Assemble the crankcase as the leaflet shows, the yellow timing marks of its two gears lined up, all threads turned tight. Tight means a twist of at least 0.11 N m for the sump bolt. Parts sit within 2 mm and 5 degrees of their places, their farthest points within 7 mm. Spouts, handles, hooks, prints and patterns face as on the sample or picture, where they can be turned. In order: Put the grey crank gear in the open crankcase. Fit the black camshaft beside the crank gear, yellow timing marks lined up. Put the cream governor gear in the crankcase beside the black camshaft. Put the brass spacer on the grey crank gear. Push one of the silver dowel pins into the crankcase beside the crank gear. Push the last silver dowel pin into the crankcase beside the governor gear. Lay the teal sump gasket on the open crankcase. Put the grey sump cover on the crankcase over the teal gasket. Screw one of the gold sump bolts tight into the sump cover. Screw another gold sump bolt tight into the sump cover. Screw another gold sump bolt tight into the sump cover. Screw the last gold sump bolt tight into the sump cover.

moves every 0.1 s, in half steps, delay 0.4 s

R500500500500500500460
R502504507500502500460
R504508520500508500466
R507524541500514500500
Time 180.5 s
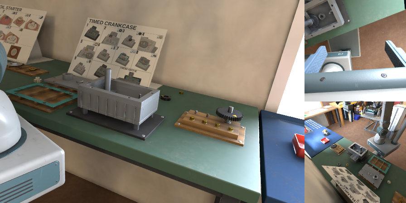C521 R512492390500600500577500436110e430437357

R508544560500522500500
R511558576500526500500
R512566580500528500500
R513570583500530500500
R511570581500530500500
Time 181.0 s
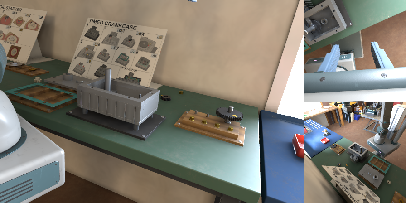C521 R513495396500600500572500431058e432437358

R512570580501528498500
R512572580501528498500
R512572580501528498500
R512572580500528500500
R512572577500528500500
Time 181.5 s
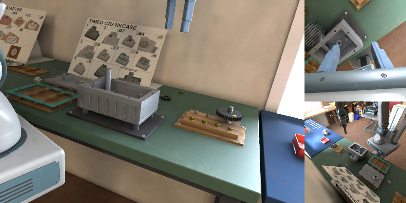C521 R515512415500600500553500415058e443440368

R512572577501528498500
R512572577501528498500
R512574577501528498500
R512576577500528500500
R511574576500528500500
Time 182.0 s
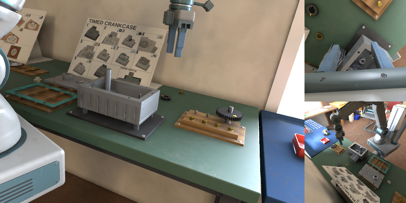C521 R519533439500600499527500404058e455448382

R511576576501526498500
R512576574501526498500
R510576570501526498500
R510576565501524498500
R507566546501516498500
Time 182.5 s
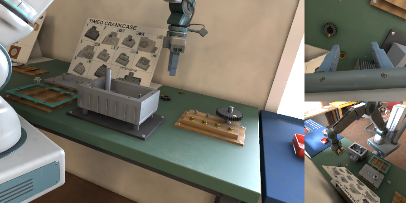C521 R522553459500600499500499400058e464461399

R504550522
R500526506
R498510499500500500500
hold
hold
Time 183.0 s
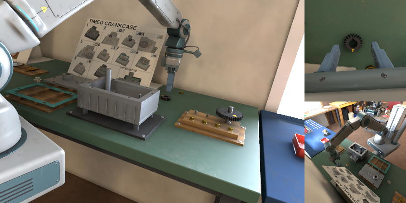C521 R524572475500600500481500402058e470479415

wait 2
R495508503
R489516506
R489524506
R495524503
R499524502
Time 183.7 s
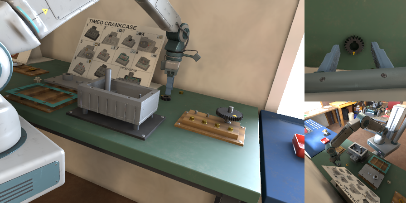C521 R524575475500600500481500402058e471480416

R500522500
R500516500
R500508500502500501475
hold
hold
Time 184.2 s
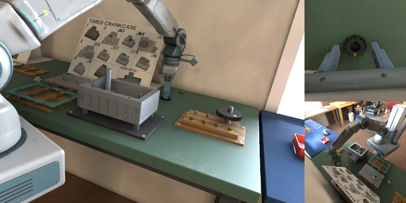C521 R522580477500600500481500402058e471483418

hold
R501498498
R501488498
R498474499500496500500
R491454492500484500500
R479438482500468500500
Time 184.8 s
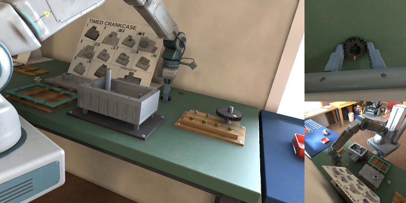C521 R522583477500600500481500402042e471484418

R465428467500444500500
R452426455500422500500
R444428448499408502500
R440432445499400502500
R437438442499396502500
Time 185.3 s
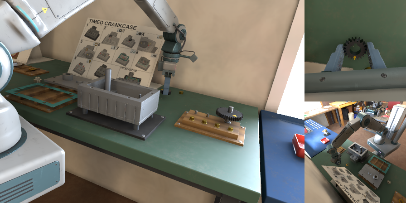C521 R520574475500600500493500400042e469477414

R435444441499396502500
R435448441499396502500
R437452442499394502500
R435454443500394503500
R435458443502396501500
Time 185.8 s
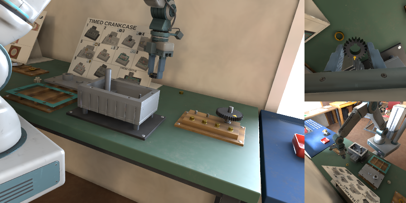C521 R507557463500600501563500422042e461457396

R437460442500396500500
R437464442500396500500
R437470442499396502500
R438478443499396502500
R444494451500408500500
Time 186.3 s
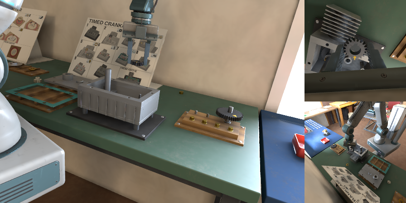C521 R489543445500600501598500518042e449444377

R455512461500426500500
R476526476499456502500
R492532491499484502500
R500522500
hold
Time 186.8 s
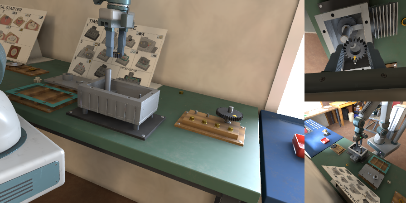C521 R472537430500600501544499590042e431438364

hold
hold
R504506498501500498500
R507512498
R505514497501498498500
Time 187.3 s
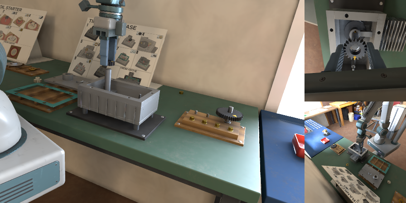C521 R469542427500600500526500597042e430438363

R504514498
R501512498
R500514500
R500524500
R502536501
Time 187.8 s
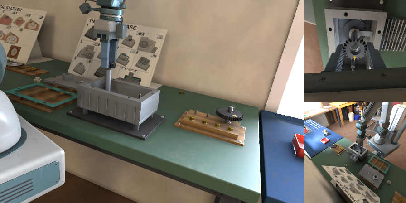C521 R470544427501600501526499597042e431438364

R502544501
R502546501
R502544501
R502540501
R500532503
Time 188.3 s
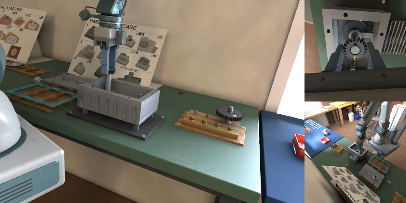C521 R470549427501600501525499597042e434438365

R502524501
R502520501
R502518501
R502518501
R502516501
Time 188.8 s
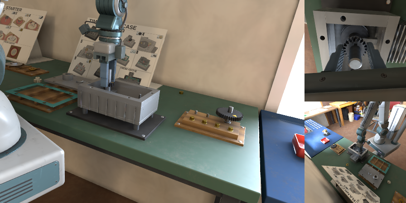C521 R470559427501600501525499597042e441440369

R502512501
hold
hold
R502504501
R502500501500500500511
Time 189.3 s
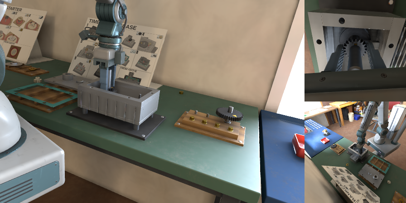C521 R470563427501600501525499597042e443441371

hold
hold
hold
R500496500
R500482500
R500462500
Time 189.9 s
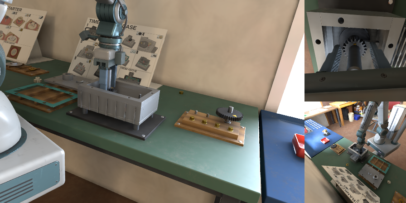C521 R470563427501600501525499597053e443441371

R500432500
R500404500
R503390500500502500500
R510388498
R524390497502504501500
R537394498502508501479
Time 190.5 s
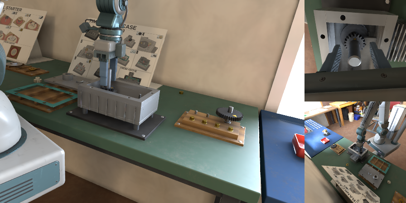C521 R470557427501600501525499597053e438439368

R556404496500512500500
R575420496497516500500
R596446494499520502500
R609472494499522502500
R614496491500524500500
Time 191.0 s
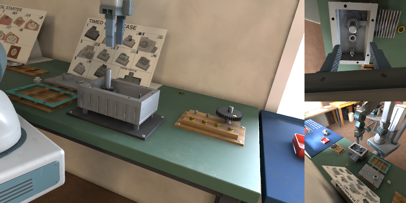C521 R474525427501600502529498596045e424437360

R614514494500524500500e588520518
R613530492500524500500
R610540493500522500500
R603546494498520499500
R600550495498520499500
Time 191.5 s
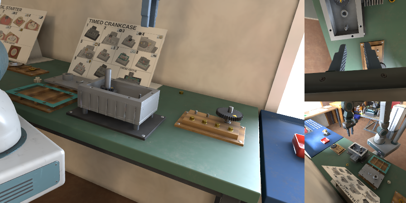C521 R499512425500600501545499589032e438439364

R600558495500522500500
R599562493500522500500
R595564495500520497500
R592566495500518497500
R589570495500518500500
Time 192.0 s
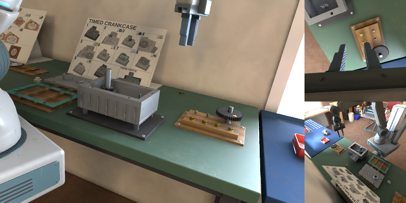C521 R528523424500600500563500578032e461447369

R587574494500518500500
R581576496500516497500
R571572498500514497500
R545560500500510500500
R520544499
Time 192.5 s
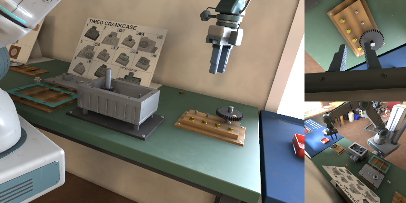C521 R554540422499600500576500565032e482463375

R503522500
hold
hold
hold
hold
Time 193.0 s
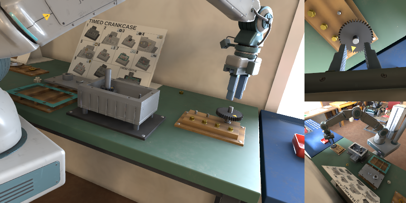C521 R569557422499600500583501556032e495479379

R502510501
R502522501
R500530503
R499530502
R500528500
R500524500
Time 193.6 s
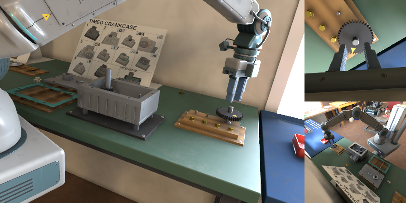C521 R569559422500600500583500556032e495479379

R500514500
R500506500500500497475
R500502500
R500500500500500500500
hold
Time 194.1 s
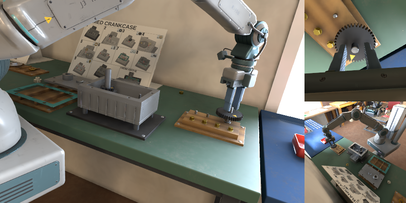C521 R569566422500600500583500556032e497482380

hold
R500488500
R497476500500502500500
R489464501500508500500
R474460499500520500500
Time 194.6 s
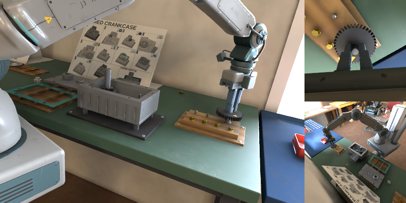C521 R569567422500600500583500556013e497481380

R448456499500538500500
R425452498500556500500
R408452499500568500500
R402454500500576500500
R399456500500578500500
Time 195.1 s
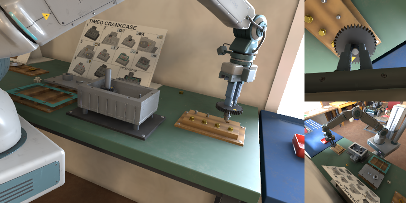C521 R567561422500600500586500550013e494477379

R398458498502578501500
R398462498502578501500
R397464500500580500500
R394468500499582502500
R392472499500582503500
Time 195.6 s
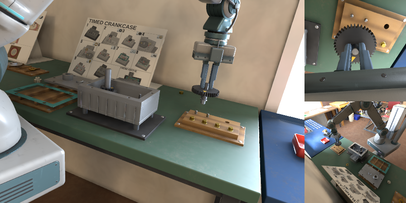C521 R543549422501600500599499490013e473457379

R394478497502582501500
R392484499502582501500
R394496500502582501500
R398510501499580502500
R415538500499566502500
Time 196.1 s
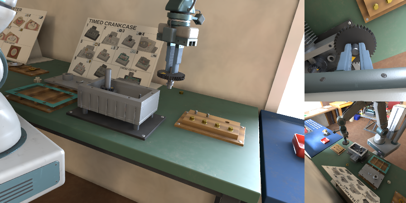C521 R517541421501600500572500430013e450444375

R439560500502546501500
R470558501502524501500
R490542499
R500522500500502500500
hold
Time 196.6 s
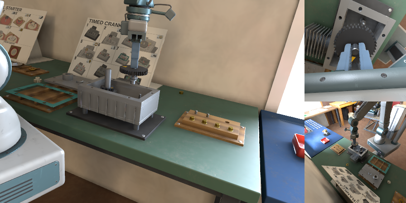C521 R488543421501600501501501400013e434439367

hold
hold
R500506500
R500514500499500502500
R500518500
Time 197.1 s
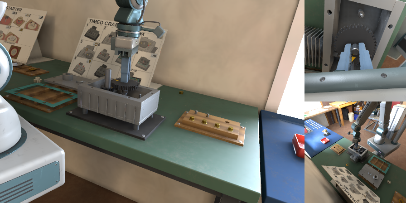C521 R484552421500600501490501401013e436439370

R501516498
R500512497
R500512500
R500512500
R500512500
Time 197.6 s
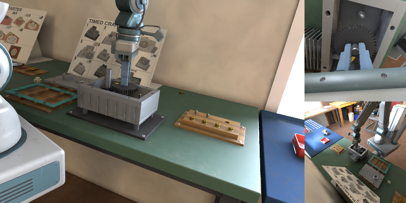C521 R484555421500600501490501401013e437440372

R500512500
R500512500
hold
hold
R500502500499500502500
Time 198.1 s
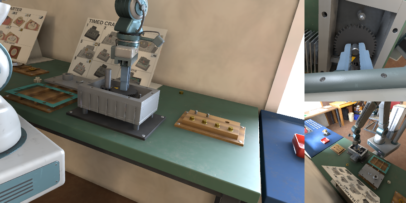C521 R484559421500600501490501401013e439441374

R500500500499500502511
hold
hold
hold
R500496500
R500482500
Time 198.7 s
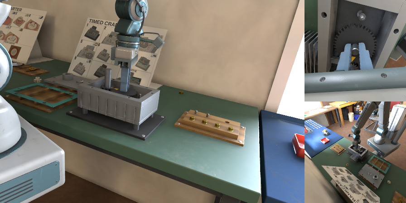C521 R484560421499600500490500401018e440441374

R499464502
R491438508
R476420516500496500500
R451426534500492500500
R430448550500490500514
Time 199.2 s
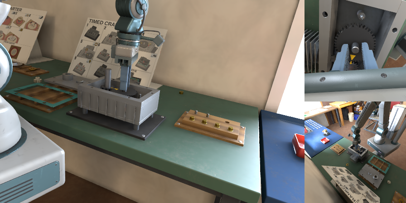C521 R484558421499600500490500401024e439441374

R416472560500488500500
R409490561500486500500
R409502564500486500500
R411510566500486500500
R411516563500486500500
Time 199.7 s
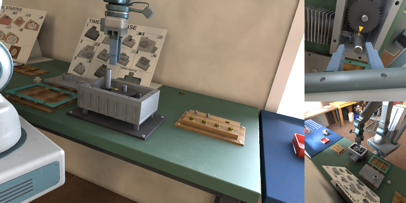C521 R474541428500600500494500400038e430438366

R411522563500486500500
R411526563502486501500
R412528561502486501500
R413528560500486500500
R413532560500486500500
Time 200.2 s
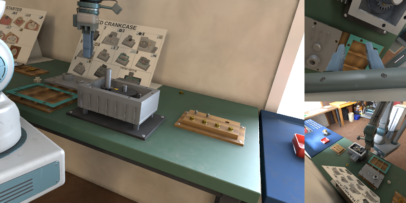C521 R447542446500600500509500400038e428439372

R415536561500486500500
R416538560502486501500
R416540560502488501500
R415540558502488501500
R416544560500486500500e481542571
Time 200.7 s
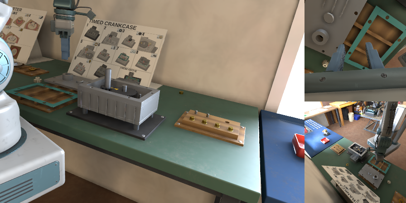C521 R423550462500600499522499402038e427443387

R419546557501486498500e478548571
R423550555501488498500e471550567
R431552546502490501500
R457546531502494501500
R484536512
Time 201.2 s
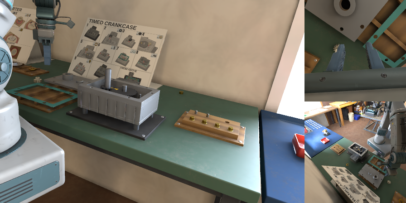C521 R401561478500600499533499406038e423453406

R497520503
hold
R500500500500498500500
hold
hold
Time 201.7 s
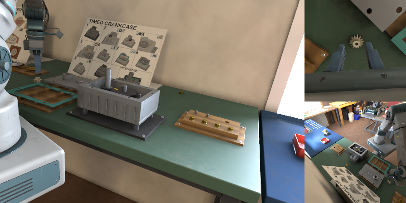C521 R388573486500600500539500408038e416464420

R498510496
R497522492
R498530493
R500528497
R500520500
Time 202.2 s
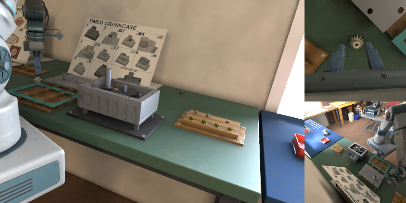C521 R388574486500600500540500408038e416464420

R500510500
hold
R501500498
R501500498502500501470
hold
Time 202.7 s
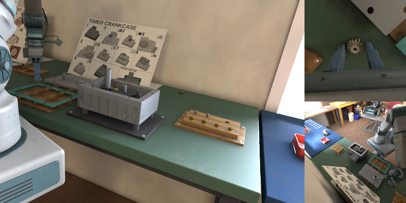C521 R388580485500600500540499408038e415467423

hold
hold
R500498500
R500486500
R505472497500502500500
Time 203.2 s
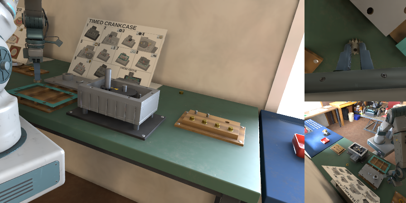C521 R388580485500600500540500408015e416467422

R526456483500504500500
R547446467500508500500
R566440454500512500500
R579442449498514499500
R586446445497514500500
R587450443499514502500
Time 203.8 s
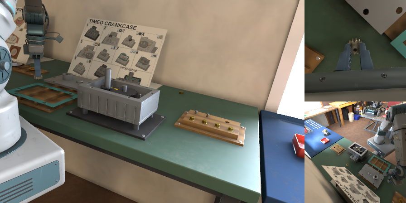C521 R390575484500600500538500408015e417463419

R587452443500514500500
R587454443498514499500
R587456443498514499500
R588458442500516500500
R589460440500516500500
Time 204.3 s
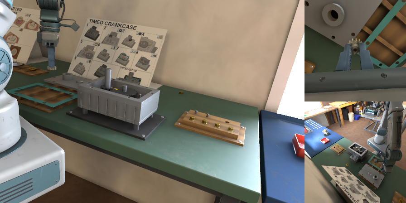C521 R411560470499600500527500404015e425449401

R589462440500516500500
R589466440498514499500
R592468440498514499500
R592470440499516502500
R592472440500516500500
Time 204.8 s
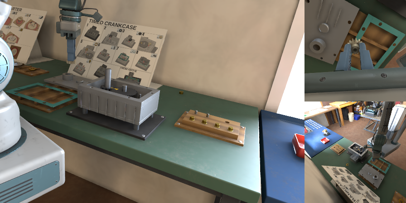C521 R435549455500600501513501401015e429441382

R594476438498514499500
R594480438498516499500
R594488438500516500500
R594496438500516500500
R594508438498516499500
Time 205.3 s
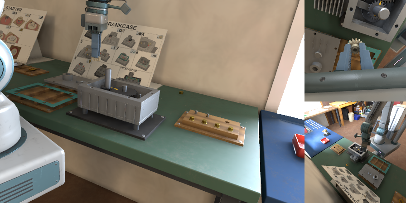C521 R459540439500600501499501400015e429438369

R591524441498514499500
R572552454500512500500
R550572467500508500500
R526568483
R508548494500502497500
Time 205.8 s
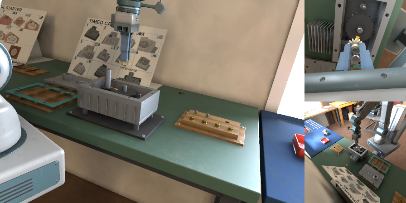C521 R484538423500600500484500401015e432438366

R498524499
hold
R499500502
hold
hold
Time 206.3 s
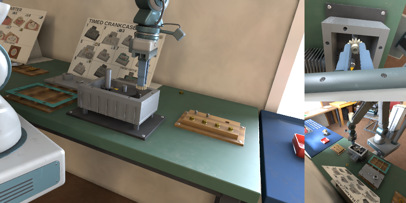C521 R496553415500600500478500402015e441441372

hold
R500506500
R502514501
R502516501
R500514500
R498512499
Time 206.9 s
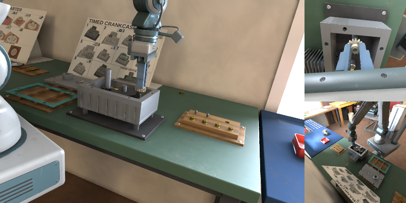C521 R496554415500600500478500402015e441441372

R500512500
R500514500
R500516500
R500514500
R500512500
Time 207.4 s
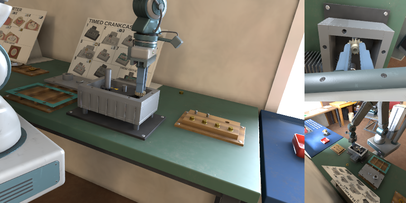C521 R496557415500600500478500402015e443442374

hold
hold
R500502500
R500500500499500502511
hold
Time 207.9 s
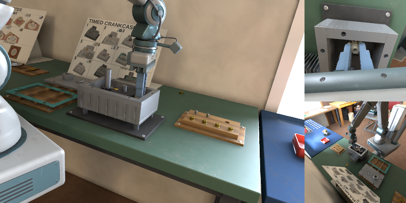C521 R496561415500600500478500402015e445442376

hold
hold
R500496500
R500484500
R499468507501494498500
R501460535501472498500
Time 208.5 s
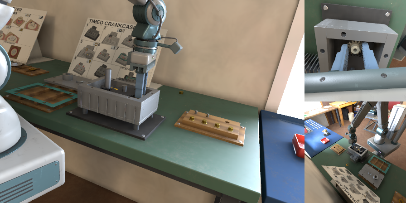C521 R496561415500600500478500402026e445443376

R503462566500448500500
R505470592499428502500
R506476603499416502516
R505486610500412500500
R505498613500412500500
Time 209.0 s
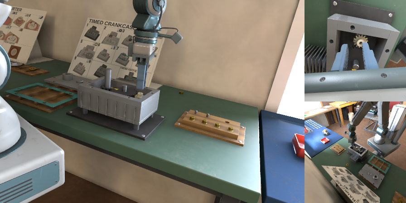C521 R496555418501600501487501401026e443442374

R505512610500412500500e552540553
R504528605502414501500e553548555
R505550592502424501500e551554560
R504570581500434500500
R502586558500454500500
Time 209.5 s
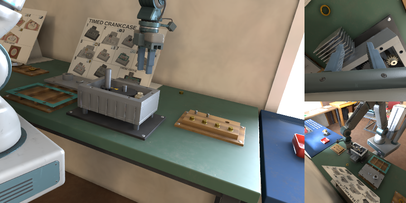C521 R497550449500600499565499424042e450447386

R499592534503472500500
R498574514503488500500
R500548503
R501522498
R501506498500500500500
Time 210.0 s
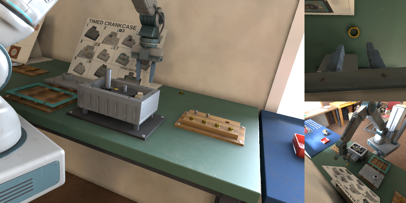C521 R498567470499600499596500472042e464462401

hold
hold
R500514497
R500526497
R500530500500500497500
R500526500
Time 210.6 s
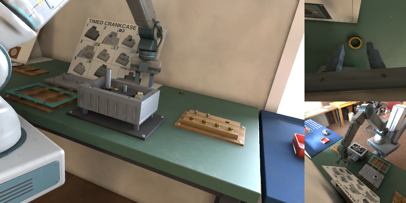C521 R498576471499600500597501476042e467467406

R499518502500500500500
R500510500
hold
hold
R500500500500500500476
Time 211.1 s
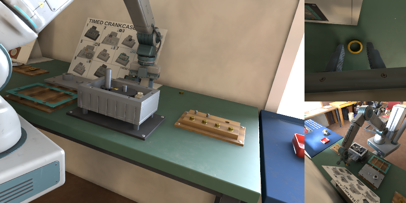C521 R498581471501600500597499476042e468469408

hold
hold
hold
R500498500
R500486500
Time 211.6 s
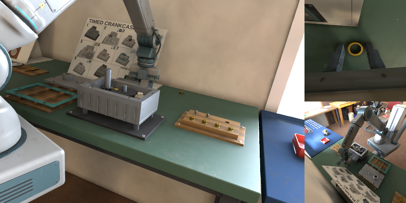C521 R498583471500600500597500476027e468470408

R500470500
R498446496
R495424493
R491406486
R486398477
R476400463
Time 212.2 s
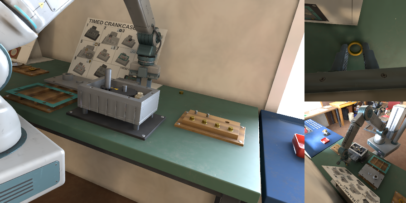C521 R498580471500600500597500476027e467469407

R470406452
R462416440
R456428432
R450442424500502500500
R445456417
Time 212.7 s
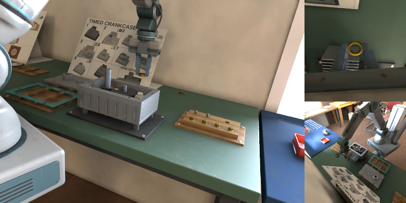C521 R495556465500600500597500476027e459456396

R443472410
R443486410499500502500
R445506414
R451524425
R470536455
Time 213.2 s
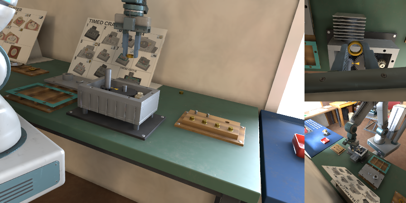C521 R482538447501600500597499475027e443442377

R490536484
R501524498
hold
hold
hold
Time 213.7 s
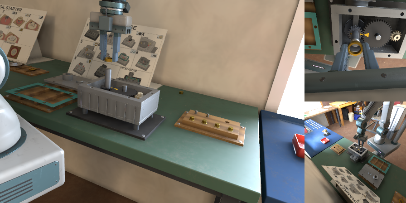C521 R470541427501600500597499475027e428437363

R502504501
R502510501
R502514501
R500514500
R500516500
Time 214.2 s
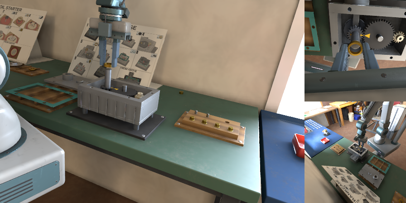C521 R470544426500600500597500475027e430438364

R500520500
R500530500
R500536500
R500536500
R500532500
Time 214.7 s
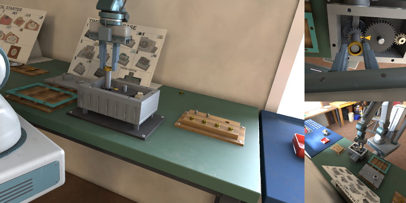C521 R470547427500600500597500475027e431438366

R500524500
R500518500
R500514500
R500512500
R500512500
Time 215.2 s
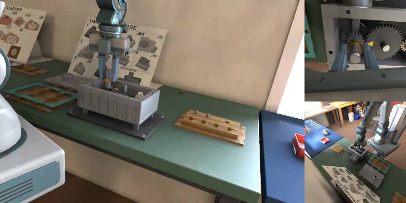C521 R470556427500600500597500475027e436439370

R500512500
hold
hold
R500502500
R500500500500500500511
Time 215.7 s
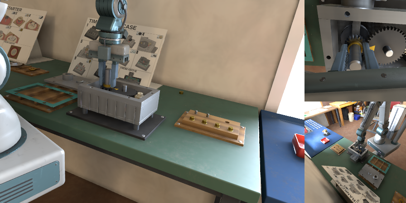C521 R470560427500600500597500475027e438440372

hold
hold
hold
R500496500
R500482500
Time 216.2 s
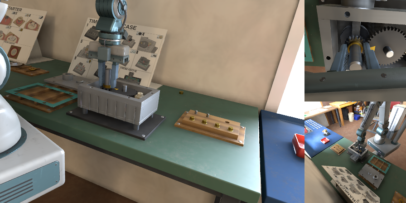C521 R470560427500600500597500475038e438440372

R502464501
R501434498
R503408500
R506394500
R514394502
R534400503499502502500
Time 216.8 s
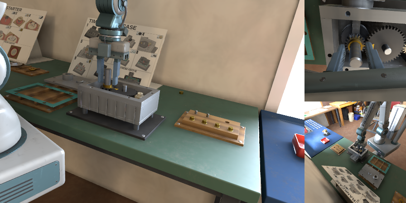C521 R470556427500600500597500475038e436439370

R556412503499502502486
R583442506
R600474507500502500500
R608508507500504500500
R605532507
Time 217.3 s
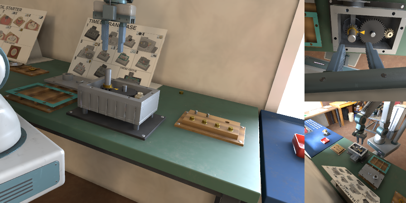C521 R473530427500600500597500474038e427437361

R601548506
R597556508500502500500
R593562506
R590568507500502497500e578538529
R587572504500502497500
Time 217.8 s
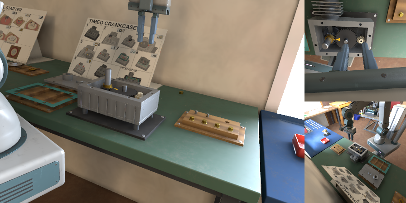C521 R498525429500600500596500472024e440440369

R584574504501502498500
R580576506501502498500
R577578506
R570580505501502498500
R560580504500502500500
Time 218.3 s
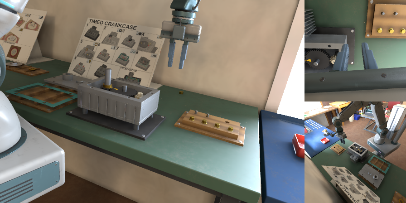C521 R523542431500600499596500471024e462450378

R537564503
R517544502
R503520500
hold
hold
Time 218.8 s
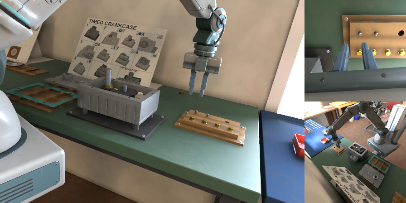C521 R543563432499600500595500469024e480465386

hold
hold
R500514500
R500530500
R498536499
R500530500501500498500
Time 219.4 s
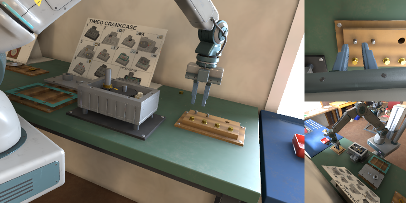C521 R545569432500600500595500469024e483468387

R498520499
R500512500
hold
hold
R500500500500500500476
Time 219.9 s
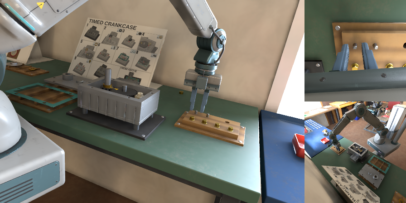C521 R545575432500600500595500469024e485471388

hold
hold
hold
R500498500
R500488500
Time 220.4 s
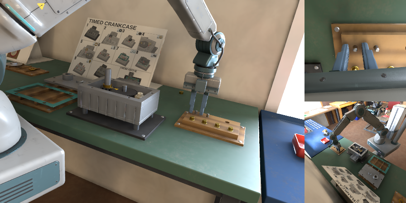C521 R545577432500600500595500469012e485471388

R500474500
R494462500
R484454500
R459442499
R435434496
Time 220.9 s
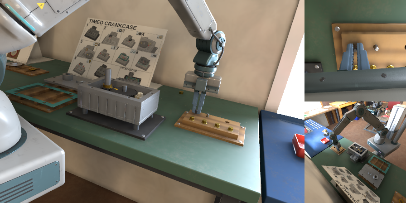C521 R545576432500600500595500469006e485471388

R417434494
R412438495
R408442496
R405444497
R403448495499498502500
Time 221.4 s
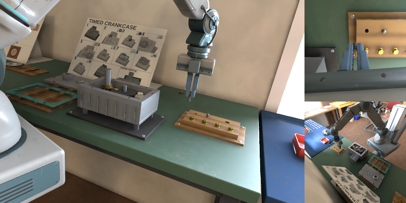C521 R535560432501600500595499469006e476461385

R403450492
R400454493
R399458494502500501500
R398464496
R396468494
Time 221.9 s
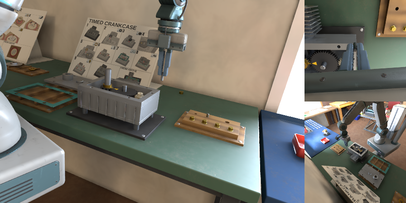C521 R509546430501600500595499470006e456447377

R393476494499498502500
R393486494
R395506496
R402528494502498501500
R426556496
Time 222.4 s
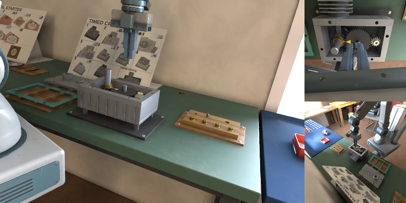C521 R482536428501600501595499470006e435439367

R454576497
R482568500
R493546499500500500500
R498522499
hold
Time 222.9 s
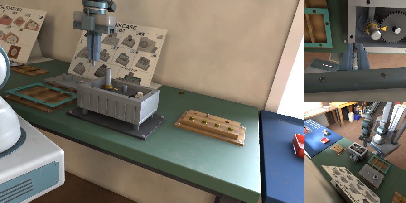C521 R457543427500600501596500471006e423437360

hold
hold
hold
R500506500
R500512500498500499500
R500514500
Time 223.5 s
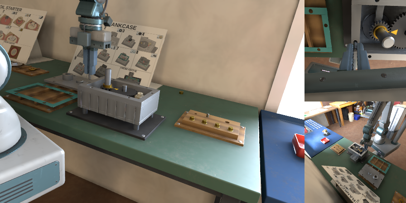C521 R456552427500600501596500471006e427437364

R500512500
R501510498
R501512498
R501516498
R502520501
hold
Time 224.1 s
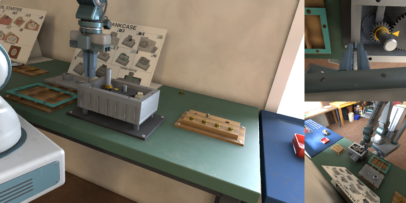C521 R456554427501600500596499471006e429438366

hold
R501516498
hold
hold
R500500500
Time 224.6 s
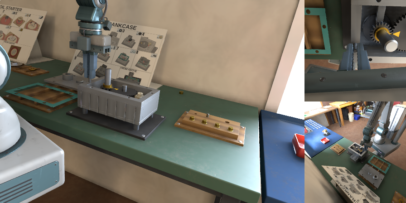C521 R456555427501600500596499471007e429438367

R500494500500500500511
R500492500
hold
hold
hold
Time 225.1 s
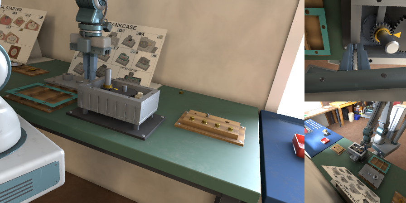C521 R456556427501600500596499471007e430438367

R500492500
R500486500
R500482500
R501484498
R501490498500500503500
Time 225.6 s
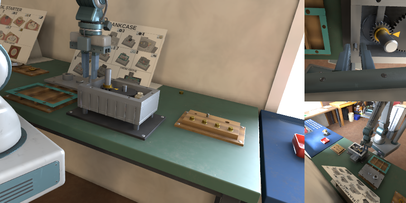C521 R456555427501600500596499471018e429438366

hold
R500500500500500500500
R499500502500500500482
R500500500500500500500
hold
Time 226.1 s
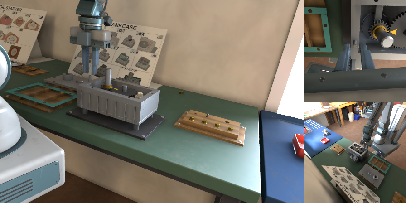C521 R456551427501600500596499471018e427437364

R500500500
hold
R500506500
R500512500
R500514500
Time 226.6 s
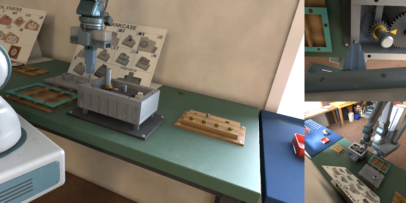C521 R456551427500600500596500471000e427437364

R500514500
R500516500
R500522497
R500526497
R500528497
R500530497
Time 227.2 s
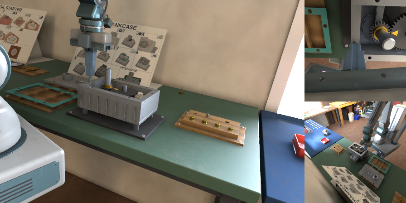C521 R456553427500600501596500471000e428438365

R500530497
hold
hold
R500512497
R500492497
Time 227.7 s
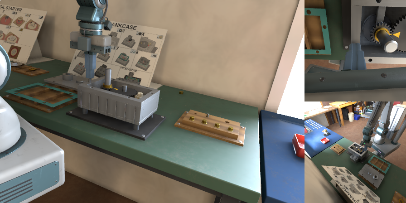C521 R456555427500600501596500471000e430438367

R503452497
R508414499
R521398500
R540402500500498500524
R564416500
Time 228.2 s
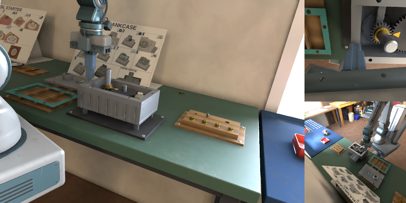C521 R456555427500600500596500471000e429438366

R582436500
R599464502498498499500
R608488501498496499500
R608506501
R608520501500498500500
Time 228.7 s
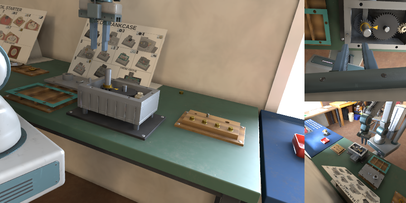C521 R462533427500600501596500472024e422437358

R606530500500496500500
R605538501
R602544502
R599548502501498498500
R598552500498496499500e581538526
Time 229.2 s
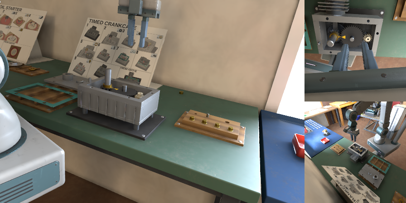C521 R492527427500600500597500474024e436439367

R595554501498496499500e582542524
R594558502e577546525
R592560501501498498500
R589564501501496498500
R587566501
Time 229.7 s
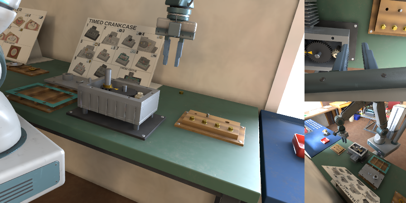C521 R519539428500600500597500477024e457447376

R581568502
R570568502500498500500
R543556500
R517540499
R503520500
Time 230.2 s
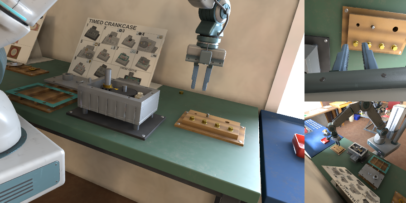C521 R544556428500600500598500480024e478462383

hold
hold
hold
hold
hold
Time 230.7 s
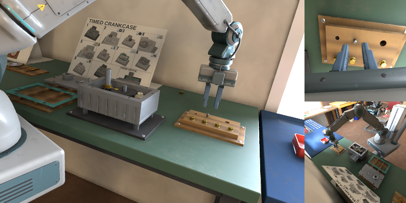C521 R554569428500600500598500480024e488473386

R500514500
R500528500
R500536500
R500530500
R500520500500500497500
R500512500
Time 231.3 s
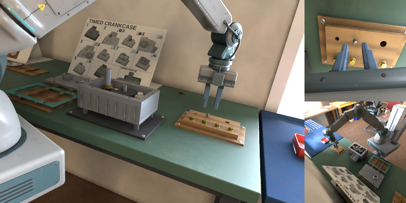C521 R554570429500600500598500480024e488473386

R500504500500500500500
hold
hold
R500500500500500500476
hold
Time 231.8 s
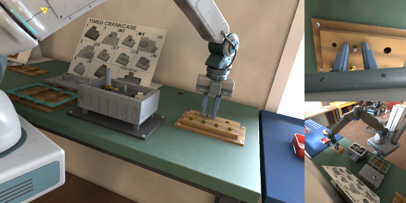C521 R554576429501600500598499480024e489475387

hold
hold
R498498499
R498488499
R498476499
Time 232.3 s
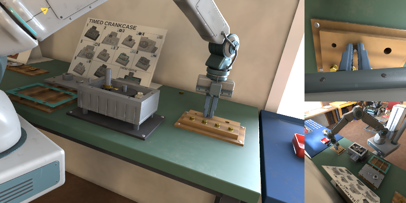C521 R554577429500600500598500480007e490476387

R493466499
R484460497500498500500
R457452492500496500500
R434446485500494500500
R418444481500494500500
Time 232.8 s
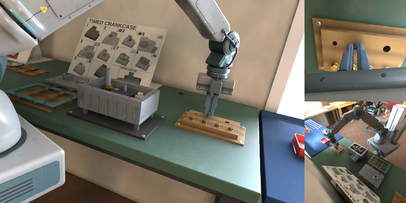C521 R554574428500600500598500480007e489474386

R411446481500494503500
R408450481500492503500
R408452481500492500500
R405456481500492500500
R405460481500492503500
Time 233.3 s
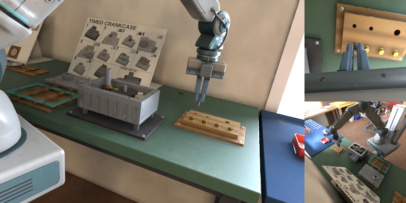C521 R541561425501600500599499484007e477461382

R408474481500494503500
R418492481500494500500
R450512491
R483526498
R500522500
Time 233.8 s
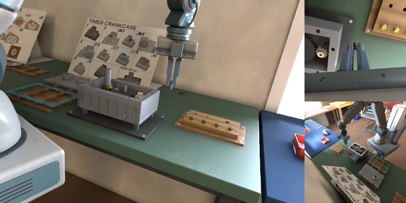C521 R516549420501600501600499491007e457446373

hold
hold
hold
hold
hold
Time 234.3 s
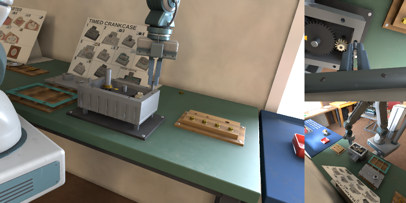C521 R505552418501600500600499494007e450443370

R502506501497500500500
R502512501496500502500
R502512501496500502500
R500510500
R499510502
R500512500
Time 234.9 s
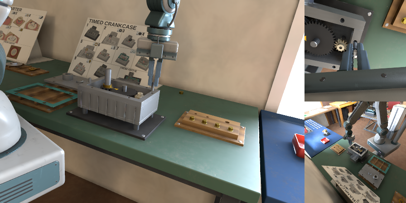C521 R505553418500600499600499494007e450443371

R500516500
R500520500
hold
hold
R500506500
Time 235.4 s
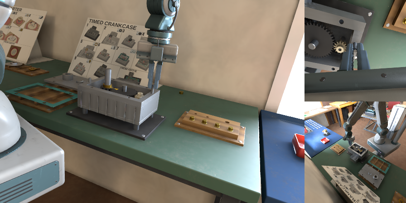C521 R505554418500600498600500494007e452444372

R500502500500500500511
R500500500
hold
hold
R500498500
R500492500
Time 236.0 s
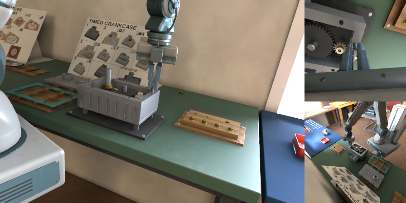C521 R505555418500600498600500494008e452444372

R500486500503500500500
R500482500
R500484500503500500500
R500490500
hold
hold
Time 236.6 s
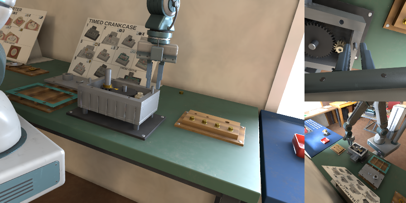C521 R505554418500600499600500494018e451444372

R500500500502500501482
hold
R500500500500500500500
hold
R500502500
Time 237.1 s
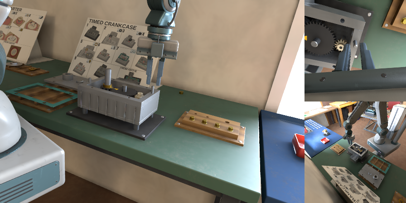C521 R505551418500600500600500494018e450443370

R501508498
R500514500
R500516500
R500518500
R498526499
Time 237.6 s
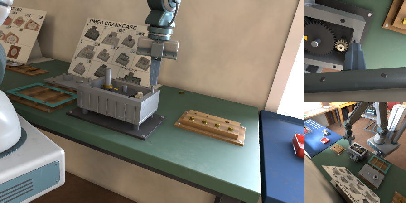C521 R505552418500600500600500494000e450443370

R498532499
R498534499
R500536500
hold
hold
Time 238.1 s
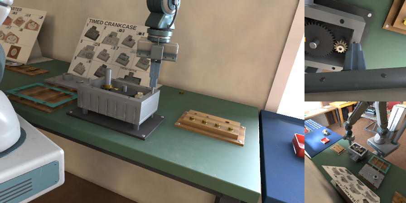C521 R505553418501600501600499494000e451443371

R500512500
R496496502499498502500
R478474516499490502500
R456458536500480500500
R437466557500470500500
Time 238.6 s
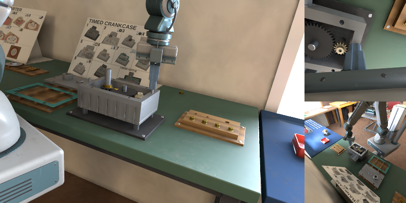C521 R505555418501600501600499494000e452444371

R428486570500464500529
R424500577500462500500
R423506576500462500500
R418510572500462500500
R415512567500462500500
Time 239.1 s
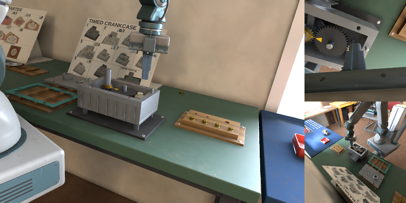C521 R496549424500600500600500507000e446442371

R410514557500462500500
R407516549502460501500
R401518538502460501500
R397518530500462500500
R397520521500462500500
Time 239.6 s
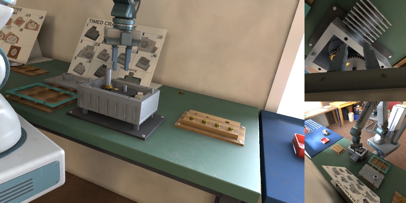C521 R477550442500600500592500538029e444443378

R396522516500462500500
R396524510500464500500
R396526507499464502500
R403532511500466503500
R414536513502470501500
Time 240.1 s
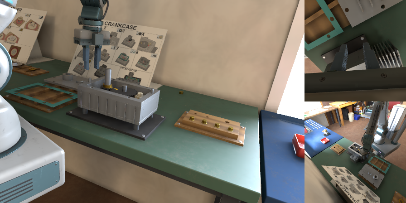C521 R448555454500600500570500571029e440444384

R447536509500482500500
R478532504500492500500
R497520500
hold
hold
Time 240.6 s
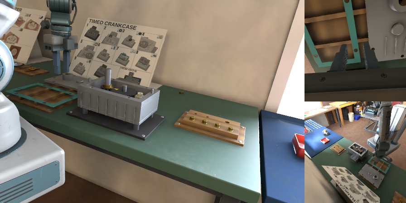C521 R422563456500600500544500590029e436446392

hold
R502500501
hold
hold
R502500501
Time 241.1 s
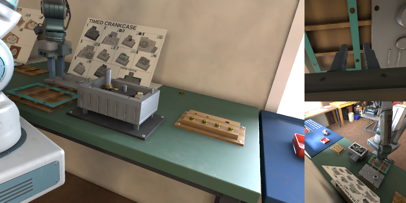C521 R419567457500600500540500591029e436448396

hold
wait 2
R498510499
R500524497
R501540498500498500500
R501546498
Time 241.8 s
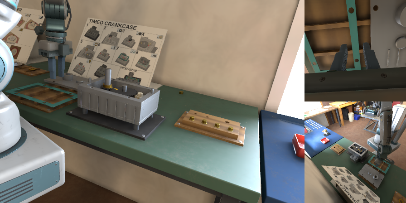C521 R419567457500600500540500591029e436448396

R498540499
R500528500
R500516500
R500508500
hold
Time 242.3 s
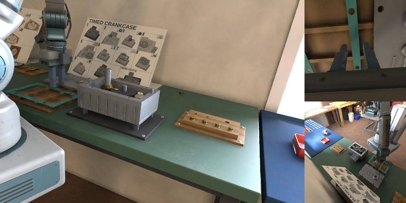C521 R419576457500600500540500592029e437451401

hold
R501500498500500500480
hold
hold
hold
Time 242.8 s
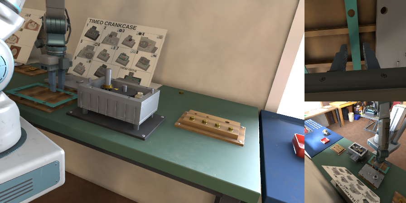C521 R419579457500600500540500592029e437453404

R500496500
R500486500
R500472500
R503446500
R510424498
R522406493
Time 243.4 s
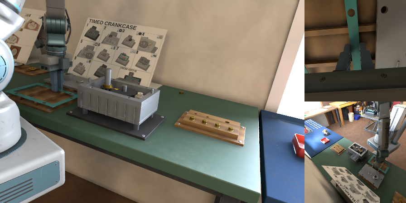C521 R419579456500600500540500592016e437453403

R536400489
R554406484499500502500
R572416478
R586432474
R594446468
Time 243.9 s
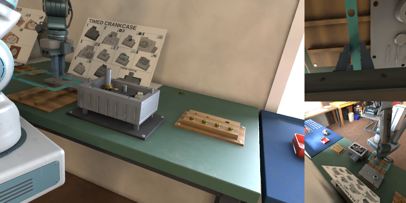C521 R420566456500600500540500592016e436446392

R603462468
R606476467
R608490467
R608498464
R608510464
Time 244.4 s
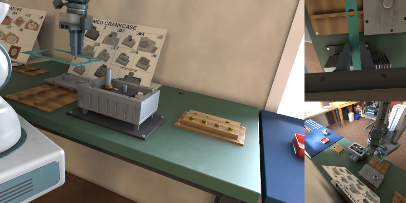C521 R441542450500600500540500592016e434440374

R606522467
R594542471
R578554475
R546552484
R515542495
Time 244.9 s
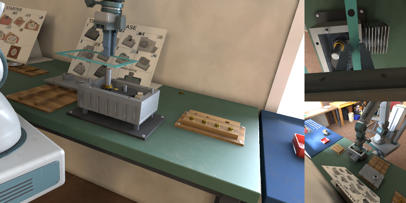C521 R470540441500600500540500592016e438440371

R500524500
hold
R500500500
hold
R500500500
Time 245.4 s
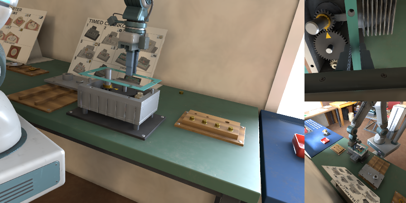C521 R487552436500600500540500592016e449443374

R500506500
R498512499
R498514499
R500514500
R500512500
R500512500
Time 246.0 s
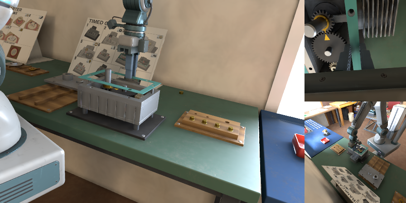C521 R486554436500600500540500592016e450444375

R500512500
R500512500
hold
hold
hold
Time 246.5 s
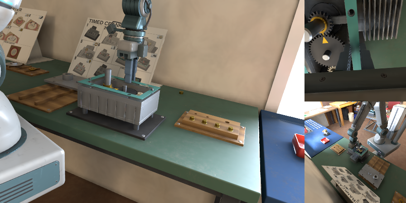C521 R486557436500600500540500592016e451445376

hold
hold
R500502497
hold
hold
R500502497498500499510
R498502499498500499509
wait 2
R501490498
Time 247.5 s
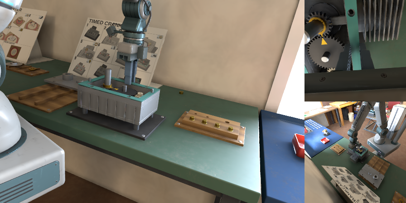C521 R486558436500600500540500592016e452445376

R500474500
R492450506500504500500
R478424516500514500500
R460420531500528500500
R437438548500544500500
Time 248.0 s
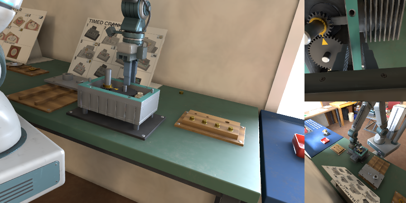C521 R486558436501600499540500592025e452445376

R419466562500554500533
R411488566500560500500
R410504567500562500500
R411516568500562500500
R411526568502560501500
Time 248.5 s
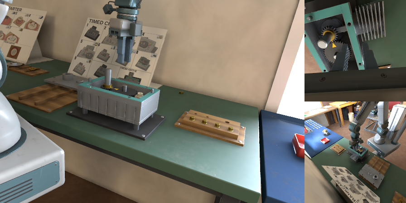C521 R478541442501600500557500582025e442441373

R411530566502560501500
R415534564501560498500
R415540564501560498500
R416544562500558500500
R418548561502556501500
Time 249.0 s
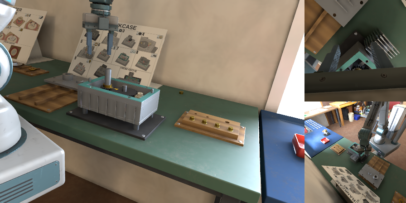C521 R454543460500600499592500539058e439443384

R422552559503554500500
R429556554501550498500
R446554541500538500500e482536554
R472546520502520501500
R493528505
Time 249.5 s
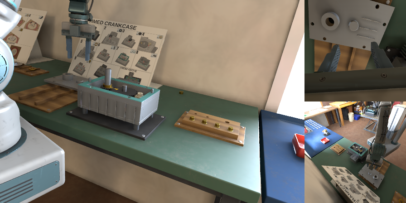C521 R431554477500600499599500486058e434451401

R500512500
hold
R501500498500500500500
hold
R500506500
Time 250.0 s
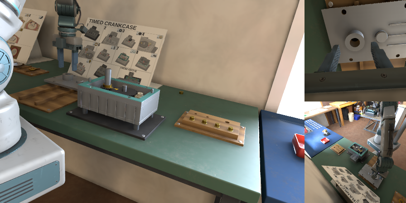C521 R419566485500600500591500459058e430459413

R500518500
R498526499500498500500
R498528499
R500528500
R502526501
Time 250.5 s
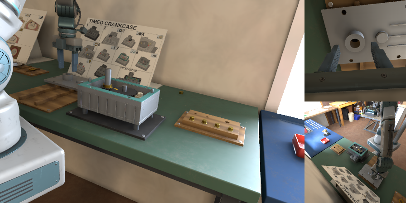C521 R419567485500600500591500459058e430459414

R500522500
R501512498
R500504500
hold
R500500500500500500474
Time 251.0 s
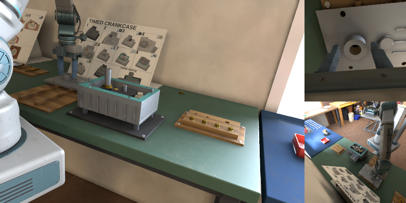C521 R419574485500600500592500460058e430462417

hold
hold
hold
R500498500
R500488500
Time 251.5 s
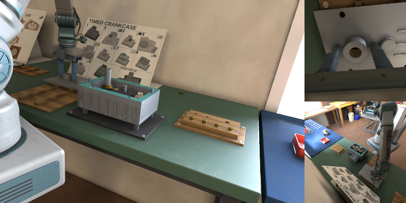C521 R419576485500600500592500460057e430462418

R501472498
R503446497
R505426494
R513404485
R524396473
R536400459
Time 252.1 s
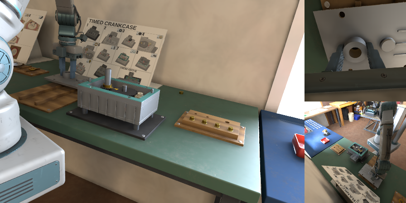C521 R419573485499600500592501460040e431461417

R543412450
R553424440
R558436431
R563448425
R567456423
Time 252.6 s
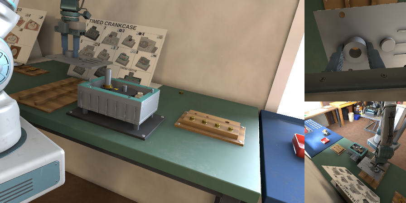C521 R425549478499600500592501460040e431451402

R570466420
R568474419
R570482417
R572488417
R572496417
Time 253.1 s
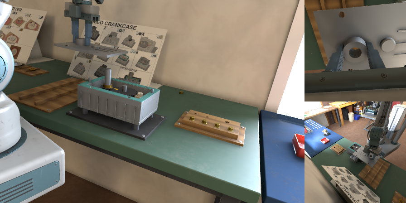C521 R441535460499600500592501460040e431441382

R570504417
R564516423
R555528434
R534534461
R512530486
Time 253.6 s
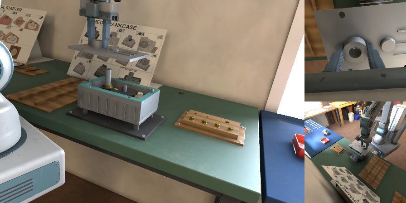C521 R460533438500600501592501461040e427438366

R500516500
hold
hold
R500496500
R500498500500500497500
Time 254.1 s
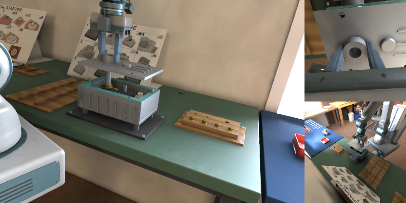C521 R470541427500600500592500460040e428437363

R501502498
R500508497498500496500
R500510500
R500508500
R500512500
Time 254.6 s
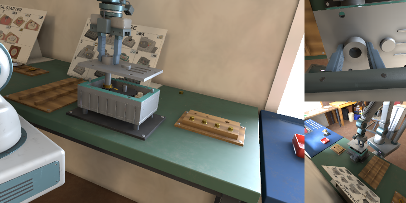C521 R470541426500600500592500460040e428437364

R501518498
R500526500
R501530498
R501526498
R501518498
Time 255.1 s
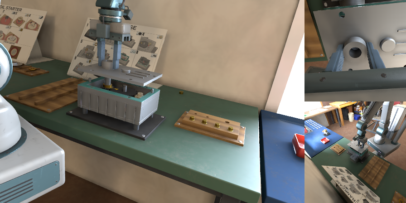C521 R470545426501600500592499460040e429438365

R498512499
R500510500
R501512498
R501514498
hold
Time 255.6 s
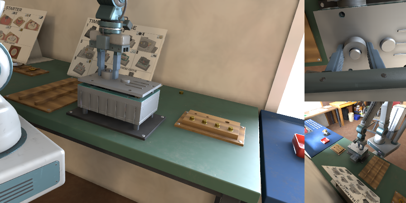C521 R470553427501600500592499460040e432439369

hold
hold
hold
R501500498
R501500498500500497512
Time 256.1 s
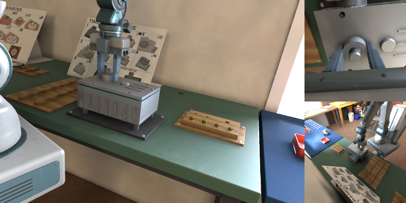C521 R470555427500600500592500460040e434439370

hold
hold
hold
hold
R500504500
R500510500
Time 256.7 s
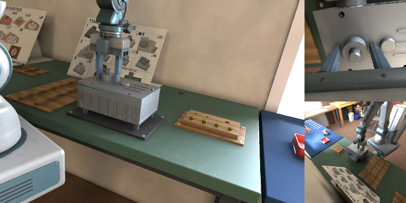C521 R470555426500600500592500460052e434439370

R500514500
R500518500
R500520500
R500522500
hold
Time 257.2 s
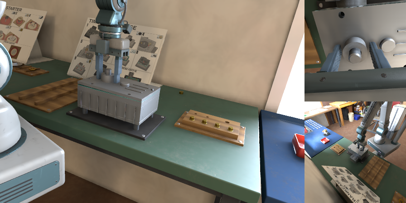C521 R470555427501600500592499460052e434439371

hold
R500506500
R500486500
R503448500
R507412498
R530404497
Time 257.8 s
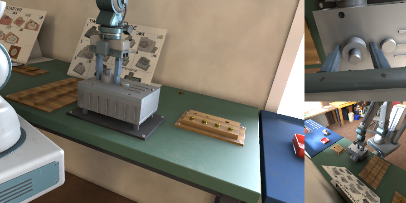C521 R470556427500600501592500460052e435439371

R558420495500500500474
R584454491
R603486489
R608514488
R607530487
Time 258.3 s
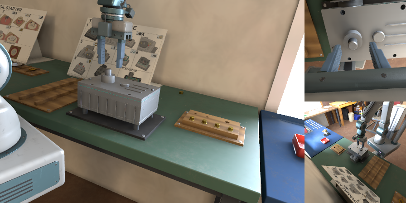C521 R472541426501600500592499460052e429438364

R604540487500500500500
R600548489
R597554489
R594556489
R591560490
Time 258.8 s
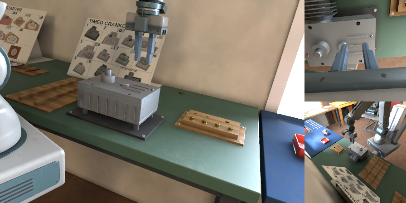C521 R498538424501600500592500460026e440440371

R590564491
R582568492
R570568492
R544558496
R517542499
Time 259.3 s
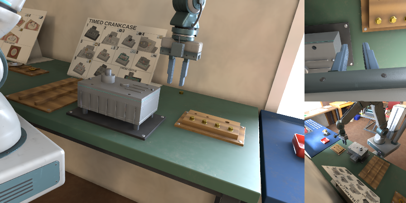C521 R524552421500600500592500460026e460450380

R503520500
hold
hold
hold
hold
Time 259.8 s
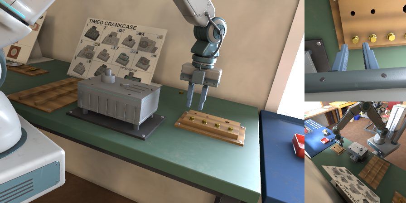C521 R539568420500600500592500460026e475460385

hold
R500514500
R500526500
R500532500499500502500
R500530500
R502520501
R500510500500500500480
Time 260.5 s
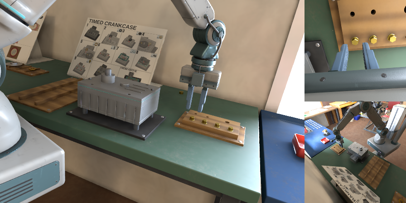C521 R539570420501600500592500460026e476461385

hold
hold
hold
hold
R500488500
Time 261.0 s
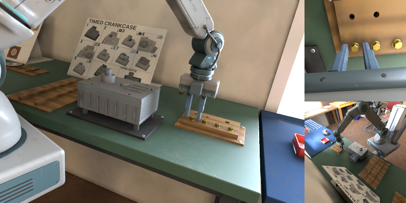C521 R539576420500600500592500460018e478464387

R500476500
R500460500
R494448500500496500500
R480428499500482500500
R462416498500466500500
R442416497500446500500
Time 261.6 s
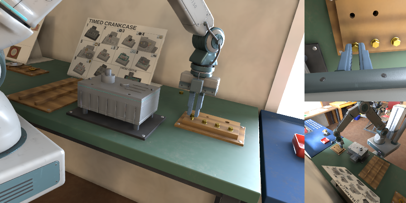C521 R539573420500600500592500460012e477463386

R423428497500430500500
R412440495499418502500
R403452495499412502500
R398464496499406502500
R393472494500404503500
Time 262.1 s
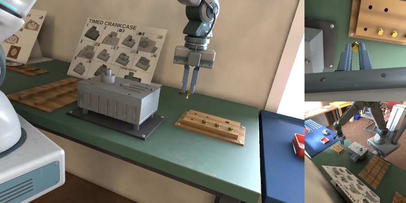C521 R532555419501600500599499484012e466453380

R392480493500402503500
R392486493502400501500
R392492493500400500500
R392496493500400500500
R392504496499398502500
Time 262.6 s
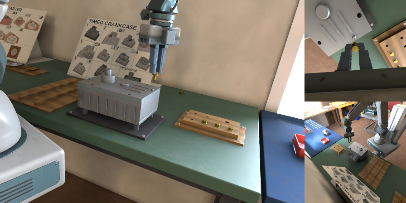C521 R503542418501600500573500569012e447441368

R393510494499400502500
R406520495499414502500
R425528495502430501500
R459534499502460501500
R487534499500486500500
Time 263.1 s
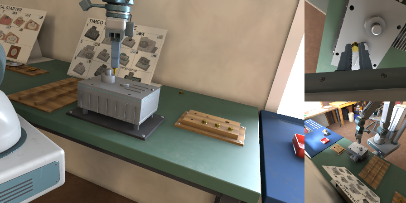C521 R476541416501600500497500600012e426437360

R500522500
hold
hold
hold
hold
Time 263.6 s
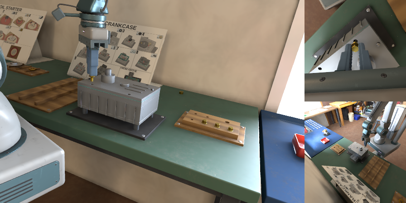C521 R460549415501600500448500585012e420437357

hold
R500502500502512501500
R500506500502522501500
R500510500500518500500
R500512500500508500500
R500512500500504500500
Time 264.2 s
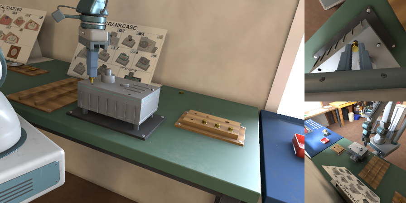C521 R460550415501600500449500586012e421437358

R501512498
R500512500
R502510501499500502500
R502506501
hold
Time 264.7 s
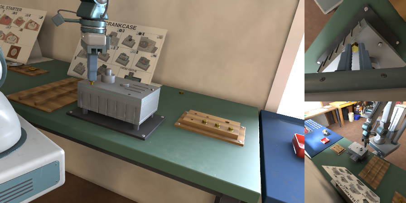C521 R460552415501600501459499591012e422437359

hold
R502506501500544500500
R502506501500588500500
R502506501500608500500
R502506501500610500500
R502506501500610500500
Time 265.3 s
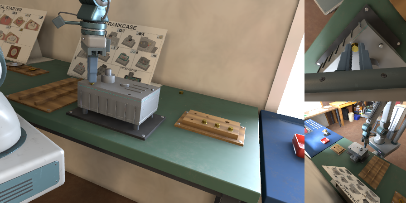C521 R460554415500600500459500591012e424437360

R502506501500610500500
R502506501500610500500
R502506501500610500500
R502506501500610500500
R502506501500610500500
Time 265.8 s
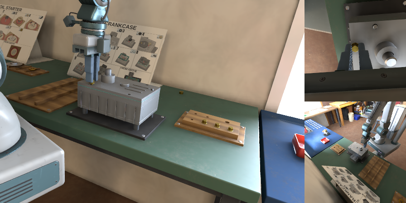C521 R460554415500600500538500592012e424437360

R502506501500610500500
R502506501500610500500
R502506501500610500500
R502506501500610500500
R502506501500610500500
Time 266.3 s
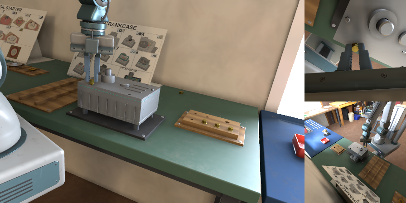C521 R460554415500600500600500507012e424437360

R502506501500610500500
R502506501500610500500
R502506501500610500500
R502506501500610500500
R502506501500610500500
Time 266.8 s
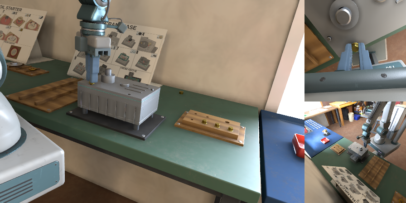C521 R460554415500600500559500419012e424437360

R502506501500610500500
R502506501500610500500
R502506501500608500500
R502506501500608500500
R502506501500610500500
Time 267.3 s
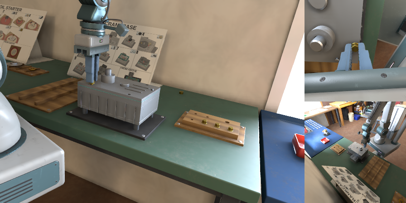C521 R460554415500600500463500407012e424437360

R502506501500604500500
R502506501500566500500
hold
R502506501500504500500
hold
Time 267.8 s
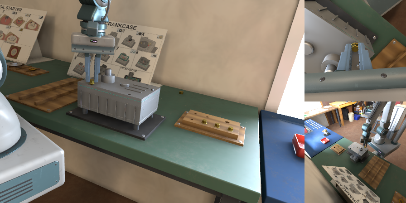C521 R460554415500600500402500481012e424437360

R502506501500500500510
hold
hold
hold
R498498499500494500500
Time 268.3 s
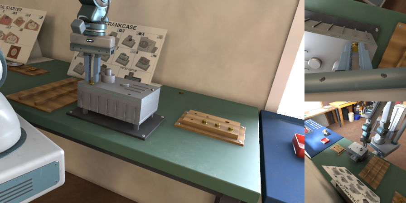C521 R460554415500600500400500510012e424437360

R500498500500456500500
R500498500500414500500
R500498500500396500500
R500500500502392501500
R500500500502392501500
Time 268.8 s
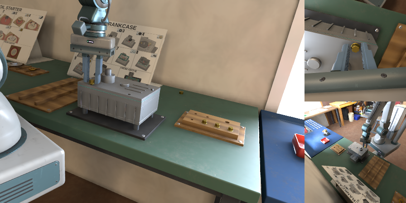C521 R460554415500600500400500504022e425437360

R500500500501392498500
R500500500501390498500
R498500499500390500500
R500500500500392500500
R500500500500392500500
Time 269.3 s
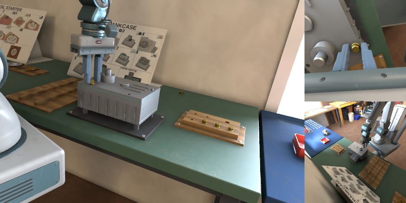C521 R460554415500600500439500421022e425437360

R500500500500392500500
R501500498500390500500
R500500500500390500500
R500500500500392500500
R500500500500392500500
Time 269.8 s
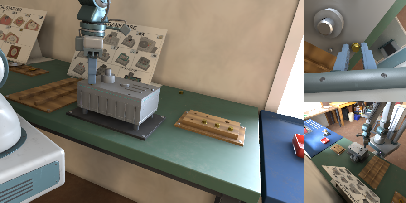C521 R460554415500600501535501406022e424437360

R500500500501392498500
R500500500501392498500
R500500500500390500500
R500500500500390500500
R500500500500392500500
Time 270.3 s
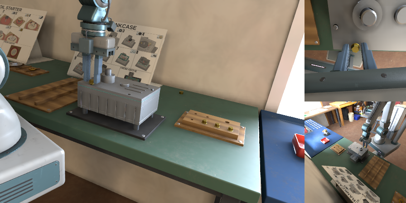C521 R460554415500600500598500480022e424437360

R501500498500392500500
R501500498500392500500
R500500500501392498500
R500500500501390498500
R500500500500390500500
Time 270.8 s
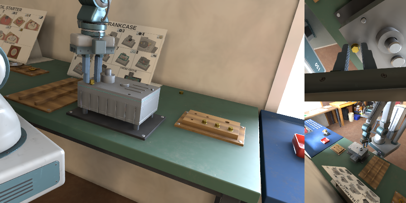C521 R460554415500600500570500572022e424437360

R500500500500398500485
R500500500500436500500
hold
hold
R500500500500508500500
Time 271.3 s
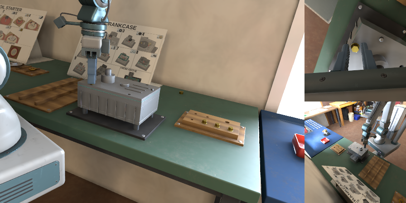C521 R460554415500600500477500597022e425437360

R500500500500544500500
R500500500500584500500
R500500500500606500500
R500500500500610500500
R500500500500608500500
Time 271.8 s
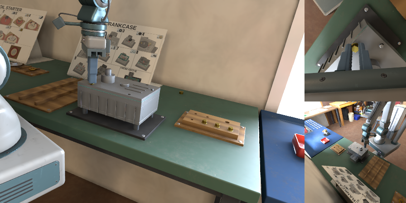C521 R460554415500600500464500593012e425437360

R500500500500608500500
R500500500500608500500
R500500500500608500500
R500500500500610500500
R500500500500610500500
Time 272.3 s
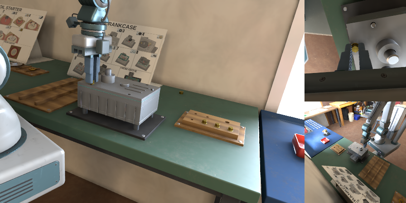C521 R460554415500600501556500583012e424437360

R500500500500608500500
R502500501499608502500
R502500501499610502500
R502500501500610500500
R502500501501608498500
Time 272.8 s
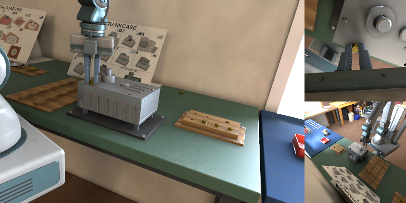C521 R460554415500600501600500496012e424437360

R502500501500608500500
R502500501500608500500
R502500501500608500500
R502500501500610500500
R502500501500610500500
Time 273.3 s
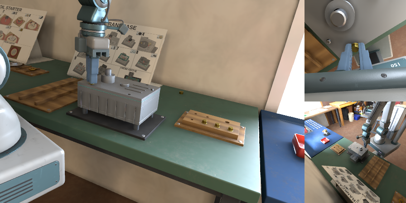C521 R460554415500600500551500414012e425437360

R502500501500608500500
R500500500500608500500
R500502500500608500500
R500502500500608500500
R500502500500610500500
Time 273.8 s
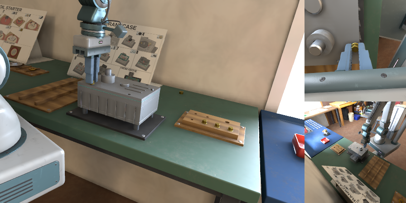C521 R460554415500600501454500411012e425437360

R500502500499602502500
R500500500499564502500
R500500500500524500500
hold
hold
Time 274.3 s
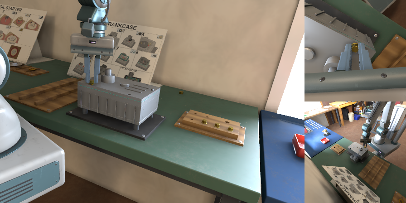C521 R460554415500600501400500491012e424437360

R500500500500500500510
hold
hold
hold
R500500500500492500500
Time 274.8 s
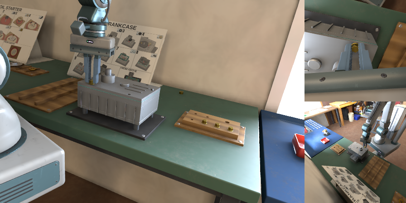C521 R460554415500600501401500510014e425437360

R500500500500454500500
R500500500500414500500
R500500500500396500500
R500500500500392500500
R501500498500392500500
R501500498500392500500
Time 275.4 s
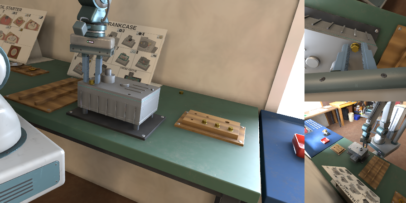C521 R460555415500600501400500496022e425437360

R500500500500392500500
R500500500500390500500
R500500500500390500500
R500500500500392500500
R500500500500392500500
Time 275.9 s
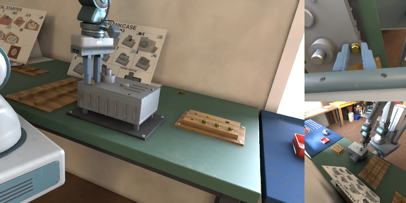C521 R460555415500600500439500420022e425437360

R500500500500392500500
R500500500502392501500
R500500500502390501500
R500500500500390500500
R500500500501392498500
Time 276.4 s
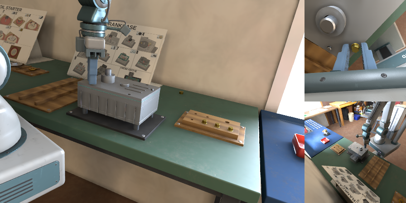C521 R460555415500600500544500410022e425437360

R500500500501392498500
R500500500500392500500
R500500500500390500500
R500500500500390500500
R500500500501392498500
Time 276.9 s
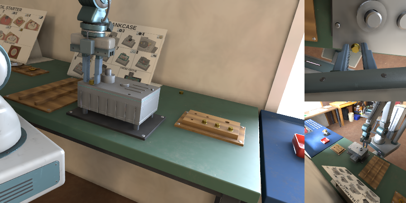C521 R460555415500600501599500490022e425437360

R500500500500392500500
R501500498500392500500
R501500498500392500500
R500500500501392498500
R500500500501398498500
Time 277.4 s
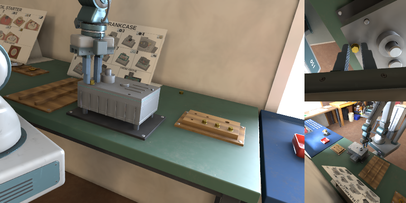C521 R460555415500600501562500579022e425437360

R500500500500436500500
R500500500500476500500
hold
R500498500500500500485
hold
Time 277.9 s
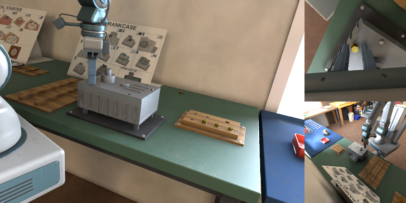C521 R460555415500600501469499595022e425437360

R500500500
hold
R500500500500508500500
R500500500500546500500
R500500500500586500500
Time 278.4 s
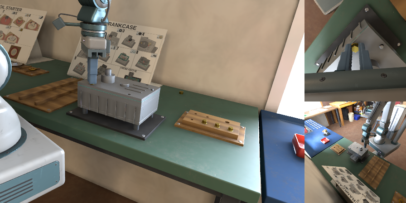C521 R460555415500600500459500591012e425437360

R500500500500604500500
R500500500500608500500
R500500500500608500500
R500500500500608500500
R500500500500608500500
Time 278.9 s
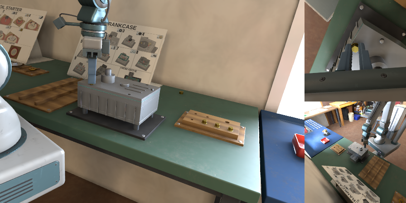C521 R460555415500600501490499600012e425437360

R500500500500610500500
R500500500500610500500
R500500500500608500500
R502500501502608501500
R502500501502608501500
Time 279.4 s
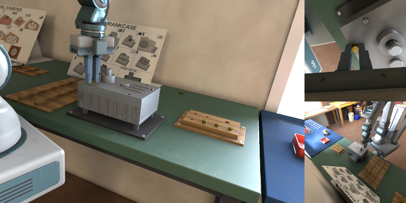C521 R460555415500600501578499562012e425437360

R502500501500610500500
R502500501500610500500
R502500501500608500500
R502500501500608500500
R502500501500610500500
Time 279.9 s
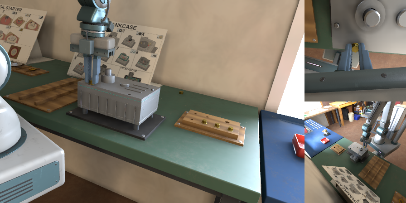C521 R460555415500600501594500467012e425437360

R502500501500610500500
R502502501500608500500
R502502501500608500500
R502502501500608500500
R500502500500610500500
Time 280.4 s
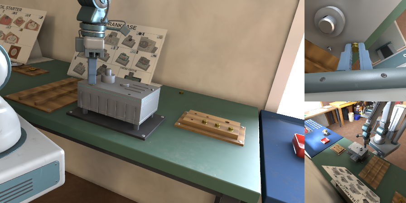C521 R460555415500600500522500403012e425437360

R500502500500610500500
R500502500500608500500
R500502500500608500500
R500502500500602500500
R500502500500564500500
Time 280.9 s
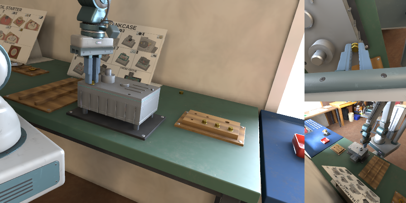C521 R460555415500600500430500429012e425437360

R500500500500524500500
hold
hold
R500500500500500500510
hold
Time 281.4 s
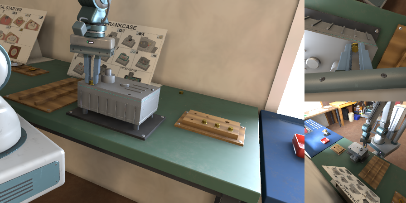C521 R460555415500600500400500508012e425437360

hold
hold
R500500500500492500500
R500500500500454500500
R500500500500414500500
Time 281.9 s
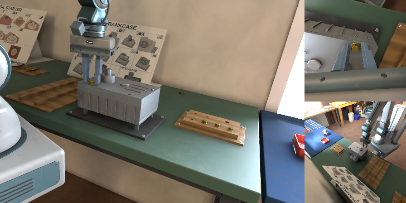C521 R460555415500600500401500510022e425437360

R500500500500396500500
R500500500500392500500
R500500500500392500500
R501500498500392500500
R501500498500390500500
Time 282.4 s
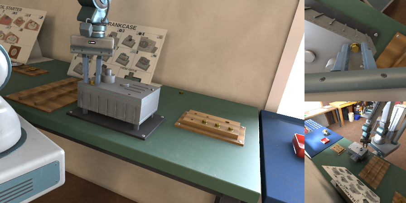C521 R460555415500600500402500478022e425437360

R500500500500390500500
R500500500500392500500
R500500500500392500500
R500500500500392500500
R500500500500392500500
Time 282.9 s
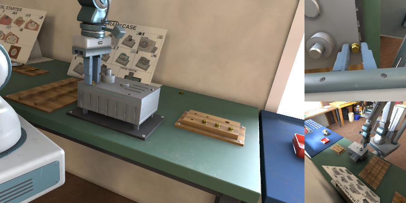C521 R460555415500600500466500406022e425437360

R500500500500390500500
R500500500500390500500
R500500500500392500500
R500500500500392500500
R500500500500392500500
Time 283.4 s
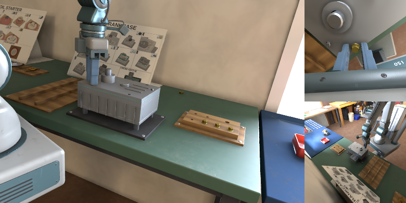C521 R460555415500600501561500421022e425437360

R500500500500392500500
R501500498500390500500
R501500498500390500500
R500500500501392498500
R500500500501392498500
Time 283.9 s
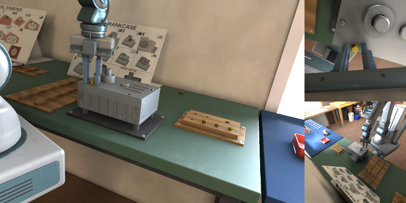C521 R460555415500600501600500510022e425437360

R500500500500392500500
R500500500500390500500
R502500501500390500500
R500498500500398500500
R500500500500436500500
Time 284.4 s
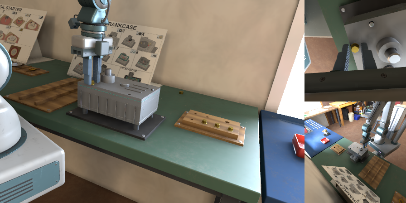C521 R460555415500600501545499589022e425437360

R500500500
hold
R500500500500500500485
hold
hold
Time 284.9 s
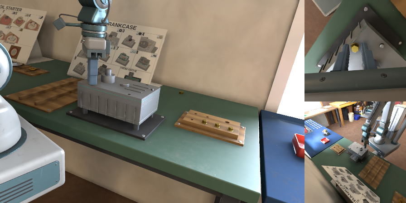C521 R460555415500600500462500593022e425437360

hold
R500500500500508500500
R500500500500546500500
R500500500500586500500
R500500500500604500500
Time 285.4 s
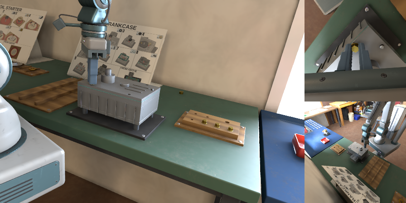C521 R460555415500600500458500591012e425437360

R500500500500608500500
R500500500500608500500
R500500500500608500500
R500500503500610500500
R500500503500610500500
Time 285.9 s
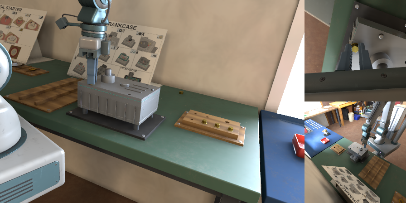C521 R460555415500600500509500600012e425437360

R500500503500608500500
R500500503500608500500
R500500503500608500500
R500500503500608500500
R502500501500610500500
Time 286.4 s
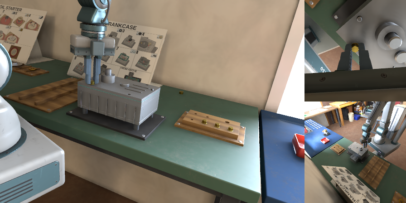C521 R460555415500600501584500554012e425437360

R502500501500610500500
R502500501500608500500
R502500501500608500500
R502500501500610500500
R502500501500610500500
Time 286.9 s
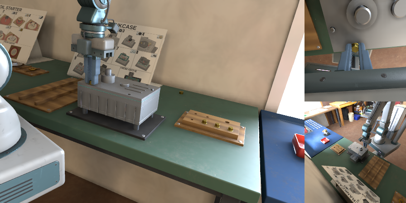C521 R460555415500600500586500449012e425437360

R502500501500608500500
R502500501500608500500
R502500501500608500500
R503500500500608500500
R503500500500610500500
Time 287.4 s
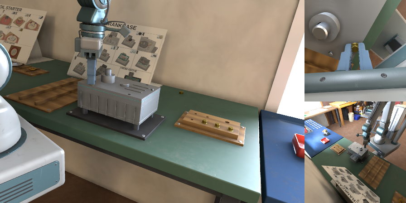C521 R460555415500600500502500400012e425437360

R501500498500610500500
R501500498500608500500
R501500498500602500500
R500500500500564500500
R500500500500524500500
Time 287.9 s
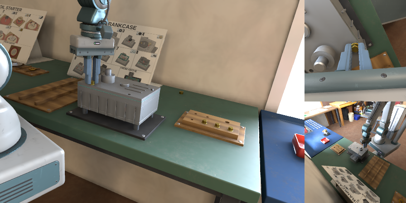C521 R460555415500600500417500444012e425437360

hold
hold
R500500500500500500510
hold
R500500500500492500500
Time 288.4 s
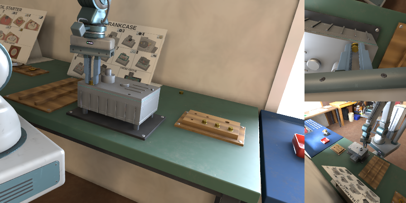C521 R460555415500600501401500510012e425437360

R500500500500454500500
R501500498500414500500
R501498498500396500500
R500498500500392500500
R500500500500392500500
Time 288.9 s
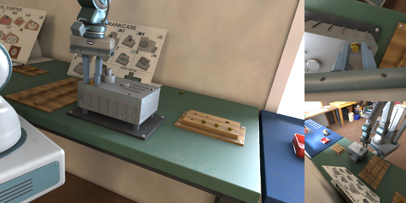C521 R460555415500600501400500508022e425437360

R500502500500392500500
R500500500500390500500
R500500500500390500500
R500500500500392500500
R500500500500392500500
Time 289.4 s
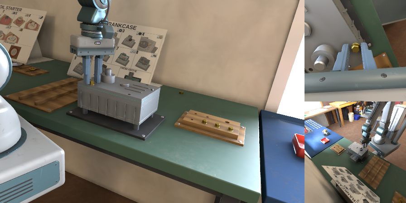C521 R460555415500600501425500434022e425437360

R500500500500392500500
R500500500500392500500
R500500500500390500500
R500500500500390500500
R500500500500392500500
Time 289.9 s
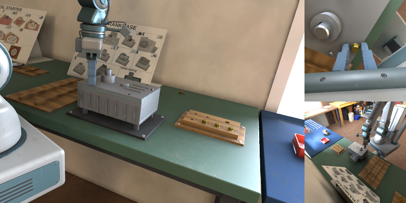C521 R460555415500600501526500403022e425437360

R500500500500392500500
R501498498500392500500
R501498498500392500500
R500500500500390500500
R500500500500390500500
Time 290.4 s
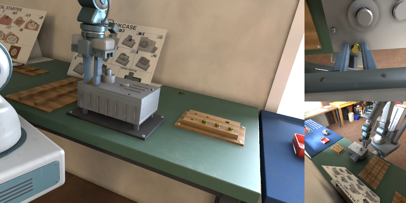C521 R460555415500600500595500470022e425437361

R500500500501392498500
R500500500501392498500
R500500500500392500500
R500500500500392500500
R500500500500390500500
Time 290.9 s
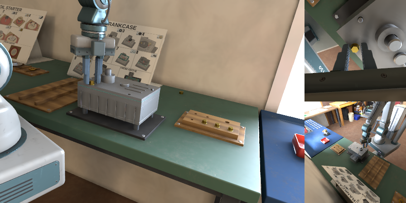C521 R460555415500600500576500565022e425437361

R500500500500398500500
R500500500500436500500
hold
R500500500500496500500
R500500500500500500485
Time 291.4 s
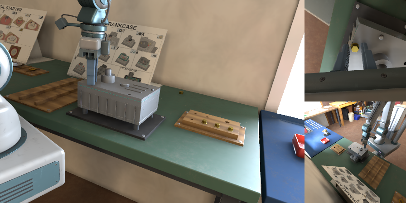C521 R460555415500600500486500599022e425437360

hold
hold
hold
R500500500500508500500
R500500500500546500500
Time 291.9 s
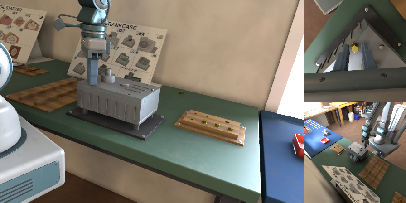C521 R460555415500600500459500591013e425437360

R500500500500586500500
R500500500500606500500
R500500500500610500500
R500500500500610500500
R499500502500610500500
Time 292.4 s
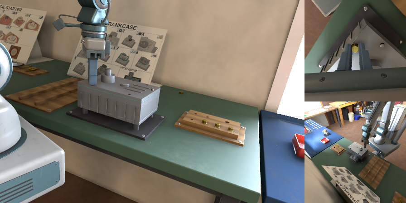C521 R460555415500600500472500596012e425437360

R499500502500610500500
R500500503500610500500
R500500503500610500500
R500500503500610500500
R500500503502610501500
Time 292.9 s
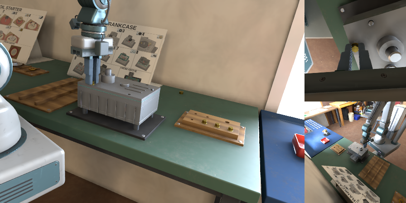C521 R460555415500600500558500582012e425437360

R500500503502610501500
R502500501500610500500
R502500501500610500500
R502500501500610500500
R502500501500610500500
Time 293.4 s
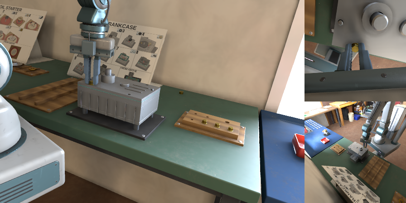C521 R460555414500600500599500484012e425437360

R502500501500610500500
R502500501500610500500
R502500501500610500500
R502500501500610500500
R502500501500610500500
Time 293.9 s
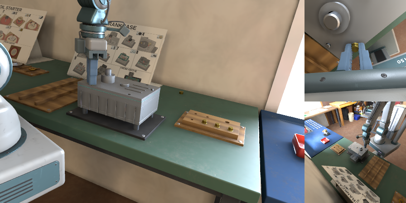C521 R460555415500600500538500408012e425437360

R502500501500604500500
R500500500500568500500
hold
hold
hold
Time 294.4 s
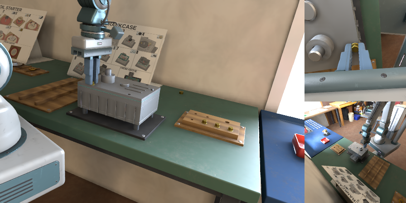C521 R460555415500600500442500419012e425437361

R500500500500502500510
R500500500500502500509
hold
hold
R501492498
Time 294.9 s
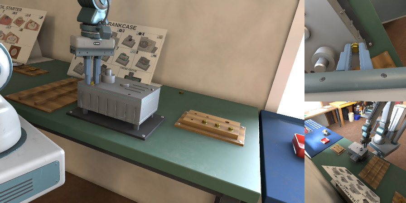C521 R460555415500600500421500439013e425437361

R501476498
R510454501500490500500
R526432501500474500500
R550428501500450500500
R577444500500424500500
R598470500500404500504
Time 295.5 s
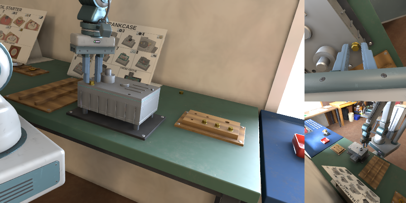C521 R460553415500600501420500440022e424437359

R605492501500396500500
R603508500500394500500
R603518500498394499500
R606524500500394497500e574518540
R606530500501392498500
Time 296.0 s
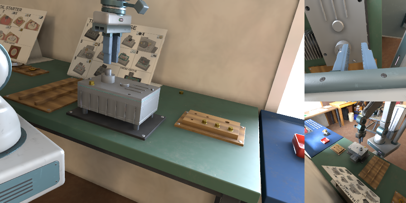C521 R476538415500600501463501407026e425437358

R605534499500394500500
R602538502500394500500
R599542502500396500500
R598546500501398498500
R598548500501400498500
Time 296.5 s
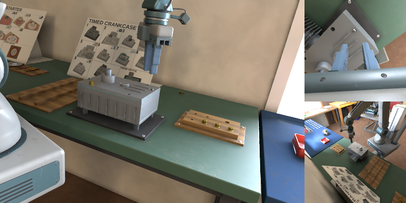C521 R501542415500600500548500412026e443441369

R595552501501402498500
R588554500500410500500
R577554500500422500500
R554548502501444498500
R526542501501470498500
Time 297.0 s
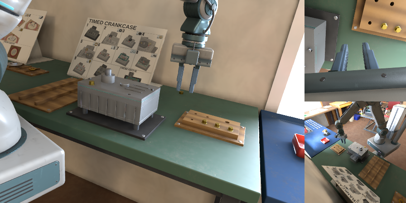C521 R531554416499600500600501498026e468452375

R507528501
hold
hold
hold
hold
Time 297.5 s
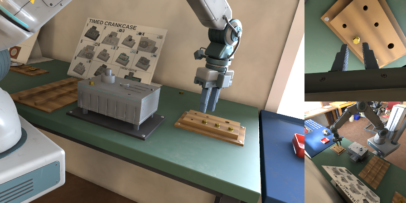C521 R548568416499600500583501555026e485465374

R500512500500496500500
R500526500500492500500
R500532500500492500500
R500526500
R499518502
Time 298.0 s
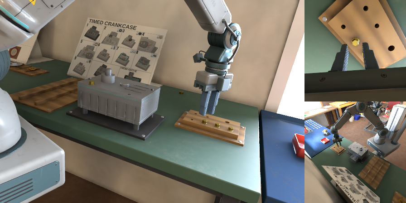C521 R549569416500600500583500556026e486466375

R500510500498500499480
R500504500
R500500500500500500500
hold
R500498500
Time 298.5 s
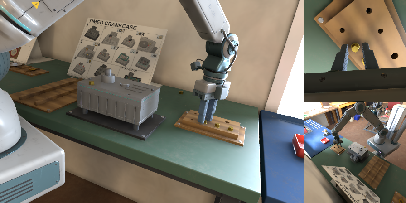C521 R549576416500600500580500560024e488468375

R500488500
R497476500
R494462500500496500500
R486454504500490500500
R464442511500472500500
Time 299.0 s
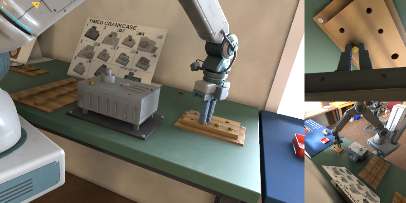C521 R549576416500600500580500560012e488469376

R439436518500456500500
R422436522500442500500
R414440526502436501500
R410446527500432503500
R405452526499430502500
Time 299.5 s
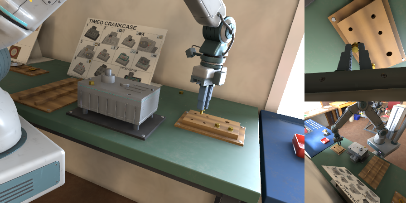C521 R543564418500600500571500571012e483463373

R404458528500428500500
R404462528502428501500
R411478526500434503500
R422496522499442502500
R453516515500464500500
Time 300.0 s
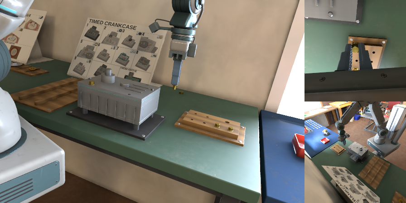C521 R519549424501600500516500599012e467450369

R483526504
R500522500
hold
hold
hold
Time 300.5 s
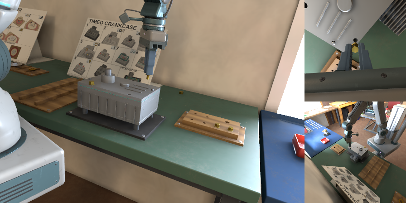C521 R500548430501600500469500595012e456445367

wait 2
R500506500
R502510501
R502512501
R500512500
R498512499
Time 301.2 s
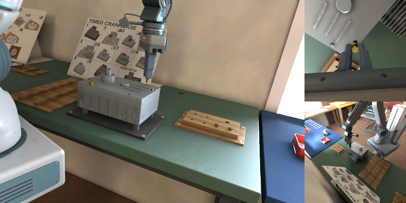C521 R500549429501600500469500595012e458445367

R500512500
R502510501
R500508500
R502504501502500501500
hold
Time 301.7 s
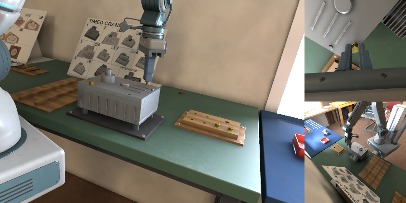C521 R500553429501600500469500595012e459446368

hold
R500504500500544500500
R500504500500590500500
R500504500500608500500
R500504500500610500500
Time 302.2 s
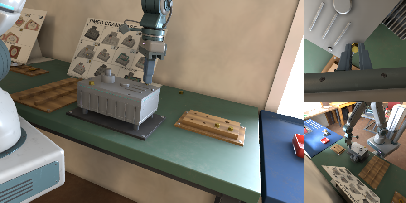C521 R500554430500600500469500595012e460447368

R500504500500610500500
R500504500500610500500
R500504500500610500500
R500504500500610500500
R500504500500610500500
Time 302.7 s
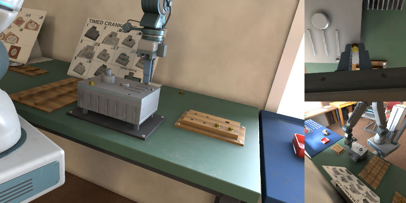C521 R500554430500600501539499592012e457446371

R500504500500610500500
R500504500500610500500
R500504500500610500500
R500504500500610500500
R500504500500610500500
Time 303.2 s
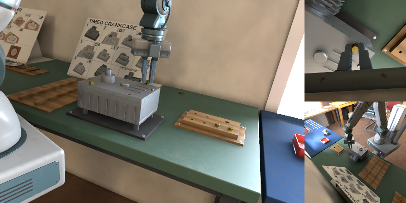C521 R500554430500600501599500516012e453445375

R500504500500610500500
R500504500500610500500
R500504500500610500500
R500504500500610500500
R500504500500610500500
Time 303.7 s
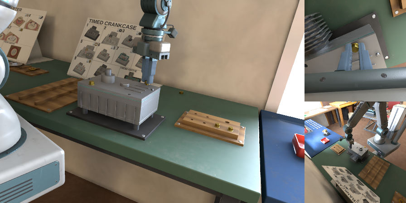C521 R500554430500600500567500426012e450445379

R500504500500610500500
R500504500500610500500
R500504500500612500500e495502509
R500504500500612500500
R500504500500610500500
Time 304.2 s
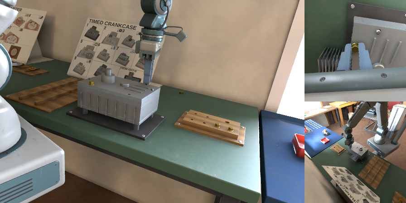C521 R500554430500600500473500404012e447445382

R500504500500610500500
R500504500500602500500
R500504500500564500500
R500504500500526500500
hold
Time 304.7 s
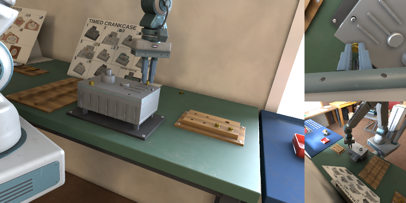C521 R500554430500600500404500472012e444445385

hold
R500504500500500500510
hold
hold
hold
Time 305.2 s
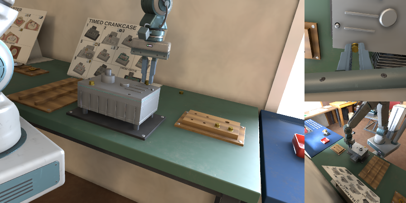C521 R500554430500600500402500521012e442445387

R500498500500492500500
R500498500500456500500
R500498500500416500500
R500498500500396500500
R502498501500392500500
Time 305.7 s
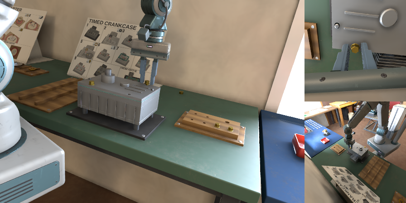C521 R500555430500600500402500521022e443446387

R500500500500390500500
R500500500500390500500
R500500500500392500500
R500500500500392500500
R500500500500392500500
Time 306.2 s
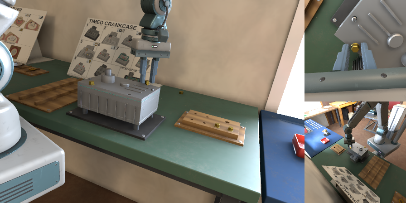C521 R500554430500600500413500451022e445445384

R500500500500392500500
R500500500499392502500
R500500500499392502500
R500500500500392500500
R501500498500390500500
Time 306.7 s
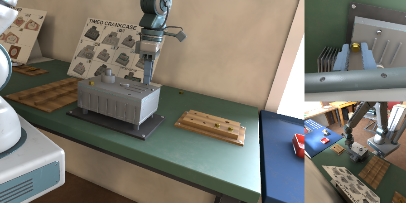C521 R500554430501600501495501400022e448445381

R500500500500390500500
R500502500500392500500
R500502500500392500500
R500500500500392500500
R500500500500392500500
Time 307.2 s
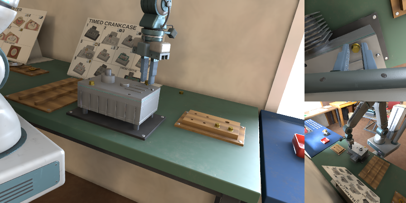C521 R500554430500600500582500442022e451445378

R500500500500392500500
R500500500500392500500
R501500498500392500500
R501500498500392500500
R500500500500392500500
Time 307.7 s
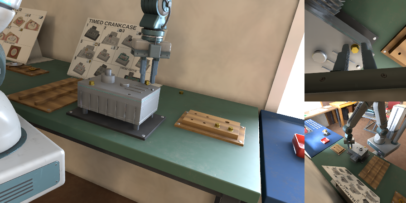C521 R500554430500600500592500538022e454445374

R500500500500392500500
R500500500500398500485e521506479
R500500500500436500500
R499500502500476500500
hold
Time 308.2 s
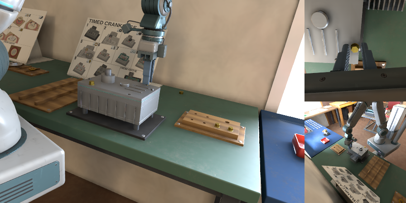C521 R501554430500600500527500596022e458446371

R500500500502508501500
R500500500502546501500
R500500500500586500500
R500500500500606500500
R500500500500608500500
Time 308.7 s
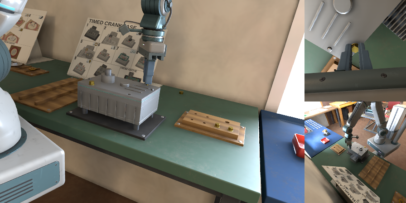C521 R500554430500600500468500595012e461447368

R499500502500608500500
R499500502500608500500
R499500502500608500500
R499500502500608500500
R499500502500610500500
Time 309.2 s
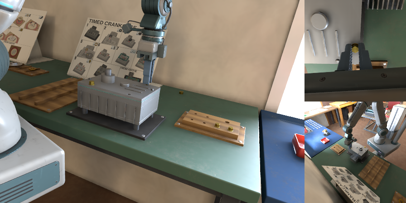C521 R500554430500600501540499592012e457446371

R500500500500608500500
R502500501500608500500
R502500501500608500500
R502500501500608500500
R502500501500610500500
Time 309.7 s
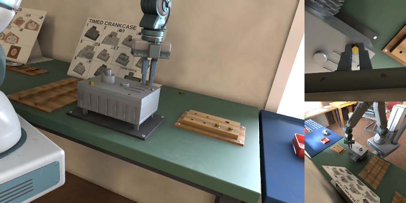C521 R500554429500600501599499515012e453445375

R502500501500610500500
R502500501500608500500
R502500501500608500500
R502500501500608500500
R502500501500608500500
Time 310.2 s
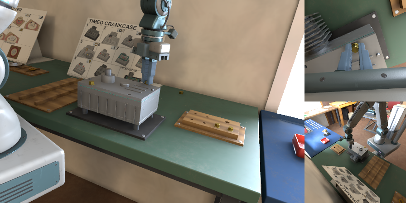C521 R500555430500600500566500425012e450445379

R502500501501608498500
R502500501501608498500
R500500500500610500500
R500500500500610500500
R500498500500608500500
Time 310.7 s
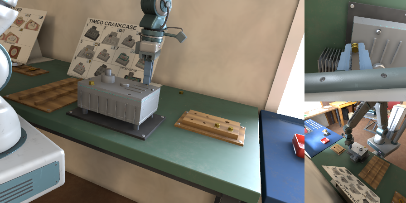C521 R500555430500600500472500404012e447445382

R500498500500608500500
R500498500500602500500
R500498500500564500500
hold
R500498500500504500500
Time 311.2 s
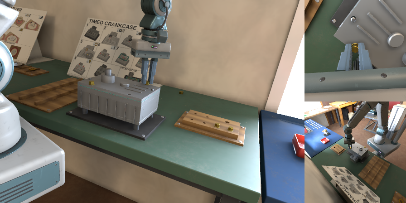C521 R500555430500600500404500473012e444445386

hold
hold
hold
hold
hold
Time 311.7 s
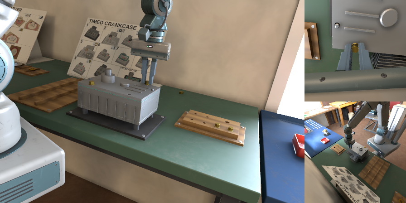C521 R500555430500600500402500521012e442446388

R500496500
hold
hold
R500496500500500500510
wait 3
R500500500500476500500
R500500500500432500500
R500498500500402500500
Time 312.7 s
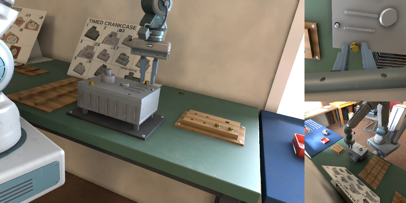C521 R500554430500600500402500521022e442446387

R500498500500392500500
R500500500500392500500
R500502500500392500500
R500500500500392500500
R500500500500392500500
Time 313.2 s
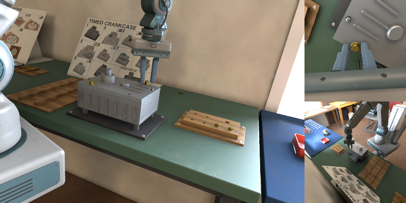C521 R500554430500600500405500469022e443445386

R500500500500392500500
R500500500500392500500
R498500499500390500500
R498500499499390502500
R500500500499392502500
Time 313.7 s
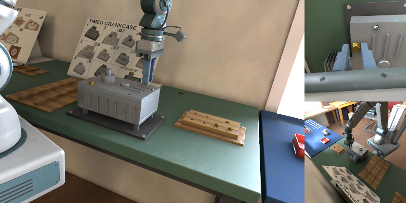C521 R500554430500600500475501403022e446445382

R502500501500392500500
R500500500500392500500
R500500500500392500500e517500483
R500500500500392500500
R501500498500392500500
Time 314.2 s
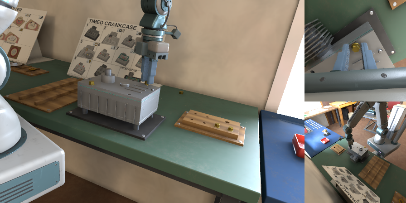C521 R500554430500600500568500427022e449445379

R500500500500392500500
R500500500500392500500
R500500500500392500500
R500500500500390500500
R500500500500390500500
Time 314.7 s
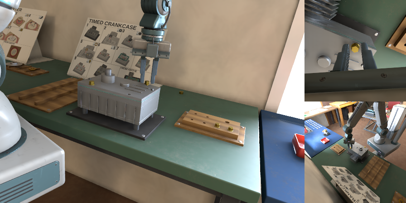C521 R500554430500600500598500519022e453445375

R500500500500392500500
R500500500500392500500
R500500500500392500500
R500500500500416500485
R500500500500458500500
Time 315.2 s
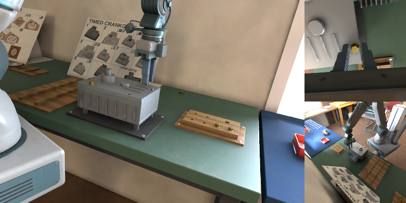C521 R500554430500600500536500593022e457446372

hold
hold
R499500502502526501500
R499500502502568501500
R499500502500598500500
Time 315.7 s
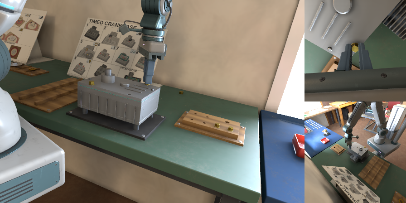C521 R501554430500600500469500595012e460447369

R499500502500608500500
R499500502500608500500
R499500502500610500500
R499500502500610500500
R499500502500610500500
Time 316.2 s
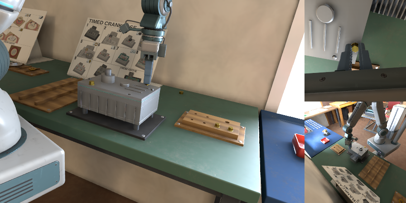C521 R501554430500600500520500598012e458446370

R499500502500608500500
R500500503500608500500
R500500503500610500500
R500500503500610500500
R500500503500610500500
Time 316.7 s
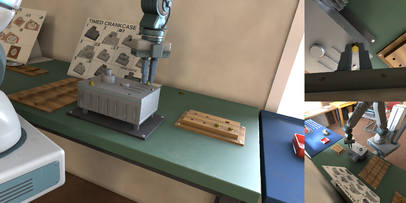C521 R500554429500600500594500535012e454445374

R500500503500608500500
R500500503500608500500
R500500503500610500500
R502500501501610498500
R502500501501610498500
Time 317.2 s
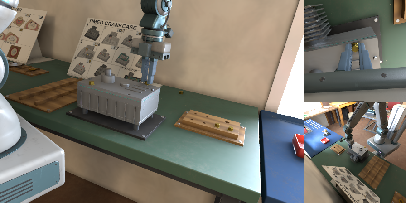C521 R500554429500600500580500440012e451445378

R502500501500608500500
R502500501500608500500
R502500501500608500500
R502498501500610500500
R502498501500610500500
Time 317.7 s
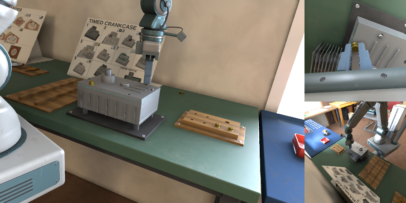C521 R500554430500600500491500400012e447445381

R500498500500608500500e491500508
R500498500500608500500
R500498500498608499500
R500498500498584499500
R500498500500542500500
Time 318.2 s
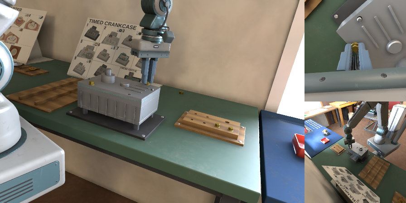C521 R500554430500600500411500454012e444445385

hold
hold
R500498500500500500510
hold
hold
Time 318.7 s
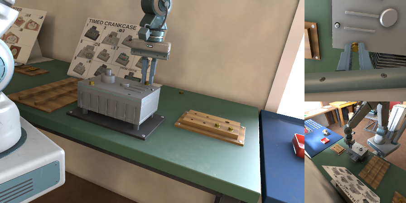C521 R500555430500600500402500521012e442446387

hold
R500500500500492500500
R500502500500456500500
R500502500500416500500
R500500500500396500500
R500500500500392500500
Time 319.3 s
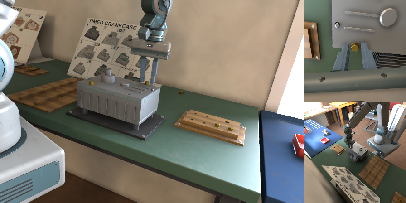C521 R500554430500600500402500521022e442446387

R500500500500390500500
R500500500502390501500
R500500500502392501500
R500500500500392500500
R500500500500392500500
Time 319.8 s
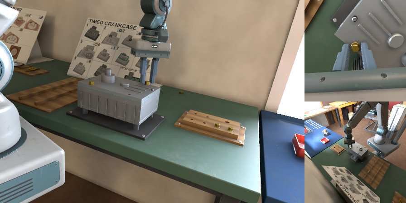C521 R500554430500600500413500451022e444445385

R498500499500392500500
R500500500500392500500
R500500500500392500500
R500500500500392500500
R500500500500390500500
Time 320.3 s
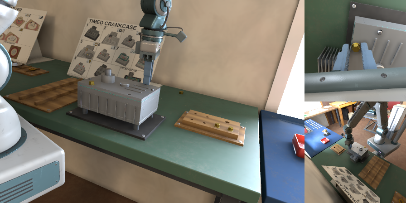C521 R500554430500600501495501400022e448445381

R500500500500390500500
R500500500500392500500
R500500500500392500500
R500500500500392500500
R500500500500392500500
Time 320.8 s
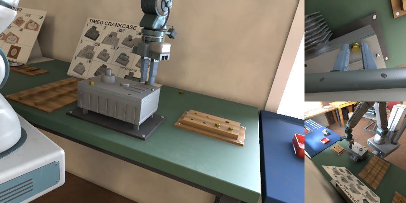C521 R500554430500600501582501442022e451445378

R500500500500392500500
R500500500500392500500
R500500500501392498500
R500500500501392498500
R500500500500390500500e520504480
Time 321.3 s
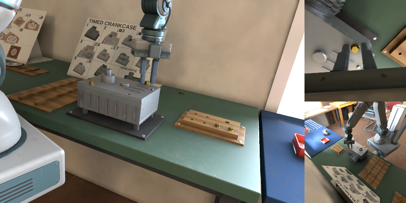C521 R500554430500600500592500538022e454445375

R500500500500390500500
R501500498500400500500
R498500499500438500500
R500500500500476500500
hold
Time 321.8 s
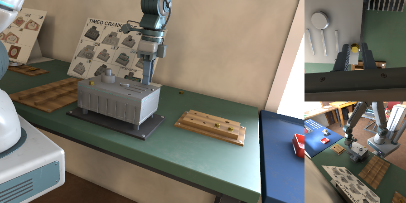C521 R500554430500600500517500599022e458446371

R500500500500500500485
hold
hold
hold
R500500500500508500500
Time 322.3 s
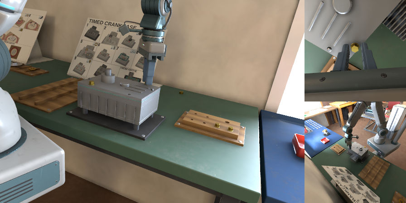C521 R500554430500600500468500595022e460447368

R500500500500546500500
R500500500500586500500
R499500502500604500500
R499500502500608500500
R499500502500608500500
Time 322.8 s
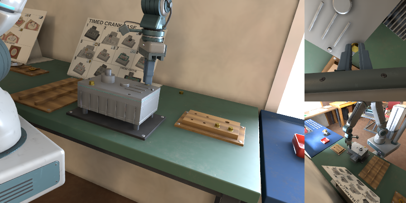C521 R501554430500600500471500596012e460447369

R499500502500608500500
R499500502500608500500
R499500502500608500500
R500500503500610500500
R500500503500610500500
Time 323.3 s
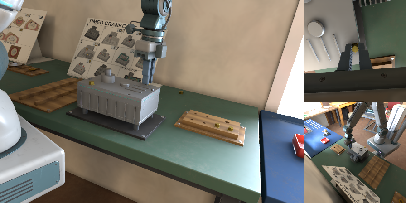C521 R501555429500600500557500582012e456446372

R500500503500608500500
R500500503500608500500
R502500501500608500500
R502500501500608500500
R502500501500608500500
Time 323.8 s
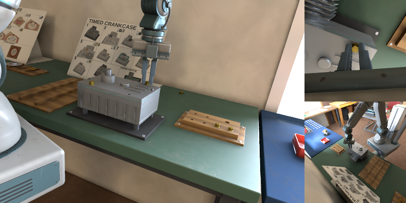C521 R500555429500600500600500495012e453445376

R502500501500610500500
R502500501500610500500
R502500501500608500500
R502500501498608499500
R502500501498608499500
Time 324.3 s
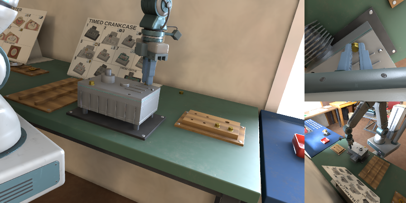C521 R500555430500600500550500413012e449445380

R502500501500608500500
R502500501501608498500
R502500501501610498500
R502500501500610500500
R500500500500608500500e492502509
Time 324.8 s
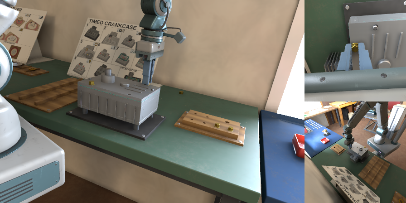C521 R500555430500600500453500412012e446445383

R500498500500600500500
R500498500500564500500
hold
hold
hold
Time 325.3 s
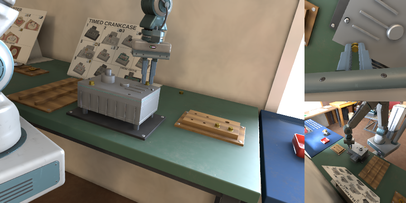C521 R500555430500600500400500492012e443446387

R500498500500500500510
hold
R500500500
hold
R500500500500476500500
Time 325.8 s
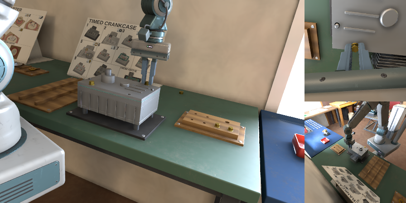C521 R500555430500600501402499521012e442446387

R500500500500430500500
R500500500500398500500
R500500500500388500500
R500500500500388500500
R500500500500388500500
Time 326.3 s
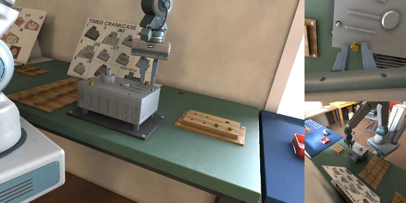C521 R500555430500600501400500507022e443446387

R501500498500388500500
R500500500500388500500
R500500500500386500500
R498500499500386500500
R498500499500388500500
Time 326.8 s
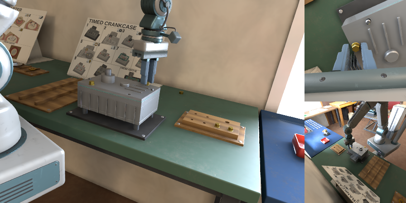C521 R500555430500600500443500418022e446445384

R500500500500388500500
R500500500499388502500
R500500500499386502500
R500500500500386500500
R500500500500388500500
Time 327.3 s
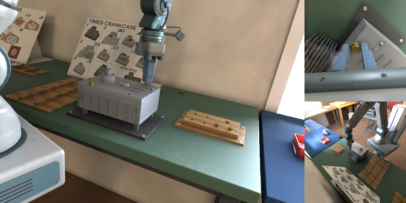C521 R500555430500600501542500409022e449445380

R500500500500388500500
R500500500500388500500
R500500500500388500500
R500500500500386500500
R500500500500412500500
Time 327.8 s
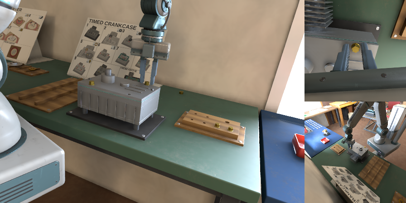C521 R500555430500600500600500491022e452445377

R501500498500456500500
hold
hold
R499500502500502500485
hold
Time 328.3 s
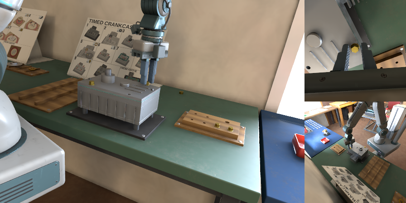C521 R500555430500600500571500571022e455446373

R500500500
hold
R502500501500522500500
R502500501500564500500
R502500501500594500500
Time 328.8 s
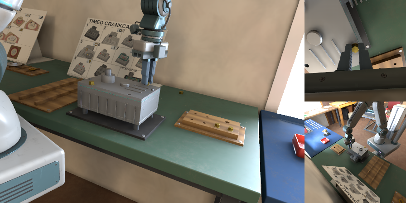C521 R500555430500600500567500574012e456446373

R500500500500604500500
R500500500500604500500
R500500500500604500500
R500500500500604500500
R500500500500604500500
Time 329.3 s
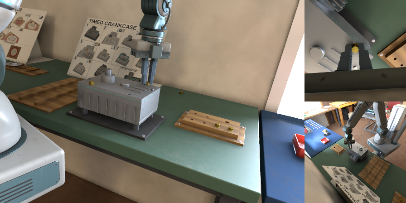C521 R500555430500600500594500533012e454445375

R500500500500604500500
R500500500500604500500
R500500500500604500500
R500500500500604500500
R500500500498604499500
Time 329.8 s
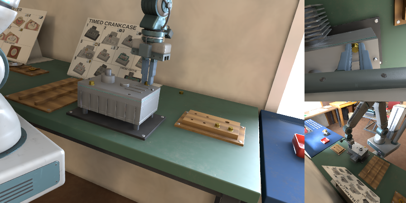C521 R500555430500600500581501441012e451445378

R499500502498604499500
R499500502500604500500
R499500502500604500500e495500506
R499500502500604500500
R499500502500604500500
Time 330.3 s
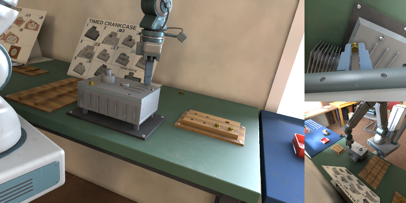C521 R501555430500600500498500400012e448445381

R499500502500604500500
R500500503501604498500
R500500503501604498500
R500500503500604500500
R500500503500582500500
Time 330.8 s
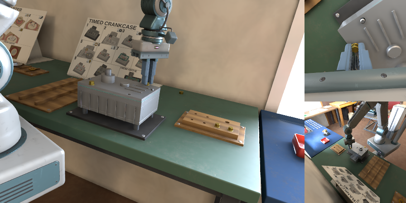C521 R500555429500600500416500445012e445445384

R502500501501542498500
hold
R500500500
R500500500500502500500
R500500500500502500510
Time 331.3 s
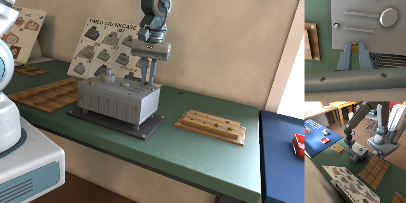C521 R500555430500600500403500525012e442446388

hold
hold
hold
R500490500500498500500
R501476498500496500500
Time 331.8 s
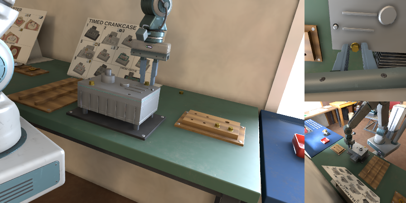C521 R500555430500600500404500527022e442446388

R512468495500474500500
R530472489500438500500
R547482485500410500500
R553490485500396500500
R554496484500390500504
R553502482499388502500
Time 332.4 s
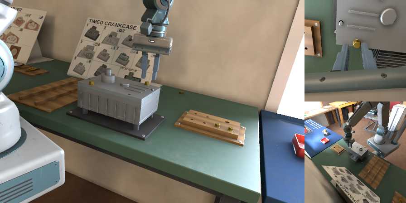C521 R502550429500600501401500513022e442445386

R554506481499388502500
R555508482500388500500
R553508482500388500500
R553510482500388500500
R553512482500388500500
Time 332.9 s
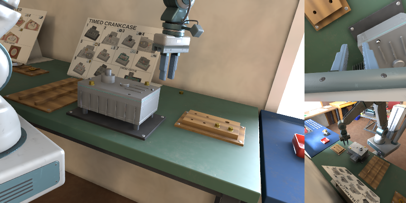C521 R516549425500600500434500425026e451447384

R555514482500388500500
R554514484500388500500
R554516484500390500500
R554518481500390500500
R554522481500388500500
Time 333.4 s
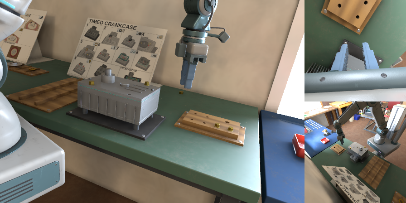C521 R531551420500600500531500405026e463451381

R553524482502388501500
R554528484502388501500
R551534484500394500500
R547542485500402500500
R535544488500426500500
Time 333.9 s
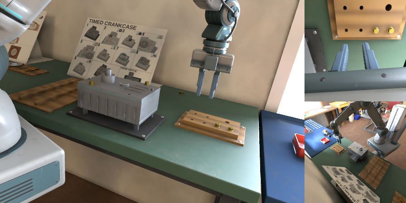C521 R546556415500600500598500478026e476458376

R519542493500462500500
R504530498501486498500
hold
R500502500
hold
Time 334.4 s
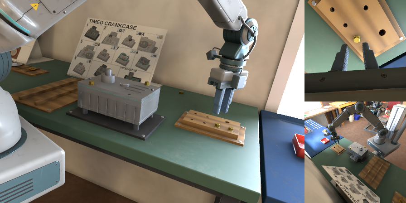C521 R557566412499600500582501557026e490469370

hold
hold
R500512500
R499526502
R499532502
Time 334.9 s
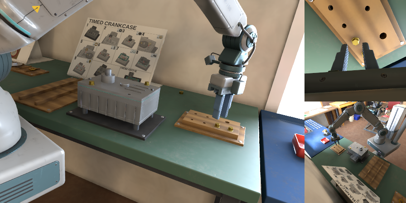C521 R558569412500600500580500559026e492471370

R500528500
R500518500
R502510501498500499480
R500502500
hold
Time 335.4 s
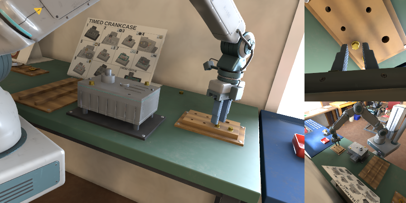C521 R558574412500600500581500559026e493472370

hold
R500498500
R500488500
R500474500
R491460498500496500500
R479452497502490501500
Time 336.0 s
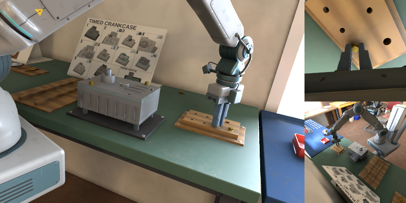C521 R558576412500600500581500559012e494473371

R449444495502476501500
R421442490499464502500
R404444488499456502500
R397450487499454502500
R396454486502452501500
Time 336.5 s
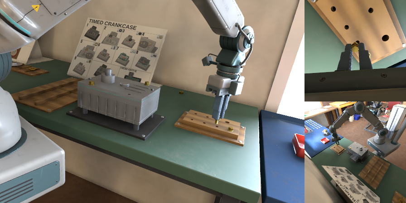C521 R556568412500600500578500562012e490469369

R394458487502450501500
R391462487500450503500
R391464487499450502500
R390468486500450500500
R390474486502450501500
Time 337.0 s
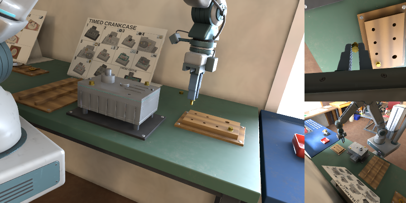C521 R531554408501600500549500587012e471451362

R393484486500452503500
R404498488500456503500
R441516494500472500500
R479530497500490500500
R499524502
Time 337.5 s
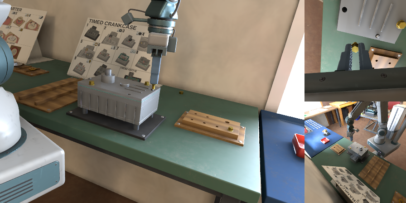C521 R502546404501600500504500600012e444440358

hold
R500498500500500500500
hold
hold
hold
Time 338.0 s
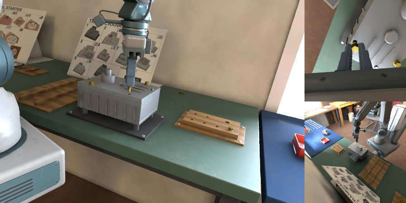C521 R489550403500600500483500599012e434438358

hold
R500502500
hold
hold
hold
R500506500
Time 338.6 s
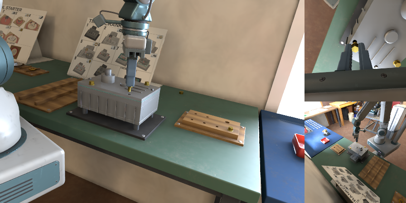C521 R489549403500600500483500599012e434438358

R501510498
R501512498
R500512500
R500512500
R500510500
R500510500
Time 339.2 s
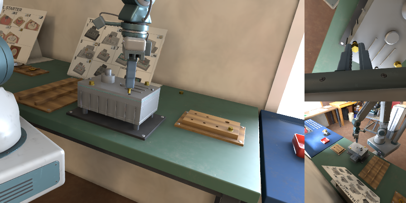C521 R489551403500600500483500599012e435438358

R500508500
R502506501502500501500
hold
hold
R502504501500546500500
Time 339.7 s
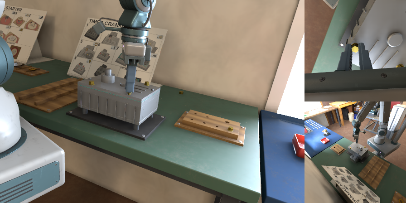C521 R489554402500600500483500599012e438438358

R502504501500590500500
R502504501500608500500
R502506501500610500500
R502506501500610500500
R502506501500610500500
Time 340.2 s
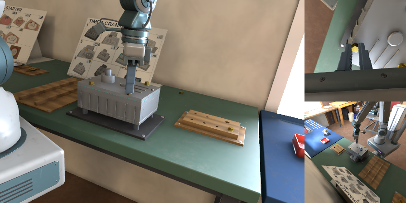C521 R489554402500600500495500600012e438438358

R502506501500610500500
R502506501500610500500
R502506501500610500500
R502506501500610500500
R502506501500610500500
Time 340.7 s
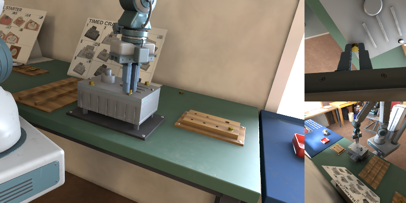C521 R489554402500600500581499558012e437438359

R502506501502610501500
R502506501502610501500
R502506501500610500500
R502506501499610502500
R502506501500610500500
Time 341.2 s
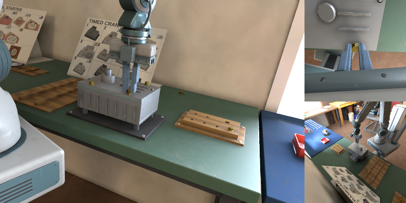C521 R489554402501600500593500463012e437438360

R502506501500610500500e505500497
R502506501500610500500
R502506501500610500500
R502506501500610500500
R502506501500610500500
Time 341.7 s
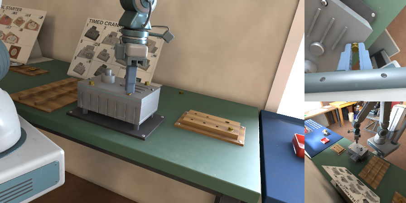C521 R489554402500600500518500402012e436438361

R502506501500610500500
R502506501500610500500
R502506501500610500500
R502506501500610500500
R502506501500602500500
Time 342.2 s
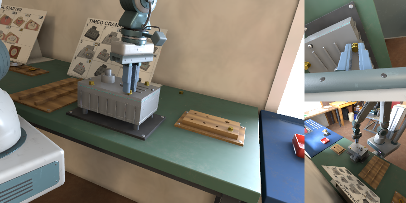C521 R489554402500600500434500425012e437438361

R502506501500566500500
R502506501500526500500
hold
hold
R502506501500500500510
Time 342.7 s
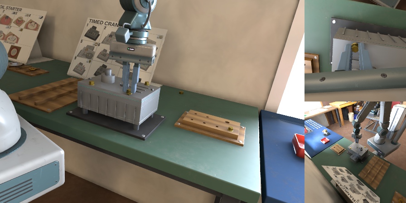C521 R489554402500600500403500524012e436438362

hold
hold
hold
R498498499500492500500
R500498500500456500500
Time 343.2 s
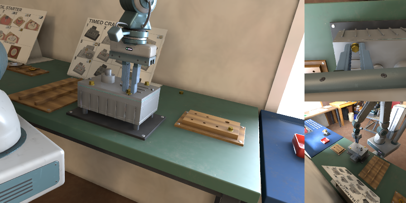C521 R489554403500600501406500535022e436438362

R500498500500416500500
R500498500500396500500
R500498500500392500500
R500500500500390500500
R500500500500390500500
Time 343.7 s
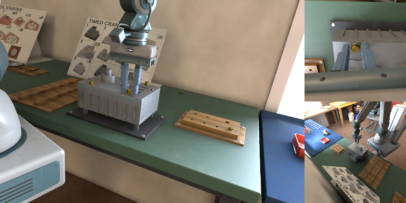C521 R489555403500600500402500522022e436438362

R501500498500392500500
R498500499502392501500
R500500500502392501500
R500500500500392500500
R500500500500390500500
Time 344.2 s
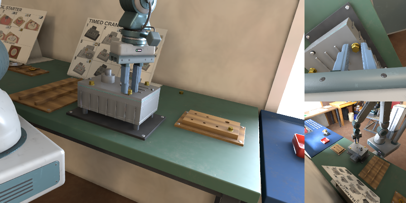C521 R489554403500600500428500430022e436438362

R500500500500390500500e505500491
R501500498501392498500
R501500498501392498500
R499500502500392500500
R499500502500392500500
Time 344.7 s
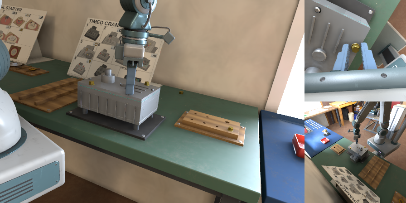C521 R489554403500600500521500402022e437438361

R500500500500392500500
R500500500500390500500
R500500500500390500500
R501500498500392500500
R500500500501392498500
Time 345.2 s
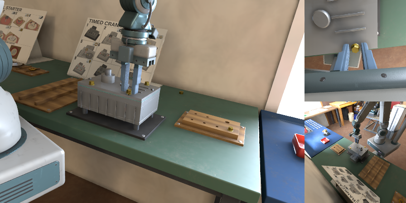C521 R489554403500600501590500456022e437438360

R500500500501392498500
R500500500500392500500
R500500500500392500500
R500500500500390500500
R498500499500398500485e505500491
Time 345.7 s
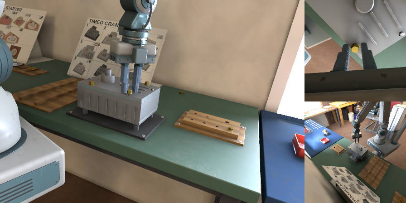C521 R489554403500600501580500560022e438438359

R500500500500436500500
hold
R502500501501496498500
R502500501501508498500
R502500501500546500500
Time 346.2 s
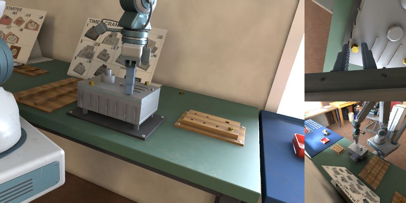C521 R489554403500600500493500600020e439439358

R502500501500586500500
R502500501500604500500
R502500501500608500500
R502500501500610500500
R501500498500610500500
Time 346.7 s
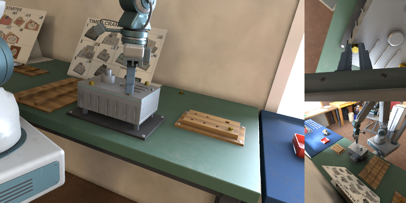C521 R489554402500600500496500600012e439439358

R501500498500610500500
R501502498499610502500
R500502500499608502500
R500502500500608500500
R500502500500608500500
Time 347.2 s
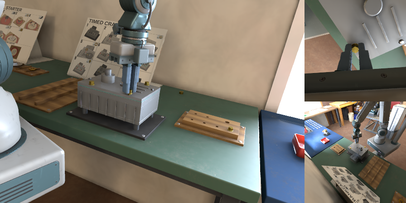C521 R489554403500600501581500558012e438438359

R500502500499610502500
R500502500499610502500
R500502500500608500500
R500502500500608500500
R500502500500608500500
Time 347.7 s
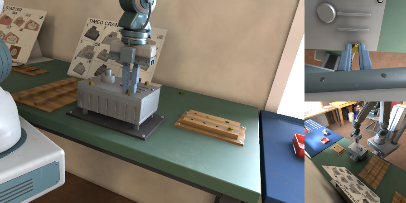C521 R489554403500600501593500462012e437438360

R500502500500608500500
R500502500500610500500
R500502500500610500500
R500502500500608500500
R500502500500608500500
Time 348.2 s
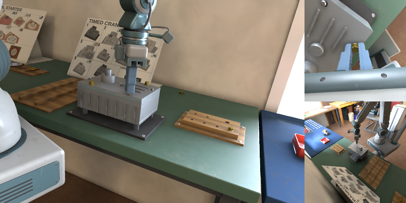C521 R489554402500600500518500402012e437438361

R500502500500608500500
R500502500500610500500
R500502500500610500500
R500502500500608500500
R502502501502602501500
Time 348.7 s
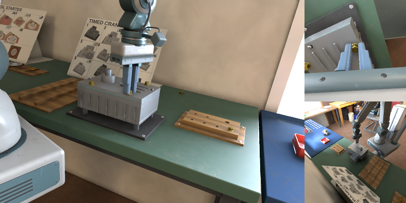C521 R489555402500600500426501433012e436438362

R502502501502564501500
R502502501500524500500
hold
hold
R502502501500498500510
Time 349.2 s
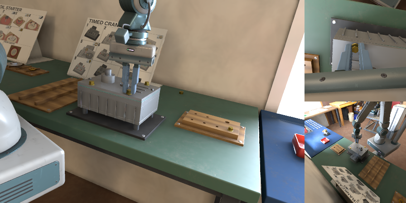C521 R489555402500600501403500525012e436438362

hold
hold
hold
R498498499500492500500
R500498500500456500500e504500493
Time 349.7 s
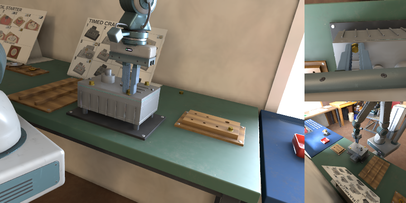C521 R489555402500600501406500535017e436438362

R500500500500416500500
R501500498500396500500
R499500502500390500500
R499500502500390500500
R500500500500392500500
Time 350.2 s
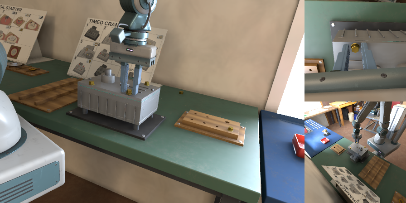C521 R489555403500600500402500522022e436438362

R501500498500392500500
R500500500500392500500
R500500500502392501500
R500500500502390501500
R500500500500390500500
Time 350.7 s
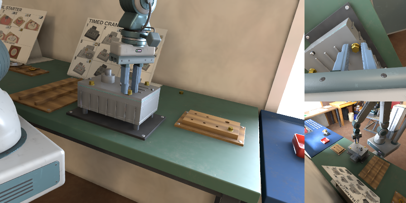C521 R489555403500600500428500430022e437438361

R500500500500392500500
R500500500500392500500
R500500500501392498500
R500500500501392498500
R500500500500390500500
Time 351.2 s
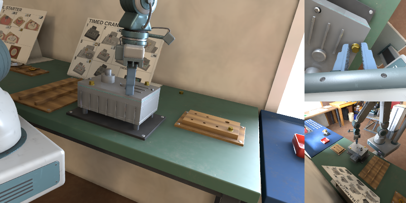C521 R489555403500600500521501402022e437438361

R501500498500390500500
R500500500500392500500e507500492
R498500499500392500500
R500500500500392500500
R500500500500392500500
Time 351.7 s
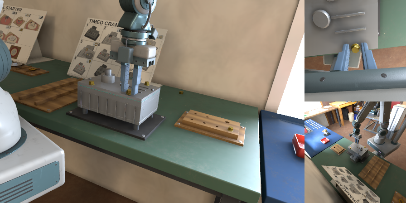C521 R489555403500600501594500465022e437438360

R500500500501392498500
R500500500501390498500
R500500500500390500500
R500500500500392500500
R500500500500400500500
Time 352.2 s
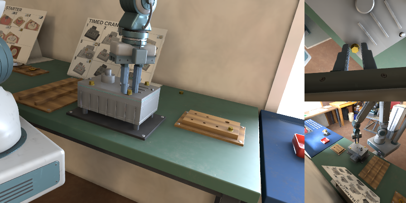C521 R489555403500600500580500560022e439438359

R500498500500436500500
R500500500500476500500
R500500500
R500500500500500500485
hold
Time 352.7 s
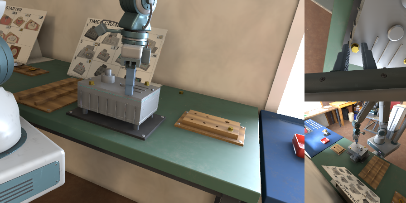C521 R489555402500600500494500600022e439439358

hold
hold
R500500500500508500500
R500500500500546500500
R500500500500586500500
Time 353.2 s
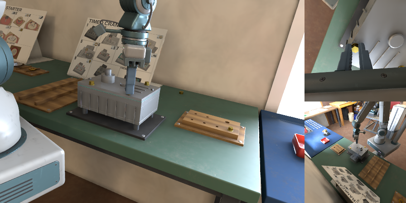C521 R489555402500600500483500598012e439439358

R500500500500604500500
R500500500500608500500
R500500500500608500500
R500500500500608500500
R500500500500608500500
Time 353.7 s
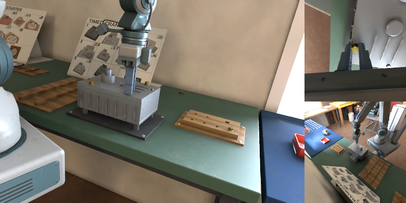C521 R489555402500600500525500597012e439438359

R500500500500610500500
R500500500499610502500
R500500500499608502500
R500500500500608500500
R502500501500608500500
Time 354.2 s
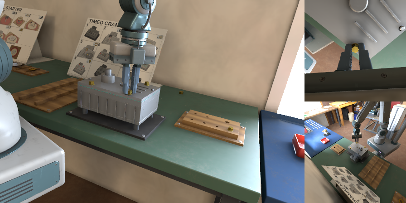C521 R489555402500600501595500531012e438438360

R502500501500608500500
R502500501500610500500
R502500501500610500500
R502500501500608500500
R500500500500608500500
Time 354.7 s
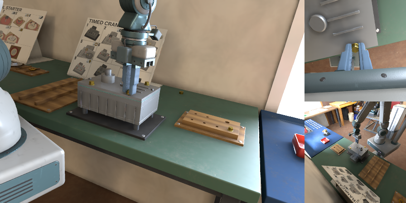C521 R489555402500600500583500445012e437438361

R500500500500608500500e504500495
R500500500500610500500
R500500500500610500500
R500500500500608500500
R500500500500608500500
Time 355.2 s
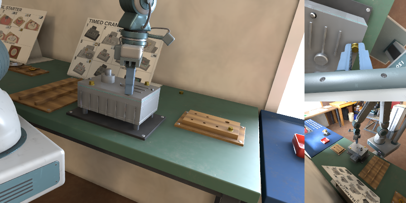C521 R489555402500600500487500401012e437438361

R500500500500608500500
R500500500500608500500
R500500500500610500500
R500500500499602502500
R500500500499564502500
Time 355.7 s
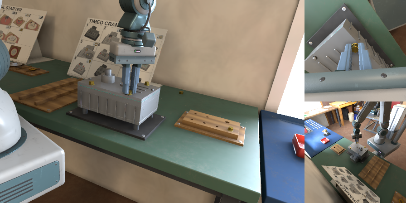C521 R489555402500600501409500458012e437438361

R500500500500524500500
hold
hold
R500500500500500500510
hold
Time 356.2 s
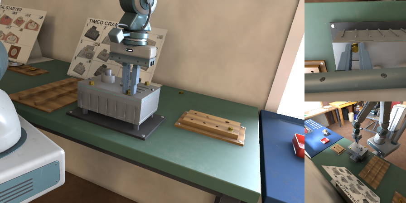C521 R489555402500600500406500534012e437438362

hold
hold
R500500500500492500500
R500500500500454500500
R500500500500414500500
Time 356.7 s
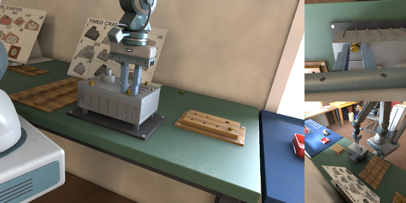C521 R489555403500600500406500535022e437438362

R501500498500396500500
R500500500500392500500
R500500500502392501500
R500500500502392501500
R500500500500392500500
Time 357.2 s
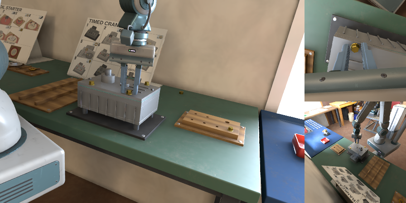C521 R489555402500600500400500493022e437438362

R500500500500390500500
R500500500500390500500
R500500500501392498500
R500500500501392498500
R501498498500392500500
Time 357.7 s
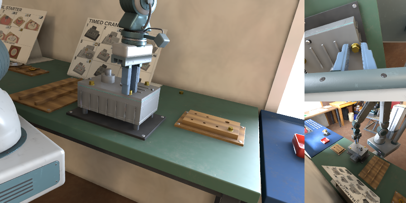C521 R489555403500600500452500412022e437438362

R502498501500390500500
R500500500500390500500
R500500500500392500500
R500500500500392500500e507502492
R500500500500392500500
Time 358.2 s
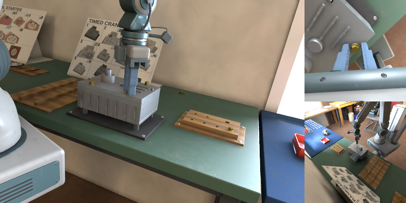C521 R489555402500600501549501413022e437438361

R500500497500392500500
R500500500500390500500
R500500500500390500500
R500500500501392498500
R500500500501392498500
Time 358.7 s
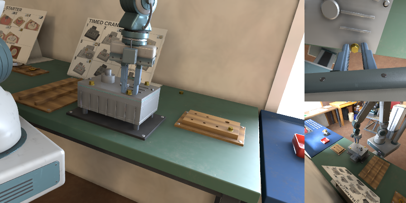C521 R489555402500600500600500494022e438438360

R500500500500392500500
R500500500500392500500
R500500500500392500500
R500500500500398500500
R500500500500436500500
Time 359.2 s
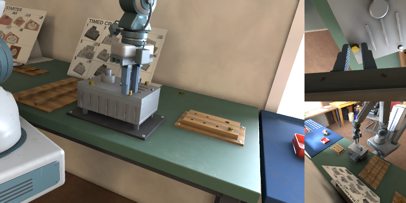C521 R489555402500600500558499582022e438438359

R500500500500476500500
hold
R500500500500500500485
hold
hold
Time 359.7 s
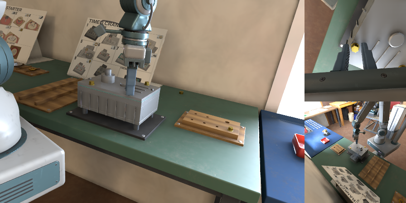C521 R489555402500600500483500599022e439439358

hold
R500500500500508500500
R500500500500546500500
R500500500500586500500
R500500500500604500500
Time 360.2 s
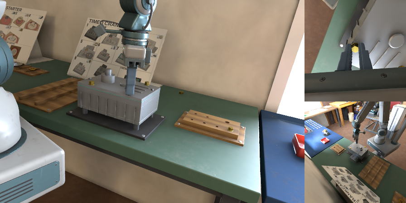C521 R489555402500600500483500598012e439439358

R500500500500608500500
R500500500500608500500
R500500500500608500500
R499500502500608500500
R500500503500610500500
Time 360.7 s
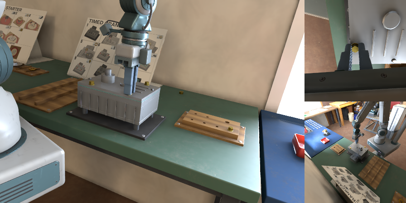C521 R489555402500600500543500590012e439439359

R500500503500610500500e504500498
R502500501500608500500
R502500501500608500500
R502500501500608500500
R502500501500608500500
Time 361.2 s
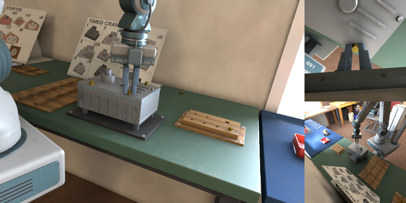C521 R489555402500600501598500521012e438438360

R502500501500610500500
R502500501500610500500
R502500501500608500500
R502500501500608500500
R502500501500610500500
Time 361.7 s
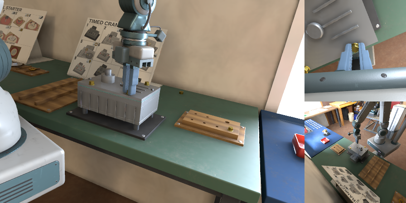C521 R489555402500600500563500422012e438438360

R502500501500610500500
R503500500500608500500
R503500500500608500500
R501500498500608500500
R501500498500608500500
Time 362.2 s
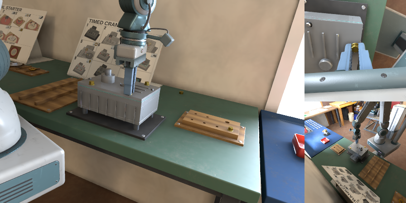C521 R489555402500600500467500405012e437438361

R501500498500610500500
R501500498500610500500
R500500500500602500500
R500500500500564500500
hold
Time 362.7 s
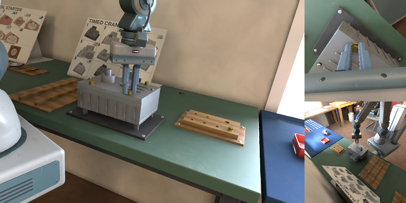C521 R489555403500600500406500467012e437438362

hold
R500500500500500500500
hold
R500500500500500500510
hold
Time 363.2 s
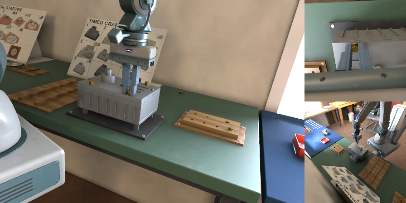C521 R489555403500600501406500534012e436438363

R500500500500492500500
R500500500500454500500
R501500498500412500500
R501500498500392500500
R500500500500388500500
R499498502500386500500
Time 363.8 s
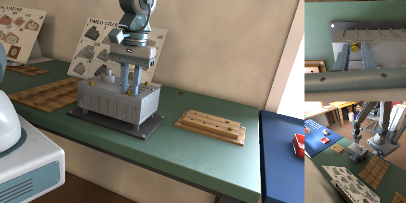C521 R489555403500600501405500533022e436438363

R500498500500386500500e505500491
R500500500500386500500
R501502498500388500500
R500500500500388500500
R500500500500388500500
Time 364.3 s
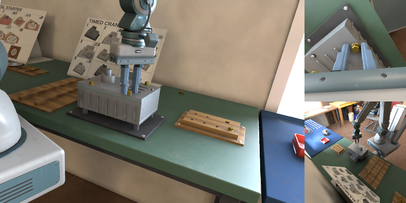C521 R489555403500600500424500435022e437438362

R500500500500386500500
R500500500500386500500
R500500500500388500500
R500500500500388500500
R500500500500386500500
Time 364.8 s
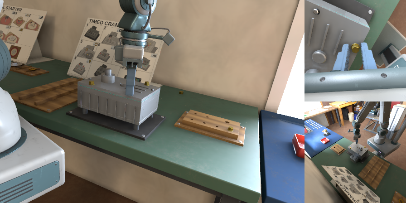C521 R489555403500600500518500402022e438438361

R500500500500386500500
R500500500500388500500
R500500500500388500500
R500500500500386500500
R500500500500394500500
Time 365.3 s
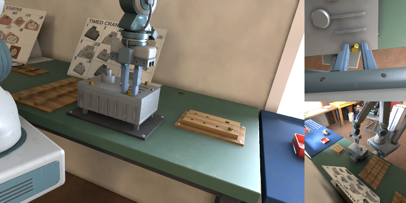C521 R489555403500600500594500467022e438438360

R501500498500434500500
R500500500500476500500
hold
R500498500500500500485
hold
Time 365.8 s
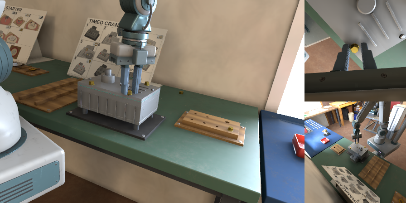C521 R489555403500600500580500560022e439438360

hold
hold
R503500500501508498500
R503500500500544500500
R503500500500582500500
R502500501500600500500
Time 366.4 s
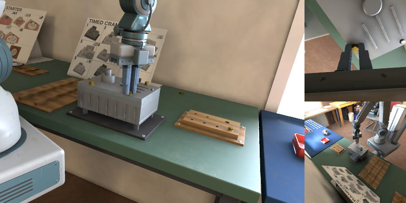C521 R489555402500600500577500564012e439438360

R502500501500604500500
R502500501500606500500
R502500501500606500500
R502500501500604500500
R502500501500604500500
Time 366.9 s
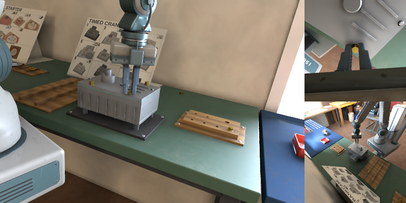C521 R489555402500600501598500520012e438438360

R500500500499604502500
R500500500499604502500e503500497
R500500500500604500500
R500500500500604500500
R500500500500604500500
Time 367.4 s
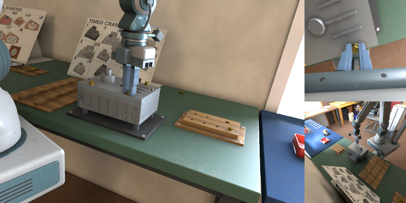C521 R489555402500600501572501431012e438438361

R500500500500604500500
R500500500500604500500
R500500500500604500500
R502500501500604500500
R502500501499604502500
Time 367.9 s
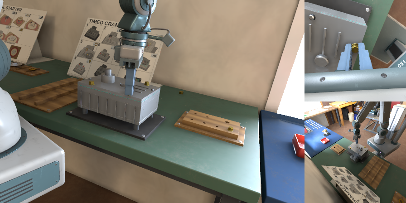C521 R489555402500600501494501400012e437438361

R502500501499602502500
R502500501500602500500
R502500501500604500500
R502500501500598500500
R500500500500562500500
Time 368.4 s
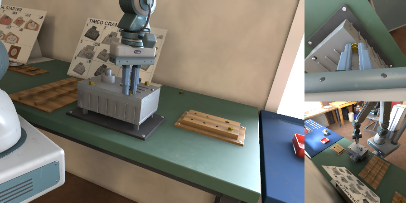C521 R489555402500600500410500456012e437438362

R500500500500524500500
R500500500500506500500
hold
hold
R500500500500502500510
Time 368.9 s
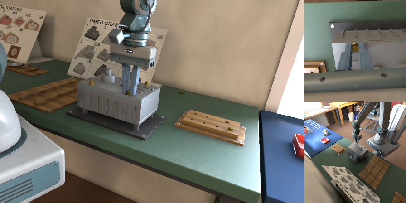C521 R489555403500600500406500535012e437438363

hold
hold
hold
R501498498
R503486500500498500500
R506472500500490500500
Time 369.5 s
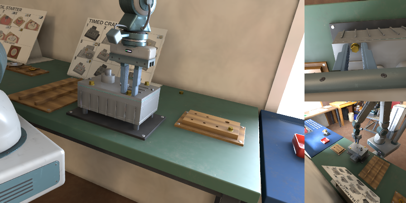C521 R489555403500600500407500538022e436438363

R523470501500464500500
R544476501500434500500
R560486504500412500500
R565492504500400500504e550510504
R568498504500396500500e558514500
R570502502500396500500
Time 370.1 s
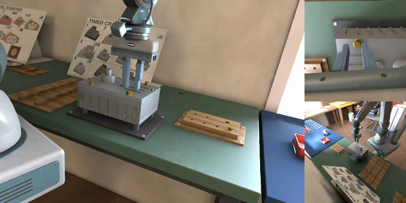C521 R491551403500600501404500527022e435438362

R568504504500396500500
R568506504500396500500
R568508504500394500500
R568510504500394500500
R568510504500396500500
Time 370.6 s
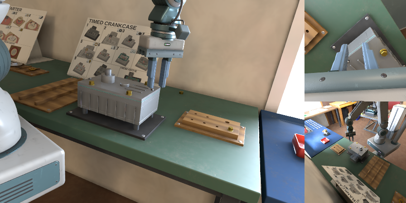C521 R508549404500600500419500442026e448441363

R568512504500396500500e565534483
R568514504500396500500
R568514504501396498500
R568516504501394498500
R568518504500394500500
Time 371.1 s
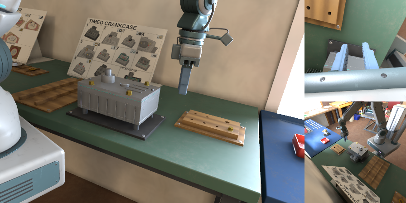C521 R527551405500600500502500400026e465448362

R568520504500396500500
R567522505500396500500e565560480
R568526504500396500500
R568532504500398500500
R560538504500408500500
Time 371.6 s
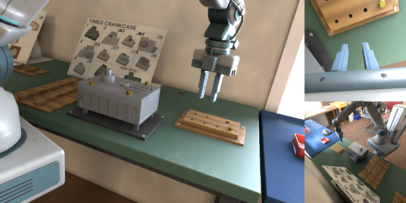C521 R545555406500600500584500446026e482459357

R547540504500422500500
R530540502500452500500
R511534502501480498500
R502520501
R498506499500500500500
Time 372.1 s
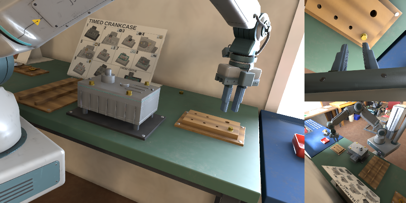C521 R563562407500600500594501535026e498477354

hold
hold
R500512500500496500500
R500524503500492500500
R500530503500492500500
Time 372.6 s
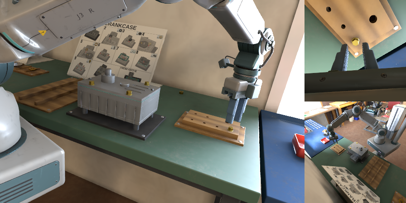C521 R567569408500600500583500555026e502483355

R500526500501494498500
R500520500
R500510500500500500480
hold
R498500499
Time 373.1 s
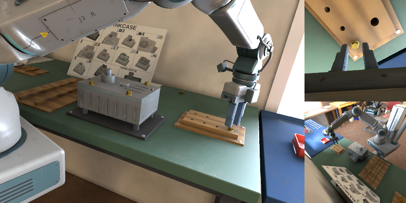C521 R567573408500600500581500559026e504485355

hold
R500498500
R500488500
R499474502
R495460503500498500500
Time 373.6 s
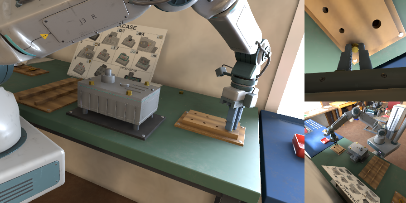C521 R567576408500600500580500559012e504486355

R485452505500492500500e487476491
R461442514500482500500e475462486
R435438523500470500500
R416442533500462500500
R409450535500458500500
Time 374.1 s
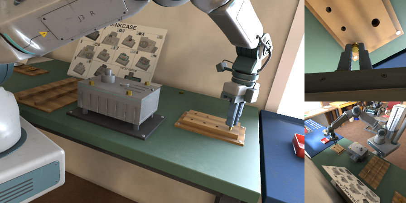C521 R567571408500600500580500560012e503484355

R406458535499456502500
R402462536500454503500
R399466537502454501500e463462491
R399468537502454501500e464466493
R399472537500454500500e467468498
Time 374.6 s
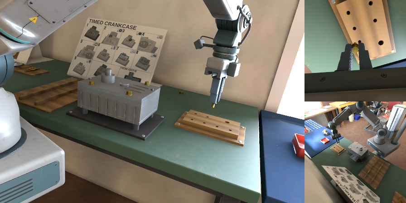C521 R549557414501600500560499580012e493470352

R401474538499454502500
R401476538499452502500
R398480538502452501500
R398482538502452501500
R398486538500452500500
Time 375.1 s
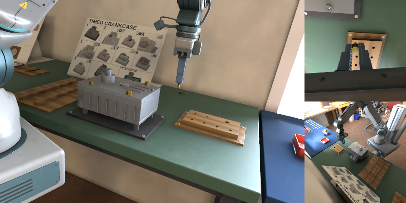C521 R522548424501600500521500598012e483460351

R398490538500452500500
R398498538500454503500
R404512533500458503500e506506527
R418526530500462500500e511510530
R452534519500476500500
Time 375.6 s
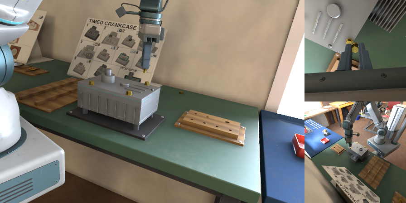C521 R495543434501600500477500597012e475453353

R482534508
R500522500
hold
hold
hold
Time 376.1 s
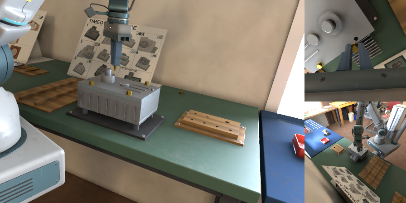C521 R472547442501600500444501583012e475454361

R500504500500496500500
R498508499500494500500
R498512499
R500512500
R500512500
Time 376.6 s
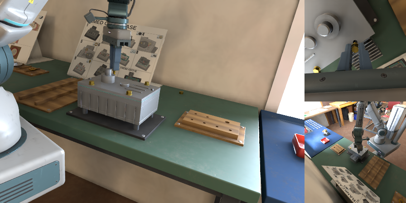C521 R472550442500600500444500583012e477455361

R500510500
R500510500
R500508500
hold
hold
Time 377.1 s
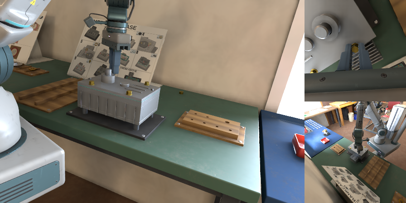C521 R472553442500600500442500581012e478456362

R502502501502544501500
R502502501502588501500
R500502500500608500500
R500502500500610500500
R500502500500610500500
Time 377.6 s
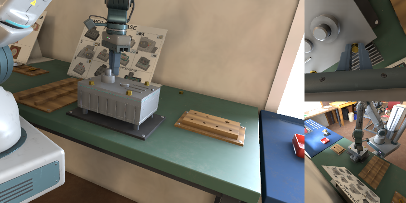C521 R472554442500600500445500583012e478457363

R500502500498608499500
R500502500500608500500
R500502500500608500500e468488515
R500502500500608500500
R500502500500608500500
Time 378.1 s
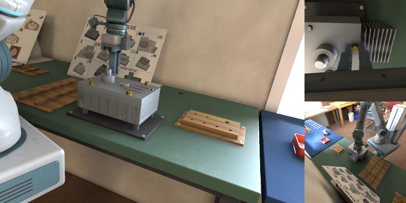C521 R472554442500600501539499592012e465449367

R500502500500608500500
R500502500500608500500
R500502500500610500500
R500502500500610500500
R500502500500608500500
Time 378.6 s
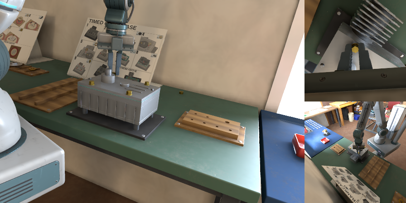C521 R472554442500600501599499516012e456445371

R500502500500608500500
R500502500502608501500e491500508
R500502500502608501500
R500502500500608500500
R500502500500608500500
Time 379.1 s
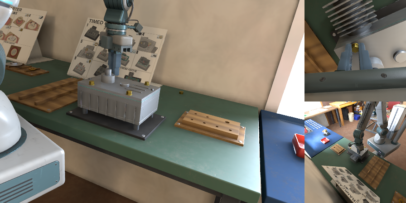C521 R472554442501600501566500425012e449443375

R500502500500608500500
R500502500500608500500
R500502500500610500500
R500502500500610500500
R500502500500608500500
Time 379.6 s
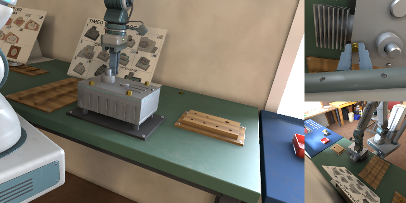C521 R472554442500600501473501404012e445443377

R500502500500600500500
R500502500500564500500
Re505500497
hold
R500502500500500500500
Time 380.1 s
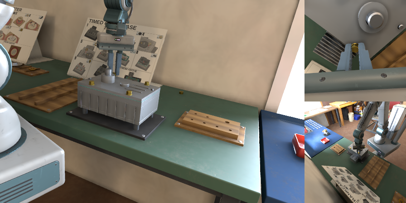C521 R472554442500600500404500471012e441442379

hold
hold
R500502500500498500510
hold
hold
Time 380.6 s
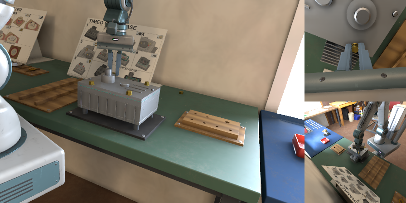C521 R472554442500600500400500491012e441442379

hold
R500500500500492500500
R500498500500456500500
R502496501500416500500
R502498501500396500500
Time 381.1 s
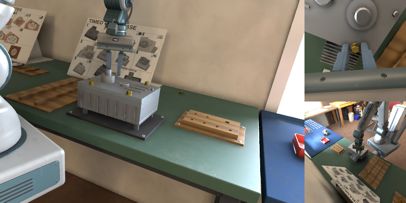C521 R472555442500600500400500490022e441442379

R500500500500390500500
R500500500500390500500
R500500500500392500500
R500500500500392500500
R500500500500392500500
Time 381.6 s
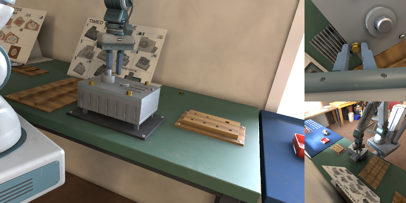C521 R472554442500600500425501434022e442442378

R500500497500392500500e520504489
R501500498500390500500
R500500500500392500500
R499500502500392500500
R500500500498392499500
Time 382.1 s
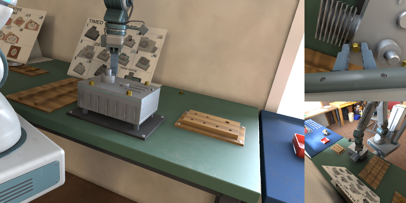C521 R472554442501600501515501401022e445443376

R501500498500392500500
R500500500500392500500
R500500500500392500500e529508488
R500500500500390500500
R501500498500390500500
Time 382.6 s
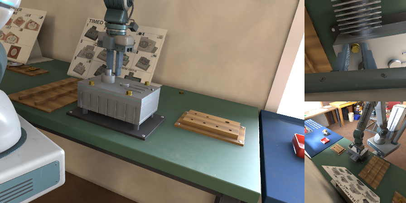C521 R472554442500600501592500460022e450444374

R500500500498392499500
R499500502500392500500e537514485
R500500500500392500500
R501500498500392500500
R500500500500392500500e547524483
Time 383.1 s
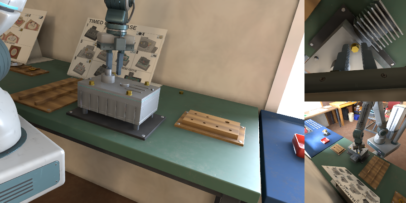C521 R472554442500600501582500557022e457446370

R500502500500392500500
R500502500500392500500
R499500502500400500485
R500500500500436500500
hold
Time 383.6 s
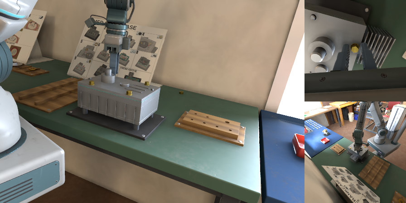C521 R472554442500600500506500600022e468450366

hold
R500500500500508500500
R500500500500546500500
R500500500500586500500e464476511
R500500500500604500500
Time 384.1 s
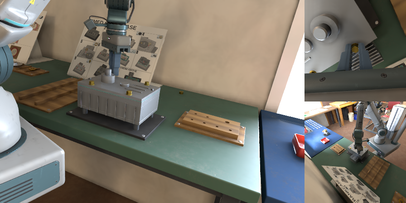C521 R472554442500600500441500581012e477456363

R500500500500608500500
R500500500500608500500
R500500500500608500500
R500500500500608500500
R502500501500608500500
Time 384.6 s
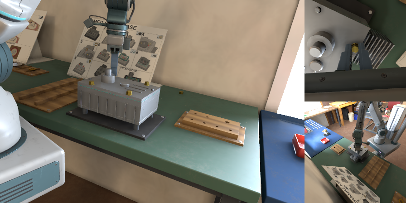C521 R472554442500600500500500600012e471452365

R502500501500608500500
R502500501500608500500e474492512
R502500501500608500500
R502500501500608500500
R502500501500608500500
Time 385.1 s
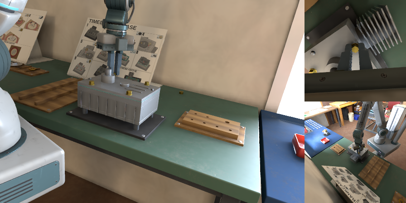C521 R472554442500600501579500562012e458446370

R502500501500608500500
R502500501500610500500
R502500501500610500500
R502500501500608500500
R502500501500608500500e490498505
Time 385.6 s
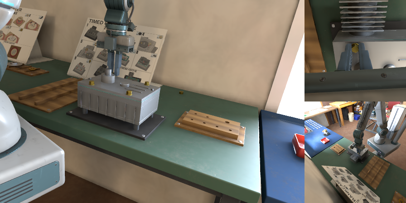C521 R472554442500600501591500458012e451444373

R502500501500608500500
R502500501500608500500
R502500501500608500500
R502500501500608500500
R502500501500608500500
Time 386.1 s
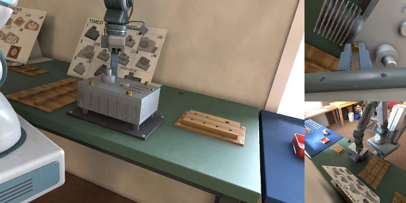C521 R472554442500600501522501402012e446443376

R502500501500608500500
R500500500500608500500
R500500500500602500500
R500500500500564500500
hold
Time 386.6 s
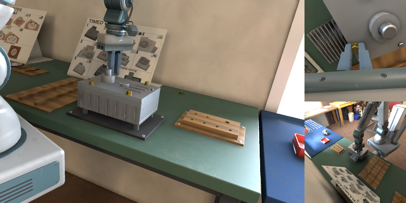C521 R472555442500600500423500437012e443443378

R500500500500504500500
hold
hold
R500500500500498500510
hold
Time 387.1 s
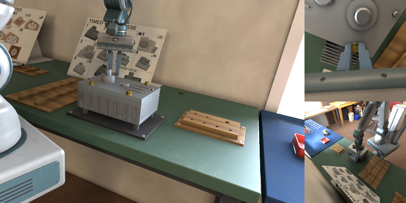C521 R472555442500600500401500490012e440442380

hold
hold
R500500500500494500500
R500498500500456500500
R502498501500416500500e515500492
R500498500500396500500
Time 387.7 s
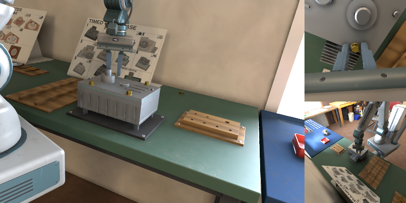C521 R472555442500600500401500490022e440442380

R501500498500392500500
R500500500500390500500
R500500500500390500500
R500500500500392500500
R500500500500392500500
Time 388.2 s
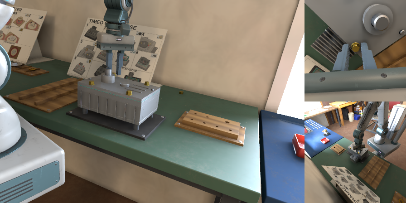C521 R472554442500600501418501442022e442442378

R500500500500392500500
R500500500500392500500e522504490
R500500500500392500500
R500500500500392500500
R500500500498390499500
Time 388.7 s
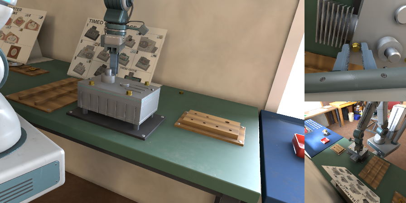C521 R472554442500600501505501400022e445443376

R500500500498390499500
R500500500500392500500
R500500500500392500500e526508485
R500500500500392500500
R500500500500392500500
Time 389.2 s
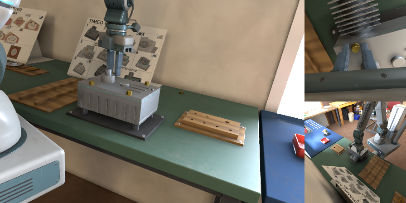C521 R472554442500600501587500451022e450444374

R500500500500392500500
R500500500500392500500e537512485
R500500500500392500500
R500500500500392500500
R500502500500392500500
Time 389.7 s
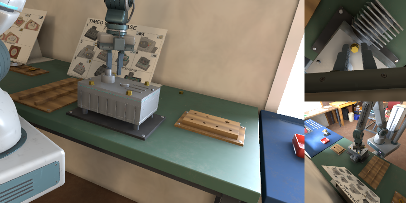C521 R472554442500600501588499548022e457446371

R500502500500392500500e551528481
R500500500500392500500
R500500500500398500485
R500500500500436500500
hold
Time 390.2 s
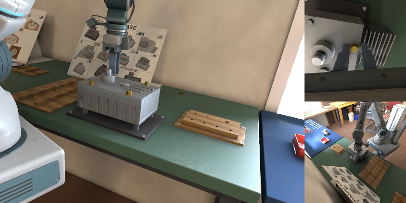C521 R472554442500600501507499600022e467450367

R499500502500496500500
R500500500500508500500
R500500500500546500500
R500500500500586500500
R499500502500604500500
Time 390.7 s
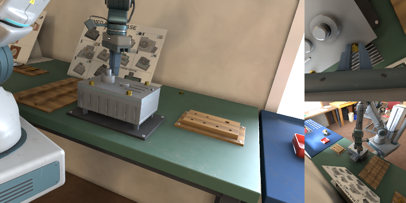C521 R472554442500600500442500581012e477456363

R499500502500608500500
R499500502500608500500e457478516
R499500502500608500500
R499500502500608500500
R499500502500608500500
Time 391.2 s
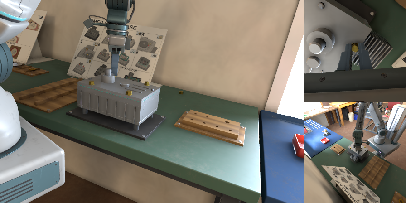C521 R472554442500600500480500598012e469451366

R500500503500608500500
R500500503500608500500
R500500503500608500500
R500500503500610500500e480494511
R500500503500610500500
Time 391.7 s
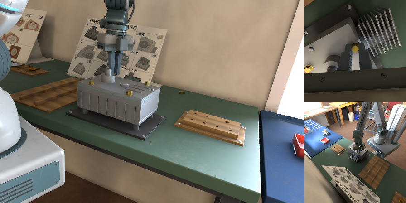C521 R472554442500600501579500562012e458446370

R500500503500608500500
R500500503500608500500
R502500504500608500500
R503500503501608498500
R503500503501608498500
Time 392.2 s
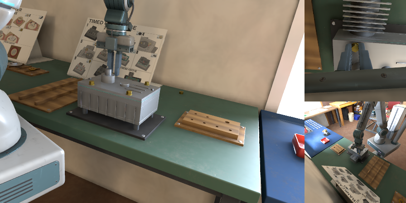C521 R472554442500600500594500466012e451444374

R502500501500608500500
R502500501500608500500e490500505
R502500501500608500500
R502500501500610500500
R502500501500610500500
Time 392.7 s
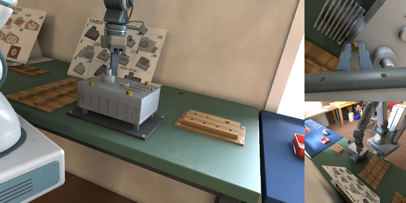C521 R472554442500600500522500403012e446443376

R502500501500608500500
R502500501500608500500
R503500500500602500500
R501500498500564500500
hold
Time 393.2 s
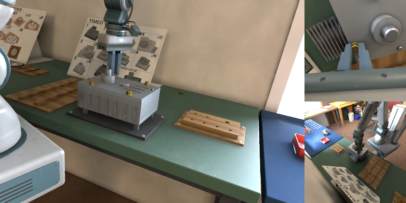C521 R472555442500600501437500423012e443443378

hold
hold
R500500500500500500510
hold
hold
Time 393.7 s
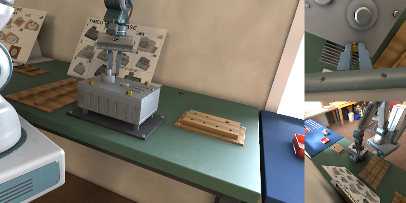C521 R472555442500600501401500490012e440443380

hold
R500500500500476500500
R500500500500434500500
R501500498500402500500e515500492
R500500500500392500500
R500500500500392500500
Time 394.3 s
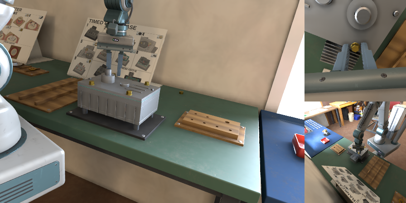C521 R472555442500600501400500490022e440443380

R500500500500392500500
R500500500500392500500
R500500500500392500500
R500500500500390500500e518502489
R500500500500390500500
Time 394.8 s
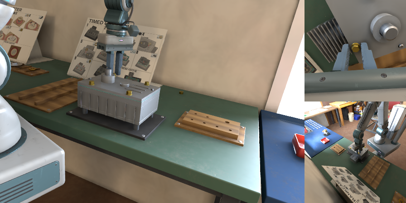C521 R472555442500600501439500420022e443443378

R501500498500392500500
R500500500500392500500
R500500500500392500500
R500500500500392500500
R500500500500392500500e525506487
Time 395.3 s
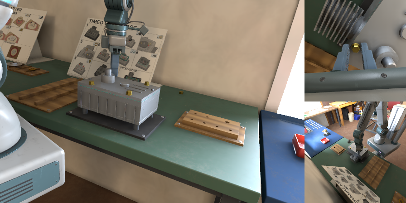C521 R472555442500600501535501406022e447443376

R500500500500392500500
R500500500500392500500
R500500500500392500500
R500500500500392500500e532510485
R500500500500392500500
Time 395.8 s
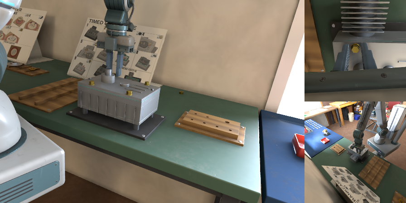C521 R472555442500600500598500480022e452444373

R500500500501390498500
R500500500500390500500
R500500500500392500500e547520483
R502500501500392500500
R501500498500392500500
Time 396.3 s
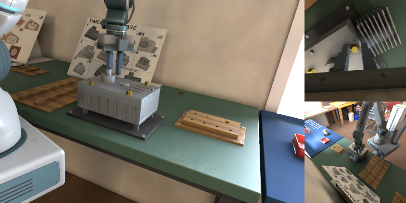C521 R472555442500600500570500572022e460447370

R500500500500392500500
R500502500500416500500
R500502500500460500500
R498500499500490500500
hold
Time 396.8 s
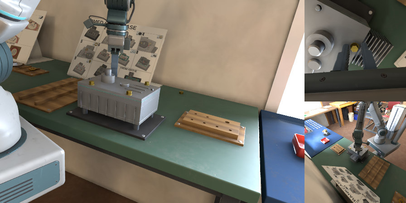C521 R472554442500600500476500597022e471452365

R500500500500500500485
hold
hold
hold
R500500500500526500500
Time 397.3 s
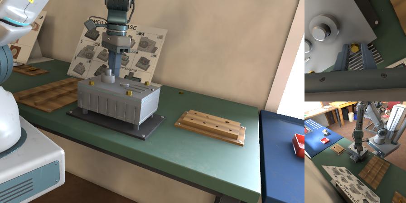C521 R472555442500600500441500581022e476455364

R500500500500568500500
R500500500500598500500e458474514
R499500502500606500500
R499500502500608500500
R499500502500608500500
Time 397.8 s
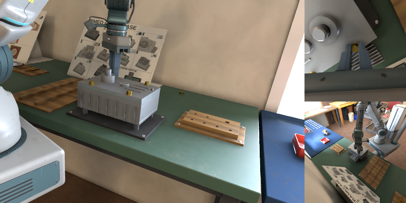C521 R472555442500600500447500585012e475455364

R499500502500608500500
R500500503500608500500
R500500503500608500500
R500500503500608500500e471492512
R500500503500608500500
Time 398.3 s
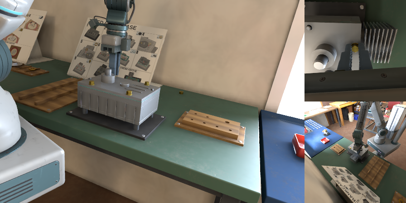C521 R472555442500600500539500592012e463448368

R500500503500608500500
R500500503500608500500
R500500503500610500500
R500500503500610500500
R502500504500608500500
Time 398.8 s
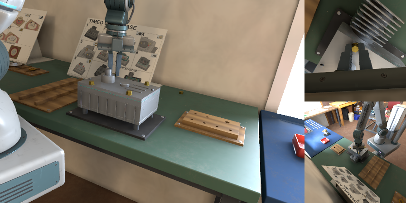C521 R472555442500600500599500516012e454445372

R502500504500608500500e489498506
R503500503500608500500
R503500503501608498500
R503500503501608498500
R502500501500608500500
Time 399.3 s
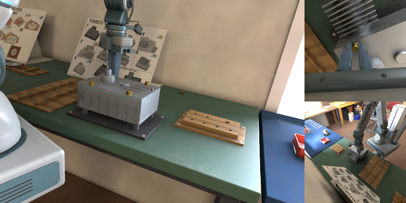C521 R472555442500600500566501425012e448443375

R502500501500608500500
R502500501500608500500
R502500501500608500500
R502500501500608500500
R502500501500610500500
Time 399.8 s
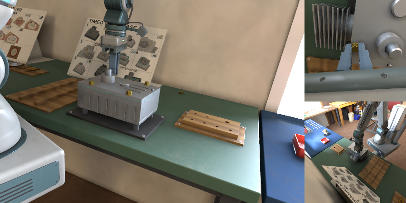C521 R472555442500600501472501404012e444443377

R502500501500586500500
R502500501500542500500
hold
hold
R500498500500498500510
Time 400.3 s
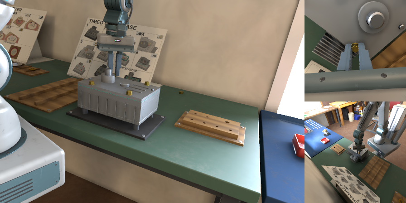C521 R472555442500600501404500472012e440443380

hold
hold
hold
hold
hold
R501500498500492500500e508500497
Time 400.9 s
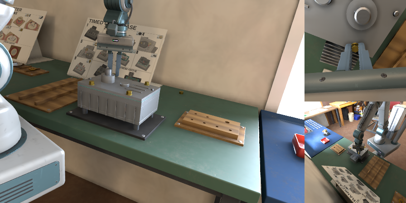C521 R472555442500600501400500490012e440443380

R501500498500454500500
R500500500500412500500
R500500500500392500500
R500500500500388500500
R500500500500386500500
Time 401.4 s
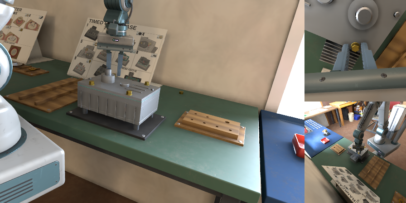C521 R472555442500600501401500484022e440442379

R500500500498386499500
R500500500498388499500
R500500500500388500500e519502490
R500500500500388500500
R501500498500386500500
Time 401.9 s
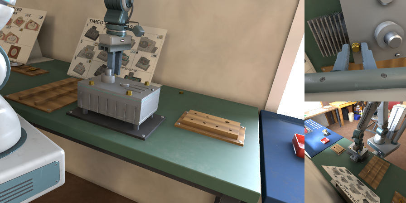C521 R472555442500600501461501408022e443443378

R498500499500386500500
R500500500500388500500
R500500500500388500500
R500500500498388499500e527508487
R500500500498388499500
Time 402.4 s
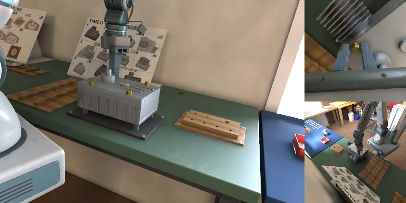C521 R472555442500600501560501420022e447443376

R503500500500388500500
R500500500500386500500
R498500499500386500500
R500502500500388500500
R500500500500396500500
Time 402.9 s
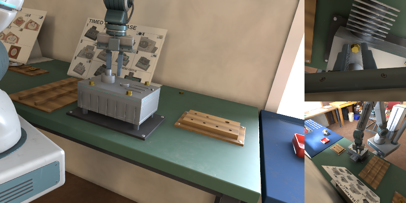C521 R472555442501600501599499511022e453445373

R500500500500434500500
R500500500500476500500
R500500500500496500500
R500500500500500500485e507502498
hold
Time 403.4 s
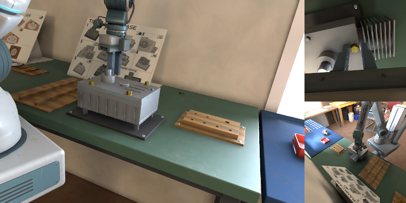C521 R472555442500600501551499586022e461447369

hold
hold
R502500501500508500500
R502500501500542500500
R502500501500582500500
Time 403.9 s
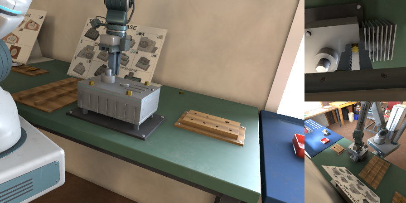C521 R472555442500600501541499591012e463448368

R502500501500602500500
R502500501500606500500
R502500501500606500500
R502500501500604500500
R502500501500604500500
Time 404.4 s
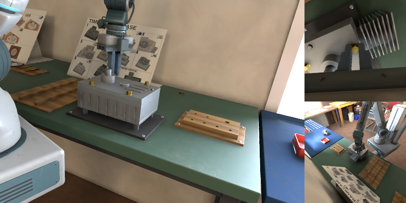C521 R472555442500600501573500568012e460447370

R502500501500606500500
R502500501500606500500e485498508
R502500501500606500500
R502500501500606500500
R502500501500604500500
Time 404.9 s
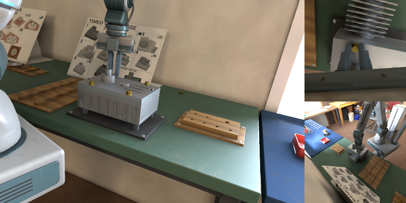C521 R472555442500600501599500489012e452444374

R502500501500604500500
R502500501500606500500
R502500501500606500500
R502500501500606500500
R502500501500606500500
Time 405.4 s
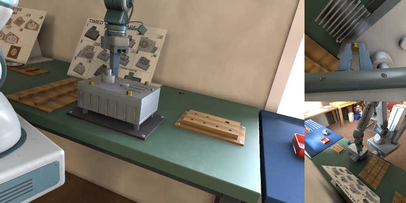C521 R472555442500600501539501408012e447443376

R502500501500604500500
R502500501500604500500
R502500501500606500500e495500503
R502500501500606500500
R502500501500598500500
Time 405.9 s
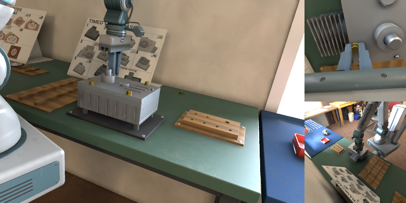C521 R472555442500600501446500416012e443443378

R502500501500564500500
hold
hold
hold
R502500501500502500510
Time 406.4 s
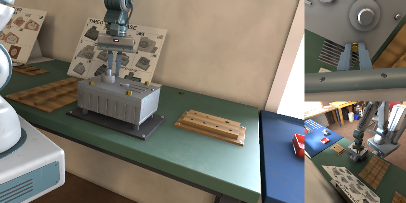C521 R472555442500600500401500490012e441443380

hold
hold
hold
R498494499
R498482499
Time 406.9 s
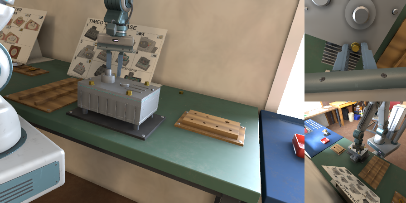C521 R472555442500600501400500495022e440443380

R500464500
R500444500
R500430500
R501424498
R500424500
R500426500
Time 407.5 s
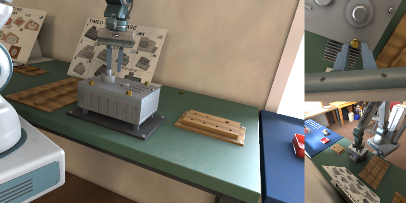C521 R472550442500600500400500495022e439442378

R500438500500500500540
R500456500500500500540
R500474500500500500540
R500490500500500500518
hold
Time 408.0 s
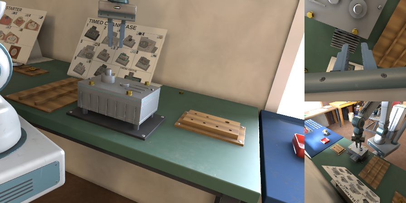C521 R472530442500600501400500495022e433439371

hold
hold
hold
hold
hold
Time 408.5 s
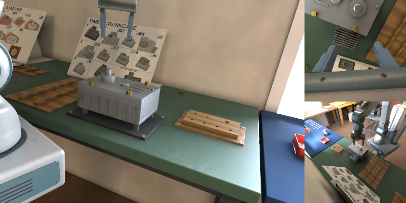C521 R472525442500600501400500495070e431439369

hold
hold
hold
hold
hold
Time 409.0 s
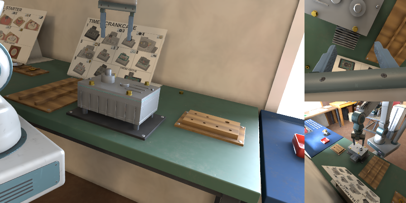C521 R472525442500600501400500495070e431439369

hold
hold
hold
hold
hold
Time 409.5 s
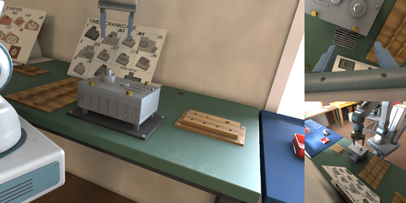C521 R472525442500600501400500495070e431439369

done
